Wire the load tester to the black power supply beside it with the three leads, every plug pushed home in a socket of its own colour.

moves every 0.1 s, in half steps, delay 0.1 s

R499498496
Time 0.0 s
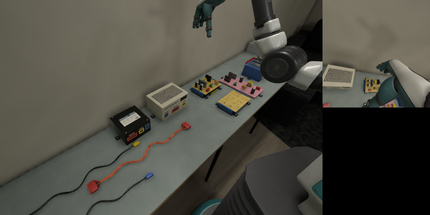C543 R539552417500600500472500596096t515488623i521606624m504606625r487607622l472604602e592560360

Rm500498500
Ri498500500m500481499r500489501l500498501
Ri496500500m500456485r500458494l502476507
Ri495500500m502445462r502437467l506446496
Rm502459456r503450448l507439468
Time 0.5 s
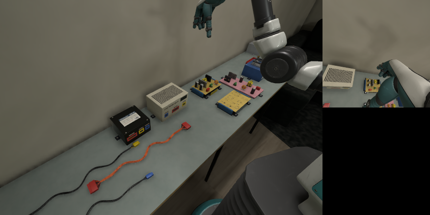C543 R539552417500600500472500596086t515488623i518605624m504572617r487576620l473589608e592560360

Ri498500500m502483469l505462455
Rl501489465
R499496498m500499494l500500486
Rm500500496r500500495l501500495
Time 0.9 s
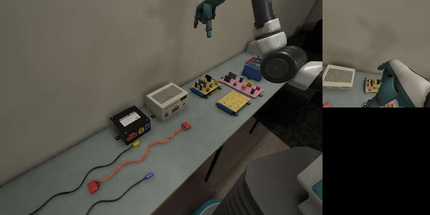C543 R539552417500600500472500596072t515488623i515605624m506544578r490540571l478538564e592560360

Rl501501496 B500500503
Rr500501497l500501497 B498500510
B496501520
B495501531
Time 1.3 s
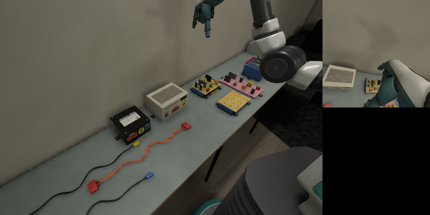C543 R536552416500600500470500595072t515488623i515605624m506544575r490540566l479539560e591560360

B493502541
B491502550
B490502558
B489502565
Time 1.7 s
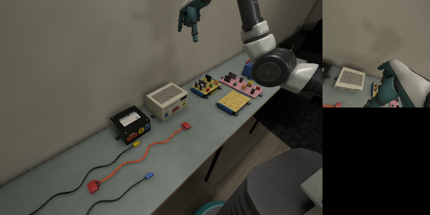C543 R520552403500600500459500591072t515488623i515606624m506544575r490540566l479539560e582560355

B488502571
B487502577
B486502580
B485502584
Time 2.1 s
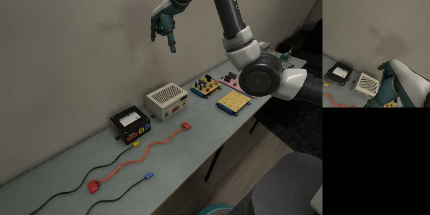C543 R497552378500600500441500580072t515488623i515606624m506544575r490540566l479539560e568560345

B485502585
B486502585
B486502583
R502498499 B486502580
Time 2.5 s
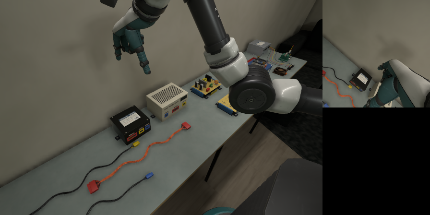C543 R477552343500600500423500564072t515488623i515606624m506544575r490540566l479539560e554560329

B487502576
B488502571
B489502565
B490502557
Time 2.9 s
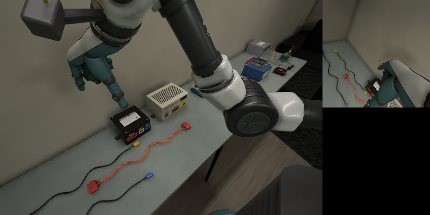C543 R467552310500600500411500546072t515488623i515606624m506544575r490540566l479539560e545560312

B492502548
B493502539
B495501529
B497501519
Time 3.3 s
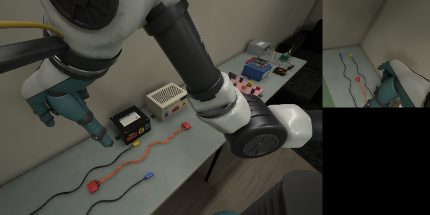C543 R464552288500600500406500533072t515488623i515606624m506544575r490540566l479539560e541560299

hold
hold
hold
hold
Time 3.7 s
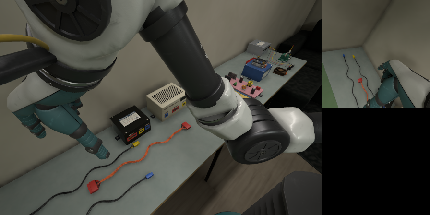C543 R464552284500600500405500531072t515488623i515606624m506544575r490540566l479539560e541560296

hold
hold
hold
hold
hold
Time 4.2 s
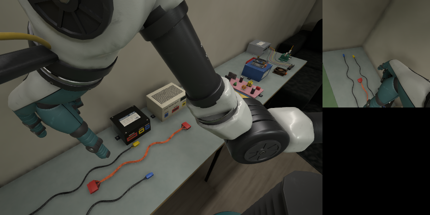C543 R464552284500600500405500531072t515488623i515606624m506544575r490540566l479539560e541560296

hold
R503498501
R501500504502502499500
R498504507502506499500
R497506510504508499500
R496508514504508501500
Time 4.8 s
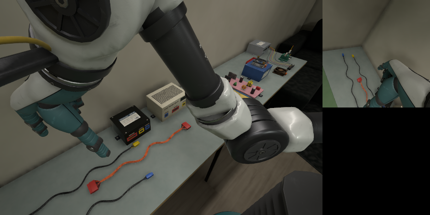C543 R464553286501600500406500533072t515488623i515606624m506544575r490540566l479539560e541561296

R497510516504508501500
R496512520506510500500
R496514525506512498500
R497518527508514497500
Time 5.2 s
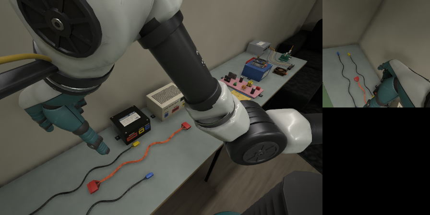C543 R463555289501600504408499539072t515488623i515606624m506544575r490540566l479539560e541562296

R496520531508516499500
R497520533510516499500
R498520537510518499500
R499524540512520498500
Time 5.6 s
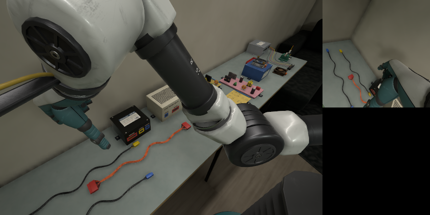C543 R461560296503600509412498548072t515488623i515606624m506544575r490540566l479539560e541564297

R499526545514520497500
R501526546514520497500
R502526550516522499500
R505528551516524499500
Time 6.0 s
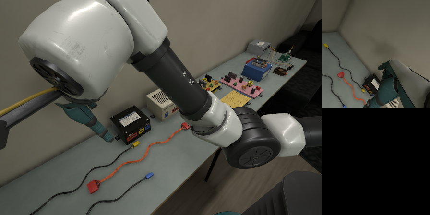C543 R461565306507598517420495560072t515488623i515606624m506544575r490540566l479539560e541567297

R508526554518526498500
R513526557520526495500
R516526558521526495500
R518524559522526497500
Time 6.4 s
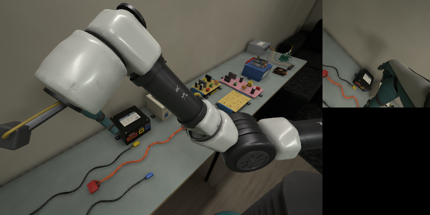C543 R462572318512595527432488572072t515488623i515606624m506544575r490540566l479539560e541572297

R521524560524526496500
R525520561526526495500
R529520560530526494500
R534516560530528494500
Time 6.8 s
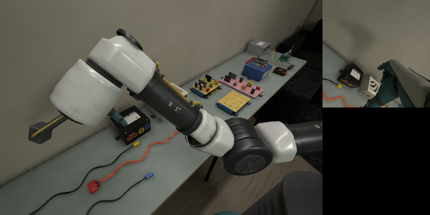C543 R467577331521590539445478581072t515488623i515606624m506544575r490540566l479539560e542576298

R537514559532528493500
R539512558533528493500
R541518558536526494500
R544530561540526493500
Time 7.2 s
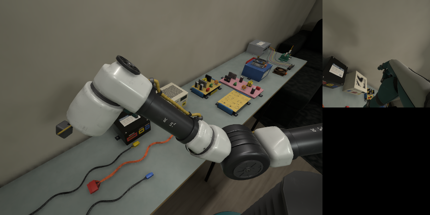C543 R474580345534578552460462584072t515488623i515606624m506544575r490540566l479539560e544582298

R545544563544524493500
R542556561549520494500
R544562559551514493500
R543560551554508490500
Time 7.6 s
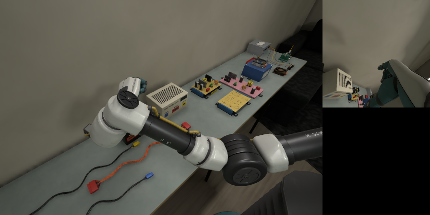C543 R483588359547559566472439574072t515488623i515606624m506544575r490540566l479539560e547593299

R542554543556502489500
R538546536558494490500
R532534531559486494500
R526522527560480496500
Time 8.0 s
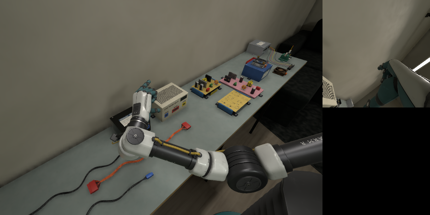C543 R491599369551527582468418547072t515488623i515606624m506544575r490540566l479539560e556608300

R526502525562474502500
R529470528561470511500
R533440529560466520500
R536420524560464521500
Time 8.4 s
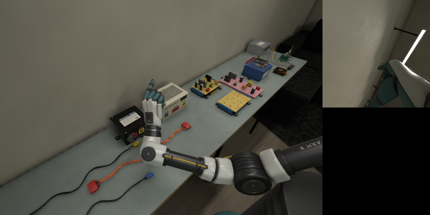C543 R496599376536490593466406503072t515488623i515606624m506544575r490540566l479539560e565619303

R534412512560462520500
R532412500558458514500
R530418488556456508500
R528426476556454502500
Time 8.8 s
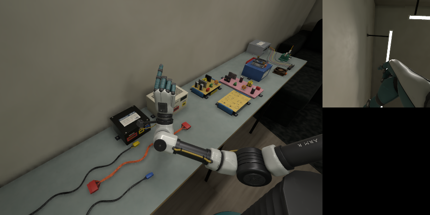C543 R502581379514455588484411457072t515488623i515606624m506544575r490540566l479539560e573625312

R524432464555452494500
R520442455552452486500
R516452448548454481500
R514464442546454474500
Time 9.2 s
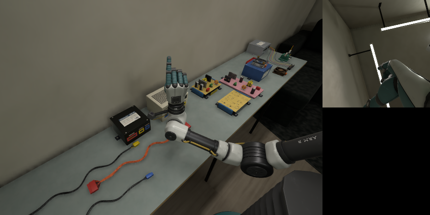C543 R505566372486426565501434425072t515488623i515606624m506544575r490540566l479539560e582630320

R510476437544456468500
R509486433542458462500
R505498435536462458500
R505510435532464453500
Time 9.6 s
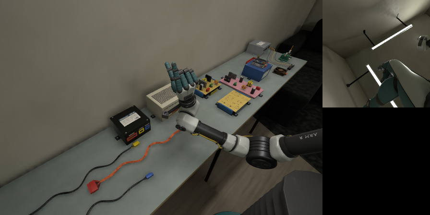C543 R506561359453418531515458411072t515488623i515606624m506544575r490540566l479539560e592632329

R504516439527470450500
R498510456512480449500
R489490493484496461500
R483470531459508480500
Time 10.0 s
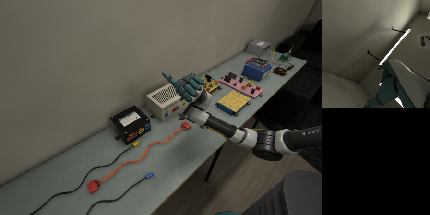C543 R505565347423437505521467408072t515488623i515606624m506544575r490540566l479539560e602633336

R480468551445516489500
R477476557444516490500
R479490554444514485500
R481502549446510485500
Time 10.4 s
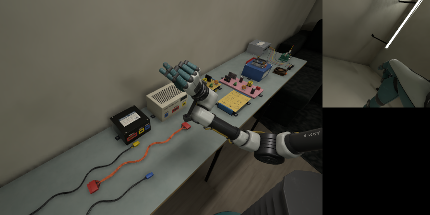C543 R501561356417453530508436423072t515488623i515606624m506544575r490540566l479539560e601634332

R480514541445508483500
R476522529447504480500
R475530519450500477500
R477536506451496475500
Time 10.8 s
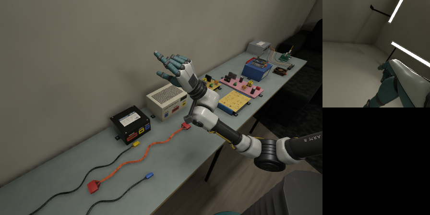C543 R496564366415479548496412453072t515488623i515606624m506544575r490540566l479539560e599636326

R477542495453492474500
R477544483457488475500
R477544470459486474500
R478544461463484473500
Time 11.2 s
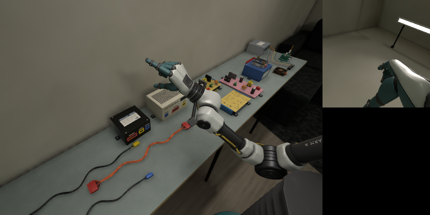C543 R491574367411510545481403482072t515488623i515606624m506544575r490540566l479539560e597637320

R482544453465480472500
R486544448469478471500
R491548450472482469500
R495560466483490464500
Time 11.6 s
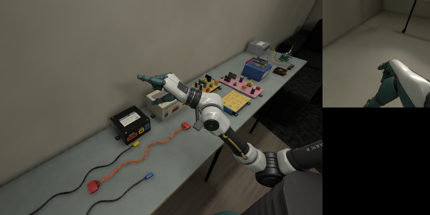C543 R487585357411537527463407503072t515488623i515606624m506544575r490540566l479539560e594637313

R499578498494504453500
R507588527503518448500
R517586543508526449500
R526578546508528451500
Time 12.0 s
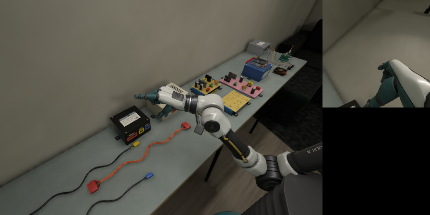C543 R487602356427563525437423510072t515488623i515606624m506544575r490540566l479539560e593637310

R532568544509528452500
R539562539508530457500
R542552536507530459500
R548546534507528459500
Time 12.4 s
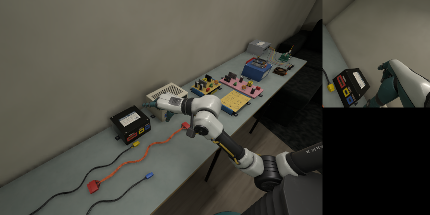C543 R494618366457581540418447521072t515488623i515606624m506544575r490540566l479539560e591636309

R549538532506528462500
R552532527507528466500
R550524523508528468500
R551520518506528468500
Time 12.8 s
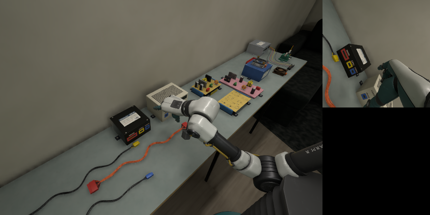C543 R505628374489586549413468536072t515488623i515606624m506544575r490540566l479539560e590635309

R550516515507528470500
R548510511506526475500
R547506507507524477500
R544502506505522479500
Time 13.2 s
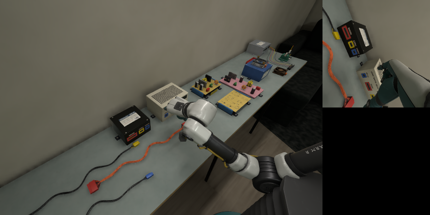C543 R517632378516584552416484552072t515488623i515606624m506544575r490540566l479539560e588635308

R541500503505522479500
R539498501506522481500
R535496498505520483500
R531494498506518485500
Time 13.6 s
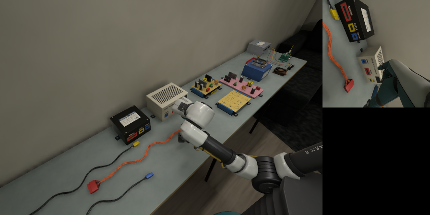C543 R526632379536578551424493564072t515488623i515606624m506544575r490540566l479539560e587634308

R528492496506516487500
R526494495504514488500
R524494496503512490500
R520494495504510492500
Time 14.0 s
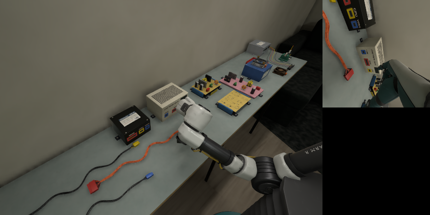C543 R532632378549572549431498573072t515488623i515606624m506544575r490540566l479539560e587634307

R518494496504510492500
R513494495502508493500
R509494497502506495500
R507494495503504497500
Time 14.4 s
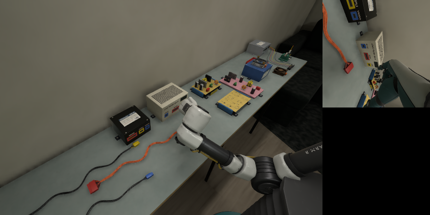C543 R536631378556568547436500577072t515488623i515606624m506544575r490540566l479539560e586634307

R505496496
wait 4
R501496497
R502494495
R502492495
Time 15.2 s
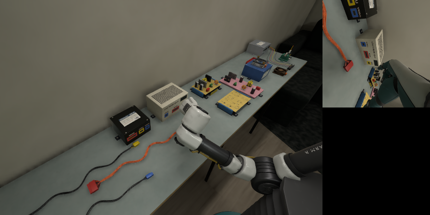C543 R537631378558567546438500578072t515488623i515606624m506544575r490540566l479539560e586634307

hold
hold
hold
R493516509t500510502i500490502
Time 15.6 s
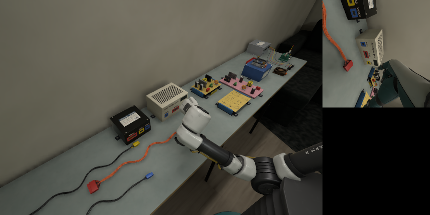C543 R537630378558567546438500578072t515488623i515606624m506544575r490540566l479539560e586634307

R482536521t500512501i500489501
R474554530t500513501i500486501
R473562531t500510500i500495500
R474570528498500501500t500515501i500484501m500500498r500500498l500500499
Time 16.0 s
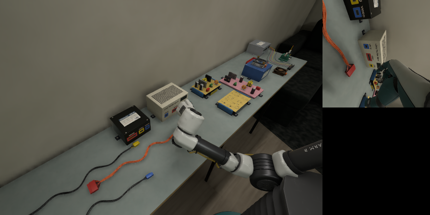C543 R533639382558567546438500578051t515501625i515592625m506544575r490540566l479539560e586634310

R478568522t500503500i500497500m500500499r500500499l501500500
R486560513t501516499i501483499m500500499r500500499l500500499
R494548506t500496499i500504499m500500501r500500501l500500501
R500526500
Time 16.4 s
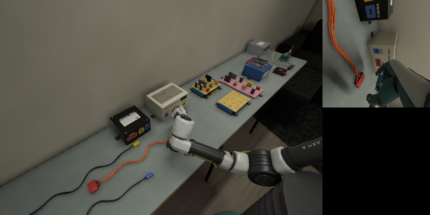C543 R529653387559567545438501579032t516514625i516578626m506544573r490540565l479539559e586633314

R501508497
hold
R501496497
R501498497t500506500i500494500
R499518498
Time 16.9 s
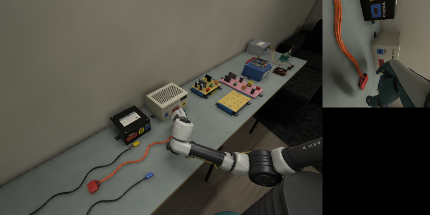C543 R529655387558567546438501578044t515506624i515587625m506544574r490540566l478539560e587634314

R499538498502500499500i500494500
R499542498t500504500i500495500
R499532498t500503500i500495500
R499518498501500502500t500503500i500495500
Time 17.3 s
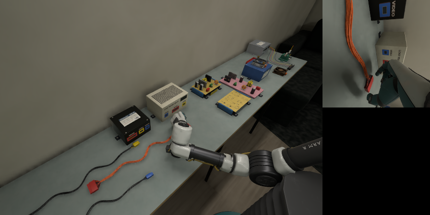C543 R529662387559567546438500578034t515512624i515580625m506544574r490540566l478539560e588634314

Rt500504500i500496500
Rt500504500i500496500
Rt500504500i500496500
Rt500504500i500496500
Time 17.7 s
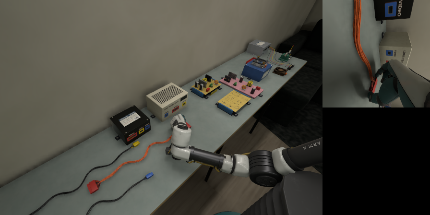C543 R528664387558567546438500578027t515517624i516574625m506544574r490540566l478539560e588634314

Rt500507499i500494499m500500499r500500499l501500499
Rt501515497i501486497m500500497r500500497l501500497
Rt501521495i502479494
Rm500500497r500500497l501500497
Rt502521495i503478494m500500497r500500497l501500497
R502494499m500500497
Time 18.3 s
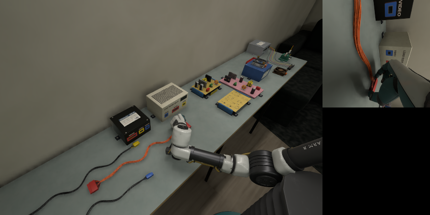C543 R528664387558567546438500578024t515519624i515572625m506544571r490540563l479539557e588634314

R503480501500492500500m500500497r500500497l500500498
R503468503500482500500t501522495m500500497r500500497l500500498
R504470505498472501500
R505478507498466501500m500500497r499501497l500501498
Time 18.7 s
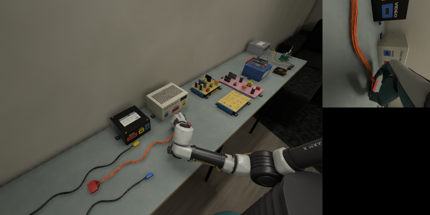C543 R528662388555567549434500575024t515519624i515572625m506544567r491540560l479539554e590635314

R506484506498462501500
R506488506500460500500
R506490506500460500500m500501498r500501499l500501499
R505490507498460501500
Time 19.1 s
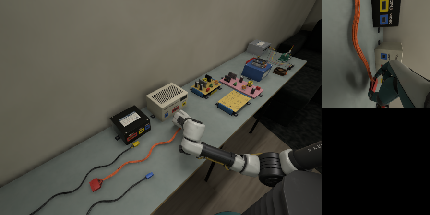C543 R529659390541568561417501555024t515519624i515572625m506544564r490541557l479540552e599638314

R505490509498460501500
R507492508498460501500r500502499l500501500
R506492506498460501500
R505492507498460501500
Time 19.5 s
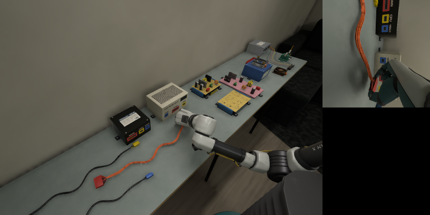C543 R529658392522569569405501530024t515519624i515572625m506545563r490542556l478541551e610640318

R505492509498460501500
R506494511497460499500
R506494511497460499500
R504494511498460501500
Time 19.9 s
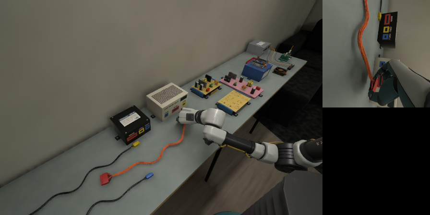C543 R529657394502569572400502502024t515519624i515572625m506545563r490543556l478542551e621639328

R504494511498460501500
R504494511498460501500
R502492512498460501500
R500494513496460501500
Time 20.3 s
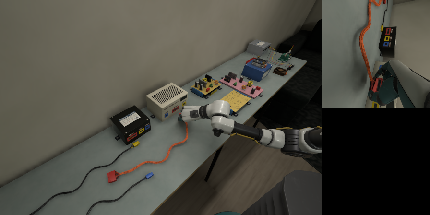C543 R529656397482570569403502474024t515519624i515572625m506545563r490543556l478542551e632633341

R499494515496460499500
R498496518497462499500
R494496519498464501500
R489498518498466501500
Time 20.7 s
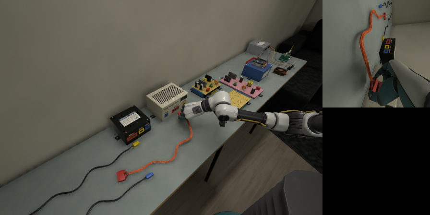C543 R528656400464571561414501448024t515519624i515572625m506545563r490543556l478542551e639623355

R487498517497472499500
R488498515497480499500
R492496507498488501500
hold
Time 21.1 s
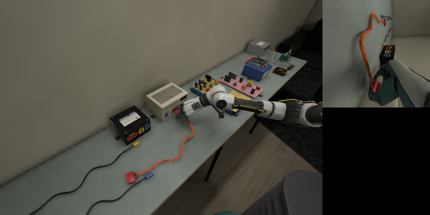C543 R526656404454572552426501433024t515519624i515572625m506545563r490543556l478542551e636616362

hold
hold
R499496503
R497498510
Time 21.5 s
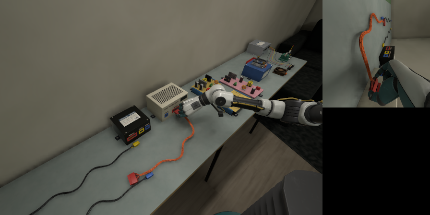C543 R525656404452572551427500431024t515519624i515572625m506545563r490543556l478542551e636616363

R494498508
R493498505
R492498501
R492498501
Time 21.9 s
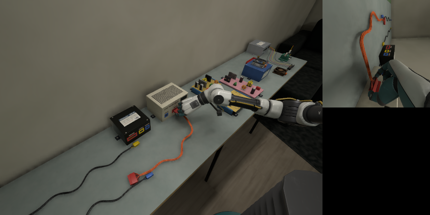C543 R524656406452572551427500431024t515519624i515572625m506545563r490543556l478542551e634616363

R493496505
R494494508
hold
hold
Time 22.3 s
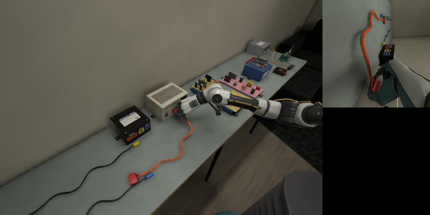C543 R523656407452572550427500431024t517519624i516572625m506545563r490543556l478542551e632617363

Rt498521495
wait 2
R499498503502500499500
R502496499503500497500
hold
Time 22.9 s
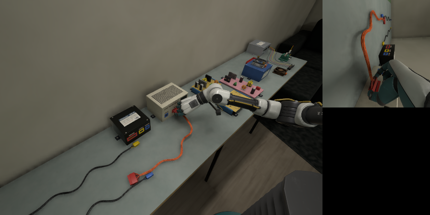C543 R523656407452572551427500431024t517519624i516572625m506545563r490543556l478542551e632617363

R499496503
R497496503
R496496506
hold
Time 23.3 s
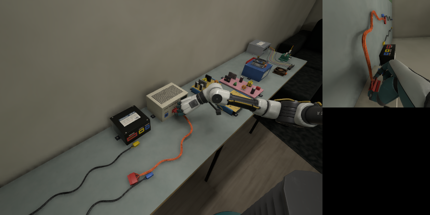C543 R523656407453572551427501431024t516520624i516572625m506545563r490543556l478542551e631617363

hold
R497498503
R500498500
R504498494
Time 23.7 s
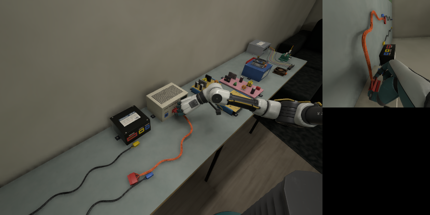C543 R523656407453572551427501431024t516519624i516572625m506545563r490543556l478542551e631617363

R507496491
R507496491
R506496492
hold
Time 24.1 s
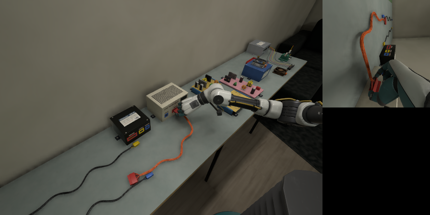C543 R524656406453572551427502431024t515519624i515572625m506545563r490543556l478542551e633617363

hold
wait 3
R502496499497502503500
R502494499496504506500
hold
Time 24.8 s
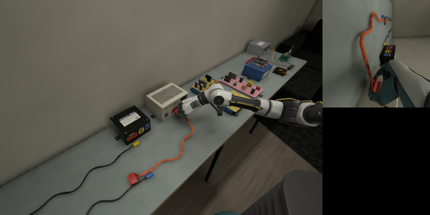C543 R524656406453572551427501432024t515520624i515572625m506545563r490543556l478542551e634616363

hold
hold
hold
R495498498
R491500499
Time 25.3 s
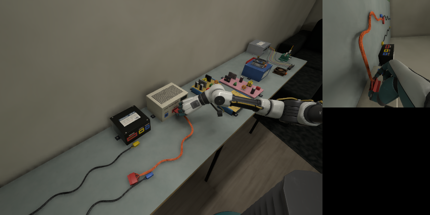C543 R524656406452572551426498433024t515519624i515572625m506545563r490543556l478542551e635616363

R491500499
R492498501
R493496505
R494496508
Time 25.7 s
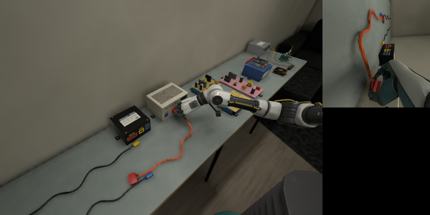C543 R523657406452572551426498433024t515519624i516572625m506545563r490543556l478542551e632617362

R494496508
hold
hold
R498498501
R503498497
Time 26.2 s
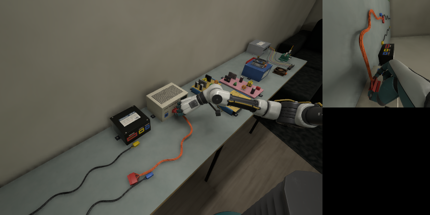C543 R523656407452572550426498433024t516520624i516572625m506545563r490543556l478542551e631617362

R507498495
R510496492
hold
hold
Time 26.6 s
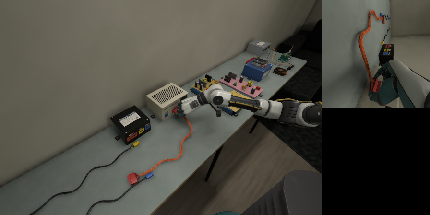C543 R524656406452572551426498433024t515519624i515572625m506545563r490543556l478542551e634617363

hold
hold
R499496498
R496496501
R494496502
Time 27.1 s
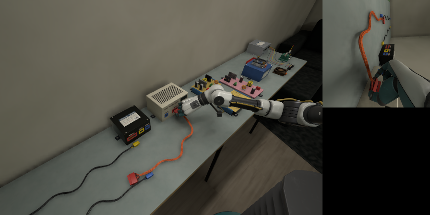C543 R524656406452572551426498433024t515519624i515572625m506545563r490543556l478542551e634617363

R492498501
R492498503
R494496506
R494494506
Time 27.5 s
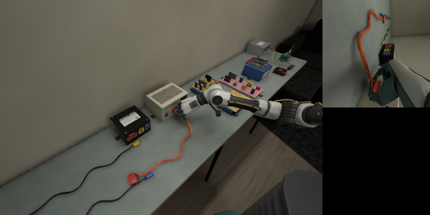C543 R523657407453572551426498433024t515519624i516572625m506545563r490543556l478542551e632617362

hold
hold
hold
R496496506t500533491i504468489
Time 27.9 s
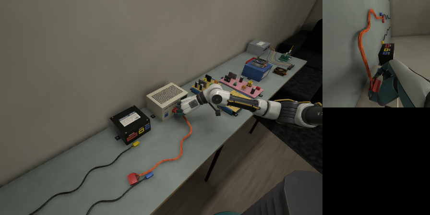C543 R523656407453572551426498433024t516519624i516572625m506545563r490543556l478542551e632617362

R496494508500498500500t502541485i506460483
R493494511t502542484i506459482
R491496511i506458481
R488496515
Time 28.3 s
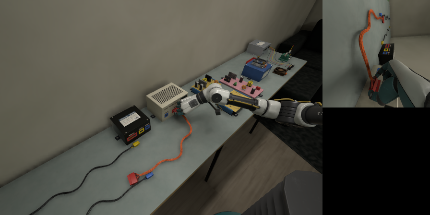C543 R523656408452573550426498432023t516521624i515573625m506545563r490543556l478542551e631617363

R485496518
R486498520
R484498520t502540484i505457482
hold
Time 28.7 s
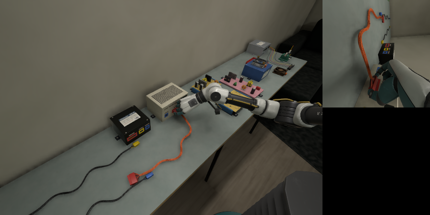C543 R522656409452573550427498432022t518522624i516574625m506545563r490543556l478542551e629617363

hold
hold
hold
hold
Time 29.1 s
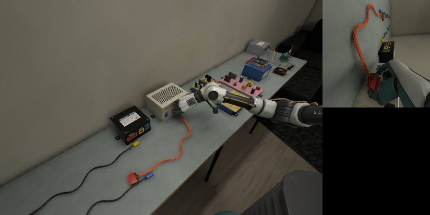C543 R520656411452572550427498432022t518522624i516574625m506545563r490543556l478542551e627617363

hold
Rt500525493i502472492
Rt500504499i500495499
R499496503503500501500t500498500i500502500
Rt500497500i501504500
R498496501t499490500i500507500m500500502r500499501l500499501
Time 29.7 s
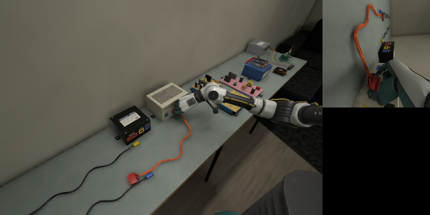C543 R520656411452572550427498432025t519521624i516576625m506545563r490543556l478542551e627617363

Rt497490500i499507500m500499506r500500503l500500503
Rt496490500i499507500m500498507r500498506l500499504
Rt495494501i499505500m500499507r500499503l501497504
Rt495495501i499503500m500500505r500497504l501498504
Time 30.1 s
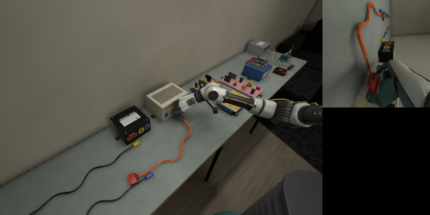C543 R520656411452572550426498432036t519512624i516584625m506544568r490542559l478541554e627617363

R500496500t496502500i500498500m500500504r500499505l501499504
R503496497500498500500t498515498i501485499m500500501r500500503l500500502
R507498489t499530494i502470495m500500497r500501499l500501499
R514500478500496500500t498498500i499500500m500500501r500500502l500500501
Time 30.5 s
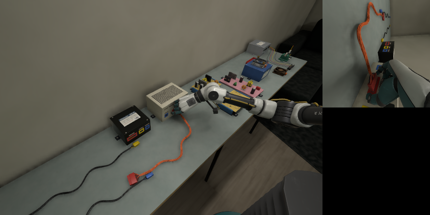C543 R520656411452572550426498432033t517514624i516581625m506543573r490540565l479539559e628617363

R522502467500494500500t499490501r500500502
R524498464500492500500t499489501i500506501
R515498476r500500501
Rt500499500i501500500
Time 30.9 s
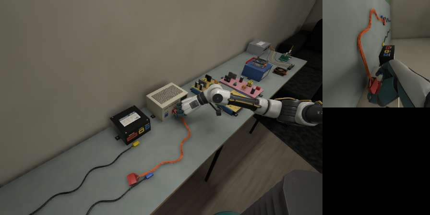C543 R524657406450572549429498430034t515513624i515581625m506543574r490541566l478539559e634616363

Rt500501500i500499500
hold
R499496498t500501500
hold
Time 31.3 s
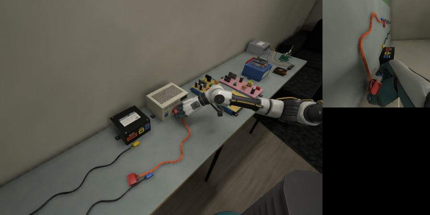C543 R524657405450572548430498429035t515512624i515581626m506543574r490540566l478539559e635616363

R499498498504506505500
R499500498510514509500
R497502499513520512500
R497504497516524516500
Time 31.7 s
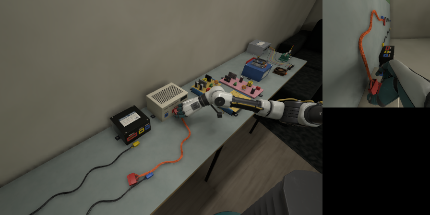C543 R524657405450569552427498432035t515512624i515581626m506543574r490540566l478539559e636617362

R495504498517526518500
R497504497516526516500
R496502499515522514500
R497502499513518512500
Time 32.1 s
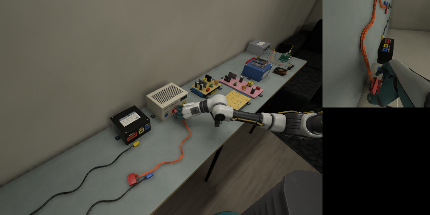C543 R523658406453558567416496445035t515512624i515581626m506543574r490540566l478539559e636626352

R497500499509512507500
hold
hold
hold
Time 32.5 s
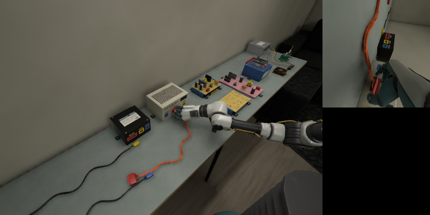C543 R523658406457551574412494453035t515512624i515581626m506543574r490540566l478539559e635630345

Rt500505500i500495500
hold
Ri500494500
Rt500504500i500493500
Rt500504500i500494500
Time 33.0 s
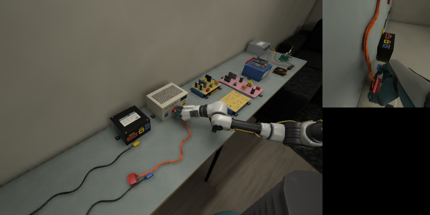C543 R523658406457551575412494453028t515516624i515576626m506543574r490540566l478539559e635630345

Rt500499500i500498500
Rt500507499i501492498m500500499r500500499
Rt501515497i502484496m500500497r500500497l501500498
Rt502523495i503478494
Rm500500497r500500497l501501497
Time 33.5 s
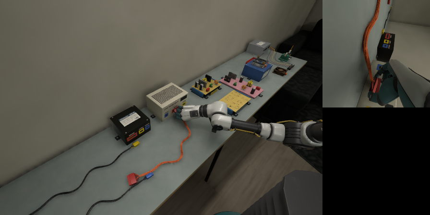C543 R523658406457551575412494453025t515518624i515572625m506543573r490540565l479539559e635630345

Rt502523495i503478494m500500497r500500497
Rm500500497l501500497
Rm500500497r500500497l500500498
hold
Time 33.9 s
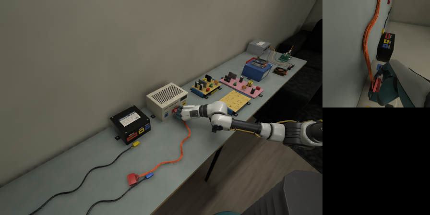C543 R523658406457551575412494453024t515518624i515571625m506543569r490540562l479540556e635630345

Rm500500497r500500497l500500498
R501496497497498499500
R503494497494492496500m500500497r499501498l500501498
R506490498490488491500
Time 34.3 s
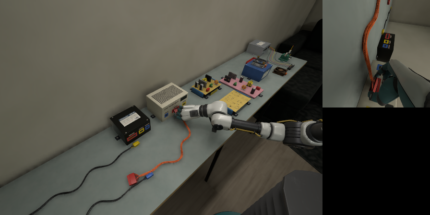C543 R523658406456552574412494452024t515518624i515571625m506543565r491540558l479540553e635630346

R506488498488482485500
R504486499486480484500m500501499r500501499l500501499
R502486499486478484500
R503486501487480486500
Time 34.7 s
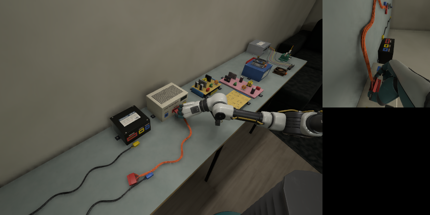C543 R524657406454562563418498442024t516518624i515572625m506544563r490541557l478541552e636624354

R503488501487484488500m500501499r500501499
R502492499490488491500
hold
R501494497
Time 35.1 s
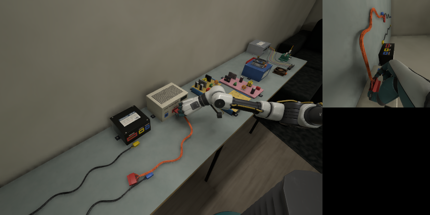C543 R524656406453570553425499434025t516519624i515572625m506545562r490542556l478541551e635618361

hold
R501496497499498498500
hold
hold
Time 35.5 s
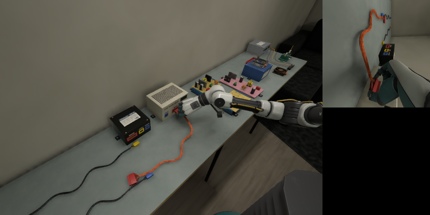C543 R524656406453571553425500433025t516519624i515572625m506545562r490542556l478541551e635617362

R496498499
R494500500501496497500
hold
R497498499t500522495r500501499
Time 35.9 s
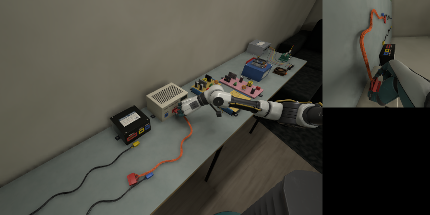C543 R523657406453571552426501432025t516519624i515572625m506545562r490542556l478541551e633618362

hold
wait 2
R499494498
R496496499
R492496503
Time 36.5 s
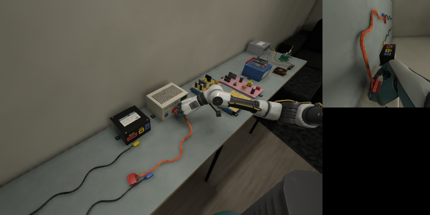C543 R523657406453571552426501432025t516519624i515572625m506545562r490543556l478541551e633618362

R493498505
R494496506
R494496506
Rt498522495
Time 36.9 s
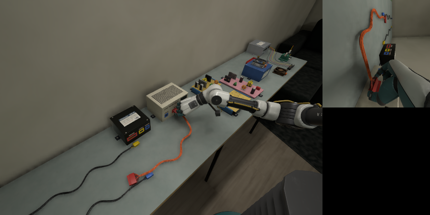C543 R522657407453571552426501432025t517519624i516571625m506545562r490543556l478541551e631618361

hold
hold
R497492503495498493500t499533490i504468489m500500501r500500501
R496490506489496487500t500542484i506460482
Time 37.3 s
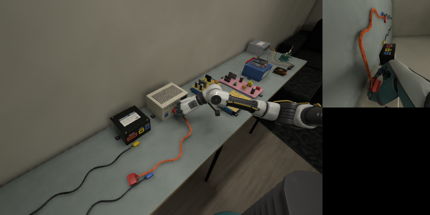C543 R522657407453572552426501432025t517519624i516571625m506545562r490543556l478541551e630618362

R494490506t500543483i506459481
R494494506497498497500i507458481r499500500
R493494509m500500499
R491494510500500500500
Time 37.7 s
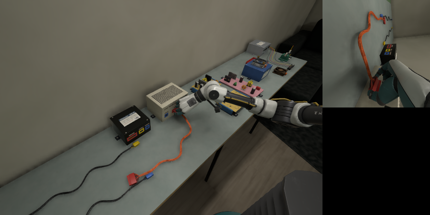C543 R522656408457577547428501431023t517520624i515572625m506545563r490543556l478541551e627617363

R489496510
R489498510i507456480r500500499
hold
R491496510
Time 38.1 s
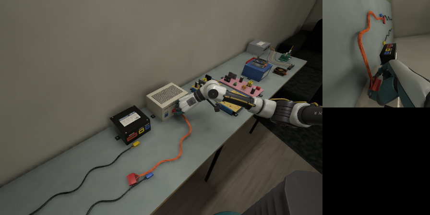C543 R522656408457577547428501431023t518521624i516573625m506545562r490543556l478541551e626617363

hold
Rt498540484
hold
R491496510503498501500
R491494511503496501500
R490494514501496502500
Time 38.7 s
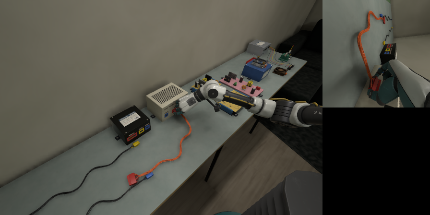C543 R522656408457577546428501431023t519521624i516573625m506545562r490543556l478541551e626617363

R486494515501496502500t497540484
R485494518t501541484
R485496518
hold
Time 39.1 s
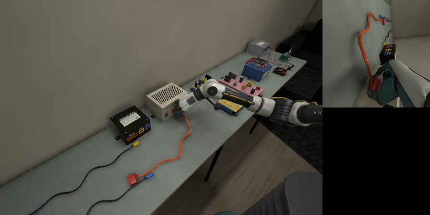C543 R521656409456578545430501429022t521522624i517574626m506545562r490543556l478541551e624616364

hold
hold
R495498504503504501500
R501498496503506501500
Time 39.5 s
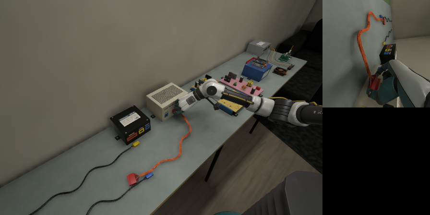C543 R521656410456578545430501429022t522522624i517574626m506545562r490543556l478541551e624616364

R501498496
hold
R499494498
hold
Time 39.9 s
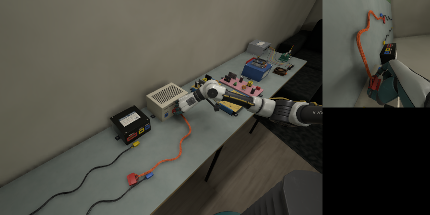C543 R521656409457577547428502431022t520522624i516574625m506545562r490543556l478541551e626617363

hold
Rt500533488i504463486
Rt500513497i501485497
Rt500499500i499501500
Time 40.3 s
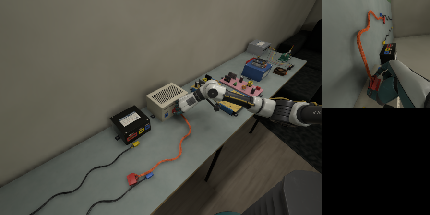C543 R521656409457577547428501431023t521522624i519574626m506545562r490543556l478541551e626617363

Rt499498500i497503500
Rt499496500i499505500
Rt497490500i500508500m500499505r500499502l500499503
Rt496492500i499507499m500499506r500498506
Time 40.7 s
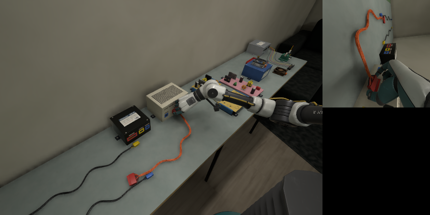C543 R521656409457577547428501431029t520518624i516579626m506545562r490543556l478541551e626617363

Rt496496500i499501499m500500506r500499504l501497504
Ri499498500m500500506l501499505
Rt498501500m500500505r500498503
Rm500499504r500498504
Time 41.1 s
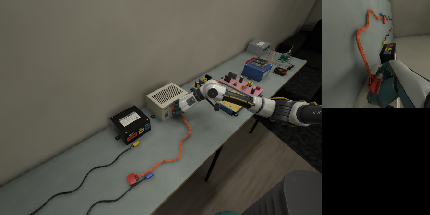C543 R521656409457577547428501431036t516512624i515582625m506544571r490541561l479539557e626617363

Rl500500502
R501496496m500500501
R506498492m500500501r500501501
R509500484r500501501
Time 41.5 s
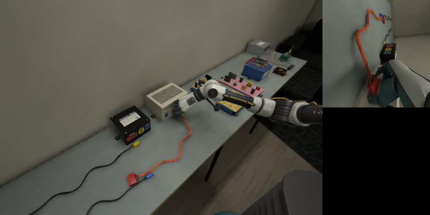C543 R521656409457577547428501431035t515513624i515581626m506543574r490539565l478539559e626617363

R514502480500498500500r500501501
R515500476
R511500483500498500500
hold
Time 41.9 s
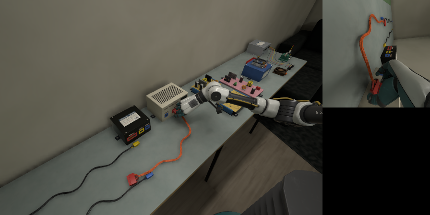C543 R524657405456577546429501430035t515513624i515581626m506543574r490540566l478539559e630616363

hold
R499496498
hold
R501496497503500503500t500505501i500495500
R501498496509498507500
R501500496509498507500t500505500i500495500
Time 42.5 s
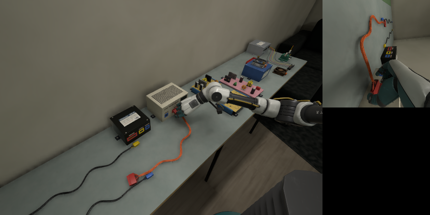C543 R524657405455577547429501430033t515514624i515580626m506543574r490540566l478539559e631616363

Rt500504500i500494500
Rt500504500i500494500
Rt500504500i500494500
Rt500505500i500494500
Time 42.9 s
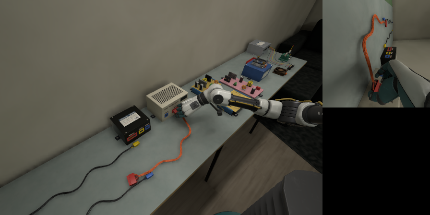C543 R524657405453573549429502429024t515519625i515573626m506543574r490540566l478539559e633617363

Rt500500499i500494500
R501496497501498502500i500493500
R502494499501492502500i500493500
R506492504500488500500t500501500i500497499
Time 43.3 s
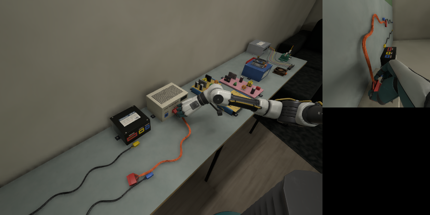C543 R524657405452573549430501429019t515520624i515566626m506543574r490540566l478539559e633616363

R506490506502486499500t500510499i501490497m500500499r500500499l501500499
R506492506502488499500t501521495i503479492m500500497r500500497l501500497
R503494508t502529491i505470487
R497494510m500500497r500500497l501500497
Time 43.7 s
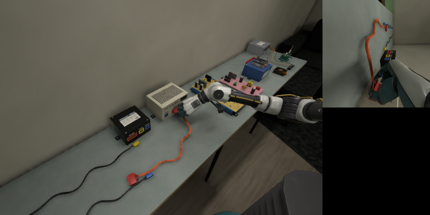C543 R525656405448573545436502423013t516526624i515563625m506543573r490540564l479539558e633613366

R492494513m500500497r500500497l501501498
R490494514m500500497l501501498
R489494517m500500497r500500497l500500498
R487494517m500500497l500500498
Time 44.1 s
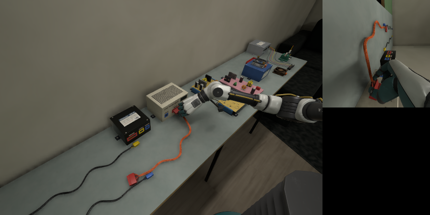C543 R525656406448573543437501422010t518527623i520562625m506544569r490540561l479540555e632613366

R488494519m500500497r500501497l500500498
R486494520
Rm500500497l500501498
hold
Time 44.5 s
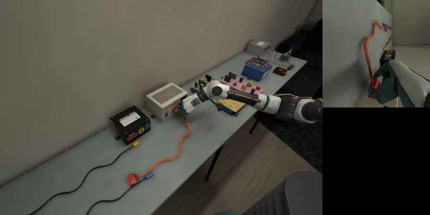C543 R524656407448574543437501422010t519528623i520562625m506544566r490541558l479540553e630613366

Rm500501498r500501499
hold
R491498511t499521493i500476489m500501500l500501500
R495498504t497508498i497490496m500500504r500500503l500499501
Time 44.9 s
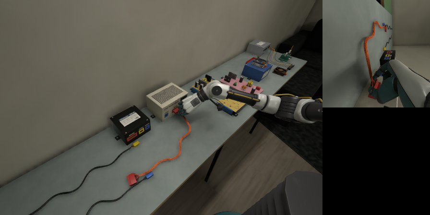C543 R524656407448574543437501422010t519528623i520562625m506544563r490542557l478541551e630613366

R499496498t498492500i499510500m500500506r500499504l501498505
R502496493t499486501i500519501m500499509r500499508l501497506
R504498488t498483501i499521501l500499506
Rt499490501i498512500m500500505l500501503
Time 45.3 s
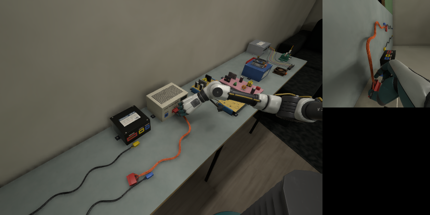C543 R525656406448573544437502422026t516518624i516575626m506544571r490540563l479538556e632613366

Rt499497500i499503500r500500502l500500502
Ri500499500l500500501
R501496496t500501500
hold
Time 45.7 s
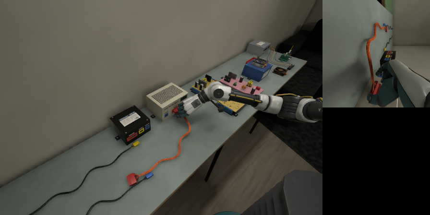C543 R525656405448573544437502423036t515512624i515582626m506544574r490540566l478539559e633613366

hold
hold
R508482493t500499500i500501500
R514464485
R515452482
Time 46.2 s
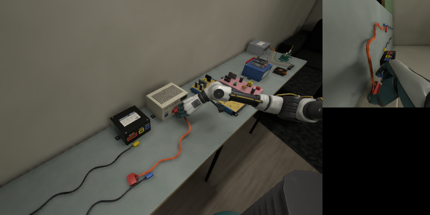C543 R525655405448573544437502423035t515512624i515582625m506544574r490540566l478539559e635612366

R513454483t500499500
R508468487498500501500
hold
hold
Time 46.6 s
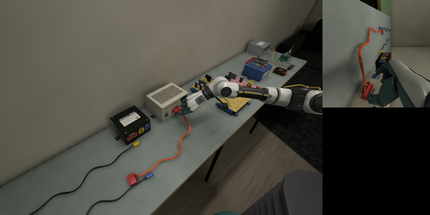C543 R528647402448573544437502423036t515512624i515582625m506544574r490540566l478539559e641604371

hold
hold
hold
B500500505
B501501518
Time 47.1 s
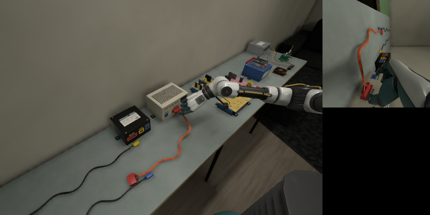C543 R528647402448573544437501423037t515511624i515582625m506544574r490540566l478539559e641604371

B501501536
B501502552
B501502561
B502503561
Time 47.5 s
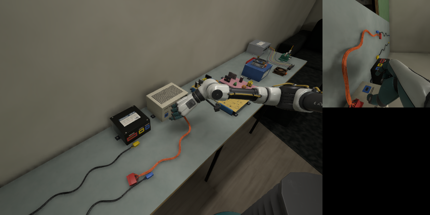C543 R512647391443573538446501416037t515511624i515582625m506544574r490540566l478539559e630604373

B502502554
B501502538
B501501520
hold
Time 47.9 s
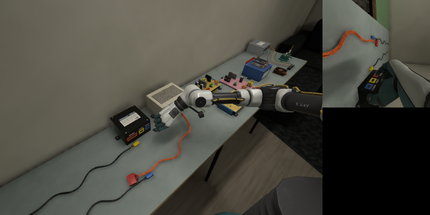C543 R494647375438573530458501409037t515511624i515582625m506544574r490540566l478539559e612604373

hold
hold
hold
hold
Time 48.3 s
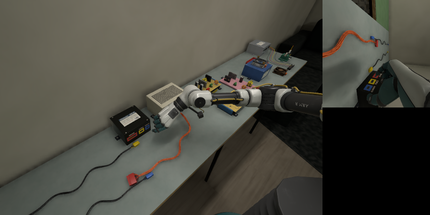C543 R494647375438573529458501409037t515511624i515582625m506544574r490540566l478539559e610604373

R493498492500510500500t500503500i500497500
R487498486503522501500t500505500i500495500
R479498477503532501500i500495500
R477496476503536501500t500504500i500495500
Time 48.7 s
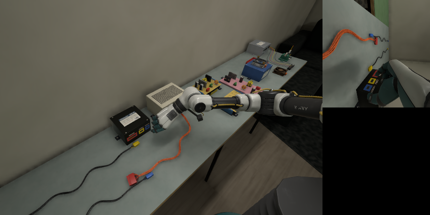C543 R492647374441573536450502414032t515515624i515579625m506544574r490540566l478539559e610608370

R474496475503538501500t500502500i500497500
R475496477503538503500t501511498i501488498m500500498r500500498l501500499
R475496477503538503500t500505499i500494499m500499500r499500500l501500500
R475498477503540501500t500499500i500502500r500500501
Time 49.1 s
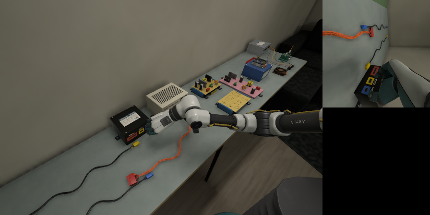C543 R487647369452572551429502430020t515522624i516570625m506544573r490540565l479539559e604624355

R475498477504540501500m500500501r500500501l500500501
R476498479504538501500t500497501
R476498479505538502500
R474498479503538503500
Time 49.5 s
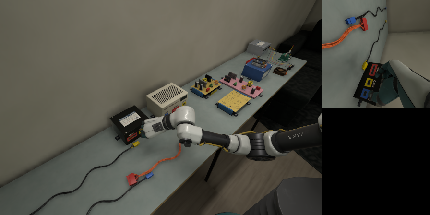C543 R482647366467571563412502452025t515519624i515575625m506543574r490540566l479539560e593634335

R475500477503538501500
R474498479504540501500
R476500479504538501500
R474500479504538501500
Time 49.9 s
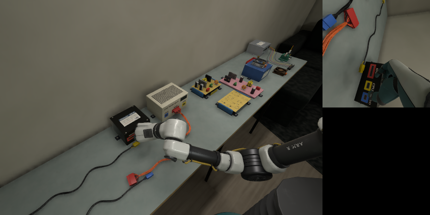C543 R477648362485569571402502478025t515519625i515575625m506544574r490540566l479539560e581636318

R474502479503538501500
R474504479503538503500
R476508479503538503500
R476514479504536501500
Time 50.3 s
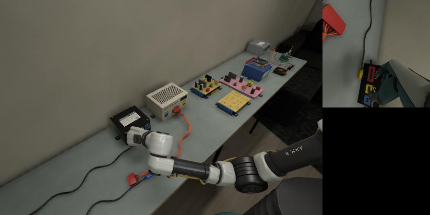C543 R472650358504568573400501505025t515519625i515575625m506544574r490540566l479539560e571632307

R479524482503528501500
R485532486503520501500
R493522492
hold
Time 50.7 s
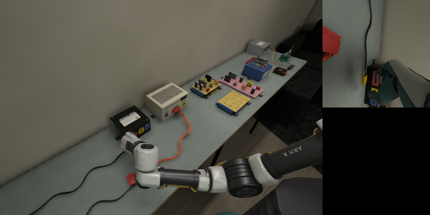C543 R469655355518567572403500523025t515519625i515575625m506544574r490540566l479539560e562627303

hold
hold
R498512505
R495526510498502501500
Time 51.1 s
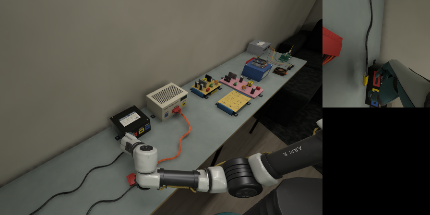C543 R469656355517567572403500523025t515519625i515575625m506544574r490540566l479539560e561627303

R495530510
R496526506
R499522503
R502516499
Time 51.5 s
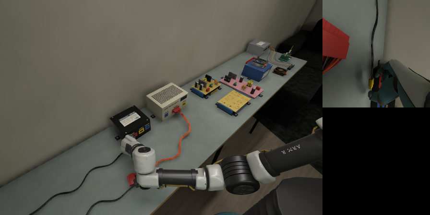C543 R467663357518567572403500524025t515519625i515575625m506544574r490540566l479539560e560626304

R508508493
R512500485
R516496480
R521496476
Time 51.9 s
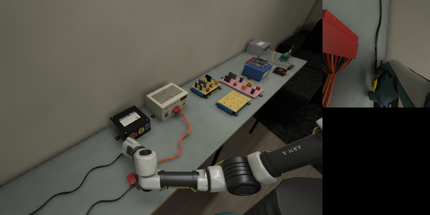C543 R468664355518567572403500524025t515519625i515575625m506544574r490540566l479539560e561627304

R521496476
R520494478
R511482488
R503472497500502500500
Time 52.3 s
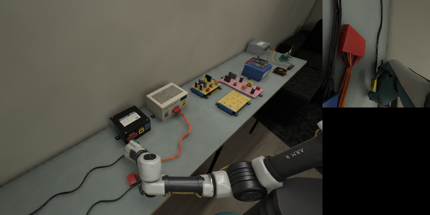C543 R472664351518567572403500524025t515519625i515575625m506544574r490540566l479539560e565629301

R489460506500514500500
R481462511500528500500
R475468513502536499500
R479478512500536500500
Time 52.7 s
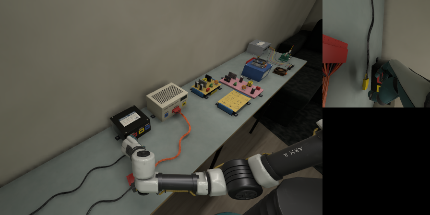C543 R470658353527567569407500536025t515519625i515575625m506544574r490540566l479539560e560626301

R488486508500524500500
hold
R504496499
hold
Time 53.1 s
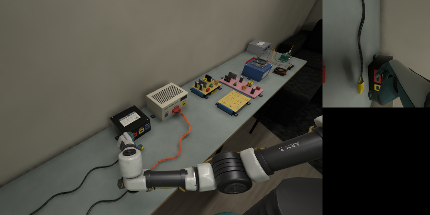C543 R468656354536567564413500549025t515519625i515575625m506544574r490540566l479539560e550617302

R504494501500502500500
R520484516500510500500
R540472537500522500500
R559460554497532499500
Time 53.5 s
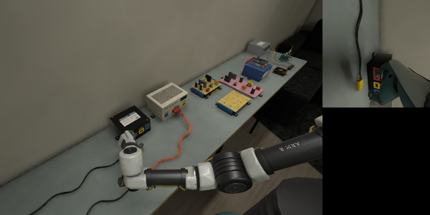C543 R471654356539567563415500553025t515519625i515575625m506544574r490540566l479539560e551617302

R566452562497536499500
R572450566497538499500
R572452566499540498500
R568454561499538498500
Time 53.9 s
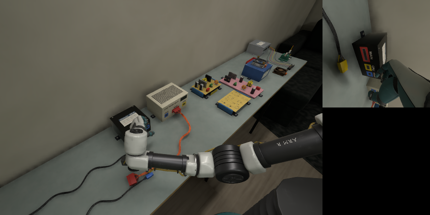C543 R485646369554568549431502573025t515519625i515575625m506544574r490540566l479539560e552619310

R558458552499532498500
R536472532499520498500
R514486510500508500500
hold
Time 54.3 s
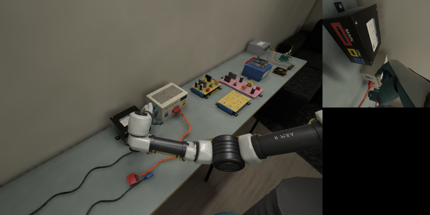C543 R494640378563568538446503584025t515519625i515575625m506544574r490540566l479539560e553617318

hold
B500500501
B500500509
B500500523
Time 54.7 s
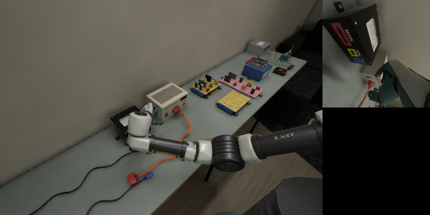C543 R494640377563568538446503584025t515519625i515575625m506544574r490540566l479539560e553617318

B499500539
B499500554
B499500565
B499500571
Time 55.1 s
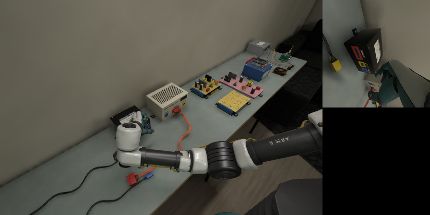C543 R481640362558568545436503577025t515519625i515575625m506544574r490540566l479539560e547617312

B499500573
B499500572
B499499564
B500499553
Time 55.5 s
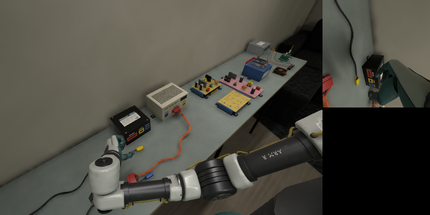C543 R462640332547568556422503562025t515519625i515575625m506544574r490540566l479539560e538617297

B500500539
B500500523
hold
hold
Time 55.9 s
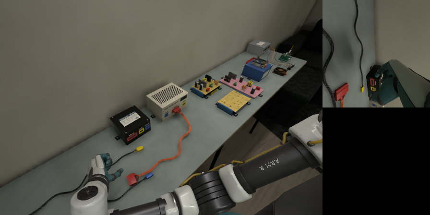C543 R455640317541568561416503554025t515519625i515575625m506544574r490540566l479539560e533617288

hold
hold
hold
R512500521500510500500
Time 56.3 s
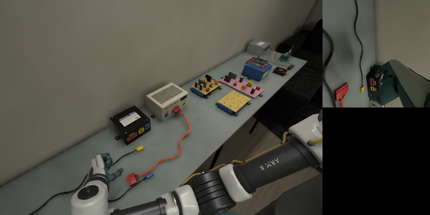C543 R456640318541568560416503554025t515519625i515575625m506544574r490540566l479539560e533617288

R522506545503520501500
R531510570503530501500
R533514577503534501500
R534516581502536499500
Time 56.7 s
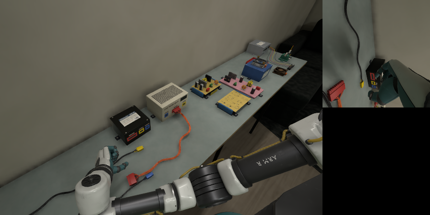C543 R460642328550568554425502566025t515519625i515575625m506544574r490540566l479539560e533617293

R536520581502536499500
R536526579503534501500
R534536575503532501500
R526546557503524501500
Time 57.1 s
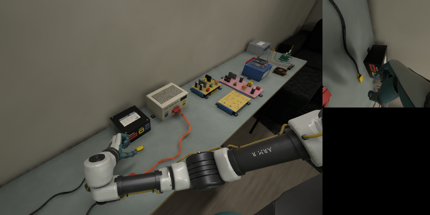C543 R467647344562567541444501583025t515519625i515575625m506544574r490540566l479539560e531616302

R516546533502512499500
R508530512500504500500
R504508501
hold
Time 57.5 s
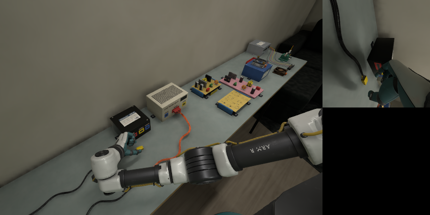C543 R470656350565567536452500588025t515519625i515575625m506544574r490540566l479539560e530614306

hold
R502516499
R502536499500498500500
R503540497
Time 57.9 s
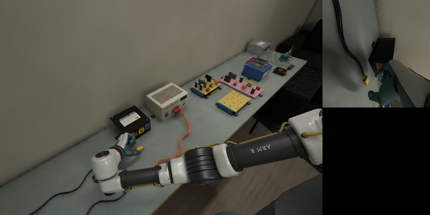C543 R470658350565567536451500587025t515519625i515575625m506544574r490540566l479539560e530614305

R503530497
R503516497
R502504499
hold
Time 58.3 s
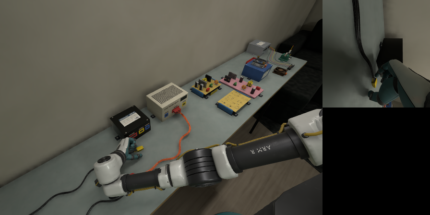C543 R470664350565567536451500587025t515519625i515575625m506544574r490540566l479539560e529613303

hold
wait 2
Rt500506500i500496500
hold
Rt500506500i500496500
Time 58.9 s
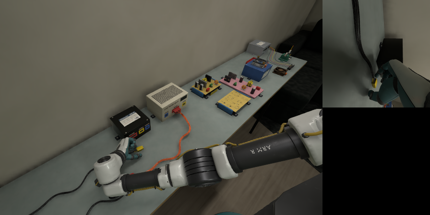C543 R470664350565567536451500587021t515522625i515573625m506544574r490540566l479539560e529612303

Rt500505500i500496500
Rt500505500i500496500
Rt500505500i500496500
Rt500505500i500496500
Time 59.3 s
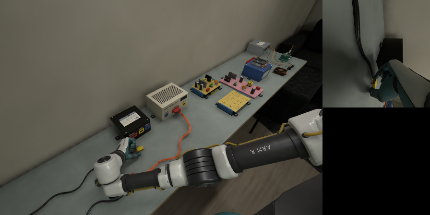C543 R470664350565567536451500587013t515528625i516568625m506544574r490540566l479539560e529612303

Rt500504500i500496500
Rt500505500i500496500
Rt500505500i500495500
Rt500501500i499500500
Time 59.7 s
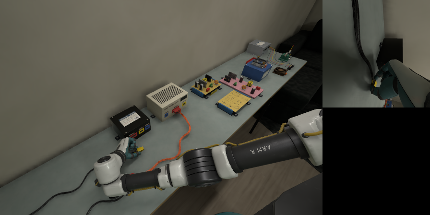C543 R470664350565567536451500587006t515533625i516565626m506544574r490540566l479539560e529612303

Rt501508497i501492497m500500499r500500499l500500499
Rt501515494i502484495m500500497r500500497l501500497
Rt502521492i504479493
Rm500500497r500500497l501501497
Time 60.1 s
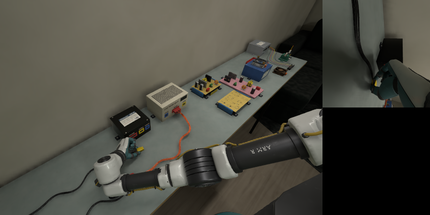C543 R470665350565567536451500587004t515535624i515563625m507544572r490540564l479539558e529612303

Rm500500497r500500497l501500497
Ri502480492m500500497r500500497l500500498
Rm500500497r500500497l500500498
hold
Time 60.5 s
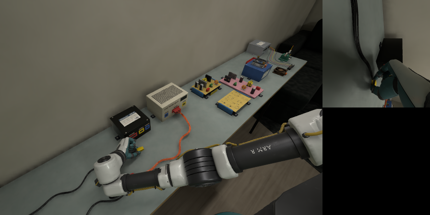C543 R470664350565567536451500587003t515535624i516563625m507544569r490540561l479539555e528612303

R504480499t503521492m500500497r500501497l500501498
R506454498501498502500
R507436495501490502500i503481493m500500497l500501498
R511436490502480499500m500500497r499501498
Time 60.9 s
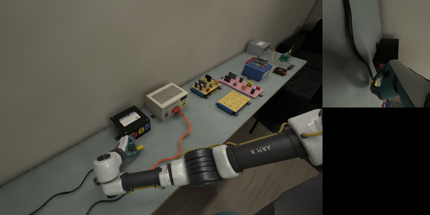C543 R470659350564567537450500586003t515535624i515562625m507544566r491541558l479540552e530614305

R514448485502472499500
R518464483500468500500
R518478483499466498500m500501499r500502499l500501499
R516486486499470498500
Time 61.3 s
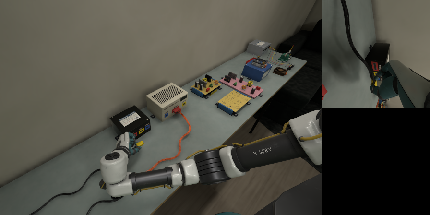C543 R472651348555567550433500575003t515535624i515562625m507544563r490542556l478541551e540623309

R511490488500478500500
hold
R503496497
R502496499500500500500
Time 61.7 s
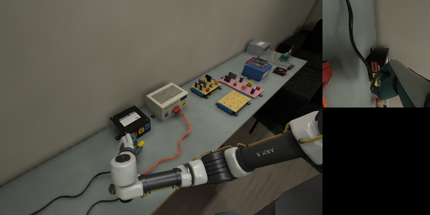C543 R473649346548567556424500565004t515535624i515562625m507545562r490543556l478542550e547628311

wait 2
B500500497
B499501489
B498502476
B497503463
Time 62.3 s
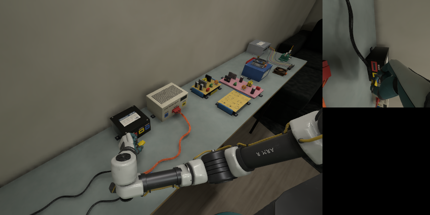C543 R474649348549567556425500566004t515535624i515562625m507545562r490543556l478542550e547628312

B497504451
B496505440
B496506432
B495506426
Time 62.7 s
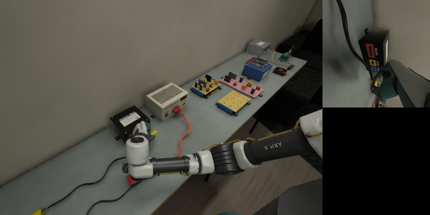C543 R489649364556567549434500575004t515535624i515562625m507545562r490543556l478542550e557628319

B495506422
B495506419
B495507419
B495507422
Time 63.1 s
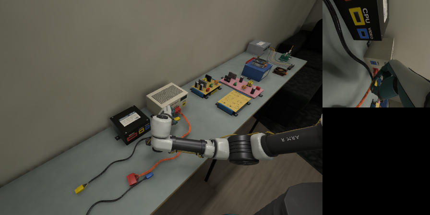C543 R519649387565567535453500588004t515535624i515562625m507545562r490543556l478542550e575628328

B495506426
B495505433
B496505443
B497504453
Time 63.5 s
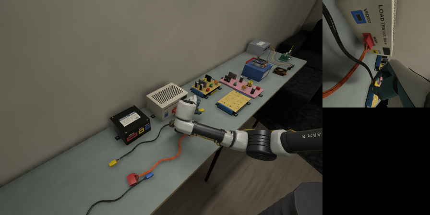C543 R551649402571567521472500596004t515535624i515562625m507545562r490543556l478542550e593628333

B498503464
B498502477
hold
hold
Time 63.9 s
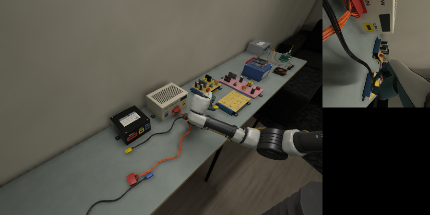C543 R569649408573567513483500599004t515535624i515562625m507545562r490543556l478542550e603628334

hold
hold
hold
hold
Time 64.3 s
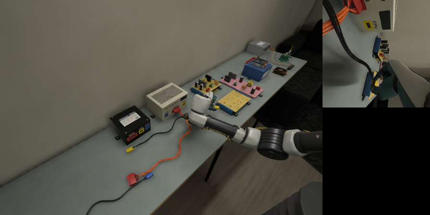C543 R569649408573567512483500599004t515535624i515562625m507545562r490543556l478542550e603628334

R497518497500494500500
R490538497500486500500
R486538496500476500500
R484520497498466501500
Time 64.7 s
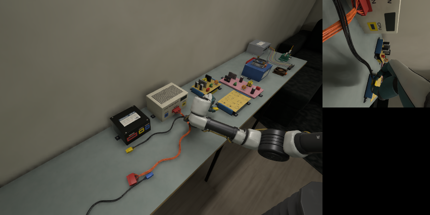C543 R568653408573567515479500598004t515535624i515562625m507545562r490543556l478542550e604629333

R483508495498462501500
R483504495499460503500
R484502497501460502500t501520492
R485498499500460500500
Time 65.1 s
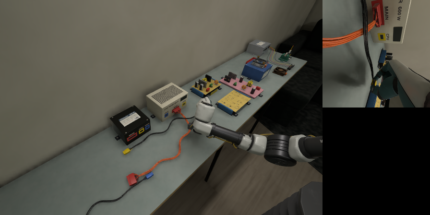C543 R564657408566567532455501589004t515535624i515562625m507545562r490543556l478542550e611632330

R486498496498462501500
R486498496498462501500
R487496498498460501500
R487496498498462501500
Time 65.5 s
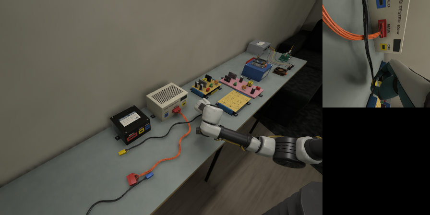C543 R561658409555568549432502574004t514535624i515563625m507545562r490543556l478542550e619634329

R487496498499462503500
R487494498499462503500
R487494498498460501500
R487494498500460500500
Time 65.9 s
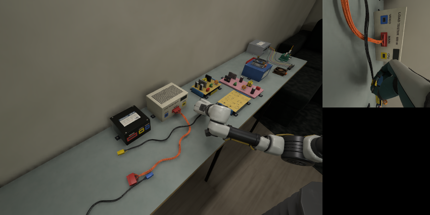C543 R557657409539569561415502552004t515535624i515563625m507545562r490543556l478542550e628634332

R487494498500462500500
R487494498498462501500
R485494501498460501500
R488494502498460501500
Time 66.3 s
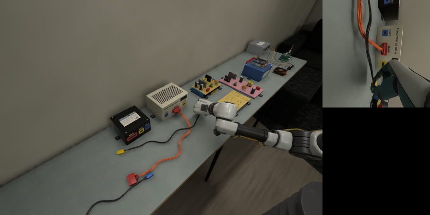C543 R553657409521569569404502527004t515535624i515563625m507545562r490543556l478542550e637631336

R488494502498462501500
R488494502498462501500
R485494501498460501500
R484494503498460501500
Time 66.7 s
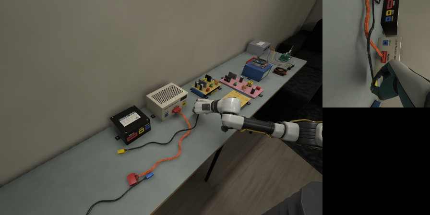C543 R550656410501570571400502500004t515535624i515563625m507545562r490543556l478542550e645625344

R485494505496462501500
R487496505496462501500
R487496505498462501500
R486496507498460501500
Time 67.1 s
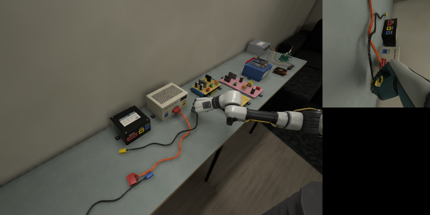C543 R546656411482571568404502472004t515535624i515563625m507545562r490543556l478542550e649617351

R484494510498460501500
R485494512498462501500
R485496512498464501500
R486496513498466501500
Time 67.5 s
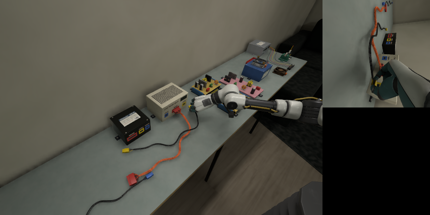C543 R542656413464572560415501447004t515535624i515563625m507545562r490543556l478542550e647610358

R487496511498472501500
R488496508498480501500
R492496503500488500500t503519493i504480492
hold
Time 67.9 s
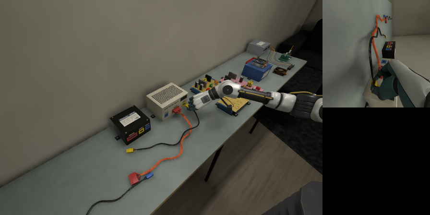C543 R539656416453572551427500432004t515535624i515563625m507545562r490543556l478542550e641607362

R501496497500498500500
hold
R501496497
hold
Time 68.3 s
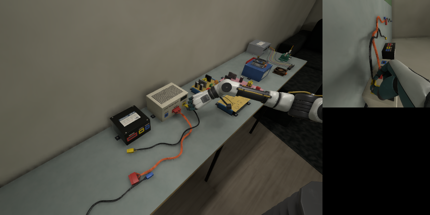C543 R539656416451572550428500430004t516535624i517563625m507545562r490543556l478542550e640607362

R500496500498500501500
R494494506497500503500
R491494511496500506500
R494494506
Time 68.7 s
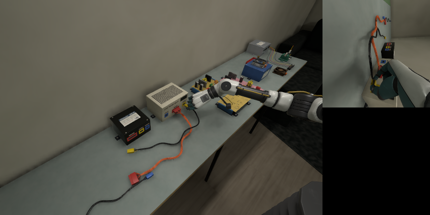C543 R538656418451572549428498430004t516535624i517563625m507545562r490543556l478542550e639607362

hold
hold
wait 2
R500496500
R496496501
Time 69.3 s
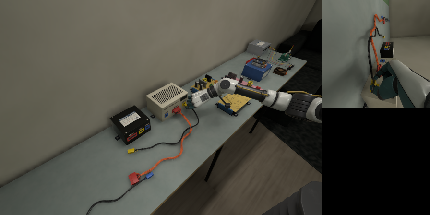C543 R537655418450572548428496430004t516535624i517563625m507545562r490543556l478542550e637607362

R492496503
R493496505
R494496506
hold
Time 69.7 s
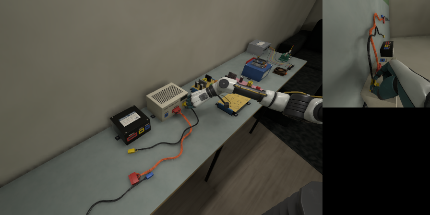C543 R536655419450572548428496430004t517535624i517563625m507545562r490543556l478542550e635608362

hold
hold
hold
R498500501506500504500t502529487i504470486m500500501r500500501l500500501
R501502502511500509500t503536482i505464481
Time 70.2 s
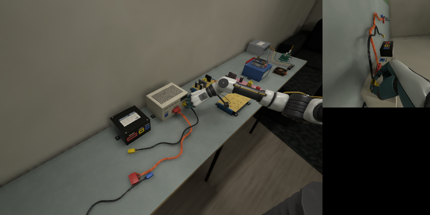C543 R536655420450572548428496430004t517535624i517563625m507545562r490543556l478542550e634608362

R498502505509500507500t503536481
R494500508r500500499
R491498511i507463480
R490498514
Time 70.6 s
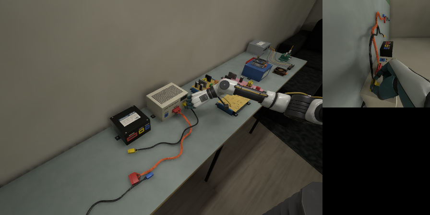C543 R536656420447568551429497430002t517536623i516563625m507545563r490543556l478542551e636608361

R489498517
R488498519t502534483
Rt502534482i507463481
hold
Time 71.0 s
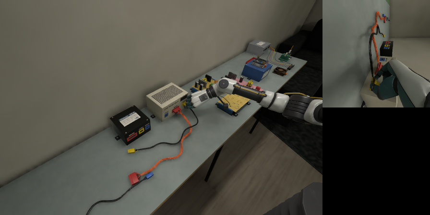C543 R536656421447568550429496429002t519538623i516564625m507545563r490543556l478542551e634609361

R490498514
hold
hold
R493498515503498501500
R493496515503496501500
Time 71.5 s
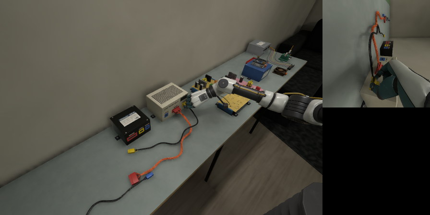C543 R536656421447568550429497429001t520539623i516565625m507545563r490543556l478542551e633609361

R491496518503494501500
R492496520503494501500
hold
R490498514
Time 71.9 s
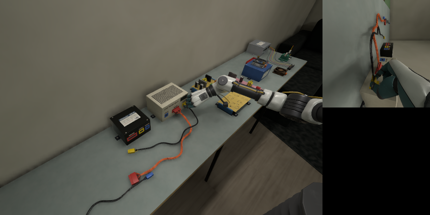C543 R536656422444568547433497426000t521542622i515567625m507545563r490543556l478542551e631608362

hold
hold
R496498506503504501500
R501498497501506502500
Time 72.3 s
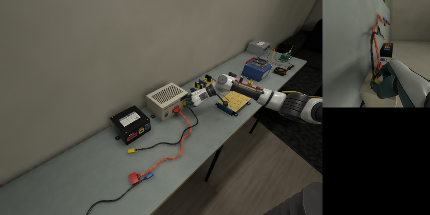C543 R536656422444568547434497425000t521543621i515569626m507545563r490543556l478542551e630608362

R501498496501506502500
R499496498
hold
hold
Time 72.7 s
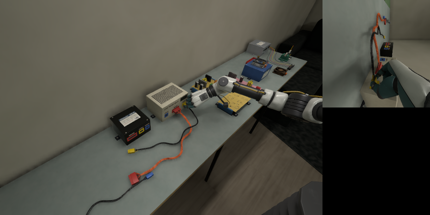C543 R536656422444567549432497427000t520543621i514569626m507545563r490543556l478542551e634608362

R499496498t500523489i507464485m500500499l501500499
Rt499515493i505471490
R502498499500492500500t498511496i504476493
R502500499500484500500t498509497i503480495
R502500499500480500500t498507498i503483496
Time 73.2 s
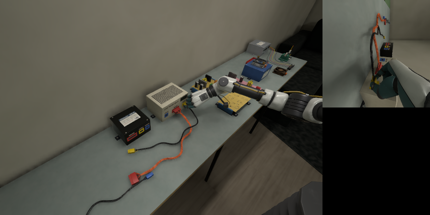C543 R536656421444567548433497426001t520541622i515568626m507545562r490543555l478542550e633607362

R502498499500480500500t498506498i502486496
R501498497500486500500t498506498i502488497
Rt498505498
Rt498505499i501490498
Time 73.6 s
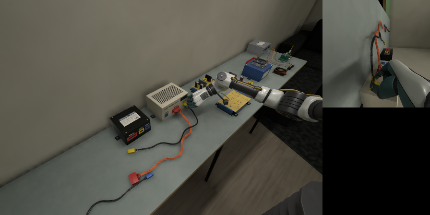C543 R536656421438567540443497418002t519539623i515567626m507545562r490543555l478542550e628606363

R501496497t498504499
Ri501491498
R501496497500498500500t499504499m500500501r500500501l500500501
R502496499500486500500t499503499i501492498m500500502
R503494501500474500500i501493498r500499502l500500502
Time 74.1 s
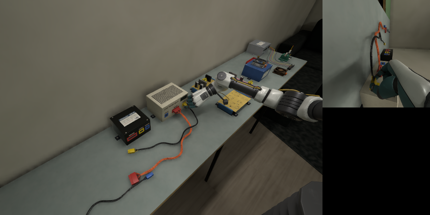C543 R536657421438567540444497417003t519538623i515567626m507545562r490543556l478542551e628606363

R503494501500470500500t499502499m500500502l501499502
R502494499502472499500m500500502r500499502
R502494495500478500500t498502500i501494499m500499502
R503492490t498502500m500499502r500500502l500500501
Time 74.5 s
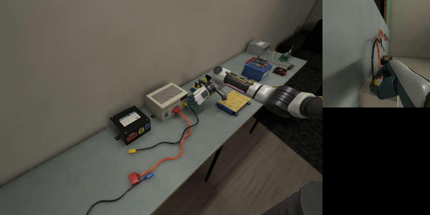C543 R536656422431567528460497409004t519537623i515567626m507545565r490542558l479541553e614601365

hold
Rm499500502
Rr500499501
Rl501500501
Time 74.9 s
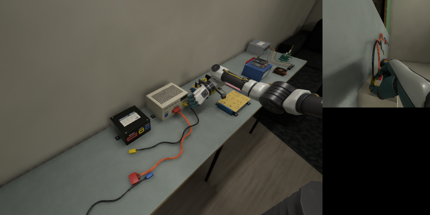C543 R536656421430567524464496407005t519535624i515566626m507543567r490542560l478541554e609597365

Rt498503499
R502496493
R501496491t498502499m500500501
R501496489l500499501
R502498487i501495499m500500502r500500501
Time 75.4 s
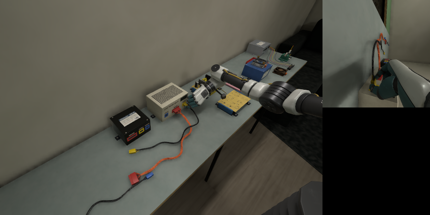C543 R536656421430567524464496407005t519535624i515566626m506543568r490541560l479541555e609598365

hold
R503496490i500496499
hold
hold
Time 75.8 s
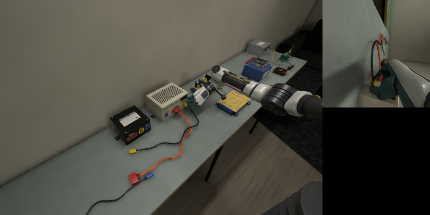C543 R536657420430567524464497407006t518534624i515566626m506543569r491541561l479540556e611599365

hold
hold
R500492494500496500500
R498492494500494500500
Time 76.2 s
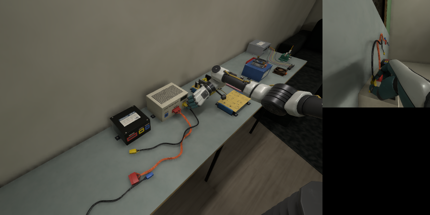C543 R536657420430567524464496407006t518534624i515566626m506543569r491541561l479540556e612600365

R497492492500494500500
R497492491500494500500
hold
Re496492499
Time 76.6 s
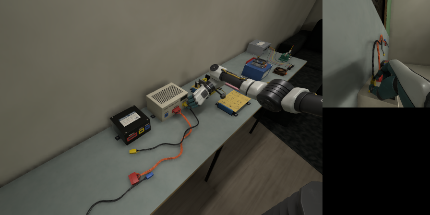C543 R536656420429567522468496405006t520534624i515566626m506543569r491541561l479540556e605594365

R499494490
hold
hold
R501494496503504501500t497506499i501495499m500500501r499500501l500500501
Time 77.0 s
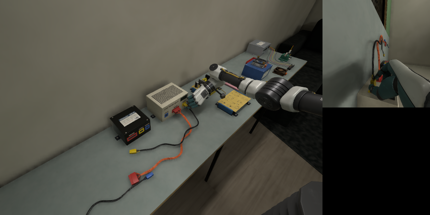C543 R536656420429568521468496405006t520534624i515566626m506543569r491541561l479540556e604593366

R503492497503508501500t497512496i501490497r499500500
R503492497501510502500t498519493i502485496m500501498r500501498l500501498
R501492497500512500500t499520492i503482495m500500497
R499492498500514500500m500500497r500501497
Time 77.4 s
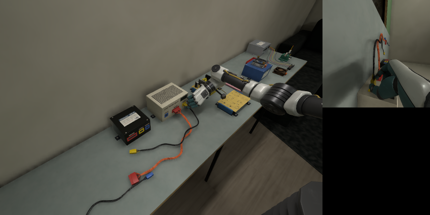C543 R536656421430567525464497407003t520536623i515566626m506543569r490541561l478540556e611600365

R499492496501514502500t498517493m500500497r500501497l500501498
R499494496501510502500t498517493i503481494m500500497l500501498
Rt498516494r500501498l500501498
Rm500501498r500501498
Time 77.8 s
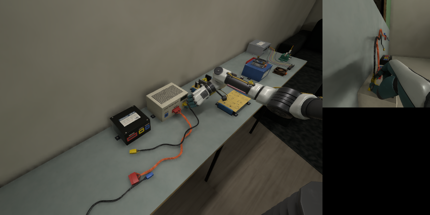C543 R536656421433567531456497410002t521538623i515567626m506544565r490543558l478541553e619603364

hold
Rt498518493i503480494l500500499
R506494494t499519492i504479493
R512494485
R517496481t499520491
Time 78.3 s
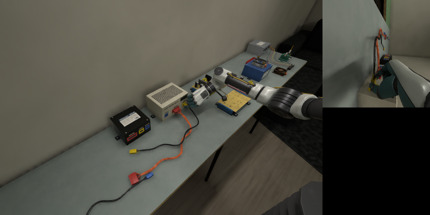C543 R536656421433567531455497411002t521538623i515567626m506545563r490543556l478542551e620604364

R516496480
R516494484503508497500
R512492487506520492500t499519492
R514492487507528489500
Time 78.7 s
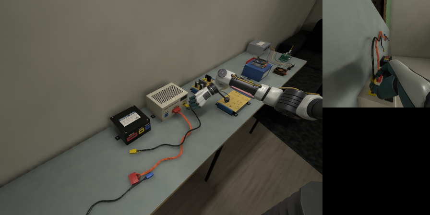C543 R539655418434567533453498412002t521539623i516567626m506545563r490543556l478542551e629605364

R516490484507532491500
R519490483506536492500
R523490479503536490500
R528490478499536490500t500520491i502479493
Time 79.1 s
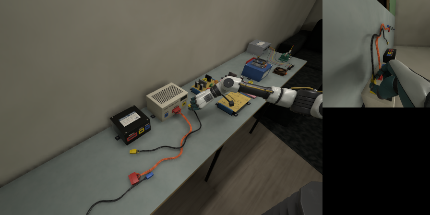C543 R542655416448570550435506424002t520538623i516567626m506545563r490543556l478542551e643604364

R533492478494536489500
R535496477494536489500
R533498478495536491500
R531498479499536492500
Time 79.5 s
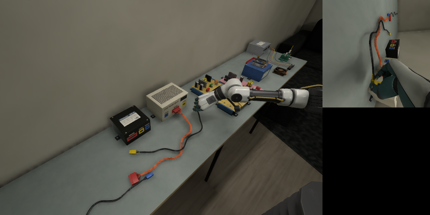C543 R549654413468574558419510442002t520539623i515567626m506545563r490543556l478542551e653600364

R530500481502538495500
R528502482506538500500
R526506483508538506500
R526508485510536511500
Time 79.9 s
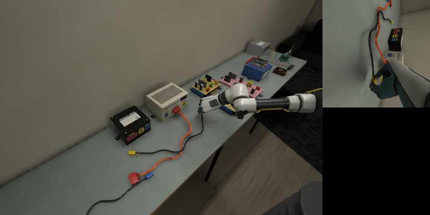C543 R556655409486575565407513465002t520539623i515567626m506545563r490543556l478542551e658602361

R524512485512532515500
R523518486510528518500
R519526487508522518500
R512532492506514513500
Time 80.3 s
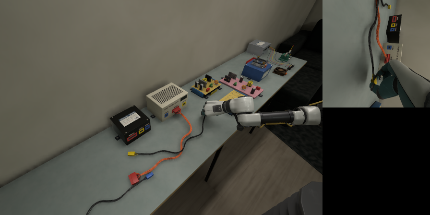C543 R562657407495569572401505488002t520539623i515567626m506545563r490543556l478542551e662610352

R505534496
R499522498
R497508499t501521491i503480494
Rt501519492
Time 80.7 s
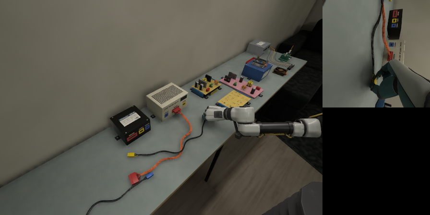C543 R563664406496567574400500494002t520538623i515567626m506545563r490543556l478542551e662618345

hold
Rt501516494i502484496
Rt501506498i501494499
Rt500499500i500501500
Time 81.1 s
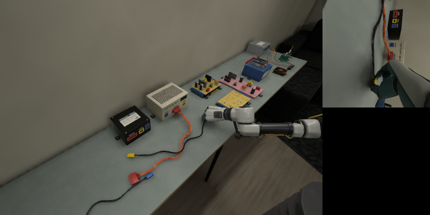C543 R563664406496567574400500494002t520538623i515567626m506545563r490543556l478542551e662618344

Rt500497500i500503500
Rt500495500i500504499
Rt498483501i500509499m500499505r500500503l500499501
Rt497479501i501508499m500498507r500498506l501498505
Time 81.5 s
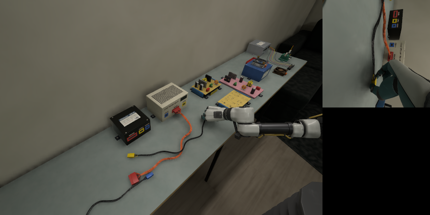C543 R563664406496567574400500494007t519535623i514571626m506544563r490543556l478542551e662618344

Rt496480501i500502500m500499507r500498504l501499504
Rt497491500i500497500m500500506r500498505l500500504
Rt499501500r500499505l500499504
Rt500505500m500501503
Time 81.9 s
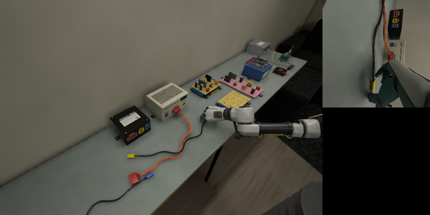C543 R563664406496567574400500494029t515515624i515575625m506543572r490541562l478540556e662618344

R499486498l501499503
R500474500
R500458500
R499450498
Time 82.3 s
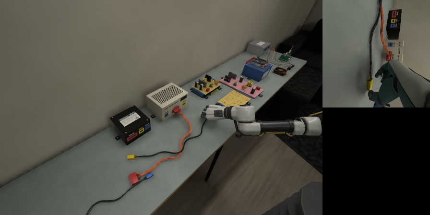C543 R563661406496567574400500494024t515520624i515574625m506544574r490541566l479539559e663616346

R499462496
hold
R499496498
hold
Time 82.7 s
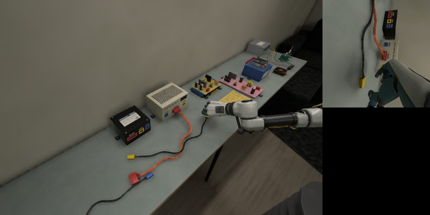C543 R563655406496567574400500494024t515520624i515574625m506544574r490541566l479539559e665609352

R497496499502502499500t500499500i500501500
R496488489503508501500
R495480479503516501500
R494472470505524502500
R492468465505530502500
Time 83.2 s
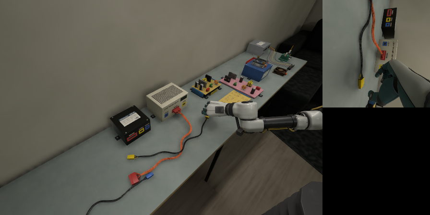C543 R563654404500566575400500500026t515519624i515575625m506544574r490541566l479539559e664612349

R491468463505530502500
R491472467504526501500
R495482480502518499500
hold
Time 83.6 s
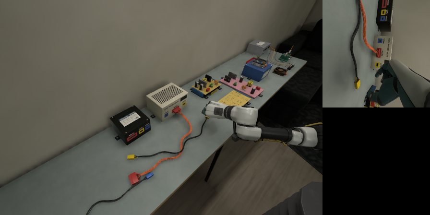C543 R562648397513564576402498519026t515519624i515575625m506544574r490541566l479539559e655627337

hold
hold
hold
hold
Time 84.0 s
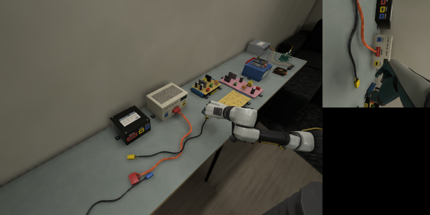C543 R562647397516564575403498523026t515519624i515575625m506544574r490541566l479539559e653629335

R497496497
R496498499
hold
hold
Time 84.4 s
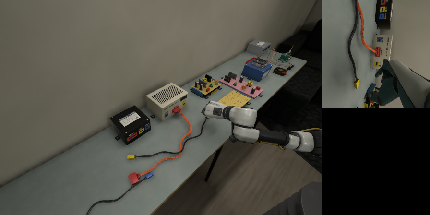C543 R562647397516564575403498523026t515519624i515575625m506544574r490541566l479539559e652629335

hold
B501497500
B503487500
B506474500
R500502506500500500500 B508465500
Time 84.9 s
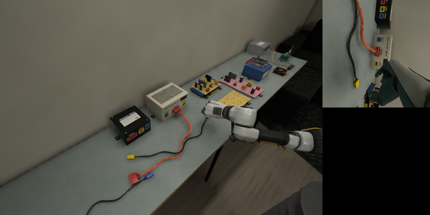C543 R562647398516564575403498523026t515519624i515575625m506544574r490541566l479539559e652629337

B508465501
B506473501
hold
hold
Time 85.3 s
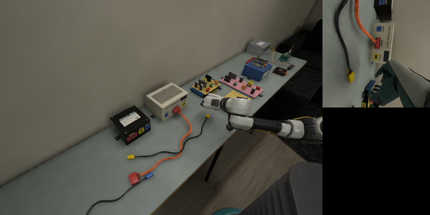C543 R564648414516564575403498523026t515519624i515575625m506544574r490541566l479539559e654629350

hold
hold
hold
hold
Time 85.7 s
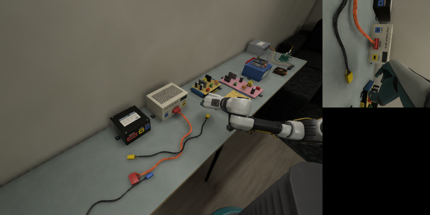C543 R563646411516563576403498523026t515519624i515575625m506544574r490541566l479539559e653630350

hold
hold
hold
R498496488500508500500
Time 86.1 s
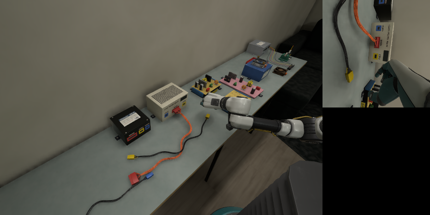C543 R563647413516564575403498523026t515519624i515575625m506544574r490541566l479539559e654629350

R496498482497516499500
R493500475496522499500
R491502469496526499500
R493510467496526499500
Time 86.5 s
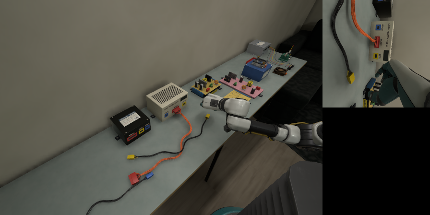C543 R563647410523565572405498532026t515519624i515575625m506544574r490541566l479539559e647634344

R493520468496526499500
R497532478497518499500
R497538486
R500526494500502500500
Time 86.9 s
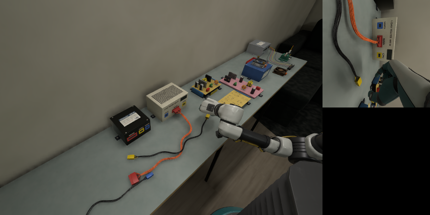C543 R562652404535567566412500547026t515519624i515575625m506544574r490541566l479539559e636640332

hold
R499498498
hold
R499500498t500504500i500495500
R500518500
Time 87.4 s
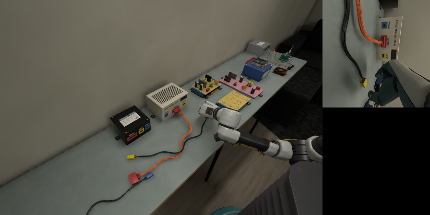C543 R562656403536567565412500548026t515519624i515575625m506544574r490541566l479539559e636640330

R501536502t500504500i500495500
R502542499500502500500t500503500i500495500
R499534498t500503500i500495500
R499518498t500503500i500495500
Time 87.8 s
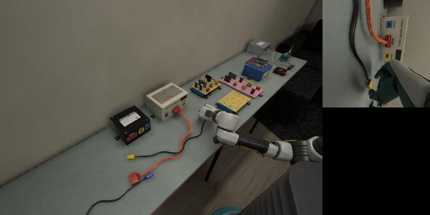C543 R562662404536567565413500549019t515523624i515570625m506544574r490541566l479539559e637641329

Rt500503500i500495500
Rt499504500i500495500
Rt500504500i501495500
Rt500498500i501495500
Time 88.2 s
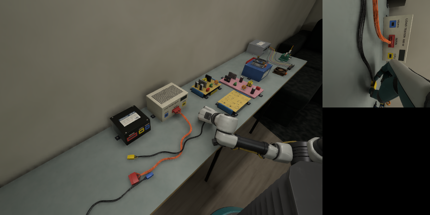C543 R562665404536567565413500549012t515527624i515563626m506544574r490541566l479539559e637641329

Ri500495500
Ri500494500
Ri501494500
Ri501494499
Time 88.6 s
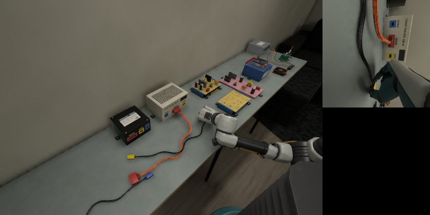C543 R562664404536567565413500549011t515525624i516558626m506544574r490541566l479539559e637641329

Rt500509499i501492497m500500499
Rt501516496i502487494m500500497r500500497l500500497
R497490499500496500500i502490496l501500497
R491476499500488500500t501511498i501492497m500500497
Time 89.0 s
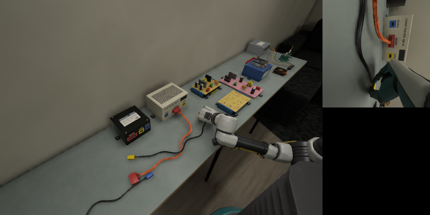C543 R562664404536567565413500549009t515526624i516555625m506544573r490541565l479539559e637641329

R485466501500480500500t501509498m500500497r500500497l501501497
R482472504500472500500m500500497
R480480505500466500500m500500497r500500497
R480486505500462500500m500500497r499500497l500500498
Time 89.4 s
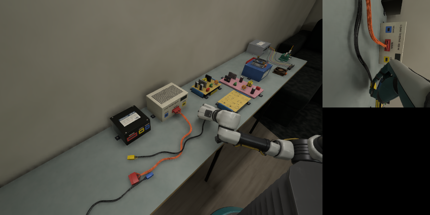C543 R559660404528567569407500537008t515526624i516555625m506544569r491541561l479540555e640640332

R480488503498462501500
R480490503498464501500m500500497r500501497l500500498
R480492505498464501500
R480492505500464500500
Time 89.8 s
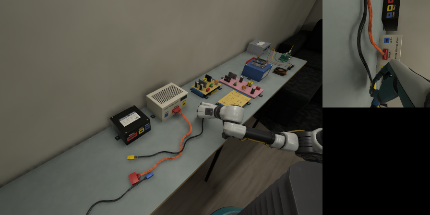C543 R555658406509568573401500512008t515526624i516555625m506544566r490541558l479540553e646636340

R482492504499464498500t502511497i502490496m500501498r499501499l500501499
R480492505497462499500t502510498i502491497
R481492507498462501500i502490497r499501499
R482494508498462501500r500501499l500501500
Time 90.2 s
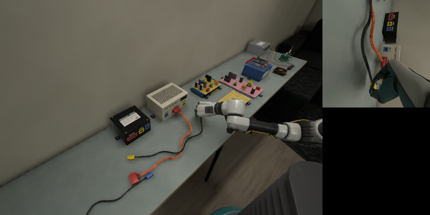C543 R550657407491568573401501486009t516527624i516556625m507545563r490542556l479541551e652630349

R480494509498464501500t500512497i501487495
R478494510498464501500t500510498i501489496
R479494512500464500500t500508498i502490496
R479494514499464498500t500511497i502488495
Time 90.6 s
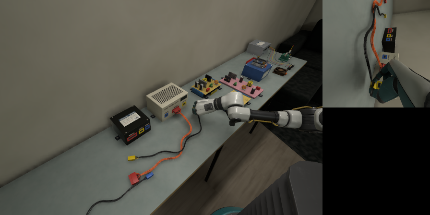C543 R545656409472569567408500461008t516527624i516556626m507545563r490543556l478542551e655622360

R477494514497464499500t500510498i502489496
R478496516498466501500t500512497i502487495
R481496517498472501500t500514496i503485494
R482498517498478501500t500513497i502487495
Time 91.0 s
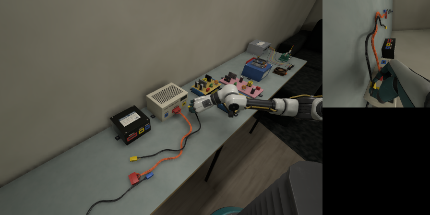C543 R540656412457569558420501439009t516527624i516556625m507545563r490543556l478542551e652615369

R486496513498484501500t500510498i502489496
Rt499508498i501490496
hold
hold
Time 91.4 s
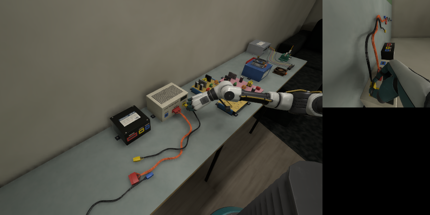C543 R537656415450569552428500431009t516527624i516556625m507545563r490543556l478542551e648612372

hold
hold
hold
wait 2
R499496503503496497500
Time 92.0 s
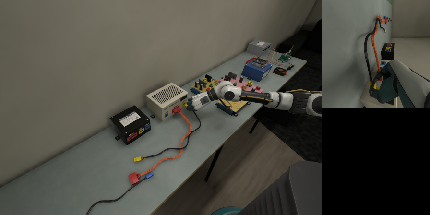C543 R537656415450569552428500431009t516527624i516556625m507545563r490543556l478542551e648612372

R497496510504494494500
R494496508
hold
hold
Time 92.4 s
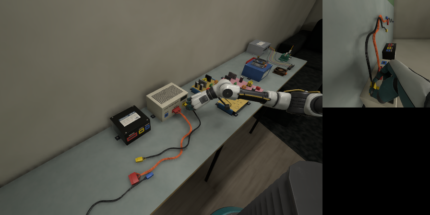C543 R536656417450570552430503429009t516527624i516556625m507545563r490543556l478542551e646613373

R501496497502500499500
hold
hold
R499498498
R497498499
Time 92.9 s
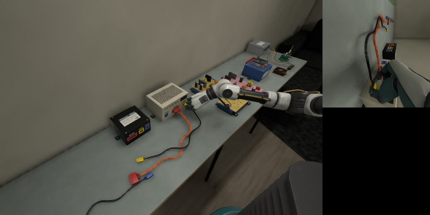C543 R537656417451569552430503429009t516527624i516556625m507545563r490543556l478542551e646613373

R494498500
R492498503
R493498505
R494494506
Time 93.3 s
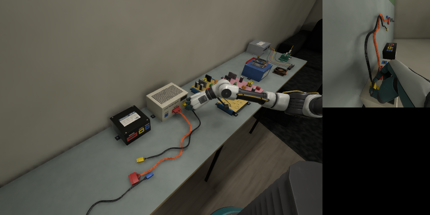C543 R536657417451569552430503429009t516527624i516556625m507545563r490543556l478542551e644614372

R496494506t499511498
Rt499513497i502488496
R497498503t499515496i503486495
Rt499516495i503483493
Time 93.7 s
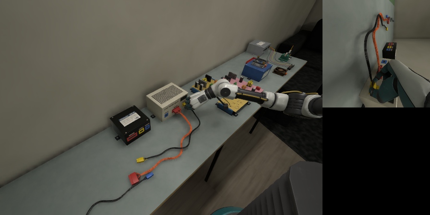C543 R535656418451570552430503429008t516527624i516556625m507545563r490543556l478542551e643614372

Rt499518495i503481492
Rt499518494i503479491
Rt500527490i506471486
R499496504500498500500t501534485i507466480
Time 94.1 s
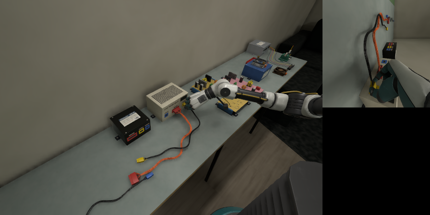C543 R535656418451570552430503429008t516528624i516556625m507545563r490543556l478542551e643614372

R500494506500496500500t501535485i507464479
R497494510
R495496510
R494496513
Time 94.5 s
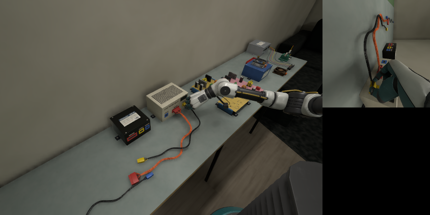C543 R535656418450570551431503428006t516529624i517556626m507545563r490543556l478542551e643613373

R491496516
R491496516
R491496516
hold
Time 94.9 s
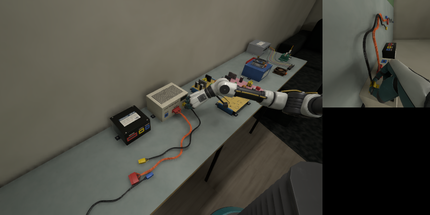C543 R535656419450570550431502428006t517529624i517556626m507545563r490543556l478542551e642613373

R492498513t503535484i507463478
hold
hold
hold
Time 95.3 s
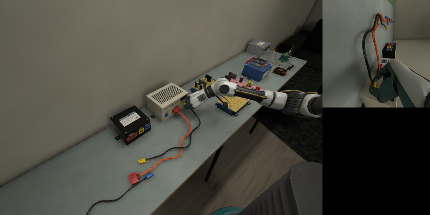C543 R535656419450570550431502428006t518530623i517557626m507545563r490543556l478542551e642614373

R497498503504502501500
R501498496503504501500t501534485
R502498493
hold
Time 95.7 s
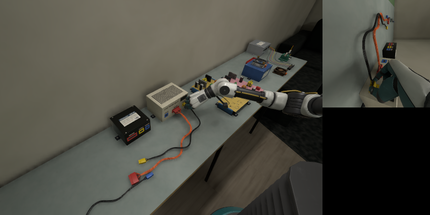C543 R535656419450570551430503428006t518530623i516557626m507545563r490543556l478542551e643614373

Rt501528489i506468484m500500499l500500499
Rt499520494i504476490r500501499
Rt499515496i504480492
hold
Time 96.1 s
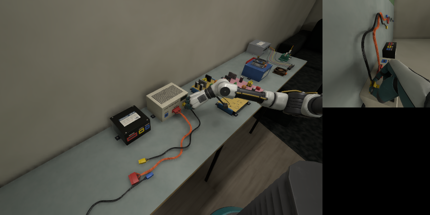C543 R535656419450570552430503429007t517529624i516557626m507545562r490543556l478542550e643614373

R501498497502496499500t499518495
R502496499502486499500t500517495i492485493
R499496498500474500500t503514496i491489495
R497494497500468500500t502512497i494493497
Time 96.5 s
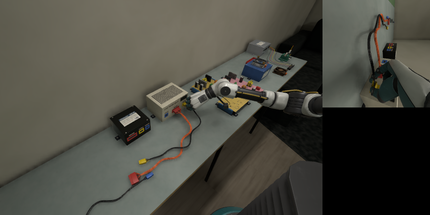C543 R536657419449569550432503426001t514531623i524548623m507545562r490543555l478542550e644613373

R497494497500466500500t501509498i499495498r500500501
R497492499500464500500t500509498i501496499
R499492498500464500500t498508498i500497500
R501490497501466502500t498507498i500498500
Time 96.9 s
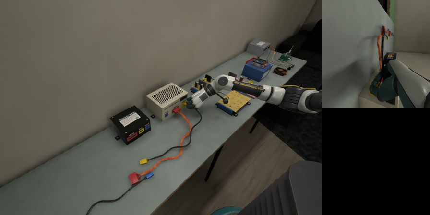C543 R536657418439570538450504413000t518532624i518545622m507545562r490543556l478542550e639610376

R501490496501470502500
R498490494501480502500t497508498m500500501l501500501
Rt496507498
hold
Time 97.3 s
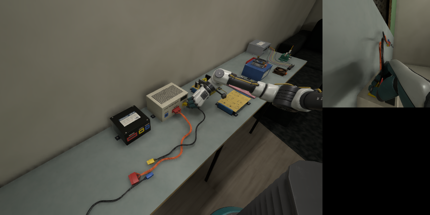C543 R536657418433570526467504406000t520532624i518545623m507545562r490543556l478542550e633609377

hold
R496496495501512502500t495507499i500499500m500500501r500499500
R496500495501528502500t495504499i499505501m500499504r500499502l501499502
R496502495501536502500t495499500i498514502m500498507r500497504l501498505
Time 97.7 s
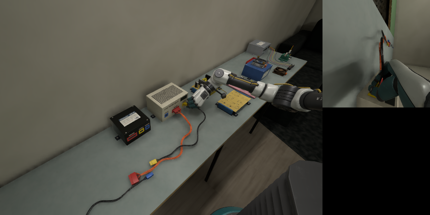C543 R536657418434570527465504406000t521532624i518545623m507545563r490543556l478542551e633609377

R497504497500536500500t496496500i498519501m500500507r500498505
R497504499500536500500t496495501i498517501m500500506l500499504
R497506499501534502500t497496501i499509501m500501503r500500502
R499504496501522502500i499502500m500500502r500500502l500500502
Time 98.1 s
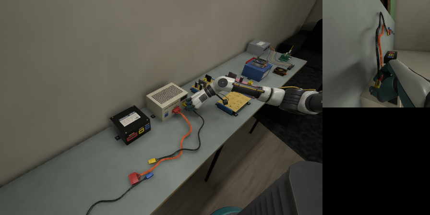C543 R536658419443570543443504418010t516529624i516563625m507544571r490541561l479540556e640611375

Rt500501500r500500502l500500502
R503498497m500499501r500500502
Rr500500502l500500502
Rm499499501r500500502
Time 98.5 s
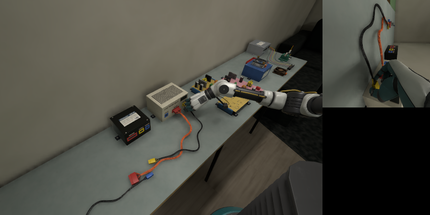C543 R536659419447570548435503424012t515528625i515565625m507544573r490541564l478539558e642613373

hold
hold
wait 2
R501496497502506506500t500497500i500503501
R502496495504512511500
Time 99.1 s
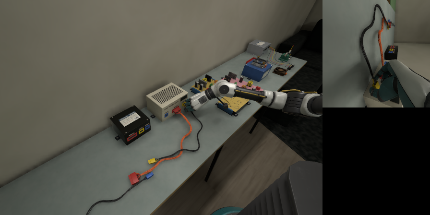C543 R536660419447570548435503424011t515528625i515565625m506543574r490541566l478539560e643613373

R502496493508516516500i500503500
R502496493508518518500
R502496493509520520500
R502496493509518520500
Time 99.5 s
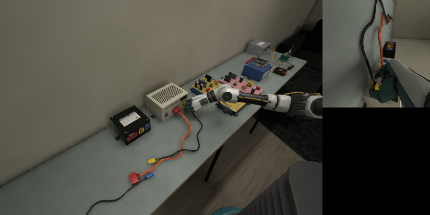C543 R536659419446562557427499431015t515525625i515568625m506543574r490541566l478539560e648615370

R502496493508516516500
R502496493505512513500
R500496494503508508500
hold
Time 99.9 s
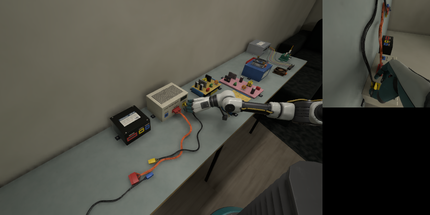C543 R537658418446553565421493440015t515525625i515568625m506543574r490541566l478539560e651619365

hold
hold
R502496499502502499500t500507500i500496500
R503496501502504499500
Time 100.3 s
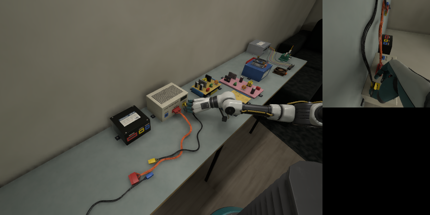C543 R537659418446552566420492441016t515525625i515568625m506543574r490541566l478539560e651620364

R503498501500506500500t500507500i500495500
R502498499500506500500t500506500i500495500
Rt500506500i500495500
Rt500504499i500496499
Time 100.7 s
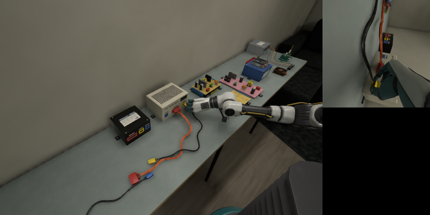C543 R537659419449552568418493444006t515532625i515564626m506543574r490541566l478539560e651622363

Rt502512496i502489496m500500498r500500498l501500498
Rt502519492i503481493m501500497r500500497
Rt502522491i503480492l501500497
Ri503479492m500500497r500500497
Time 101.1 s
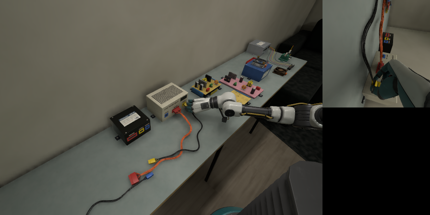C543 R537659419449552569417493444004t515534625i516562625m506543573r490541564l479539558e651622362

R501496497m500500497r500500497l500500498
R502492499494496496500t503521492m500500497r500500497l500500498
R504488499488492489500m500500497r500500497l500500498
R503484497481488483500
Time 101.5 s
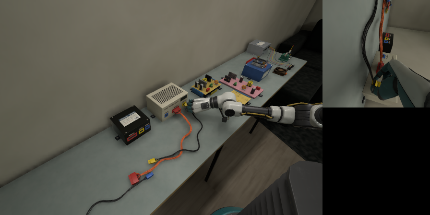C543 R537659419449553568418493443003t515534624i515562625m507543569r490540561l479540556e651621363

R503486497480484479500m500500497r500501497l500501498
R499484498481486483500
R500486500485488486500m500500497l500501498
R499490498
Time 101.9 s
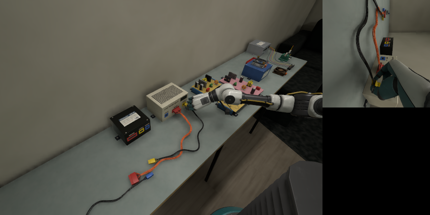C543 R538657418450567555423495437003t515534624i515562625m507543566r490541558l479540553e650613372

Rt502521492m500501498r499501499l500501498
R501496496499500498500
R501496497
hold
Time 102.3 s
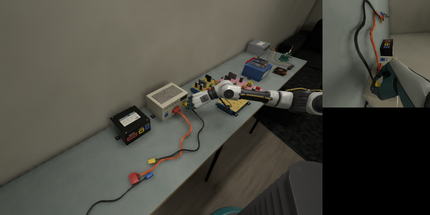C543 R538656418451571551424496435004t515534624i515562625m507544563r490542556l478542551e648611373

hold
R497498499502496499500
R497500497503494497500
R497500497
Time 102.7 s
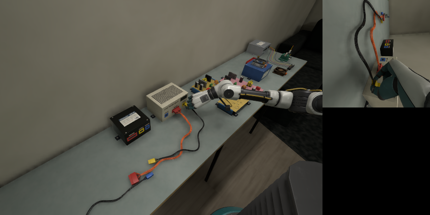C543 R538656418451571551425496434004t515534624i515562625m507544563r490542556l478542551e648611374

hold
hold
hold
R499494498
R498494501
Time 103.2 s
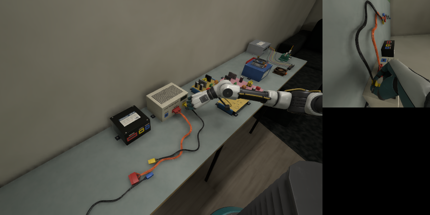C543 R538657418451571551426498433004t515534624i515562625m507544563r490542556l478542551e647612373

R494496502
R492498503
R493498505
R494496506
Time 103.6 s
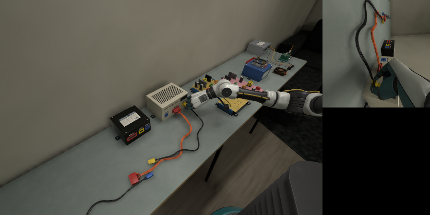C543 R537657419451571551426498433004t515534624i515562625m507544563r490542556l478542551e646613373

hold
hold
hold
R498496505t502530487i506470486r500501500
R498494507t503535483i507465482
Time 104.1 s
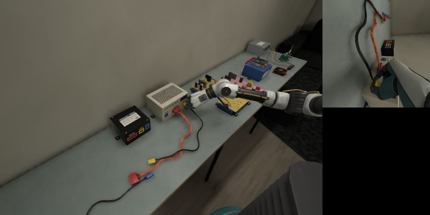C543 R536657419451571550426498432004t516535624i515562625m507544563r490542556l478542551e644613373

R496494508m500501500
R493496511i507464481
R492496513r500500499
R493496515503498501500
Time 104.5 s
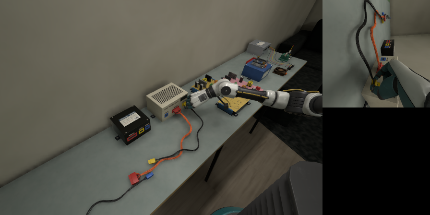C543 R536656420451572550426497432003t516535624i516562625m507545563r490543556l478542551e644613373

R491498516
hold
R490496514t503535482i506465482
hold
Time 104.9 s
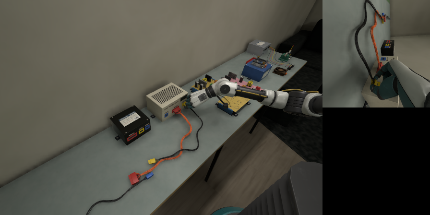C543 R536657420450572549427497431003t517536624i516562625m507545563r490543556l478542551e643613373

hold
R492496513
Rt503536481i507463480
Rt503537480i507461479
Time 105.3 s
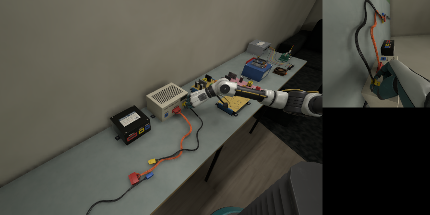C543 R536657421451572549427497431003t518536624i516563625m507545563r490543556l478542551e643613374

R491494516
R489494517
R488494519
hold
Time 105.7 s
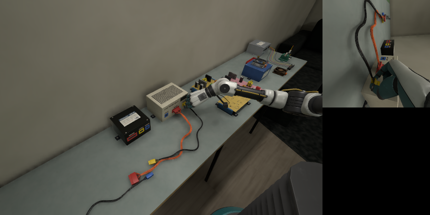C543 R536656421451572549428497431002t519538623i516564625m507545563r490543556l478542551e642613374

hold
hold
R496496506503504501500
R501496497
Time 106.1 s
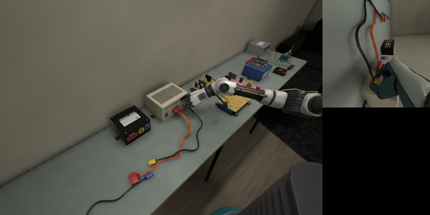C543 R536656422451572549428498431001t521539623i516566626m507545563r490543556l478542551e642613374

R501498496
hold
hold
Rt501527487i506467486
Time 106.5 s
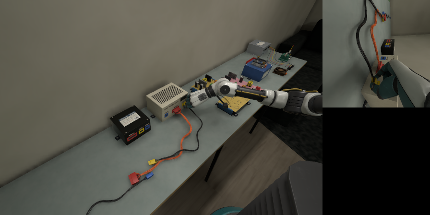C543 R536656421451571550427498432001t519539623i515566626m507545563r490543556l478542551e644612374

Rt500509497i502488497
Rt500499500i500501500
Rt500497500i500503500
Rt500496500i500505500
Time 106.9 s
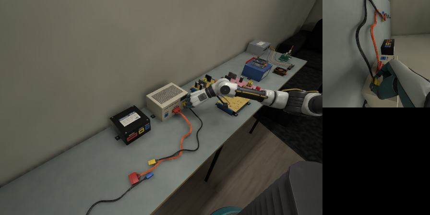C543 R536656421451571551427498432004t519537623i515568626m507545563r490543556l478542551e644612373

Rt497490500i500503499m500499505r500499504l500499504
Rt497491501m500500506l500499503
Rt497493501i500497500m500500506r500498507l501498506
Rt498497501m499500505r500500504l500500503
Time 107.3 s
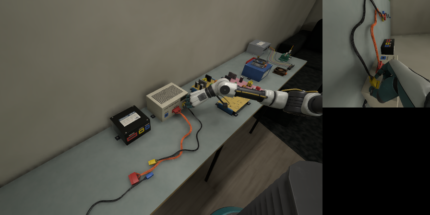C543 R536656421451571551426498432015t517528624i515571625m507545568r490542559l478541554e643613373

Rm499499504r500500503l500500503
R499496496m500499504r500500502l500500502
R496496495m500500502r500500502
R495496493m500500502r500500502
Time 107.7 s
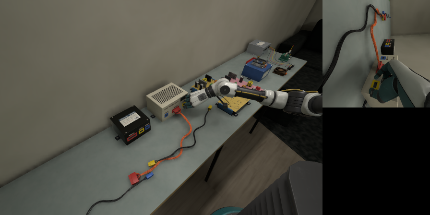C543 R536656421451571551426498432015t516526624i515568626m506544573r490541564l478540558e643613373

R495496493l501500501
R497496492r500499501
R503496490500498500500r500499501
R510498486500496500500l500499501
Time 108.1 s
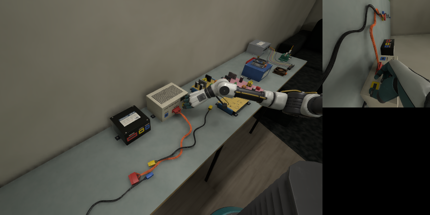C543 R535656420451571551427498432015t516526624i515568626m506544574r490541566l479540559e643614373

R513500483500494500500
R513500483
R507498489500498500500
hold
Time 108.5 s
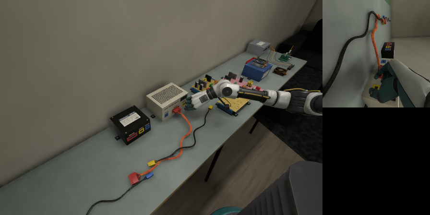C543 R537657417449571549429498430015t516526624i515568626m506544574r490540566l478539560e646612373

hold
hold
R513476489500504500500t500498500i500502500
R528456482502510499500
R539456484502520499500
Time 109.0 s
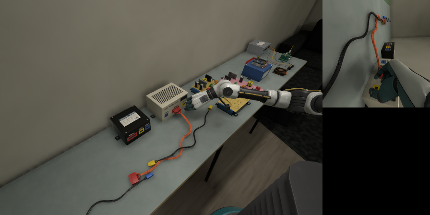C543 R538656417450571549428498431015t516526624i515569626m506544574r490540566l478539560e648610374

R542472492502528499500
R539486497503534501500t500499500
R536492500503536501500
R534496505503536501500
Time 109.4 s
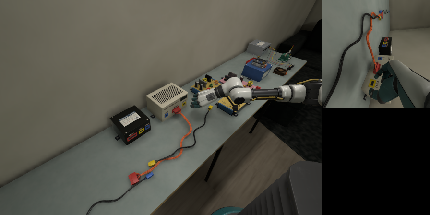C543 R546650416460571559417499444018t515524624i515570626m506544575r490540566l478539560e659601377

R534496507502536499500
R534496507502536499500
R532496508504536501500
R532498508504536501500
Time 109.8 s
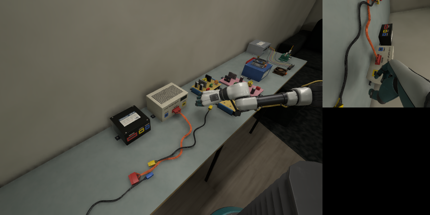C543 R554649417476570567406500467018t515524624i515570626m506544575r490540566l478539560e664601375

R532498508503536501500
R532496508503536501500
R532498508504536499500
R532504508504534499500
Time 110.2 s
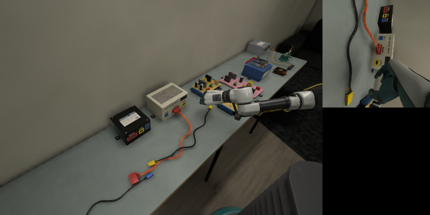C543 R562649420493568573400499492018t515524624i515570626m506544575r490540566l478539560e666604372

R530512508502532499500
R528524507502526499500
R521534505502520499500
R511524502
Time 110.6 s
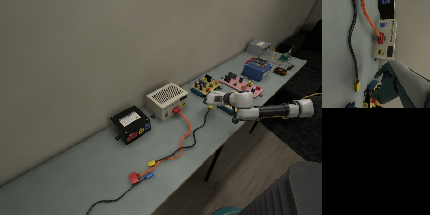C543 R569652422510567573401500514018t515524624i515570626m506544575r490540566l478539560e665612366

hold
R499498498
hold
R499500498500502500500t500501500i500499500
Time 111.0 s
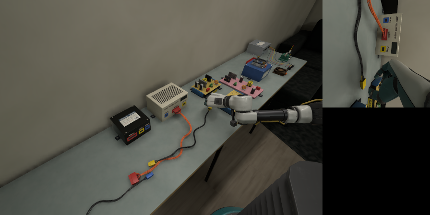C543 R571656422513567573402500518018t515524624i515570626m506544575r490540566l478539560e664616362

R497516497500504500500
R494534496500506500500
R496542495
R497534497
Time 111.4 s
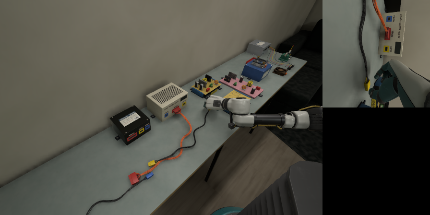C543 R570661422516567573402500521017t515524624i515569626m506544575r490540566l478539560e662621358

R499520498
hold
R499498498
hold
Rt500505500i500494500
hold
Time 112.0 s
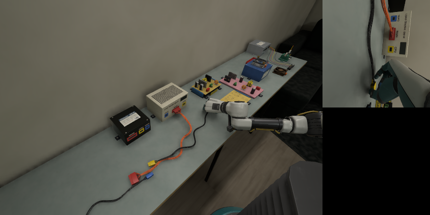C543 R570665422515567573402500521017t515525624i515569626m506544575r490540566l478539560e660625354

Rt500505500i500493499
Rt500504500i500493499
Rt500504500i500494500
Rt501500500i500499500
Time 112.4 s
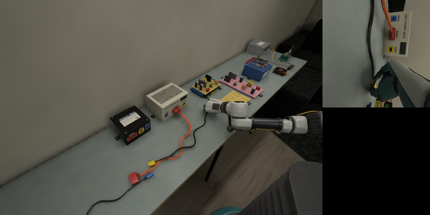C543 R570665422515567573402500521008t515529624i515562625m506544575r490540566l478539560e660625354

Rt501507498i501493498m500500499r500500499l500500499
Rt501515495i502487494m500500497r500500497l501500497
Rt501511497i502490497
Ri501492498m500500497r500500497l501501497
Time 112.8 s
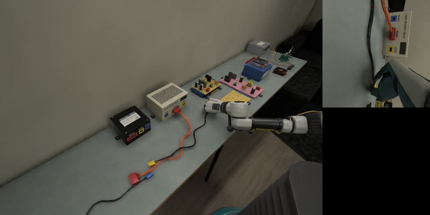C543 R570665422515567573402500521006t515531624i516560625m506544573r490540565l479539558e660624354

Rm500500497r500500497l501501497
Rm500500497r500500497
Rt501509498m500500497r500500497l500500498
hold
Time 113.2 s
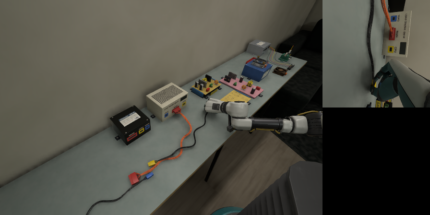C543 R570665422515567573402500521006t515531624i515560626m506544570r490540561l479540555e660624354

Rm500500497r500501497l500500498
hold
R498498501
Rm500500497r500501498l500501499
hold
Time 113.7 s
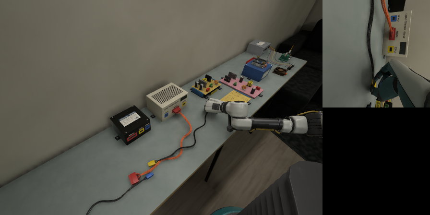C543 R570665422515567573402500521006t515531624i516560626m506544566r490541558l479540552e660625354

hold
R492482494499494498500m500501498r499502499l500501499
R482468489499484498500
R474466486500474500500
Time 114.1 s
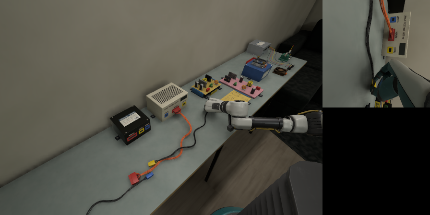C543 R569663421514567573402500518006t515531624i515560626m506545563r490542556l478541551e660624355

R473478484498466501500
R473484484498464501500
R472486486500462500500t502510497i502490496
R472490486500462500500t501509498i501491497
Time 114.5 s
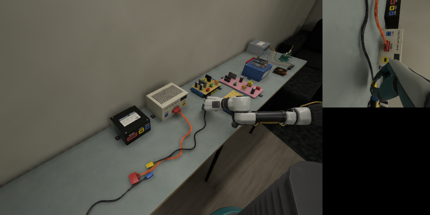C543 R563659419497567574400500495007t515531624i515560626m507545562r490543556l478542551e664618361

R474492486497462499500t501510497i501490497
R474492486497462499500t501509498i501492498
R475492488497464499500t501510497i501491497
R473492488500464500500
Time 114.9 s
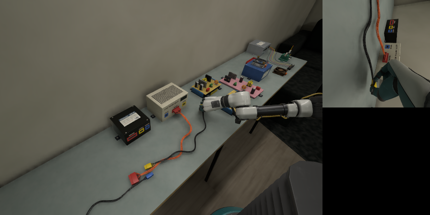C543 R557658416478568570405501469007t515531624i515560626m507545562r490543556l478542551e665611367

R473492488500462500500t501509498
R473494490497462499500
R474494492497464499500t501510497
R472494493498464501500t502513496i502489496
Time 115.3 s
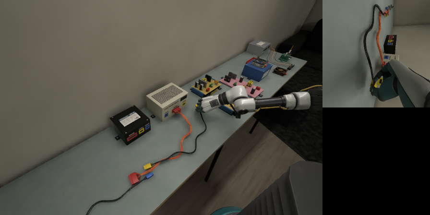C543 R551657414461569561417501445007t515531624i516560625m507545562r490543556l478542551e663605372

R475494494497464499500t502511497i502490497
R473494497499464498500t501510497
R473494497499462498500t501512497i502488496
R472494499498464501500t501514496i502486495
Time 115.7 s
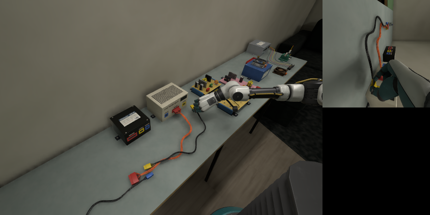C543 R545657413447569549433501426006t515532624i516560625m507545562r490543556l478542551e657601378

R472494505498468501500t501516495i502484494
R476496510498474501500t501514496i502486495
R481498513498480501500t501508498i501491497
R490498508499488498500
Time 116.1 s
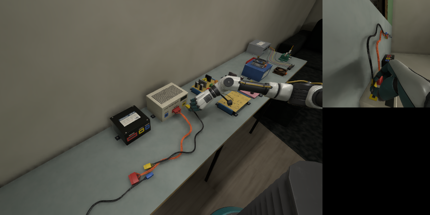C543 R540656415438569536449500414006t515532624i516560625m507545562r490543556l478542551e648605378

R496498501499494498500
hold
hold
hold
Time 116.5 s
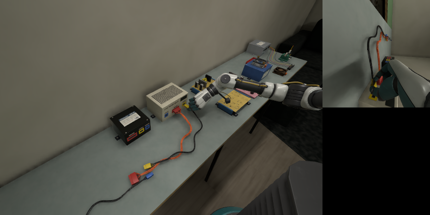C543 R538656416437570533453500412006t516531624i516560625m507545562r490543556l478542551e643607378

hold
hold
R501494497
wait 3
R498494505499500492500
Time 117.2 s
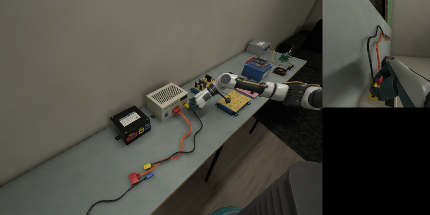C543 R539656416437570534453500412006t516531624i516560625m507545562r490543556l478542551e643607378

R494492513497500486500
R495494510498500488500
hold
Rt499509497
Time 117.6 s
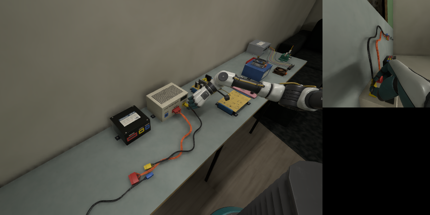C543 R538656418441574533453502412006t516531624i516560625m507545562r490543556l478542551e639608378

hold
hold
R497496497
R495496498
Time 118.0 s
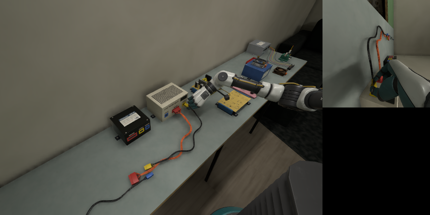C543 R538656418442575533453502412006t515531624i516560625m507545562r490543556l478542551e639608378

R494496500
R494496502
R495496504
R494496506
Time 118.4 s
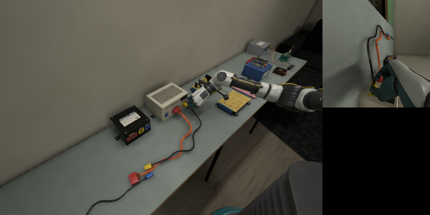C543 R537656418442575533453502412006t515532624i516560625m507545562r490543556l478542551e637609377

Rt500510497i502488496
Rt500512497i502486495
Rt500513496i503484494
Rt500515495i503482493
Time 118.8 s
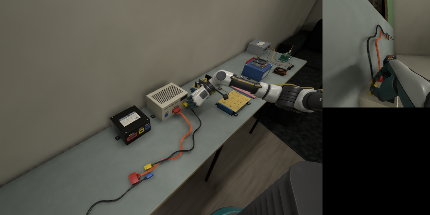C543 R537656418442575532453502412006t516532624i516561625m507545562r490543556l478542551e636609377

Rt500518494i503480492
R500496500
R504496494
R506498494
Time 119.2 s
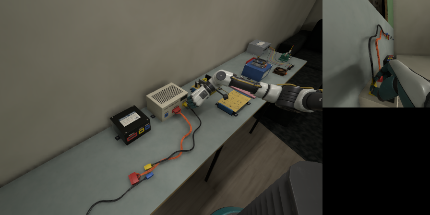C543 R537656418442575532453502412005t516532624i516560625m507545562r490543556l478542551e636609377

Rt500515495i503483494
R499498498t500509498i502489497
R496496501t500507498i502491497
R495496504
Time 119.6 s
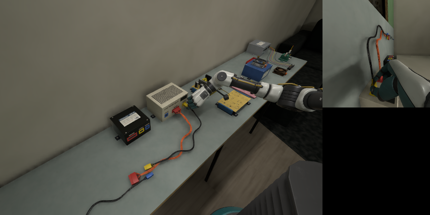C543 R537656418442575533453502412006t515532624i516560625m507545562r490543556l478542551e637609377

R496496506t499509498i501489497
R495496504t499511497i501487496
Rt499512497i502485495
R497496503t499513496i503482494
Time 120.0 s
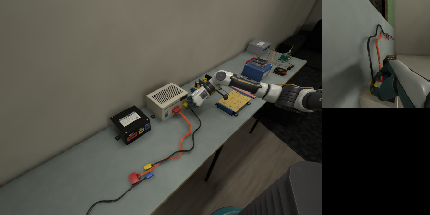C543 R537656419442575532453502412006t516533624i515561626m507545562r490543556l478542551e636609377

Rt499515495i503480492
Rt499517494i503478491
Rt500523491i505473488
R499494504t501525490i506472487
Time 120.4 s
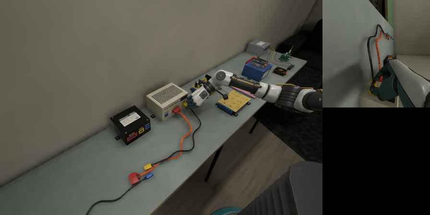C543 R537656419442575532453502412005t516533624i515561625m507545562r490543556l478542551e636609377

hold
R497496510
R492496513
R491496516
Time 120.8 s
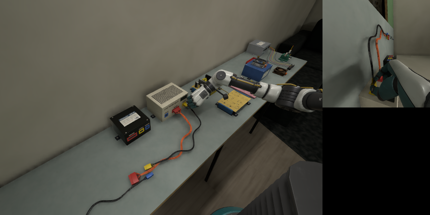C543 R537656419442575532454502411004t516534624i515561625m507545562r490543556l478542551e635609377

R490498520
R489500523t499523491
R489500523t502524490
hold
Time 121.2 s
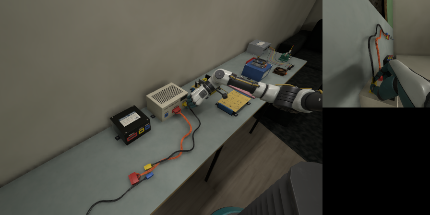C543 R536656420442575531454501411003t517537623i515564626m507545562r490543556l478542551e632609377

hold
hold
R494496513
R496496508
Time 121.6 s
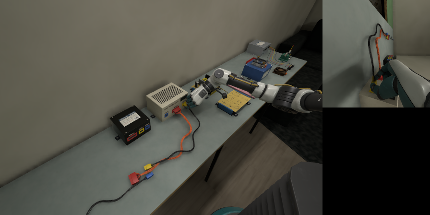C543 R536656420442575531455501411002t518539622i515565626m507545562r490543556l478542551e631609377

R499496504
R501496502
R501496502
hold
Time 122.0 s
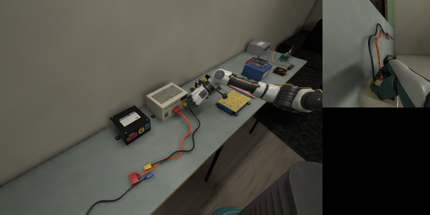C543 R536656420442575532454502411002t518538623i515565626m507545562r490543556l478542551e634609377

hold
R500496500502512499500t500516494i505474491
R501496497502524499500t500512496i504478493
R502496495500530500500t499509497i502481494
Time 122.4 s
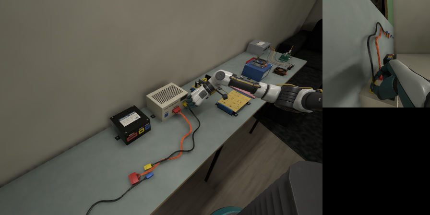C543 R536656420443575535449502414003t518537623i518564626m507545562r490543556l478542551e635609377

R502496495500530500500t499509497i499485495
R501494497502520499500t500507497i500487496
Rt502506498i501489497
Ri500490497
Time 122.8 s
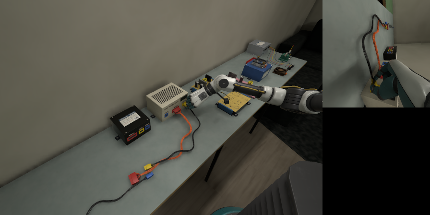C543 R537656419450575543436502423004t516535624i516563626m507545562r490543556l478542551e641611375

Ri500491498
R503496501501502502500
R503496501501510502500i501491498m500500501
R501496497502518499500t502505498r500500501l500500501
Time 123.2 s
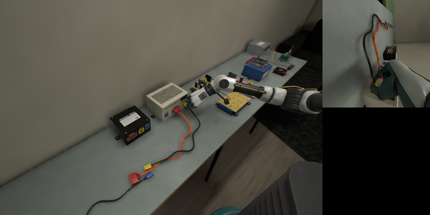C543 R537656419450575544436502423004t517536623i515564626m507545562r490543556l478542551e641610375

R501496496502522499500
R499496496500522500500
R499496498500522500500i501492498
R499496498501522502500t500503499m500499501l501500500
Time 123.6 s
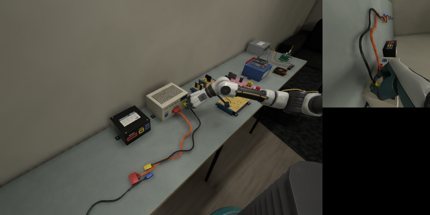C543 R537656418457575550426502433002t519537623i515563626m507545563r490543557l478542552e644613373

R501496497503514501500
hold
Rt500504499
hold
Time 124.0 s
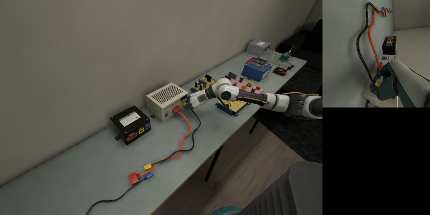C543 R537656418461575554421502439002t518536623i515563626m507544564r490543557l478542552e644615371

Rt500506498i501491497
R503498501500496500500t501510497i502487496
R503498501500490500500t501511496i502486495m500501500
R503498503500486500500r500500499
R501496504502486499500m500501499
R501496502i502487496l500500499
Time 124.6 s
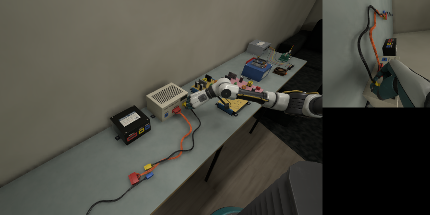C543 R537656418457575551424502435000t518538623i516561625m507545563r490543557l478542552e644613373

R500496500500496500500
hold
hold
hold
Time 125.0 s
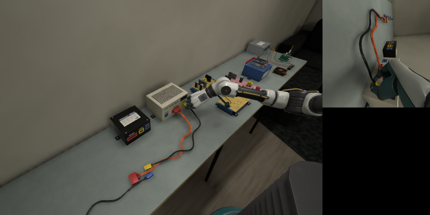C543 R537656418455575549427502431000t519538622i516561626m507545563r490543556l478542551e644612374

R501496502t501516494i503480493
R499496504t502520492i504477491
R498494505i504476491
R494494508i504475490
R491496511
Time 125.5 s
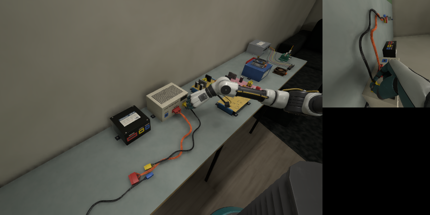C543 R537656418455575549427502431000t520539622i516561626m507545563r490543556l478542551e644612374

R489496517t500519491
R487498517i499474488
R487498517t496519492
R487496517t495518493i499473488
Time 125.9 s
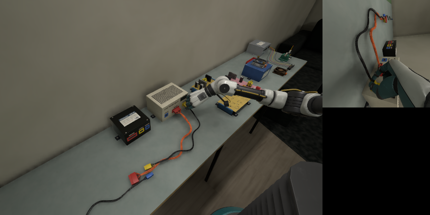C543 R537656419455576548428501431000t523540622i520562626m507545563r490543556l478542551e642613373

R488494521504502501500
hold
hold
R491494524
R494492525
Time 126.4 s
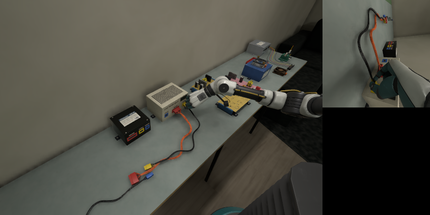C543 R536656419456576547428501430000t522540622i516562626m507545563r490543556l478542551e640613373

R495492527
R495494527
hold
R493496522
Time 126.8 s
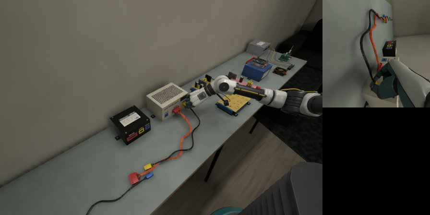C543 R537656420455576547428501430000t520540622i516562626m507545563r490543556l478542551e641612374

hold
hold
R496496514
R498498505
R501498497
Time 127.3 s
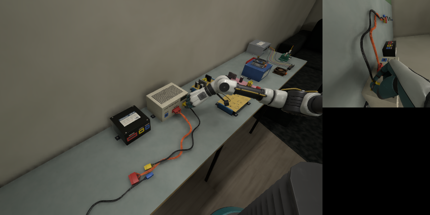C543 R537656420455576548428501430000t519540622i515562626m507545563r490543556l478542551e641612374

R504496492
R504498492
hold
hold
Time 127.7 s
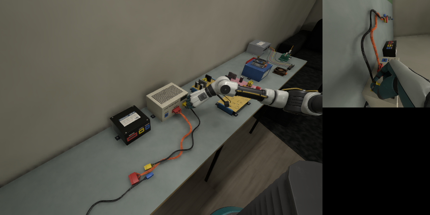C543 R537656419455575549427502431000t517539623i515560626m507545563r490543556l478542551e644612374

R502496499t501510496i502487496
Rt501500500i500501500
Rt500498500i499503500
R501492497t500496500i499504500
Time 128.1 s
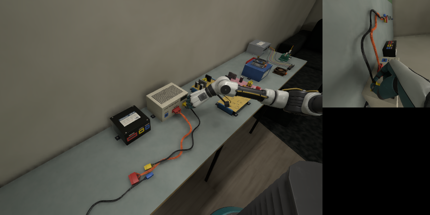C543 R537656419455575549427502431001t517538623i515562626m507545563r490543556l478542551e644612374

R507476485502496499500t500488500i500509499m500500502r500499502l500499501
R515462469502488499500t499488501i500509499m500498506r500497503l501497503
R516462461502478499500t498490501i500505500m500499504r500498506l501498505
R513472457501468497500m500499507r500499504
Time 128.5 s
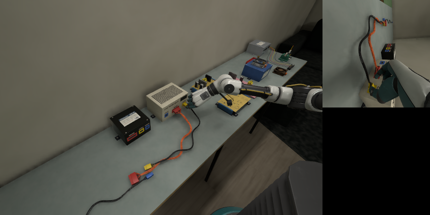C543 R539651415453575548431503428016t517527624i515571625m507544566r490541558l478539553e647608376

R507482459503464497500i500499500m500500506l500500502
R503486461503464497500i500499500m500500506r500500502l500501503
R500488464501464497500m500500502r500500502
R501490466503464497500m499500501r500500502
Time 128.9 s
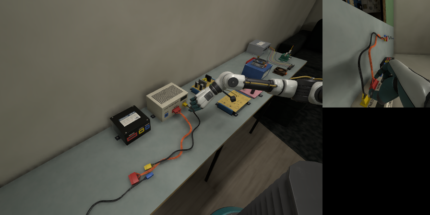C543 R540648407444575537451506413018t515524624i515571625m507544573r490540562l478540557e650601380

R503494465503464497500r500500502l500500501
R501494466503464497500m500500501r500500502
R502494468501464497500r500500502
R500494468501464497500l501500501
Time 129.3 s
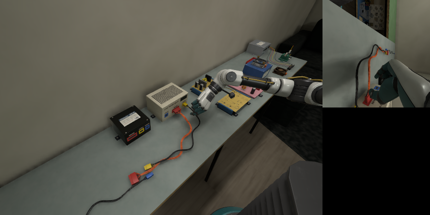C543 R540647400438575523475509404018t515524624i515571626m506543574r490540565l478540558e646602380

R500496470503466497500
R499496473503472497500l501499501
R500496483501484497500
hold
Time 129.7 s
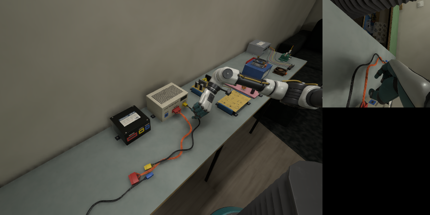C543 R540647394436576510497510401018t515524624i515571626m507543574r490540566l479539560e641606379

R501496497
R501496497500500500500
B500500501
B501501508
B503503522
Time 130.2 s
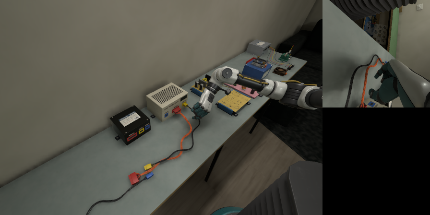C543 R540647394436576509498510401018t515524624i515571626m507543574r490540566l479539560e640606379

B505506539
B507509554
B508511565
B509511571
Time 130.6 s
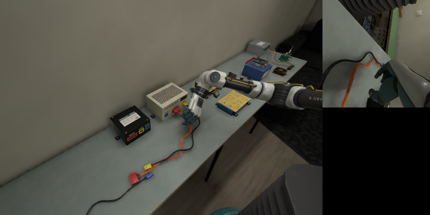C543 R522647381435576501510510401018t515524624i515571626m507543574r490540566l479539560e626606378

B509511573
B509511571
B508511565
B507509555
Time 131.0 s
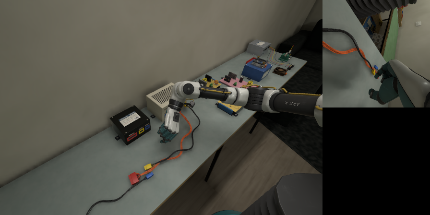C543 R495647354436576488530510405018t515524624i515571626m507543574r490540566l479539560e598606373

B505506542
B503504526
B501501510
hold
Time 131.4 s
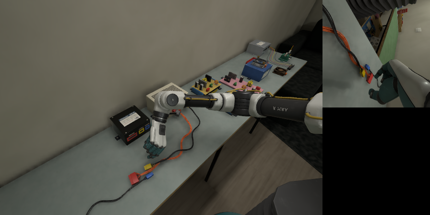C543 R484647338438576481540510409018t515524624i515571626m507543574r490540566l479539560e581606367

hold
hold
hold
R503496490499492503500
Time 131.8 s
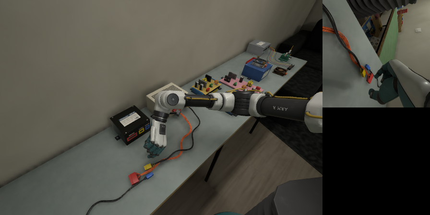C543 R484647339438576481540510409018t515524624i515571626m507543574r490540566l479539560e581606367

R508498487498482505500
R511500483494476506500
R511502482494472506500
R510510480494472508500
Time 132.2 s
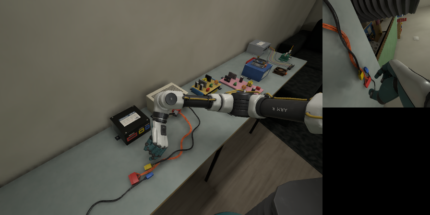C543 R486647336438573471551509414018t515524624i515571626m507543574r490540566l479539560e580607366

R511520477494472508500
R509532482496480506500
R507540489499488503500
R505530496
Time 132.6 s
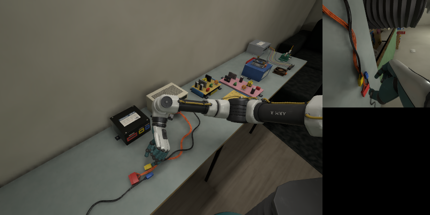C543 R487653332441569459564509424018t515524624i515571626m507543574r490540566l479539560e577611362

R503510497500498500500
hold
hold
R488510502
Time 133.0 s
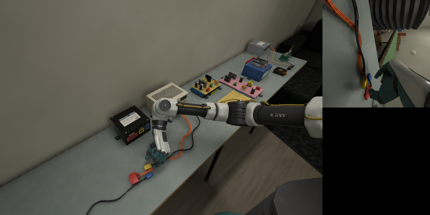C543 R488656332441569457565509425018t515524624i515571626m507543574r490540566l479539560e576613360

R478524503
R484528501
R494522500
R498510505
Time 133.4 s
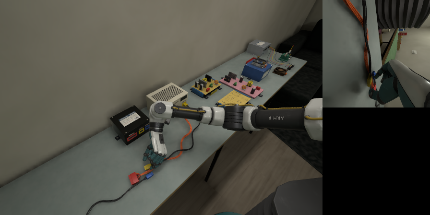C543 R485660333441569457565509425018t515524624i515571626m507543574r490540566l479539560e572616355

R498502511
R496500518
R494502519
R495504521
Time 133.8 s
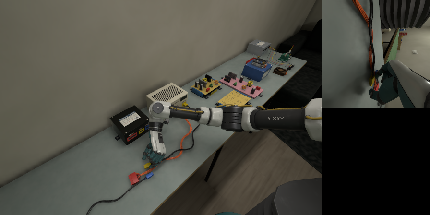C543 R483662336441569457565509425019t515524624i515572626m507543574r490540566l479539560e570616354

R496502520
R501492510
R506478500
R513460495
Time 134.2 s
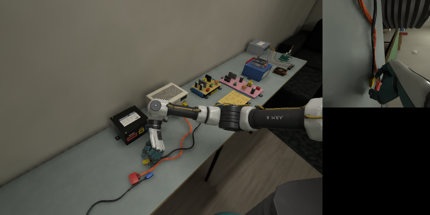C543 R483662339441569457565509425019t515524624i515571626m507543574r490540566l479539560e568614354

R513448495
R511460496
hold
hold
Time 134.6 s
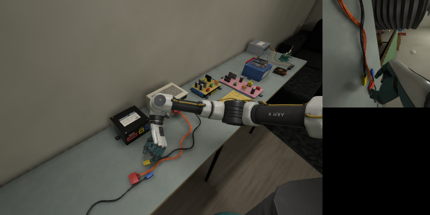C543 R485655338441569458565509425018t515524624i515571626m507543574r490540566l479539560e572612359

hold
hold
R506506494498504501500i500498499
R511518490496508499500t500506499i501492498m500500499r500500499l500500499
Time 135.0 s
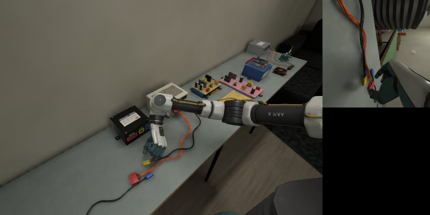C543 R485655338441569458565509424018t515524624i515571626m507543574r490540566l479539560e572612359

R512524492496512499500t500499500i500499500m499500500r500499500l500501500
R508526493496510499500t501508499i501492499m500500499r500500499l500500499
R505530496497506499500t501516496i502485496m500500497r500500497l500500497
R503532497t500504500i500497500m500501500r500501500l500499500
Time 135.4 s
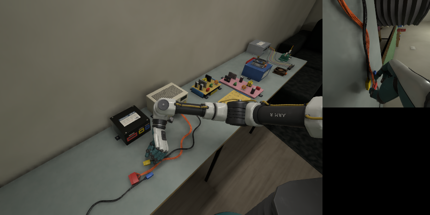C543 R486660337439568460560506420010t516529623i516564624m506543573r490540565l479539559e576613360

R501520497t499492502i499508502m500500502l500500501
Rt500487503i498514504m500500502r500500502
Rt502488502m500500501
Rt501496500
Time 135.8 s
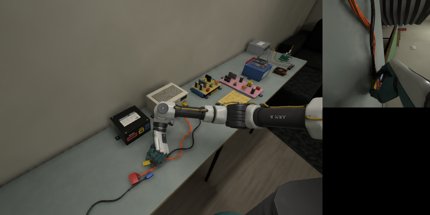C543 R487664337439568460559506420015t515525625i515566625m506544574r490540566l479539559e575615358

Rt500501500i499504500
Rt500508500i500495500
Rt500507500
Rt500506500i500494500
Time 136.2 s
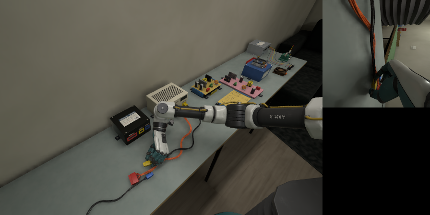C543 R486664337439568460559506420013t515527625i515566626m506544574r490540566l479539559e575615358

Rt500505500i501493500
Rt500504500i501493500
Rt500502499i501495499
Rt501510497i502489496m500500498r500500499l500500499
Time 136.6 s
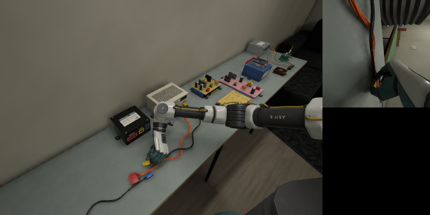C543 R486664337439568460559506420007t515531625i515561627m506544574r490540566l479539559e575615357

Rt501517494i503483493m500500497r500500497l501500497
Rt501512497i502488496m500500497
Rt501509497i501492497m500500497r500500497l501501497
Rt501508498m500500497r500500497l501501498
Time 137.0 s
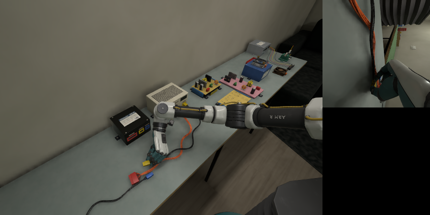C543 R486664337439568460559506420005t515532624i516560626m506544571r490540563l479539557e575615357

Rm500500497l500500498
Rm500500497r500500497l500500498
hold
R502494499m500500497r500501497l500501498
hold
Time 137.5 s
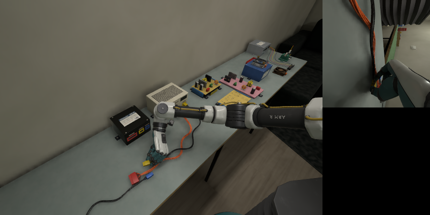C543 R486664337439568460559506420006t515531624i516560625m507544567r490540559l479540553e575615357

Rm500500497l500501498
R501496497m500500497r499501498
hold
hold
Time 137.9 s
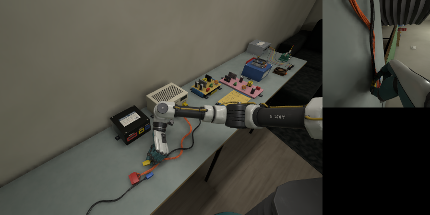C543 R486664337439568460559506420006t515531624i516560625m507544564r490541557l478541551e575615358

R502482506500508500500m500501499r500502499l500501500
R501468515500518500500
R502468523498528501500
R504478524498532501500
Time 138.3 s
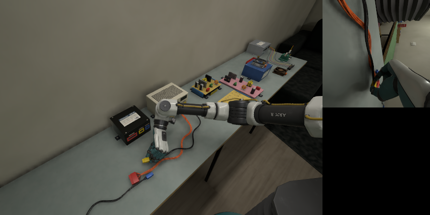C543 R486661339436568465552506415006t515531624i516560625m507545562r490543556l478542551e578613361

R504484524498536501500t502510497i502491497
R503486522498538501500t502509498i501492498
R502488523498538501500
R502490523498538501500
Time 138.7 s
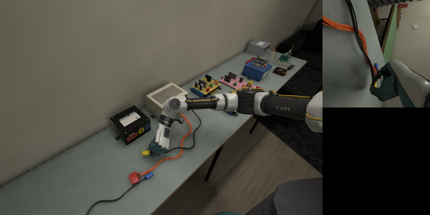C543 R486658345429568482529504404006t515532624i516560626m507545562r490543556l478542551e587606369

R501492521498536501500
R501494521498536501500
R499494522498538501500
R498492524498538501500
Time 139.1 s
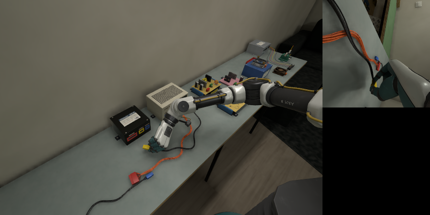C543 R486657351427568500503503400006t515532624i515560626m507545562r490543556l478542551e594598375

R497492522498538501500
R495492523498538501500
R493494523498538501500t501510497i501490497
R491494524498536501500t501509497i501491497
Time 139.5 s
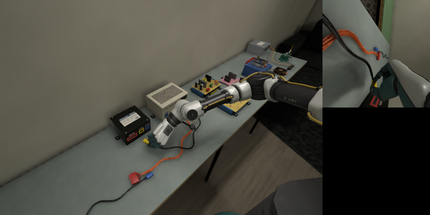C543 R485656357429568518477501403006t515532624i515560626m507545562r490543556l478542551e598592378

R488494521498534501500t502511497i502490497
R484494522499532503500t502513496i502488496
R483496523501528502500t502515495i502486495
R483498519500520500500t502517495i502484494
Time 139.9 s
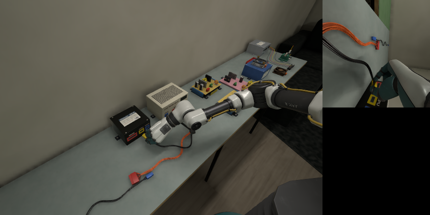C543 R483656362434568533455500411005t515532624i516560626m507545562r490543556l478542551e601600375

R491498510500510500500t502514495i502486495
Rt502508498i501492498
Rt503508498
hold
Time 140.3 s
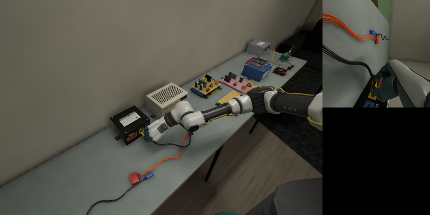C543 R481656365437568537449500414006t514532624i516560626m507545562r490543556l478542551e600605372

R499498498500502500500
R498498501497508497500
R496496506494514494500
R494496506494514494500
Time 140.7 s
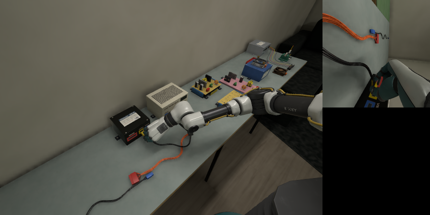C543 R481656365439570538446499416006t515532624i516560626m507545562r490543556l478542551e600606371

R496498506494512494500
R498498501497508497500
R500496500499504498500
Rt502510497i501492497
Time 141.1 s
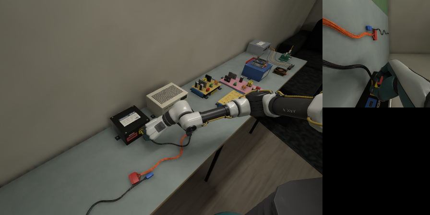C543 R480656367444573540440498420006t515532624i516560626m507545562r490543556l478542551e599608369

Rt502509497
hold
R499498498i501493498
R498498501
R497498503
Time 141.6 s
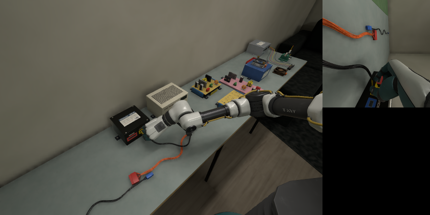C543 R480656367445573540440498420006t515531624i516559625m507545562r490543556l478542551e599608369

R495496504
R493496505
R494496506t502511497i502490497
R496496506t502513496i502488496
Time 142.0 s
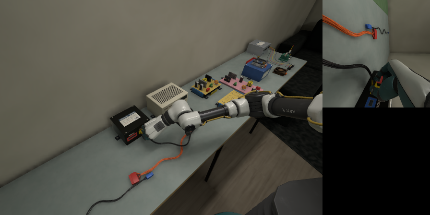C543 R479656368445573540440498420006t516532624i516560626m507545562r490543556l478542551e598609369

Rt501515496i502486495
R497498503t501516495i502484494
Rt501518494i502482493
Rt502522492i503478491
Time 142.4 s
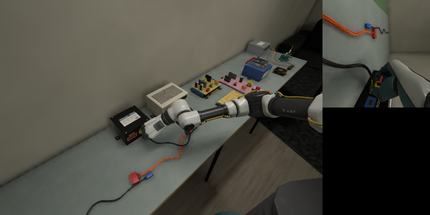C543 R479656368445573540440498420005t516533624i516560625m507545562r490543556l478542551e597609369

R495498504t502526490i504475489
R494498506t503526489i505474488
R491498510
R491496510
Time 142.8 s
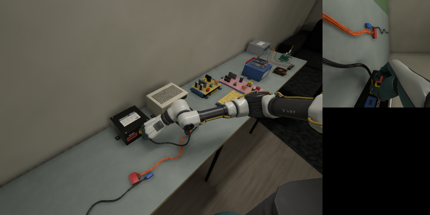C543 R479656368445573540440498420004t517534624i517560626m507545562r490543556l478542551e597609369

R491496510
hold
Rt501523490
hold
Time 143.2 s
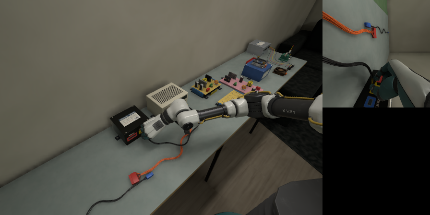C543 R478656368445574539440498420003t518535623i517561626m507545562r490543556l478542551e596609369

hold
R497498503
R500498500
R499498498
hold
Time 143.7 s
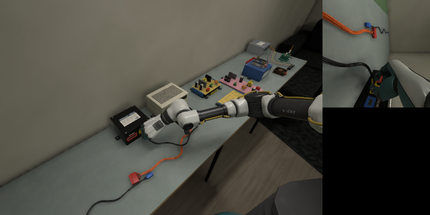C543 R478656368445573539440498420003t517535623i516561626m507545562r490543556l478542551e597609369

hold
R499498498500514500500t500520492i504475489
R501498496500526500500t500516494i503480492
R501498496501532502500t499512496i502483494
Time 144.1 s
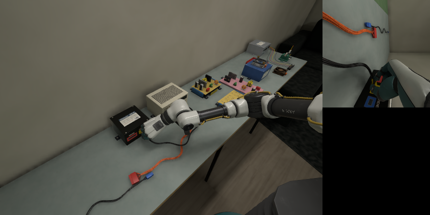C543 R478656368446573541438498422003t516535623i516561626m507545562r490543556l478542551e597610368

R501496496501530502500t501511497i502486496
R502496495502514499500t502510497i501489496
R504496499502498499500t503510497i501491497
R503496501501492502500t501508498i501494498
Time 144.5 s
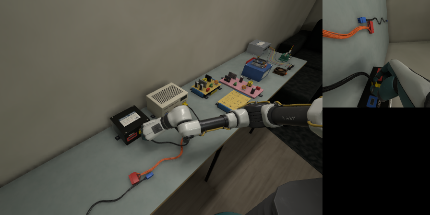C543 R479656367454573550425498434003t515533624i516558625m507545562r490543556l478542551e598617362

Rt501507498
Rt501506498i501495498
hold
Rt501508498i501493498m500500501r500500501
R497498499t501515495i502485495m500499502r500499501l501499501
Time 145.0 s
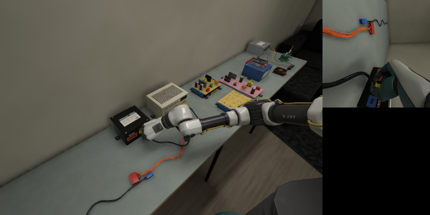C543 R479656368452573548427497431003t516533623i516558625m507545562r490543556l478542551e598616363

R496498501t502522492i503480492
R495498504t502523491i503479491m499500500
R494498508502500499500t502524491m500501499r500501499l500500499
R491498511i502479491l500501499
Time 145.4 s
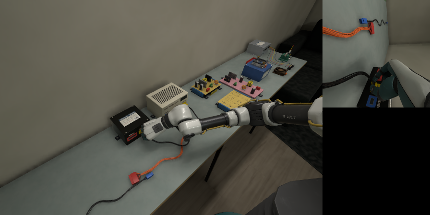C543 R479656368452573548427497431001t517534623i521557625m506545564r490542557l479541552e598616363

R488498515i498479490
R485498518
R486500522502500499500
R488500519
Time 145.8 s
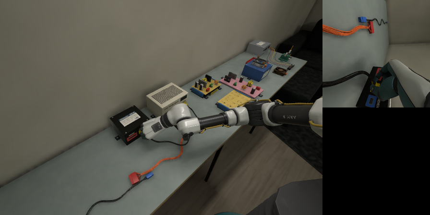C543 R478656368452573548428497431001t517535623i516558625m507545563r490543556l478542551e597616363

R489500518
R489500518
hold
hold
R493500511
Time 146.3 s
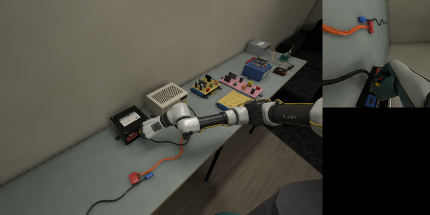C543 R478656369452574547428497431001t518536623i516559625m507545563r490543556l478542551e596615363

R498500505
R500500500
R504498494
R504498494
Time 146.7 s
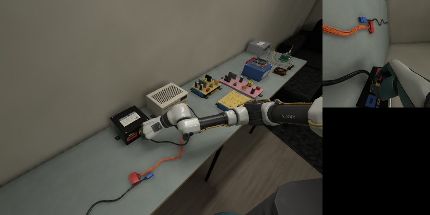C543 R478656368452573548428498431001t516536623i516559625m507545563r490543556l478542551e597615363

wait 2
Rt502516494i503481493
Rt501505498i501494498
R499496498t500499500i500501500
R501492496500498500500t500497500i500503500
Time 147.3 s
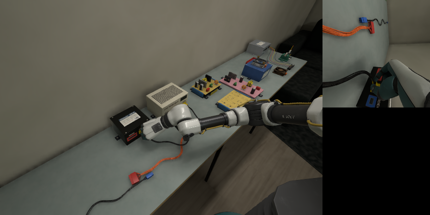C543 R479656368452573549427498431001t515536623i516559625m507545563r490543556l478542551e598616363

R509476482500494500500t500495500i500505500
R516458467501488502500t500482501i500517500m500498503r500498503l500498504
R514460455501478502500t500476501i499523500m500499503r500497504l500499503
R506474451501468502500m499499508r500498506l501498505
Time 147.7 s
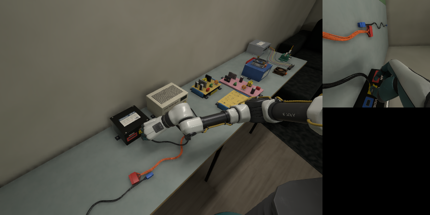C543 R480652365450573547430498428012t515528624i516567626m507545563r490543557l478541552e599612366

R501486453501462502500i500509500m500499507l500500503
R498492456501462502500i500502500m500500506r500500502l500500503
R496494457501462502500m500500504r500500502l500500502
R494496458501462502500r500500502
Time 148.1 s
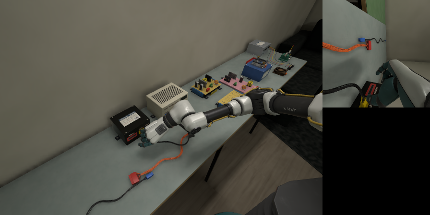C543 R480649355439572534450498414040t515509624i515585626m507543572r490541562l478540557e599606371

R494498458501462502500r500500502l500500501
R494498458501462502500r500500502l500500501
R494498460501462502500r500500502
R494496460501462502500l501499501
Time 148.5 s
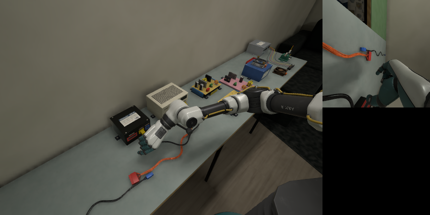C543 R478649346431570517474498403040t515509624i515585626m506543574r490540565l478540558e595605371

R494496460501460502500
R494498458501460504500
R492498458501462504500
R493498460501462502500
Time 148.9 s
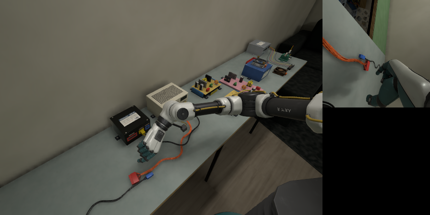C543 R477649338428569498502498400040t515509624i515585626m506543574r490540566l479539559e588609368

R493498462501462502500
R493500460501462502500
R493506460501464502500
R491512461501464502500
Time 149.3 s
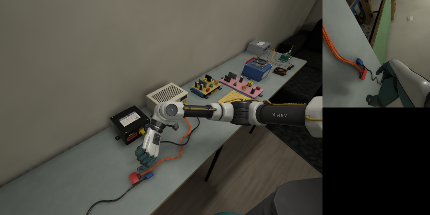C543 R475649329429568479528499404040t515509624i515585626m506543574r490540566l479539559e579615360

R492524465501470502500
R496532470501478502500
R500524481
R502508493502496499500
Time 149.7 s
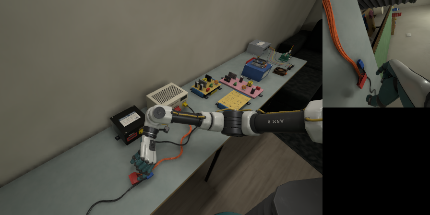C543 R474654322435566464548500412040t515509624i515585626m506543574r490540566l479539559e570619350

hold
R502496499
R502500499
R496516501
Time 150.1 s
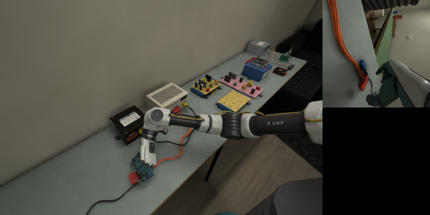C543 R474656321435567463550500413040t515509624i515585626m506543574r490540566l479539559e569620348

R491532505
R493532505
R498524501
R498512507
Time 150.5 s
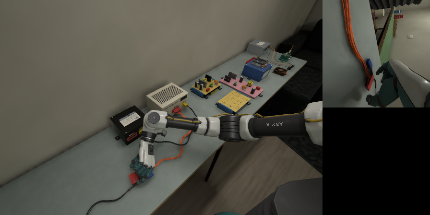C543 R472661322435567463550500413040t515509624i515585626m506543574r490540566l479539559e566620346

R494504515
R491500522
R489500523
R496492514
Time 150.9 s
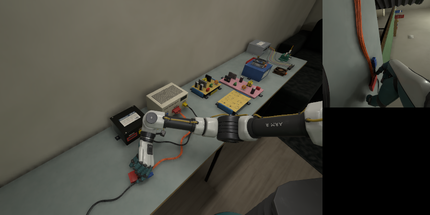C543 R471664324435567463550500413041t515509624i515585625m506543574r490540566l479539559e564619345

R503480503i501498500
R509466495i501498500
R508458493
R506468494
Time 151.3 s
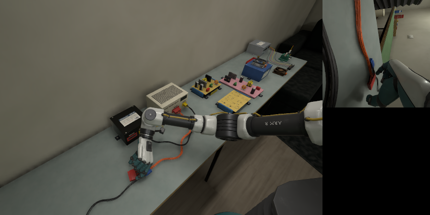C543 R470661326435567463549500413040t515509624i515584625m506543574r490540566l479539559e564618347

hold
hold
hold
R478496499500510500500t500491500i500510500
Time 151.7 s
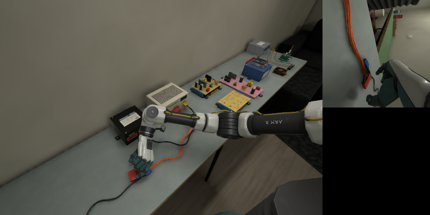C543 R471657326435567463549500413040t515509624i515584625m506543574r490540566l479539559e565618348

R458496500500518500500
R450502490500516500500
R456512477
R469518477
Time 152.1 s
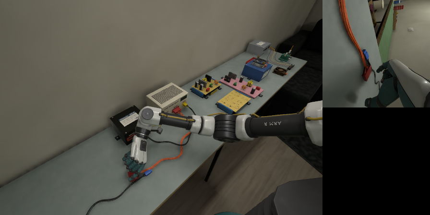C543 R463658325433567469542500409053t515500624i515594625m506543574r490540566l479539559e561618344

R482520485
R496522495
R502520495
R511512490
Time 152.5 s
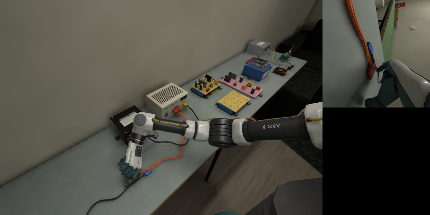C543 R459663322433567469541500409054t515500624i515594625m506543574r490540566l479539559e555617338

R519502481
R530496483
R538496489
R540496501i500501500
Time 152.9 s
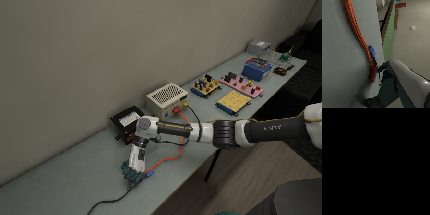C543 R463665320432567469541500409053t515500624i515593625m506543574r490540566l479539559e559620339

R541496507
R538496517i500501500
R532496519
R519496512
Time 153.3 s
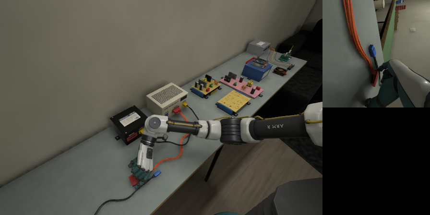C543 R471664322432567470541500409054t515500624i515594625m506543574r490540566l479539559e568622344

hold
hold
R503498497500498500500t500503500i500498500
R505496496500496500500t500513500i500488500
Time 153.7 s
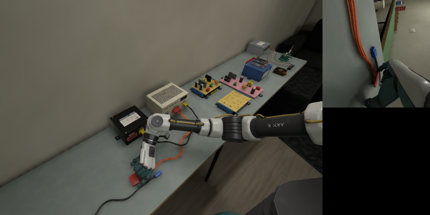C543 R472664323432567469541500409054t515500624i515595625m506543574r490540566l479539559e570622347

R506496494500494500500
R506496494500492500500t499505500i500490500
R506496492500492500500t500503500
R506496494501494502500t500503500i500497500
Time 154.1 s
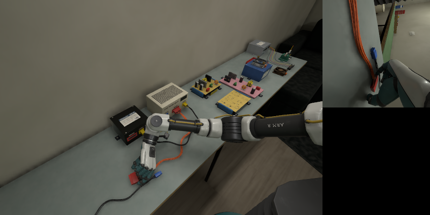C543 R473665322434567466545500411037t515511624i515583626m506543574r490540566l479539559e569622346

R504496494501496502500t501513499i501489499m500500498r500500498l500500498
Rt501522497i502480497m500500497r500500497
Rt500498500i500502500m500500501r500500501l500500501
Rt499492500m500500502r500500502
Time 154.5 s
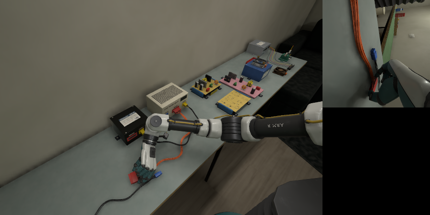C543 R473664321434567465548500412024t516520624i516574625m506543572r490540564l479539558e569622346

Rt499491500i499507500
Rt500496500i500503500
Rt500500501
Rt500501500i500499500
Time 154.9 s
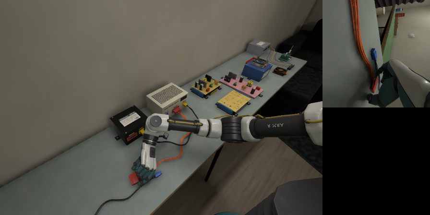C543 R473664321434567465548500412035t515512625i515581625m506543574r490540566l479539560e569622346

Rt500506500i500495500
R501496497
Ri500495500
R502496495t500504500i500495500
Ri500495500
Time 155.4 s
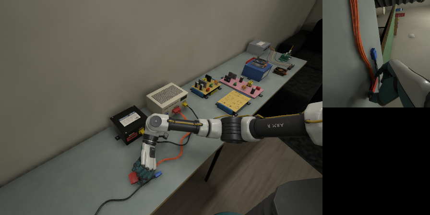C543 R473664321434567465548500412027t515518624i515576625m506543574r490540566l479539560e569622346

Rt500504500i500498500
Rt501506499i501493499m500500499r500500499l500500499
Rt501515497i502485497m500500497r500500497l500500497
Rt502521495i503478495l501500497
R503488503500504500500i502479495m500500497r500500497
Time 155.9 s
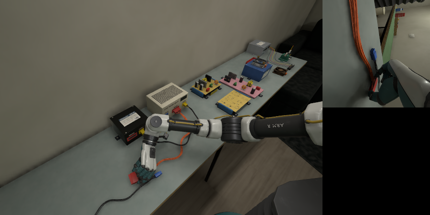C543 R473664321434567465548500412024t515520624i515574625m506543572r490540564l479539558e569622346

R505474513499512498500t501521495i502478494m500500497r500500497l501501498
R504468524499522498500m500500497l500500498
R505472528500530500500m500500497r500500497l500500498
R505480528500536500500m500500497r500500497l500500498
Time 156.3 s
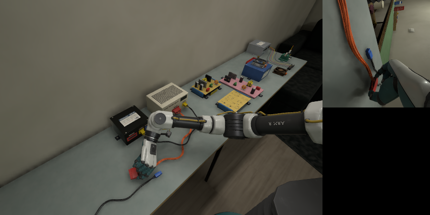C543 R474660325432567472538499407023t515520624i515573625m506543569r491540561l479540555e572621349

R505484528500538500500
R504488528499538498500t502522495m500500497r500501497l500501498
R504490528499538498500
R503490527499538498500
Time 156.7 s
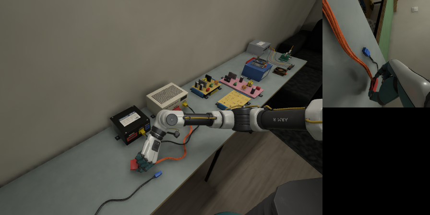C543 R474658332427568490512499401023t515520624i515573625m506544565r491541558l479540553e582619357

R503492527500540500500m500501498r499501499l500501499
R501492527500538500500
R501492527500538500500
R501492527501538497500r500501499l500501499
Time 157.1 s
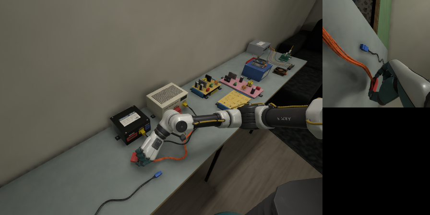C543 R474657338428569510485498401024t515520624i515573625m506544563r490542557l478541552e589618360

R500494525499540498500
R498492526500538500500
R497492528500538500500
R495492529501538497500
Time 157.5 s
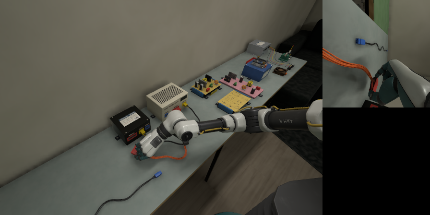C543 R474656345434570528459499409024t515520624i515573625m506544563r490542556l478542551e593621358

R493494530501540497500
R491494529500538500500
R488496525500534500500
R485498524501530497500
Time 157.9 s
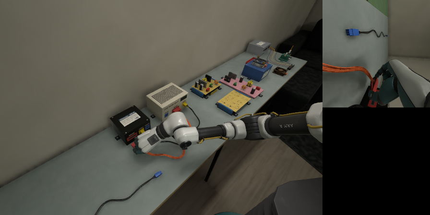C543 R473656352444570544437499423024t514520624i515573625m506544563r490542556l478542551e593626352

R484498520501524497500
R486498513500516500500
hold
hold
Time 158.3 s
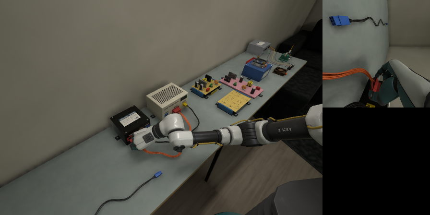C543 R470656356452571552426499433024t514520624i515573625m506544563r490542556l478542551e588629346

hold
hold
R499494504496504495500
R494494508490506491500
R494492508493504492500
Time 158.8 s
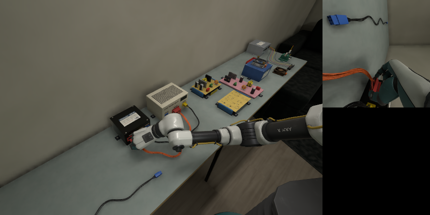C543 R470656357455573551425500434024t514520624i515573625m506544563r490542556l478542551e588629346

R499496503
hold
hold
R499498498t504522495m500501500r500501500
R497500499
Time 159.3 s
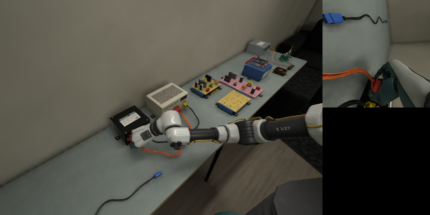C543 R469656358457575550424500435024t514520624i515573625m506545563r490542556l478542551e586628347

R496500501
R496498501
R495496504
R494496506
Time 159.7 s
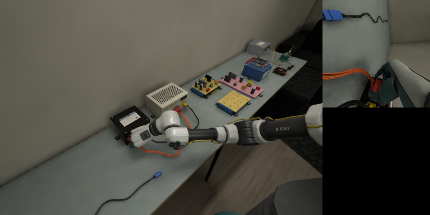C543 R468656358457575550424500435024t515520624i515573625m506545563r490543556l478542551e585628347

hold
hold
hold
R499496504t503532490i504470490
R498496505t504538487i505465487
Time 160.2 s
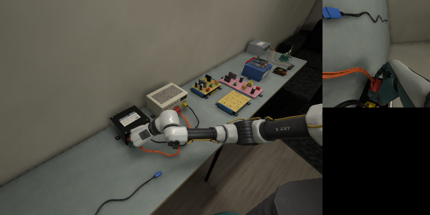C543 R468656359457575550424500435024t516520624i515573625m506545563r490543556l478542551e584627347

R496496508500502500500t504539486i505464486
R494496508
R493496509i503463486
R493498511
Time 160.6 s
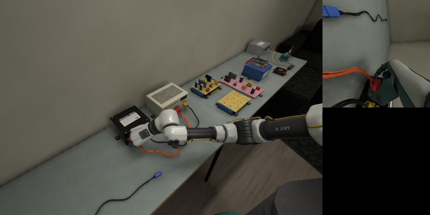C543 R467656360457576550424500435023t517520624i519573625m506545563r490543556l478542551e583627347

hold
R494498508
hold
hold
R498498501
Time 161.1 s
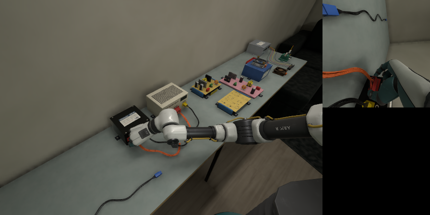C543 R467656360457576549424499435024t517520624i519572625m506545563r490543556l478542551e583627347

R501498496
R502498495
hold
Rt505539486
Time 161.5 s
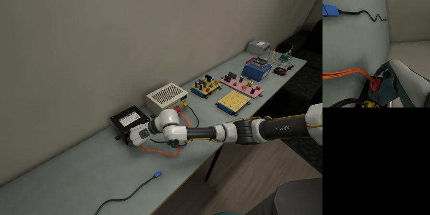C543 R467656360457575550424500435024t516520624i518572625m506545563r490543556l478542551e584627347

hold
Rt504530491i501472491
Rt501511498i499490498
Rt500499500i500501500
Rt500497500i501503500
Rt500496499i501505500
Rt500492499i499510500m500499505r500498504l500498503
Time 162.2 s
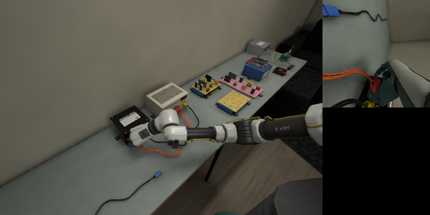C543 R467656360457575550424500435028t515517625i518575625m506545563r490543556l478542551e584627347

Rt500494500i498506500m500498507r500499503l501497505
Rt500497500i498502500m500498507r500498507l500499503
Rt500501500i498499500m500500506r500500504l501498503
Rt500502500m500500504r500500504l501498503
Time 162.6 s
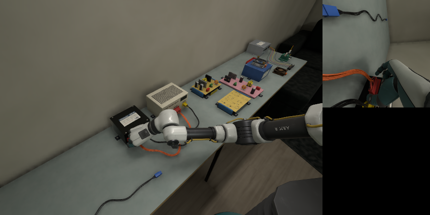C543 R467656360457575550424500435037t515511624i516581625m506543570r490541561l478540555e583627347

Rm500500503r500500502
R501496497500498500500r500500502l500500502
hold
R507498495500492500500r500499501
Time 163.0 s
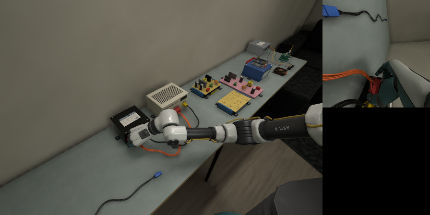C543 R467656360457576550424500435035t515512624i515581625m506543574r490541565l479538558e583627347

R513500494500486500500r500499501l500501501
R518502492500480500500
R520502491500480500500
R513498494500486500500
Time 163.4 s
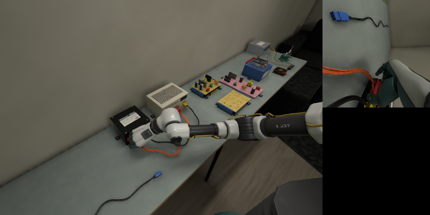C543 R469657358452575545431500427035t515512624i515581625m506543574r490540566l479539559e586625350

R507498495500494500500
hold
hold
R497496499t500505500i500495500
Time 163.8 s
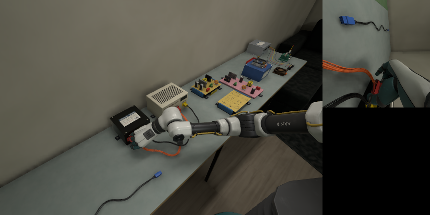C543 R470657358450575543435500424035t515512624i515581625m506543574r490540566l479539559e588624353

R496496499500502500500
Rt500505500i500495500
R499496498500502500500t500504500i500495500
Rt500504500i500495500
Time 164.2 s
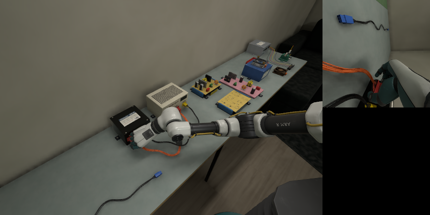C543 R470657358451576543434500425027t515517624i515576626m506543574r490540566l479539559e587624352

Ri500495500
Rt500503500i500495500
Rt500504500i500495500
R501496497500504500500i499495500
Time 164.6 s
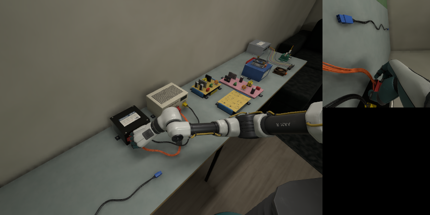C543 R470657358451576543434500425020t516521624i516569626m506543574r490540566l479539559e587624352

R501494497500506500500t500504500i500495500
R499494496500508500500t499504500i500494500
R499492496503508501500t499504500i500494500
R497494499t499500500i500497499
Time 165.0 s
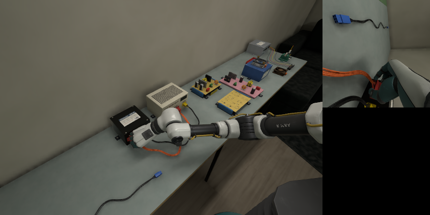C543 R470656358453576545430500428014t515525624i515564626m506543574r490540566l479539559e587625351

R496494506500502500500t500507498i501492497m500500499r500500499
R493496509m500500498r500500498l500500499
R491496511m500500497l500500498
R490496514r500500498
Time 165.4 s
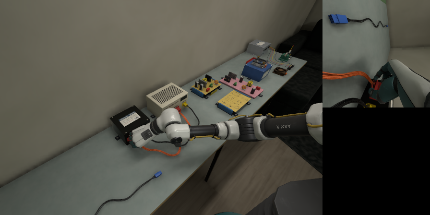C543 R469656358454576546429500429013t517525624i516564625m506543573r490540564l478539559e586626350

R489494517
R489494517t498506499m500500499
R491496516
hold
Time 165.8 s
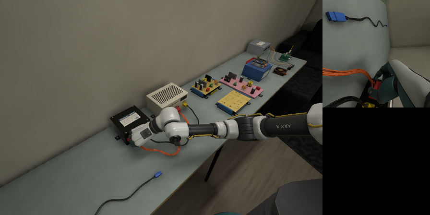C543 R468656358454576545429500429013t519526624i516565626m506543571r490540563l478539557e585625350

R492498513
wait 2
R498500507t496503499i500492498
R502500499t496496500i499501499m500500502r500500501l501500501
R508500493t496488501i499511500r500500502l501500502
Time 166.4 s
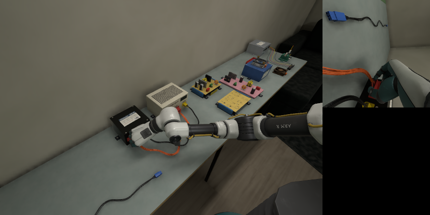C543 R468656359454576546430500429013t519527624i516566626m506543570r490540563l478539557e585625351

R511500488t496486501i499515500m500500502l500500502
R510498486t498488501i500514500m500500502r500500502
Rt499495500i500506500
hold
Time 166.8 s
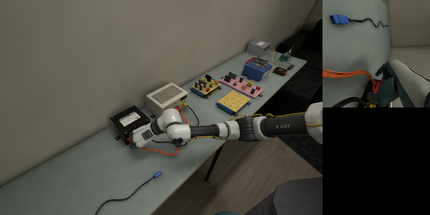C543 R470656357454576546429500429034t515513625i515581626m507543573r490540565l478539559e587626350

hold
hold
hold
R507474485499504498500t500498500i500501500
R514454468499512496500
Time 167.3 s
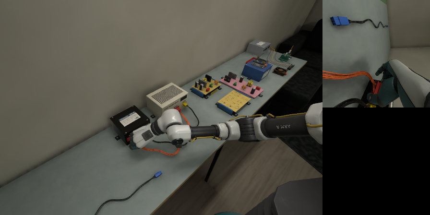C543 R470656357454576546429500429034t515513624i515581626m507543574r490540566l478539559e587626350

R510450456500524494500
R504466456499532490500
R496478457496536489500
R493488462495536487500
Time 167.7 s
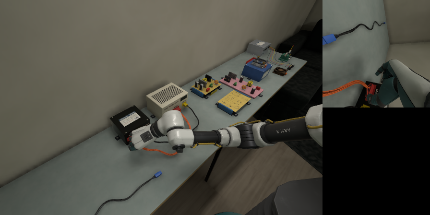C543 R472649350464578551420503440037t515511624i515582626m507543574r490540566l478539559e583630342

R493492467498536488500
R492492471499530490500
R498492482500518494500
hold
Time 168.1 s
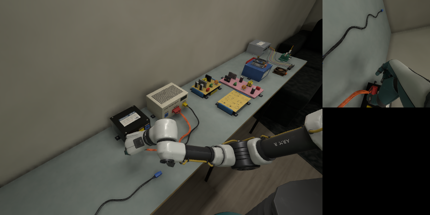C543 R471647343484581556408508461037t515511624i515582626m507543574r490540566l478539559e573634324

R504496499500502500500
R502498499
hold
B499501499
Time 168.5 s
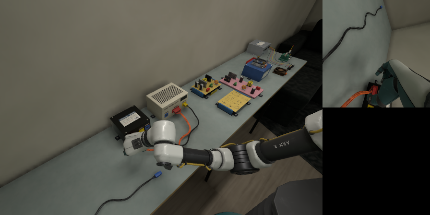C543 R471647343487582556407509464037t515511624i515582626m507543574r490540566l478539559e571634322

B494507489
B486517473
B478527456
B473533448
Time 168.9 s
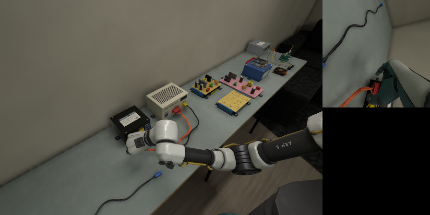C543 R476648346489582556406510467037t515511624i515582626m507543574r490540566l478539559e576634320

B474532450
B481524463
B491512482
hold
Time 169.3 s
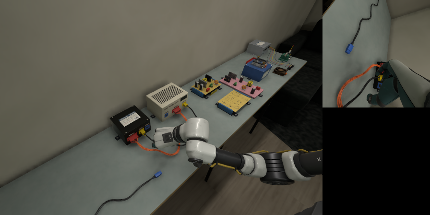C543 R502646349496581558402509480037t515511624i515582626m507543574r490540566l478539559e596634313

hold
hold
hold
hold
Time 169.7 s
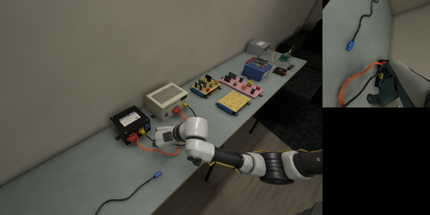C543 R501648352497582557402510481037t515511624i515582626m507543574r490540566l478539559e597634313

hold
hold
hold
hold
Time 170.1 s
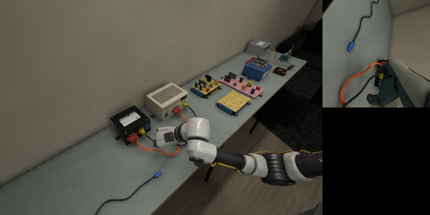C543 R502647351497582558402509481037t515511624i515582626m507543574r490540566l478539559e597634313

hold
R497496486503510501500t500511500i500490500
R493496473507520502500t500512500i500489500
R486498460509528501500t500512500i500488500
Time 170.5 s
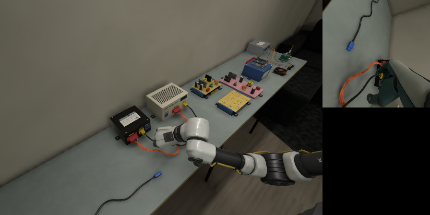C543 R502647351498582558402509483034t515513625i515580626m507543574r490540566l478539559e596634311

R485496457511532501500t500503499i500495499
R484498455511534501500t501512497i501486497m500500498r500500498l501500498
R485498457511534501500t500501499i500496499m500500501r499500500l501500500
R485498457511534502500t501511498i502488497m500500499r500500499l500500499
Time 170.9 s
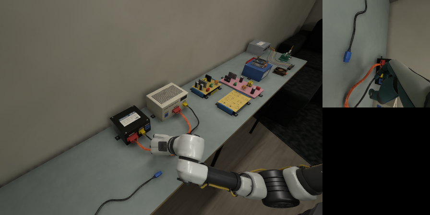C543 R499647343510578562401509505015t515525624i515567625m507543573r490540565l479539559e589635295

R485498457511534502500t499497502i499505502m500500501r500500501l500500501
R485500457511534502500t500505499i500496499m500500499r500501500l500501500
R485500457511534501500t499495502i498508502m500500501r500500501l500500501
R485504457511534501500i499505501
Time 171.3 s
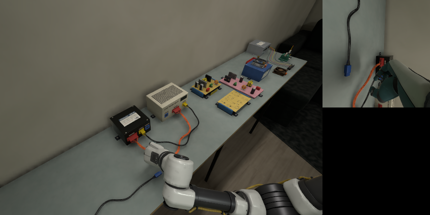C543 R496648334525573563405506530009t515529624i516563625m507543573r490540565l479539559e581631283

R485506457511534501500
R486512458510532503500t500498500
R486516460510530503500
R488528466507524502500
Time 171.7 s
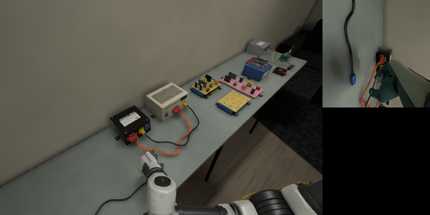C543 R493649325539569561414503552014t515526625i515567626m507543574r490540566l478539559e573624277

R493534475504518501500
R499524485
R500508494
hold
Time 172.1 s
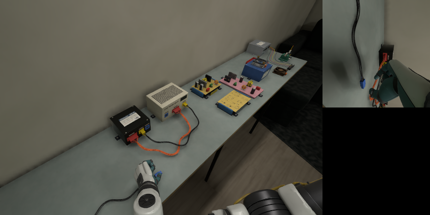C543 R491656320547567558422500563015t515526624i515567626m507543574r490540566l478539559e567619275

hold
R502514499
R502532499
R504540499
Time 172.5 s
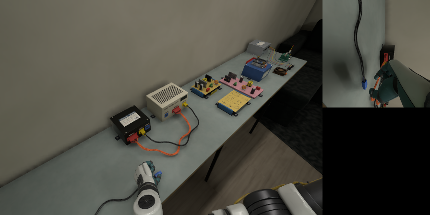C543 R491658320547567558422500563015t515526624i515567626m507543574r490540566l478539559e567619276

R501534497
R501520497
hold
hold
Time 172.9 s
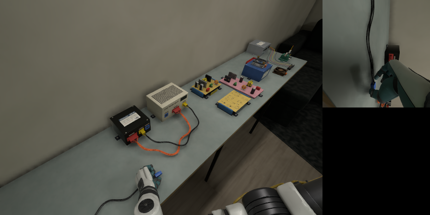C543 R491664320547567558422500563015t515526624i515567626m507543574r490540566l478539559e567618276

hold
R501498497t500506500i500494500
hold
Ri501494500
R501496497t500505500i501493500
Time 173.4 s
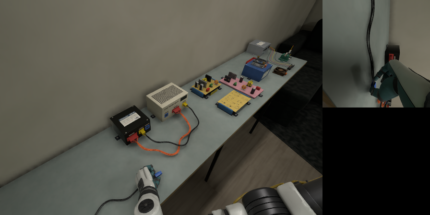C543 R491665320547567558422500563008t515530624i515563626m507543574r490540566l478539559e566618276

Rt500504500i501493500
Rt500505500i501493500
Rt501504499i501493498
Rt501511496i502487495m500500498r500501498l500500498
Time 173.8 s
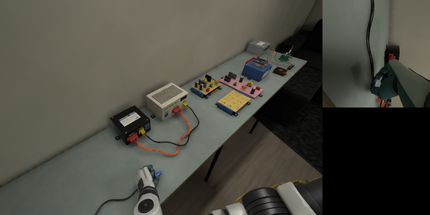C543 R491664320547567558422500563003t515533625i516559627m507543574r490540566l478539559e566618276

Rm500500497r500500497l501500497
Rt501510497i502491497m500500497
R501494497m500500497r500500497l501501497
Rm500500497r500500497
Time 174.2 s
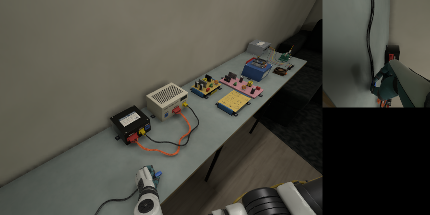C543 R491664320547567558422500563002t515533624i516558626m507543571r490540563l479539557e566618276

Rm500500497r500500497l500500498
Rm500500497r500500497l500500498
Rm500500497l500500498
R502490499m500500497r500501497l500501498
R505466507
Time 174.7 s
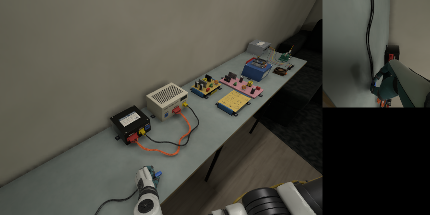C543 R491664320547567558422500563002t515533624i517558626m507544566r491540559l479540553e566618276

R508440518m500501497l500501498
R513428544r499501499
R516434571500498500500
R522456594500496500500
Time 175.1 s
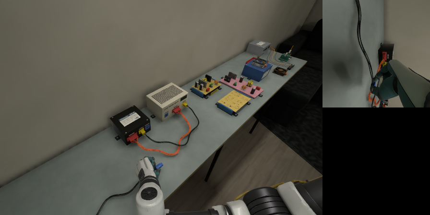C543 R493653326546567558422500563003t515533624i517558626m507545563r490541557l478541551e568620278

R525478603500494500500t502509497r500502499l500501500
R535490602t502510497i501490496
R549492597500496500500t502512496i501488495
R561494589t502509498i501491497
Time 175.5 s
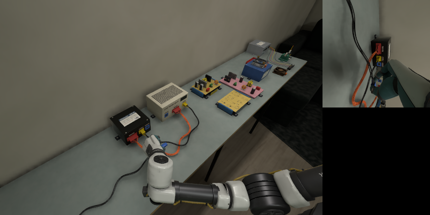C543 R498649347545568559420501560003t515533624i516558626m507545563r490543556l478542551e573625289

R571496583501496502500
R577496577501494502500t501509497
R581496574500490500500
R572496566498480494500
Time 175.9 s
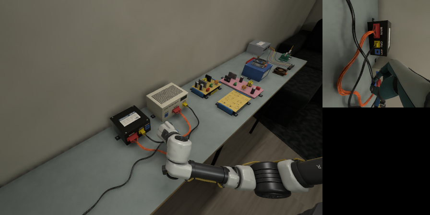C543 R513649365542568560418500557003t516534624i516558626m507545563r490543556l478542551e586632303

R559496556497472491500
R543496540494466489500
R529494528494464489500
R520494521494462489500
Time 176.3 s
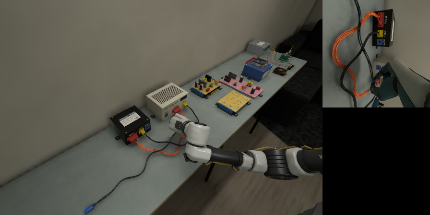C543 R523649376533568566408507539003t516534624i516558626m507545563r490543556l478542551e602634317

R515496518495462491500
R512496517495464491500
R510496516493464492500
R506494513494462494500i501489496
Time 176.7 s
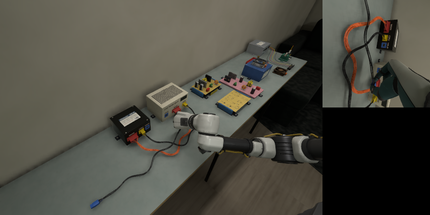C543 R525649380519568570402515512003t516534624i516558626m507545563r490543556l478542551e614631330

R503496509494462494500t501511497i502487495
R501496510494462496500t501513496i502485494
R499496511495462498500t502516495i503484494
R499494509493462498500t502518494i503483493
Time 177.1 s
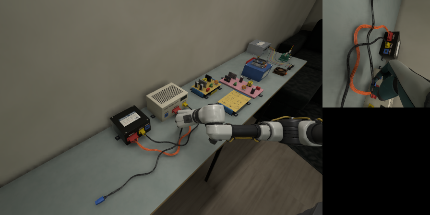C543 R525649383503571571403519485003t516533624i516557625m507545563r490543556l478542551e624622343

R496496508494462500500t502520493i504481492
R494496508494462502500
R494498508494462502500t502519493
R493496509493462505500i499480491
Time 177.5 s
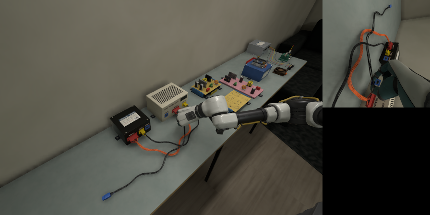C543 R524649385484573566411518459001t515535624i522557626m507545563r490543556l478542551e631606356

R489498510494462506500
R486500513495464510500t506517494i495480491
R483504519498464511500t508510497i490487494
R480510522500468513500t509504500i490493497
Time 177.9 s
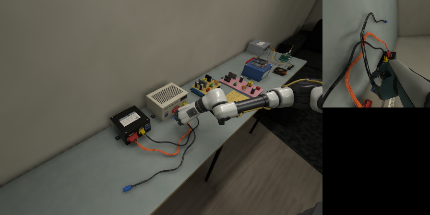C543 R520650387464574557424512436000t511538622i525555625m507545563r490543556l478542551e632592364

R476516523502470512500
R476522517499472511500t506510497i499493497
R479520514496470508500i501494498
R486516507494472508500
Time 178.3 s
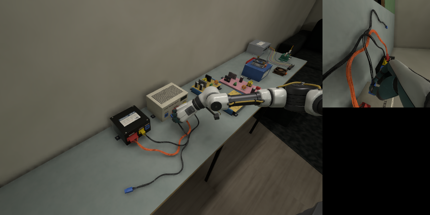C543 R515654392447571547438506422003t518533625i516557625m507545563r490543556l478542551e628595363

R491508503494476508500t500510497i501491497
R496504499496484506500t499508497i501491497
hold
hold
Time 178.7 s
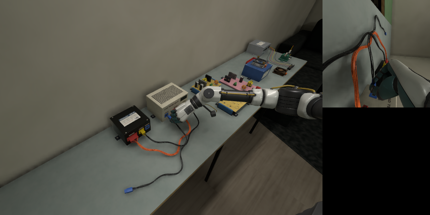C543 R513656393438570537449500414003t518534624i516558626m507545563r490543556l478542551e622599361

hold
hold
hold
R496494501504496499500
R494494506507490495500
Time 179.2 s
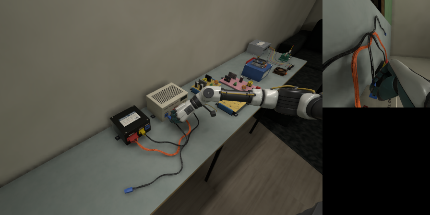C543 R513656393438570537450501414003t518534624i516558626m507545563r490543556l478542551e621599361

R494496506506488494500t499508498
R496496506506490494500
hold
hold
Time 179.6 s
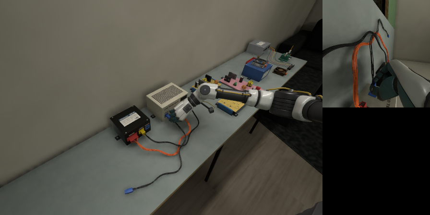C543 R511656394438570535456507410003t517533624i516558626m507545563r490543556l478542551e617601360

hold
hold
hold
R501496496
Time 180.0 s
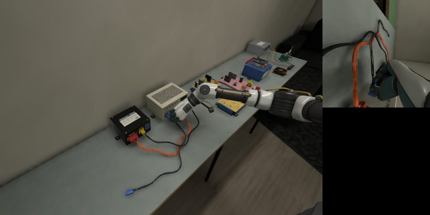C543 R511656394438570535456507410003t517533624i516558626m507545563r490543556l478542551e616601360

hold
hold
hold
R502496499t499509498
R503498501
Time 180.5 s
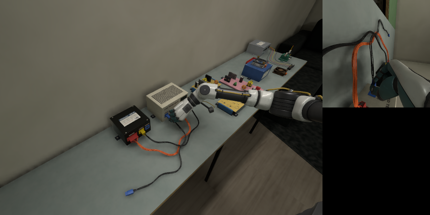C543 R511656394438570535456507410003t517533624i516558626m507545563r490543556l478542551e616601360

R499498503
R496498501
R495496504
R496496506
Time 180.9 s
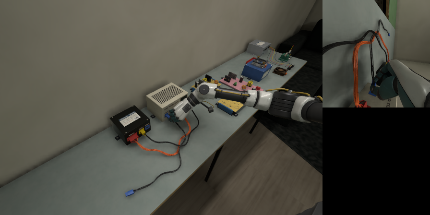C543 R511656395438570535456507410002t516534624i516558626m507545563r490543556l478542551e615602359

R496494506i502489497
Rt499511497i502487496
Rt499512496i502485495
Rt500514495i503483493
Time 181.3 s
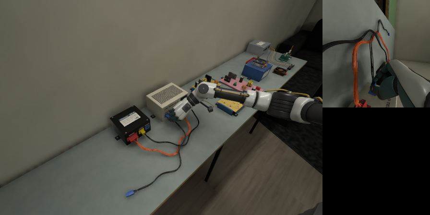C543 R511656395438571535457506410002t516534624i516558626m507545563r490543556l478542551e614602359

Rt500516494i503481492
R495496504t500517494i503480492
Rt500518493i503480492
R497496503
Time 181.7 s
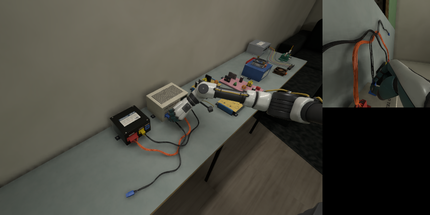C543 R511656395438571535457506410001t516535624i516558625m507545563r490543556l478542551e614602359

R500496500
R503496497
R506496494
Rt500516494i503481492
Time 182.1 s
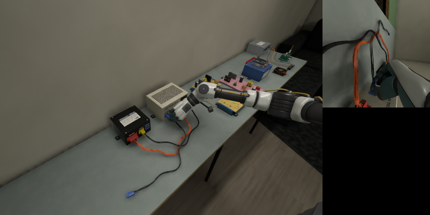C543 R511656395438570535457507410001t515535624i516558626m507545563r490543556l478542551e615602359

Rt500510497i502487496
R502494495t500507498i502490497
hold
hold
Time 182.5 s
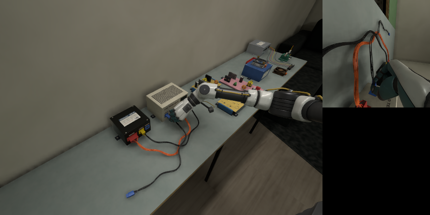C543 R511656395438570535456507410002t514534624i516558626m507545563r490543556l478542551e616601360

R503496497494506502500t501508498
R503496497487514506500
R503498497486516509500
R503498497489514510500
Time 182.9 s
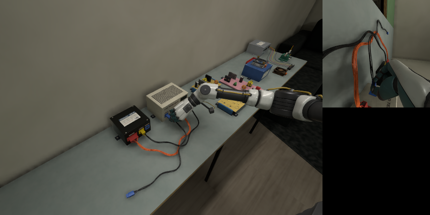C543 R512656395439571535452502412003t514534624i516558626m507545563r490543556l478542551e618600360

R502496495494508506500
hold
hold
hold
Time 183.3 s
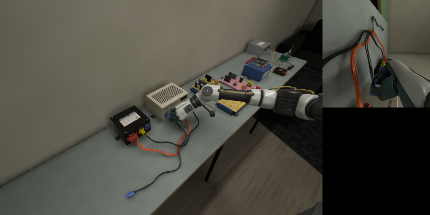C543 R512656394438570535447495416003t514533624i516557626m507545563r490543556l478542551e620600361

R499496498
R497496499
R496498501
R497498503
R495496504t502509497i501491497
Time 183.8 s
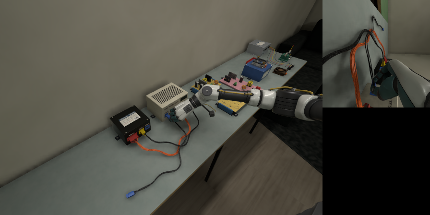C543 R511656395438570535447495415003t514533624i516557626m507545563r490543556l478542551e619600360

R494494506
Rt502510497i501490496
Rt502511497i502488496
Rt501513496i502485494
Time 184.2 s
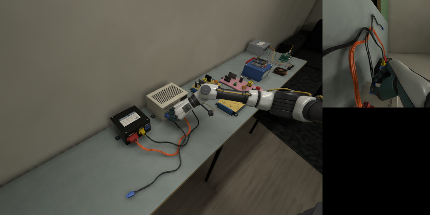C543 R510656396438570535447495415002t516534624i516558626m507545563r490543556l478542551e617601359

Rt501514495i503483493
Rt501518493i503479491
R499498503t502521492i504478490
R498498505500502500500
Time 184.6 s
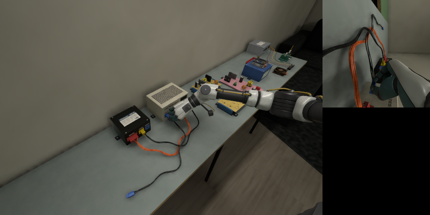C543 R510656396438570535447495415001t516535624i516558625m507545563r490543556l478542551e617601359

R495496510
R495496510i503478490
R495496510
hold
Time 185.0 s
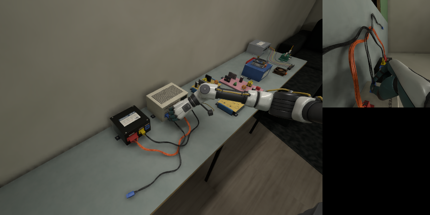C543 R510656396438570535447494416001t516536623i518558626m507545563r490543556l478542551e616602359

R496496508
hold
hold
R498496501
R501496497
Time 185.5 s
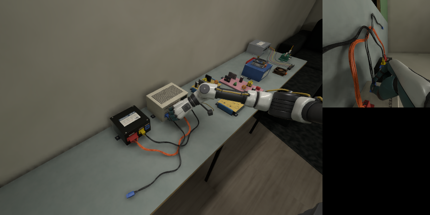C543 R510656397438570534447494416001t516536623i517558626m507545563r490543556l478542551e615602359

R501496497
R501496497
hold
hold
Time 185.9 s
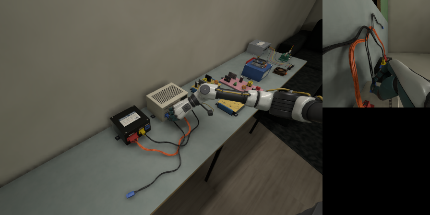C543 R510656396438570535446495416001t516536623i516558625m507545563r490543556l478542551e616601359

R501496497500512500500t501511497i502485495m500501498r500501499l500500499
R501498496500522500500t500503499i501492498
R502498495502528499500m500500501r500499500l501500500
R502498495502530499500t501505499r500499501l501499501
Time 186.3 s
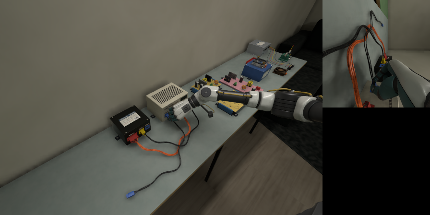C543 R510656396441570539440495420002t515535624i516558626m507545561r490544555l478542550e619602359

R502498493500530500500l501499502
R500496494501526502500i501491497r500500501
R502496495501510502500i501491497
R503496497500496500500t501503499i501492498
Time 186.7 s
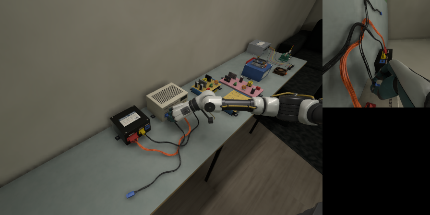C543 R511656396450570550426495433001t515535624i516558626m507545563r490543556l479541552e623605358

R504496499500492500500t501504499i501492498m500500501
Rt501505498i501492497
hold
hold
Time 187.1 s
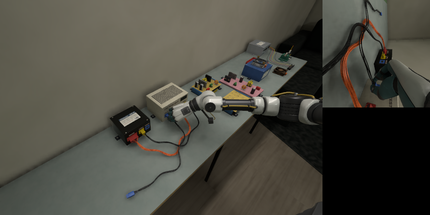C543 R511657395448570549428495431001t516535624i516557626m507545564r490543557l479541552e624604358

R502496495t501506498i501490496
R502494495t502515495i503482493m500500501r500499501
R501494497t503523491i505475488
R499494498m500500499r499500499
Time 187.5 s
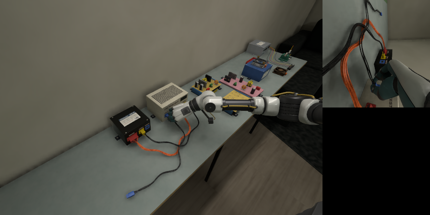C543 R511657395448570549428495431000t516536623i517556625m507545565r490542557l479541552e624604358

R499494503i504475488l500501499
R496494506t503523490
R493494511t502523490m500500499
R491496516
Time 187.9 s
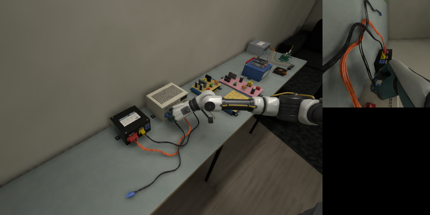C543 R511656396448570549428494431000t517537623i517556625m507545564r489543556l478542551e623604358

R489496518
R489498518
R489496518
hold
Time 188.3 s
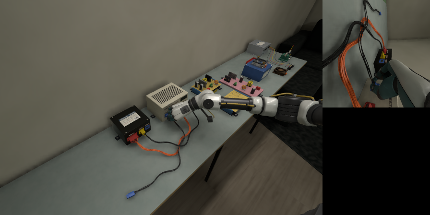C543 R510656396448571548428494431000t518538623i517557625m507545563r489543556l478542551e621605358

hold
hold
R496498512504502501500
R498498505
R502498499
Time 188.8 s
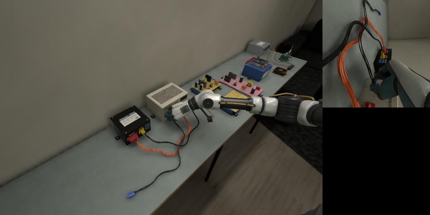C543 R510656396448571548428494431000t518538623i517557625m507545563r489543556l478542551e621605358

R504498492
R504498492
hold
hold
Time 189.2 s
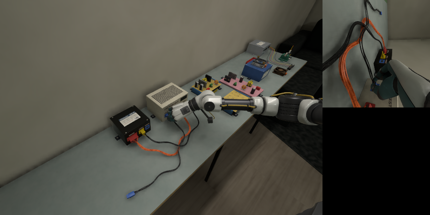C543 R510656396448570549428495431000t516538623i517557625m507545563r489543556l478542551e623604358

Rt502517494i503480492
R501496497t501506498i501493498
Rt500499500i498501500
R502492495t500497500i495504500
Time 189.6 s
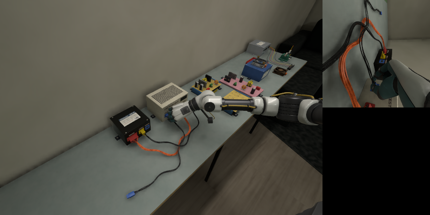C543 R510656396448570549428495431000t516537623i522557626m507545563r489543556l478542551e623604358

R509474482500496500500t500495500i498505500
R512456462502492499500t499490500i498510499m500499505r500500502l501498502
R507456436501480497500t499492501i498508500m500497505r500498507l500499503
R496468417501470496500i499505500m499498508l501498506
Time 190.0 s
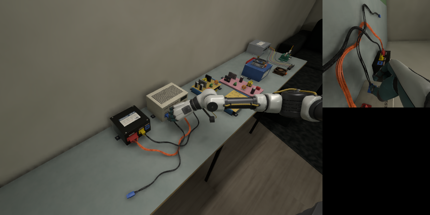C543 R512652393447570548429495429007t516532623i516563626m507545564r489543557l478541551e626600361

R487478414501464496500t500498501i500501500m499500506r500500502
R483486415501464496500r500500502l500500503
R482490417499464496500r500499503l500500502
R482492417499464496500m500501502
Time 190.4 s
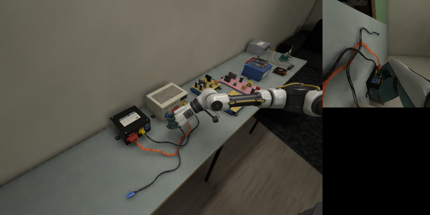C543 R510648376440571536447498415015t515526624i516568625m506543572r490541562l479540557e626597362

R480494418501464496500r500500502
R481494420501464496500l501500501
R480494418501462496500
R481496420501464496500
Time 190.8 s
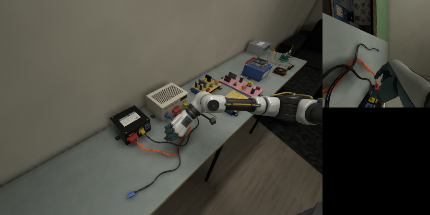C543 R505647359434573520470499405015t515526624i516568625m506544574r490540566l479539559e620605357

R479496421501464496500
R481496422501464496500
R481496422501464496500
R481496422501466496500
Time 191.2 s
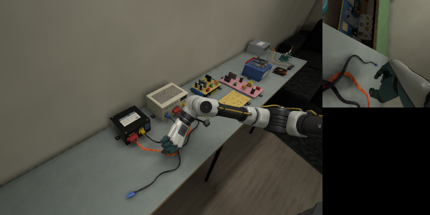C543 R501647342433575503496500400015t515526624i516568625m506544574r490541566l479540559e609615348

R481496426501468496500
R484496436501472496500
R491496461501482497500
R499496484
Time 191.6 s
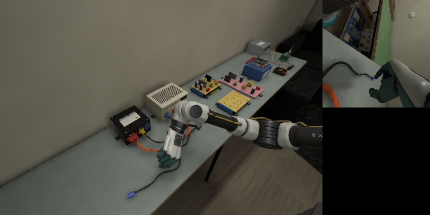C543 R497647327437576488519500402015t515526624i516568625m506544574r490541566l479540559e596620338

hold
hold
hold
hold
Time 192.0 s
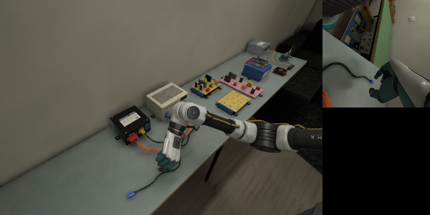C543 R497647325437577487522501402015t515526624i516568625m506544574r490541566l479540559e594621336

B503497503
B511488510
B522476519
B530468526
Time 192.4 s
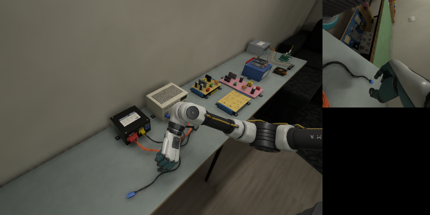C543 R495646324437577486523501403015t515526624i516568625m506544574r490541566l479540559e592621338

B531468526
B524475520
R504494492500500500500 B512487510
R512486485
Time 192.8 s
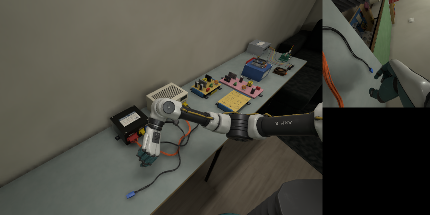C543 R477648331439577481529500404015t515526624i516568625m506544574r490541566l479540559e574620348

hold
hold
hold
hold
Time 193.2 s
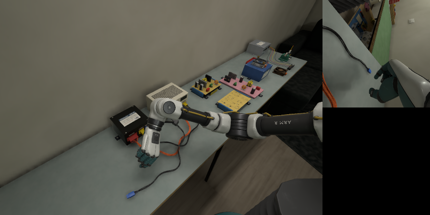C543 R478646328438577482530501405015t515526625i516568625m506544574r490541566l479540559e574621348

hold
hold
R504494494
hold
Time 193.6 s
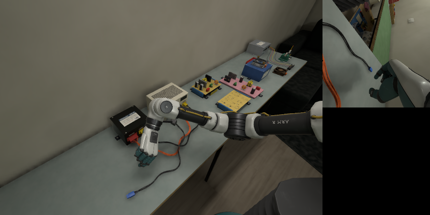C543 R477647329439577481530500404015t515526625i516568625m506544574r490541566l479540559e573620348

hold
R499498484499490503500
R496498470498480505500
R492498454496472508500
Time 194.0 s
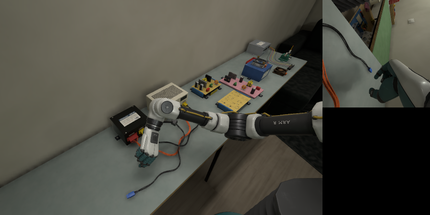C543 R477647328439576480532500405015t515526625i516568625m506544574r490541566l479540559e573621348

R492498448494468508500
R492500446494466508500
R492502446494466508500
R491510444494466508500
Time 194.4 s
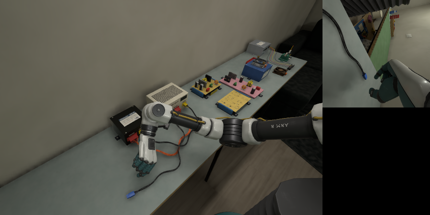C543 R475647318441572464551499414015t515526625i516568625m506544574r490541566l479540559e566621340

R492518446496468508500
R496532457498476505500
R499540473499486503500
R502530487499494503500
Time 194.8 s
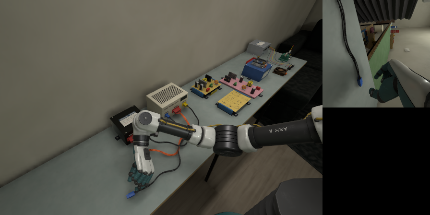C543 R473652307446568449569500427015t515526625i516568625m506544574r490541566l479540559e557620331

R501508496501498502500
hold
hold
R501514497
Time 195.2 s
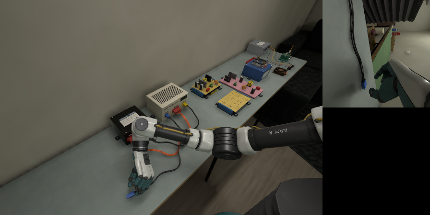C543 R473656305447567447571500429015t515526625i516568625m506544574r490541566l479540559e556620329

R501532496502498499500
R501540497
R501534497
R502520499
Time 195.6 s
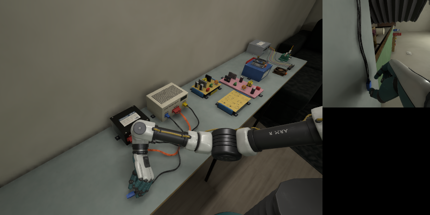C543 R473661305448567447572500430015t515526624i516568625m506544574r490541566l479540559e555619327

hold
R502496499501500502500
hold
Rt500505500i500495500
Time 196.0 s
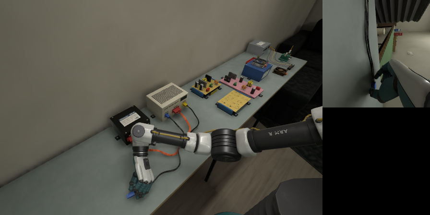C543 R473664305448567447571501430015t515526624i516568625m506544574r490541566l479540559e554619327

hold
Rt500505500i500495500
Rt500505500i500495500
Rt500504500i500494500
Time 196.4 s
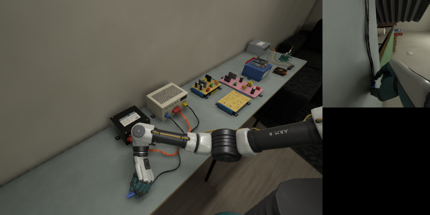C543 R473664305448567447571501430008t515531625i516564626m506544574r490541566l479540559e554619327

Rt500505500i500494500
Rt500503500i500497500
Rt500508497i501492497m500500499
Rt501515494i503485494m500500497r500500497l500500497
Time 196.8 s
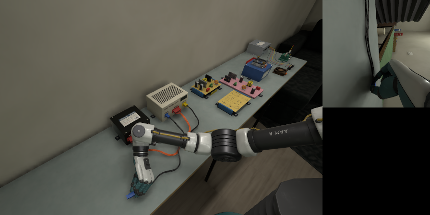C543 R473664305448567447571501430003t515534625i515561626m506544574r490541566l479540559e554619327

hold
Rt501509497i501492497m500500497r500500497
Rt501508498m500500497r500500497l501501498
Rm500500497l501501498
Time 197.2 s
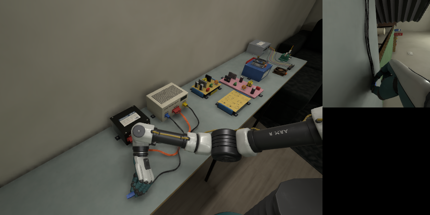C543 R473664305448567447571501430002t515535624i516559625m506544571r490540563l479540557e554619327

Rm500500497r500500497l500501498
hold
Rm500500497r500501497l500500498
hold
Rm500500497r500501497l500501498
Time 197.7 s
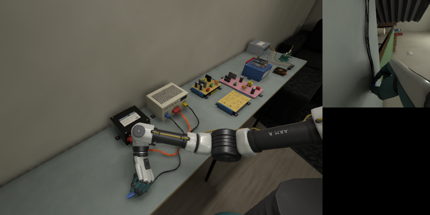C543 R473664305448567447571501430002t515535624i516559625m506544566r490541559l478541553e554619327

hold
Rm500500497r500501498l500501498
hold
R504490499
R506466506500502500500
R508442518500506500500
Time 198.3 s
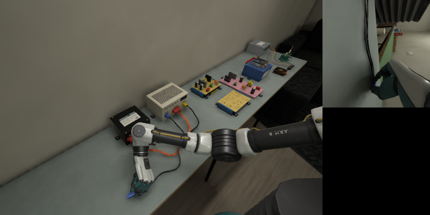C543 R473664305448567447571501430002t515535624i516559625m506544563r490542556l478542551e555619327

R516436539500518500500
R523446553500530500500t501510497i501491497m500501500r500501500
R528462562499538498500
R525474561499538498500t502512496i502489496
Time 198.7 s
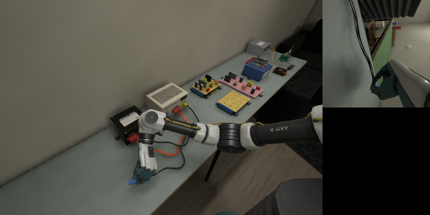C543 R476652314441568456560501420002t515535624i516559625m506545562r490543556l478542551e563622336

R525484559500538500500t502514495i502487495
R524488557500538500500t501508498i501492498
R523490555500538500500t501509497i502491497
R522492556500538500500t501508498
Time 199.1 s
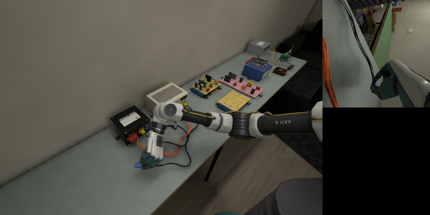C543 R480650328432568474536500407002t515535624i516560625m506545562r490543556l478542551e578621350

R522494558500538500500
R522496558498538501500
R522496556500538500500i501492498
R521496554500538500500
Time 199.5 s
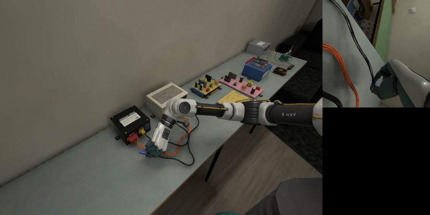C543 R485649341427568493510500400002t516535624i517559625m506545562r490543556l478542551e592615363

R518496553500540500500
R516500554500540500500
R515500554500538500500
R513502555500538500500
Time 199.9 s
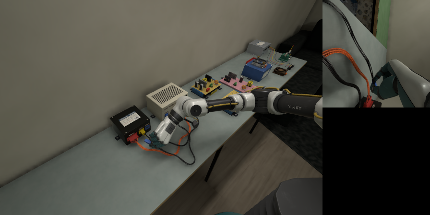C543 R488650353429569513482500402002t516535624i516560626m506545562r490543556l478542551e603606371

R509504552502538499500
R507508551502538499500t501509497i501490497
R502512544500536500500t501511496i501488496
R496516537500532500500t501509497i501490497
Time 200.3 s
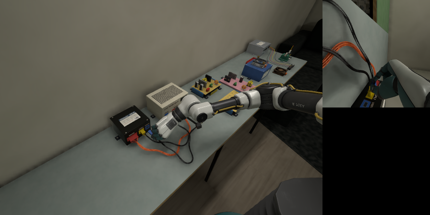C543 R490651365435569531457500410002t516536624i516560626m506545562r490543556l478542551e609602374

R490520527500526500500t501510497i502488496
R486520520500520500500t500507498i501491497
R491512510500512500500t501507498
hold
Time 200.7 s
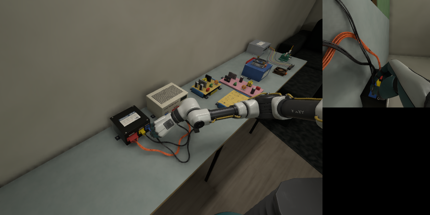C543 R488656371441570541442499419002t516535624i516560625m506545562r490543556l478542551e609611368

Rt501508497
R501498497502500499500
hold
hold
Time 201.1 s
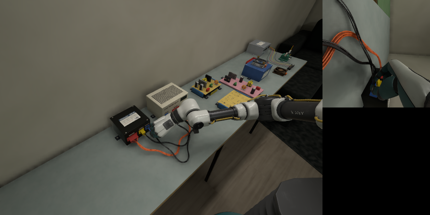C543 R488656371442570542441500419003t516535624i516559625m506545562r490543556l478542551e608613367

hold
hold
R499496498
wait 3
R499500503498492501500
R496500508499486503500
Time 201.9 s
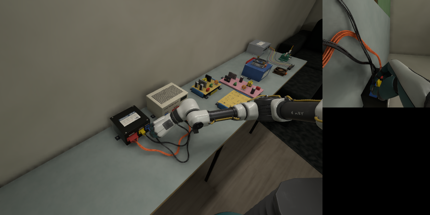C543 R488656371442570542441500419003t516535624i516559625m506545562r490543556l478542551e608613367

R496498512499484503500
R497498510499486503500
R498496505499490503500
hold
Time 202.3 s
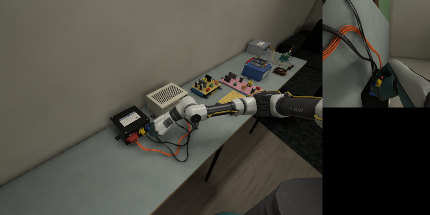C543 R487656373437569536450499414003t516535624i516559625m506545562r490543556l478542551e606609370

hold
hold
hold
R499494498t499508498
R498494501
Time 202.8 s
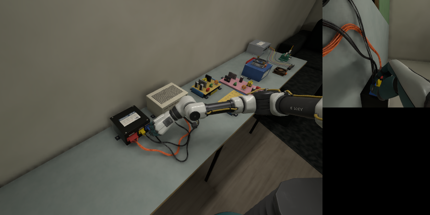C543 R487656373436569534451498413003t516535624i516559625m506545562r490543556l478542551e606608371

R496496501
R495496504
R494496506
R494496506t500510497i502489497
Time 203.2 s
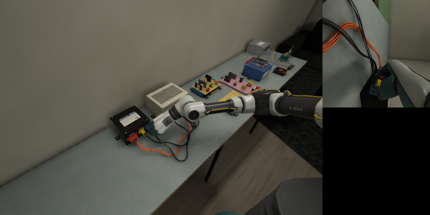C543 R486656374436569534451498413003t516535624i516560625m506545562r490543556l478542551e605608370

Rt500512496i502487496
Rt500513495i503484494
Rt500515495i503482493
Rt500518493i504479491
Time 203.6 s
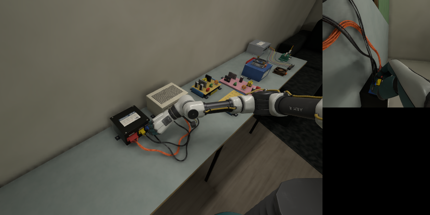C543 R486656374436569534451498413002t517536624i516560626m506545562r490543556l478542551e605608370

R498498505i503479491
R498498507t499519493
R497498510
R496498512
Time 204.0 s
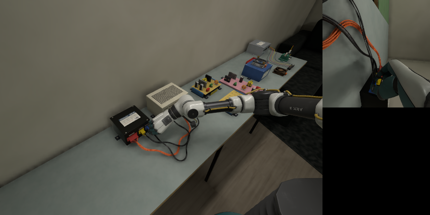C543 R486656375436569534451497413001t516536624i516560625m506545562r490543556l478542551e604608370

hold
R494498508
hold
hold
R499498503
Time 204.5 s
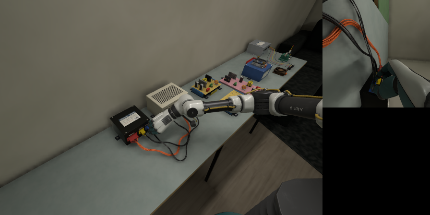C543 R485656375436569533452497412001t516537623i515561625m506545562r490543556l478542551e604608371

R501498497
R501498497
R501498497
hold
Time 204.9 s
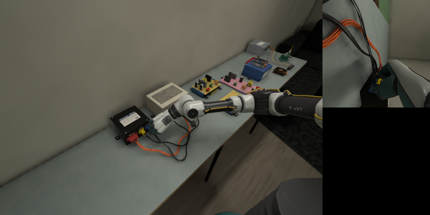C543 R486656375436569534451498413001t516537624i516560625m506545562r490543556l478542551e605608371

hold
R501498496500514500500t500513495i503482493
R502498495500526500500t499506498i502489497
R502498493500532500500t499504499i502491498
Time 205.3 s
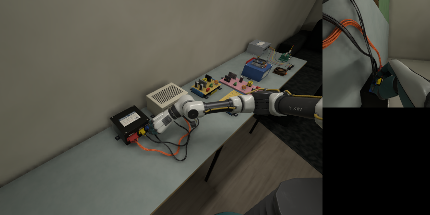C543 R486656375437569536449498414001t515537624i516560625m506545562r490543556l478542551e605609370

R501498491502534499500t500502499i501494498m500499501r500500501l501499501
R501498491502534499500t501503499i501493498m500499502r500499502l501499502
R504498492500530500500t501505499
R504496494500514500500i501493498
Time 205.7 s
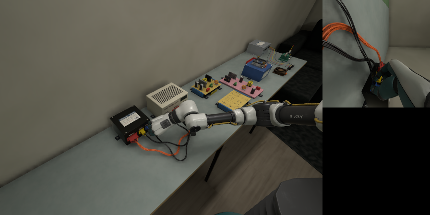C543 R486656374447569549430498428002t514535624i516559625m506545563r490542557l479541551e606618362

R505496496501498502500t500501500i500496499m500500502l500500501
Rr500500501
Rm500500503r500500502l500499502
hold
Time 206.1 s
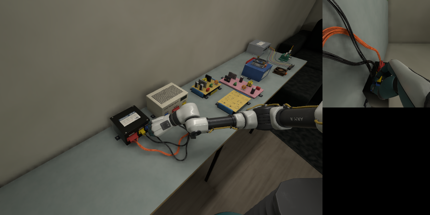C543 R487656374449569551427497431000t514536624i516559625m507544565r490542558l478541553e607620360

Rt501501500
Rt501503499i501493498
Rt501508498i502489497m500500499l500501499
Rt501510497i502487496m500500498r499500498l500501498
R500498500t502512496i503485494m500500497
R498498501t501509497i502488495m500500497r500501497l500501498
R497498503t501511496i502486494m500501498
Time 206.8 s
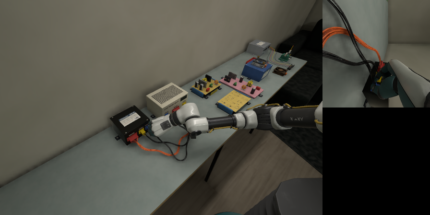C543 R487656374449569551428497431000t515538624i516558625m507544565r490542558l478541553e607620360

R496498508t501514495i502484494
R494498513t502517493i503481492
R489498517502500499500t502519492i504479491m500500499
R488498519t502521491i505476489
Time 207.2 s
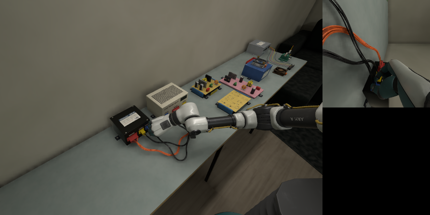C543 R486656374449569551428497431000t516538623i516558625m507545563r490543557l478542551e606620360

R486500520t502522490i505475488
R489500518502500499500t502523490i505475489
Rt501522490
hold
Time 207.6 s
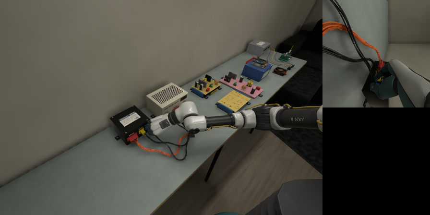C543 R485656375449569551428497431000t517539623i516558625m507545563r490543557l478542551e605620360

hold
R493500511
R497500503
R501498497
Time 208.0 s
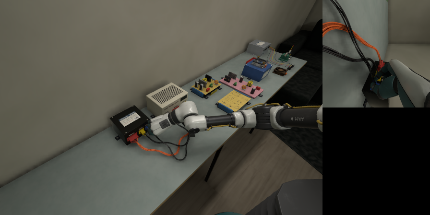C543 R486656375449569551428498430000t517540623i516559625m507545563r490543557l478542551e605619361

R504498492
R504496492
hold
hold
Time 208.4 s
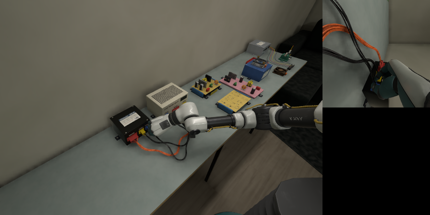C543 R486656374449569551428498431000t516540623i516559625m507545563r490543557l478542551e606620360

R501496497t502516493i503480492
Rt501506498i501493498
Rt500499500i500501500
R502492495t500497500i500503500
R509472484t500496500i499505500
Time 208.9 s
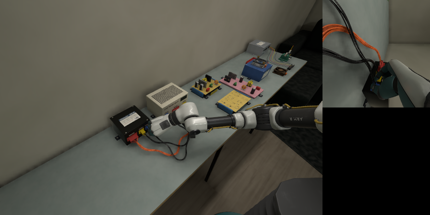C543 R486656374449569551428498431000t515538623i515560626m507545563r490543557l478542551e606620360

R517448471t500481500i500517499m500499505r500499502l501498503
R518428456t500474501i500523500m500499504r500498506l500499503
R515420444i500518500m500499507l501498505
R508418438t500488501m500499507l500499503
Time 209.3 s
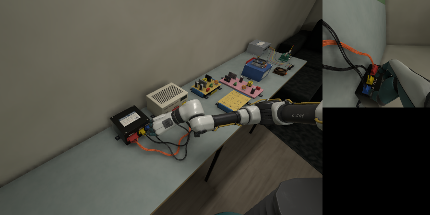C543 R489646368449569552428498431030t515517624i515580626m507544567r490541561l478540554e609616364

R506420437m499500506r500500502l500500502
R502430444r500500502l500500502
R501446455m500500502r500500502l501499502
R502468474r500500502l501499502
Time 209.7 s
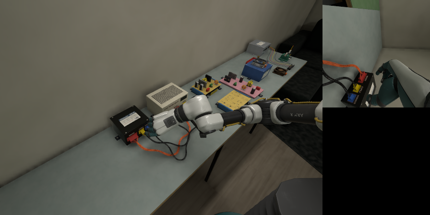C543 R490631356449569552428498431039t515510625i515584626m506544573r490541564l478539558e607615365

R501486489
Rr500500501
hold
hold
hold
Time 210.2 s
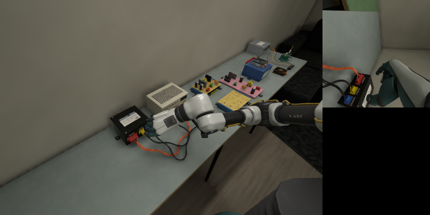C543 R490629354449569551428498431039t516510625i515584626m506543574r490541566l479539559e605617363

hold
R499498496
hold
hold
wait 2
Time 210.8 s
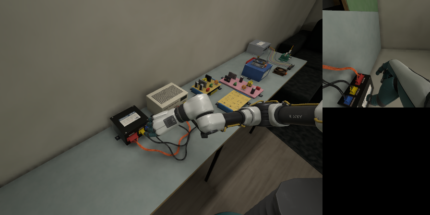C543 R490629354449569551428498431039t516510625i515584626m506543574r490541566l479539559e605617363

hold
hold
hold
hold
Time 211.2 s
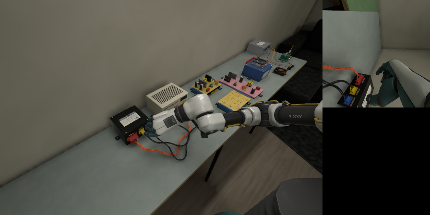C543 R490629354449569551428498431039t516510625i515584626m506543574r490541566l479539559e605617363

hold
hold
hold
hold
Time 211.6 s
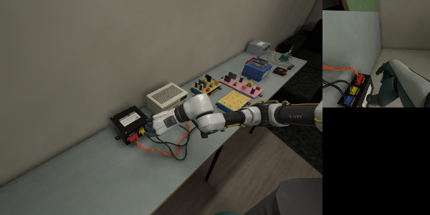C543 R490629354449569551428498431039t516510625i515584626m506543574r490541566l479539559e605617363

done
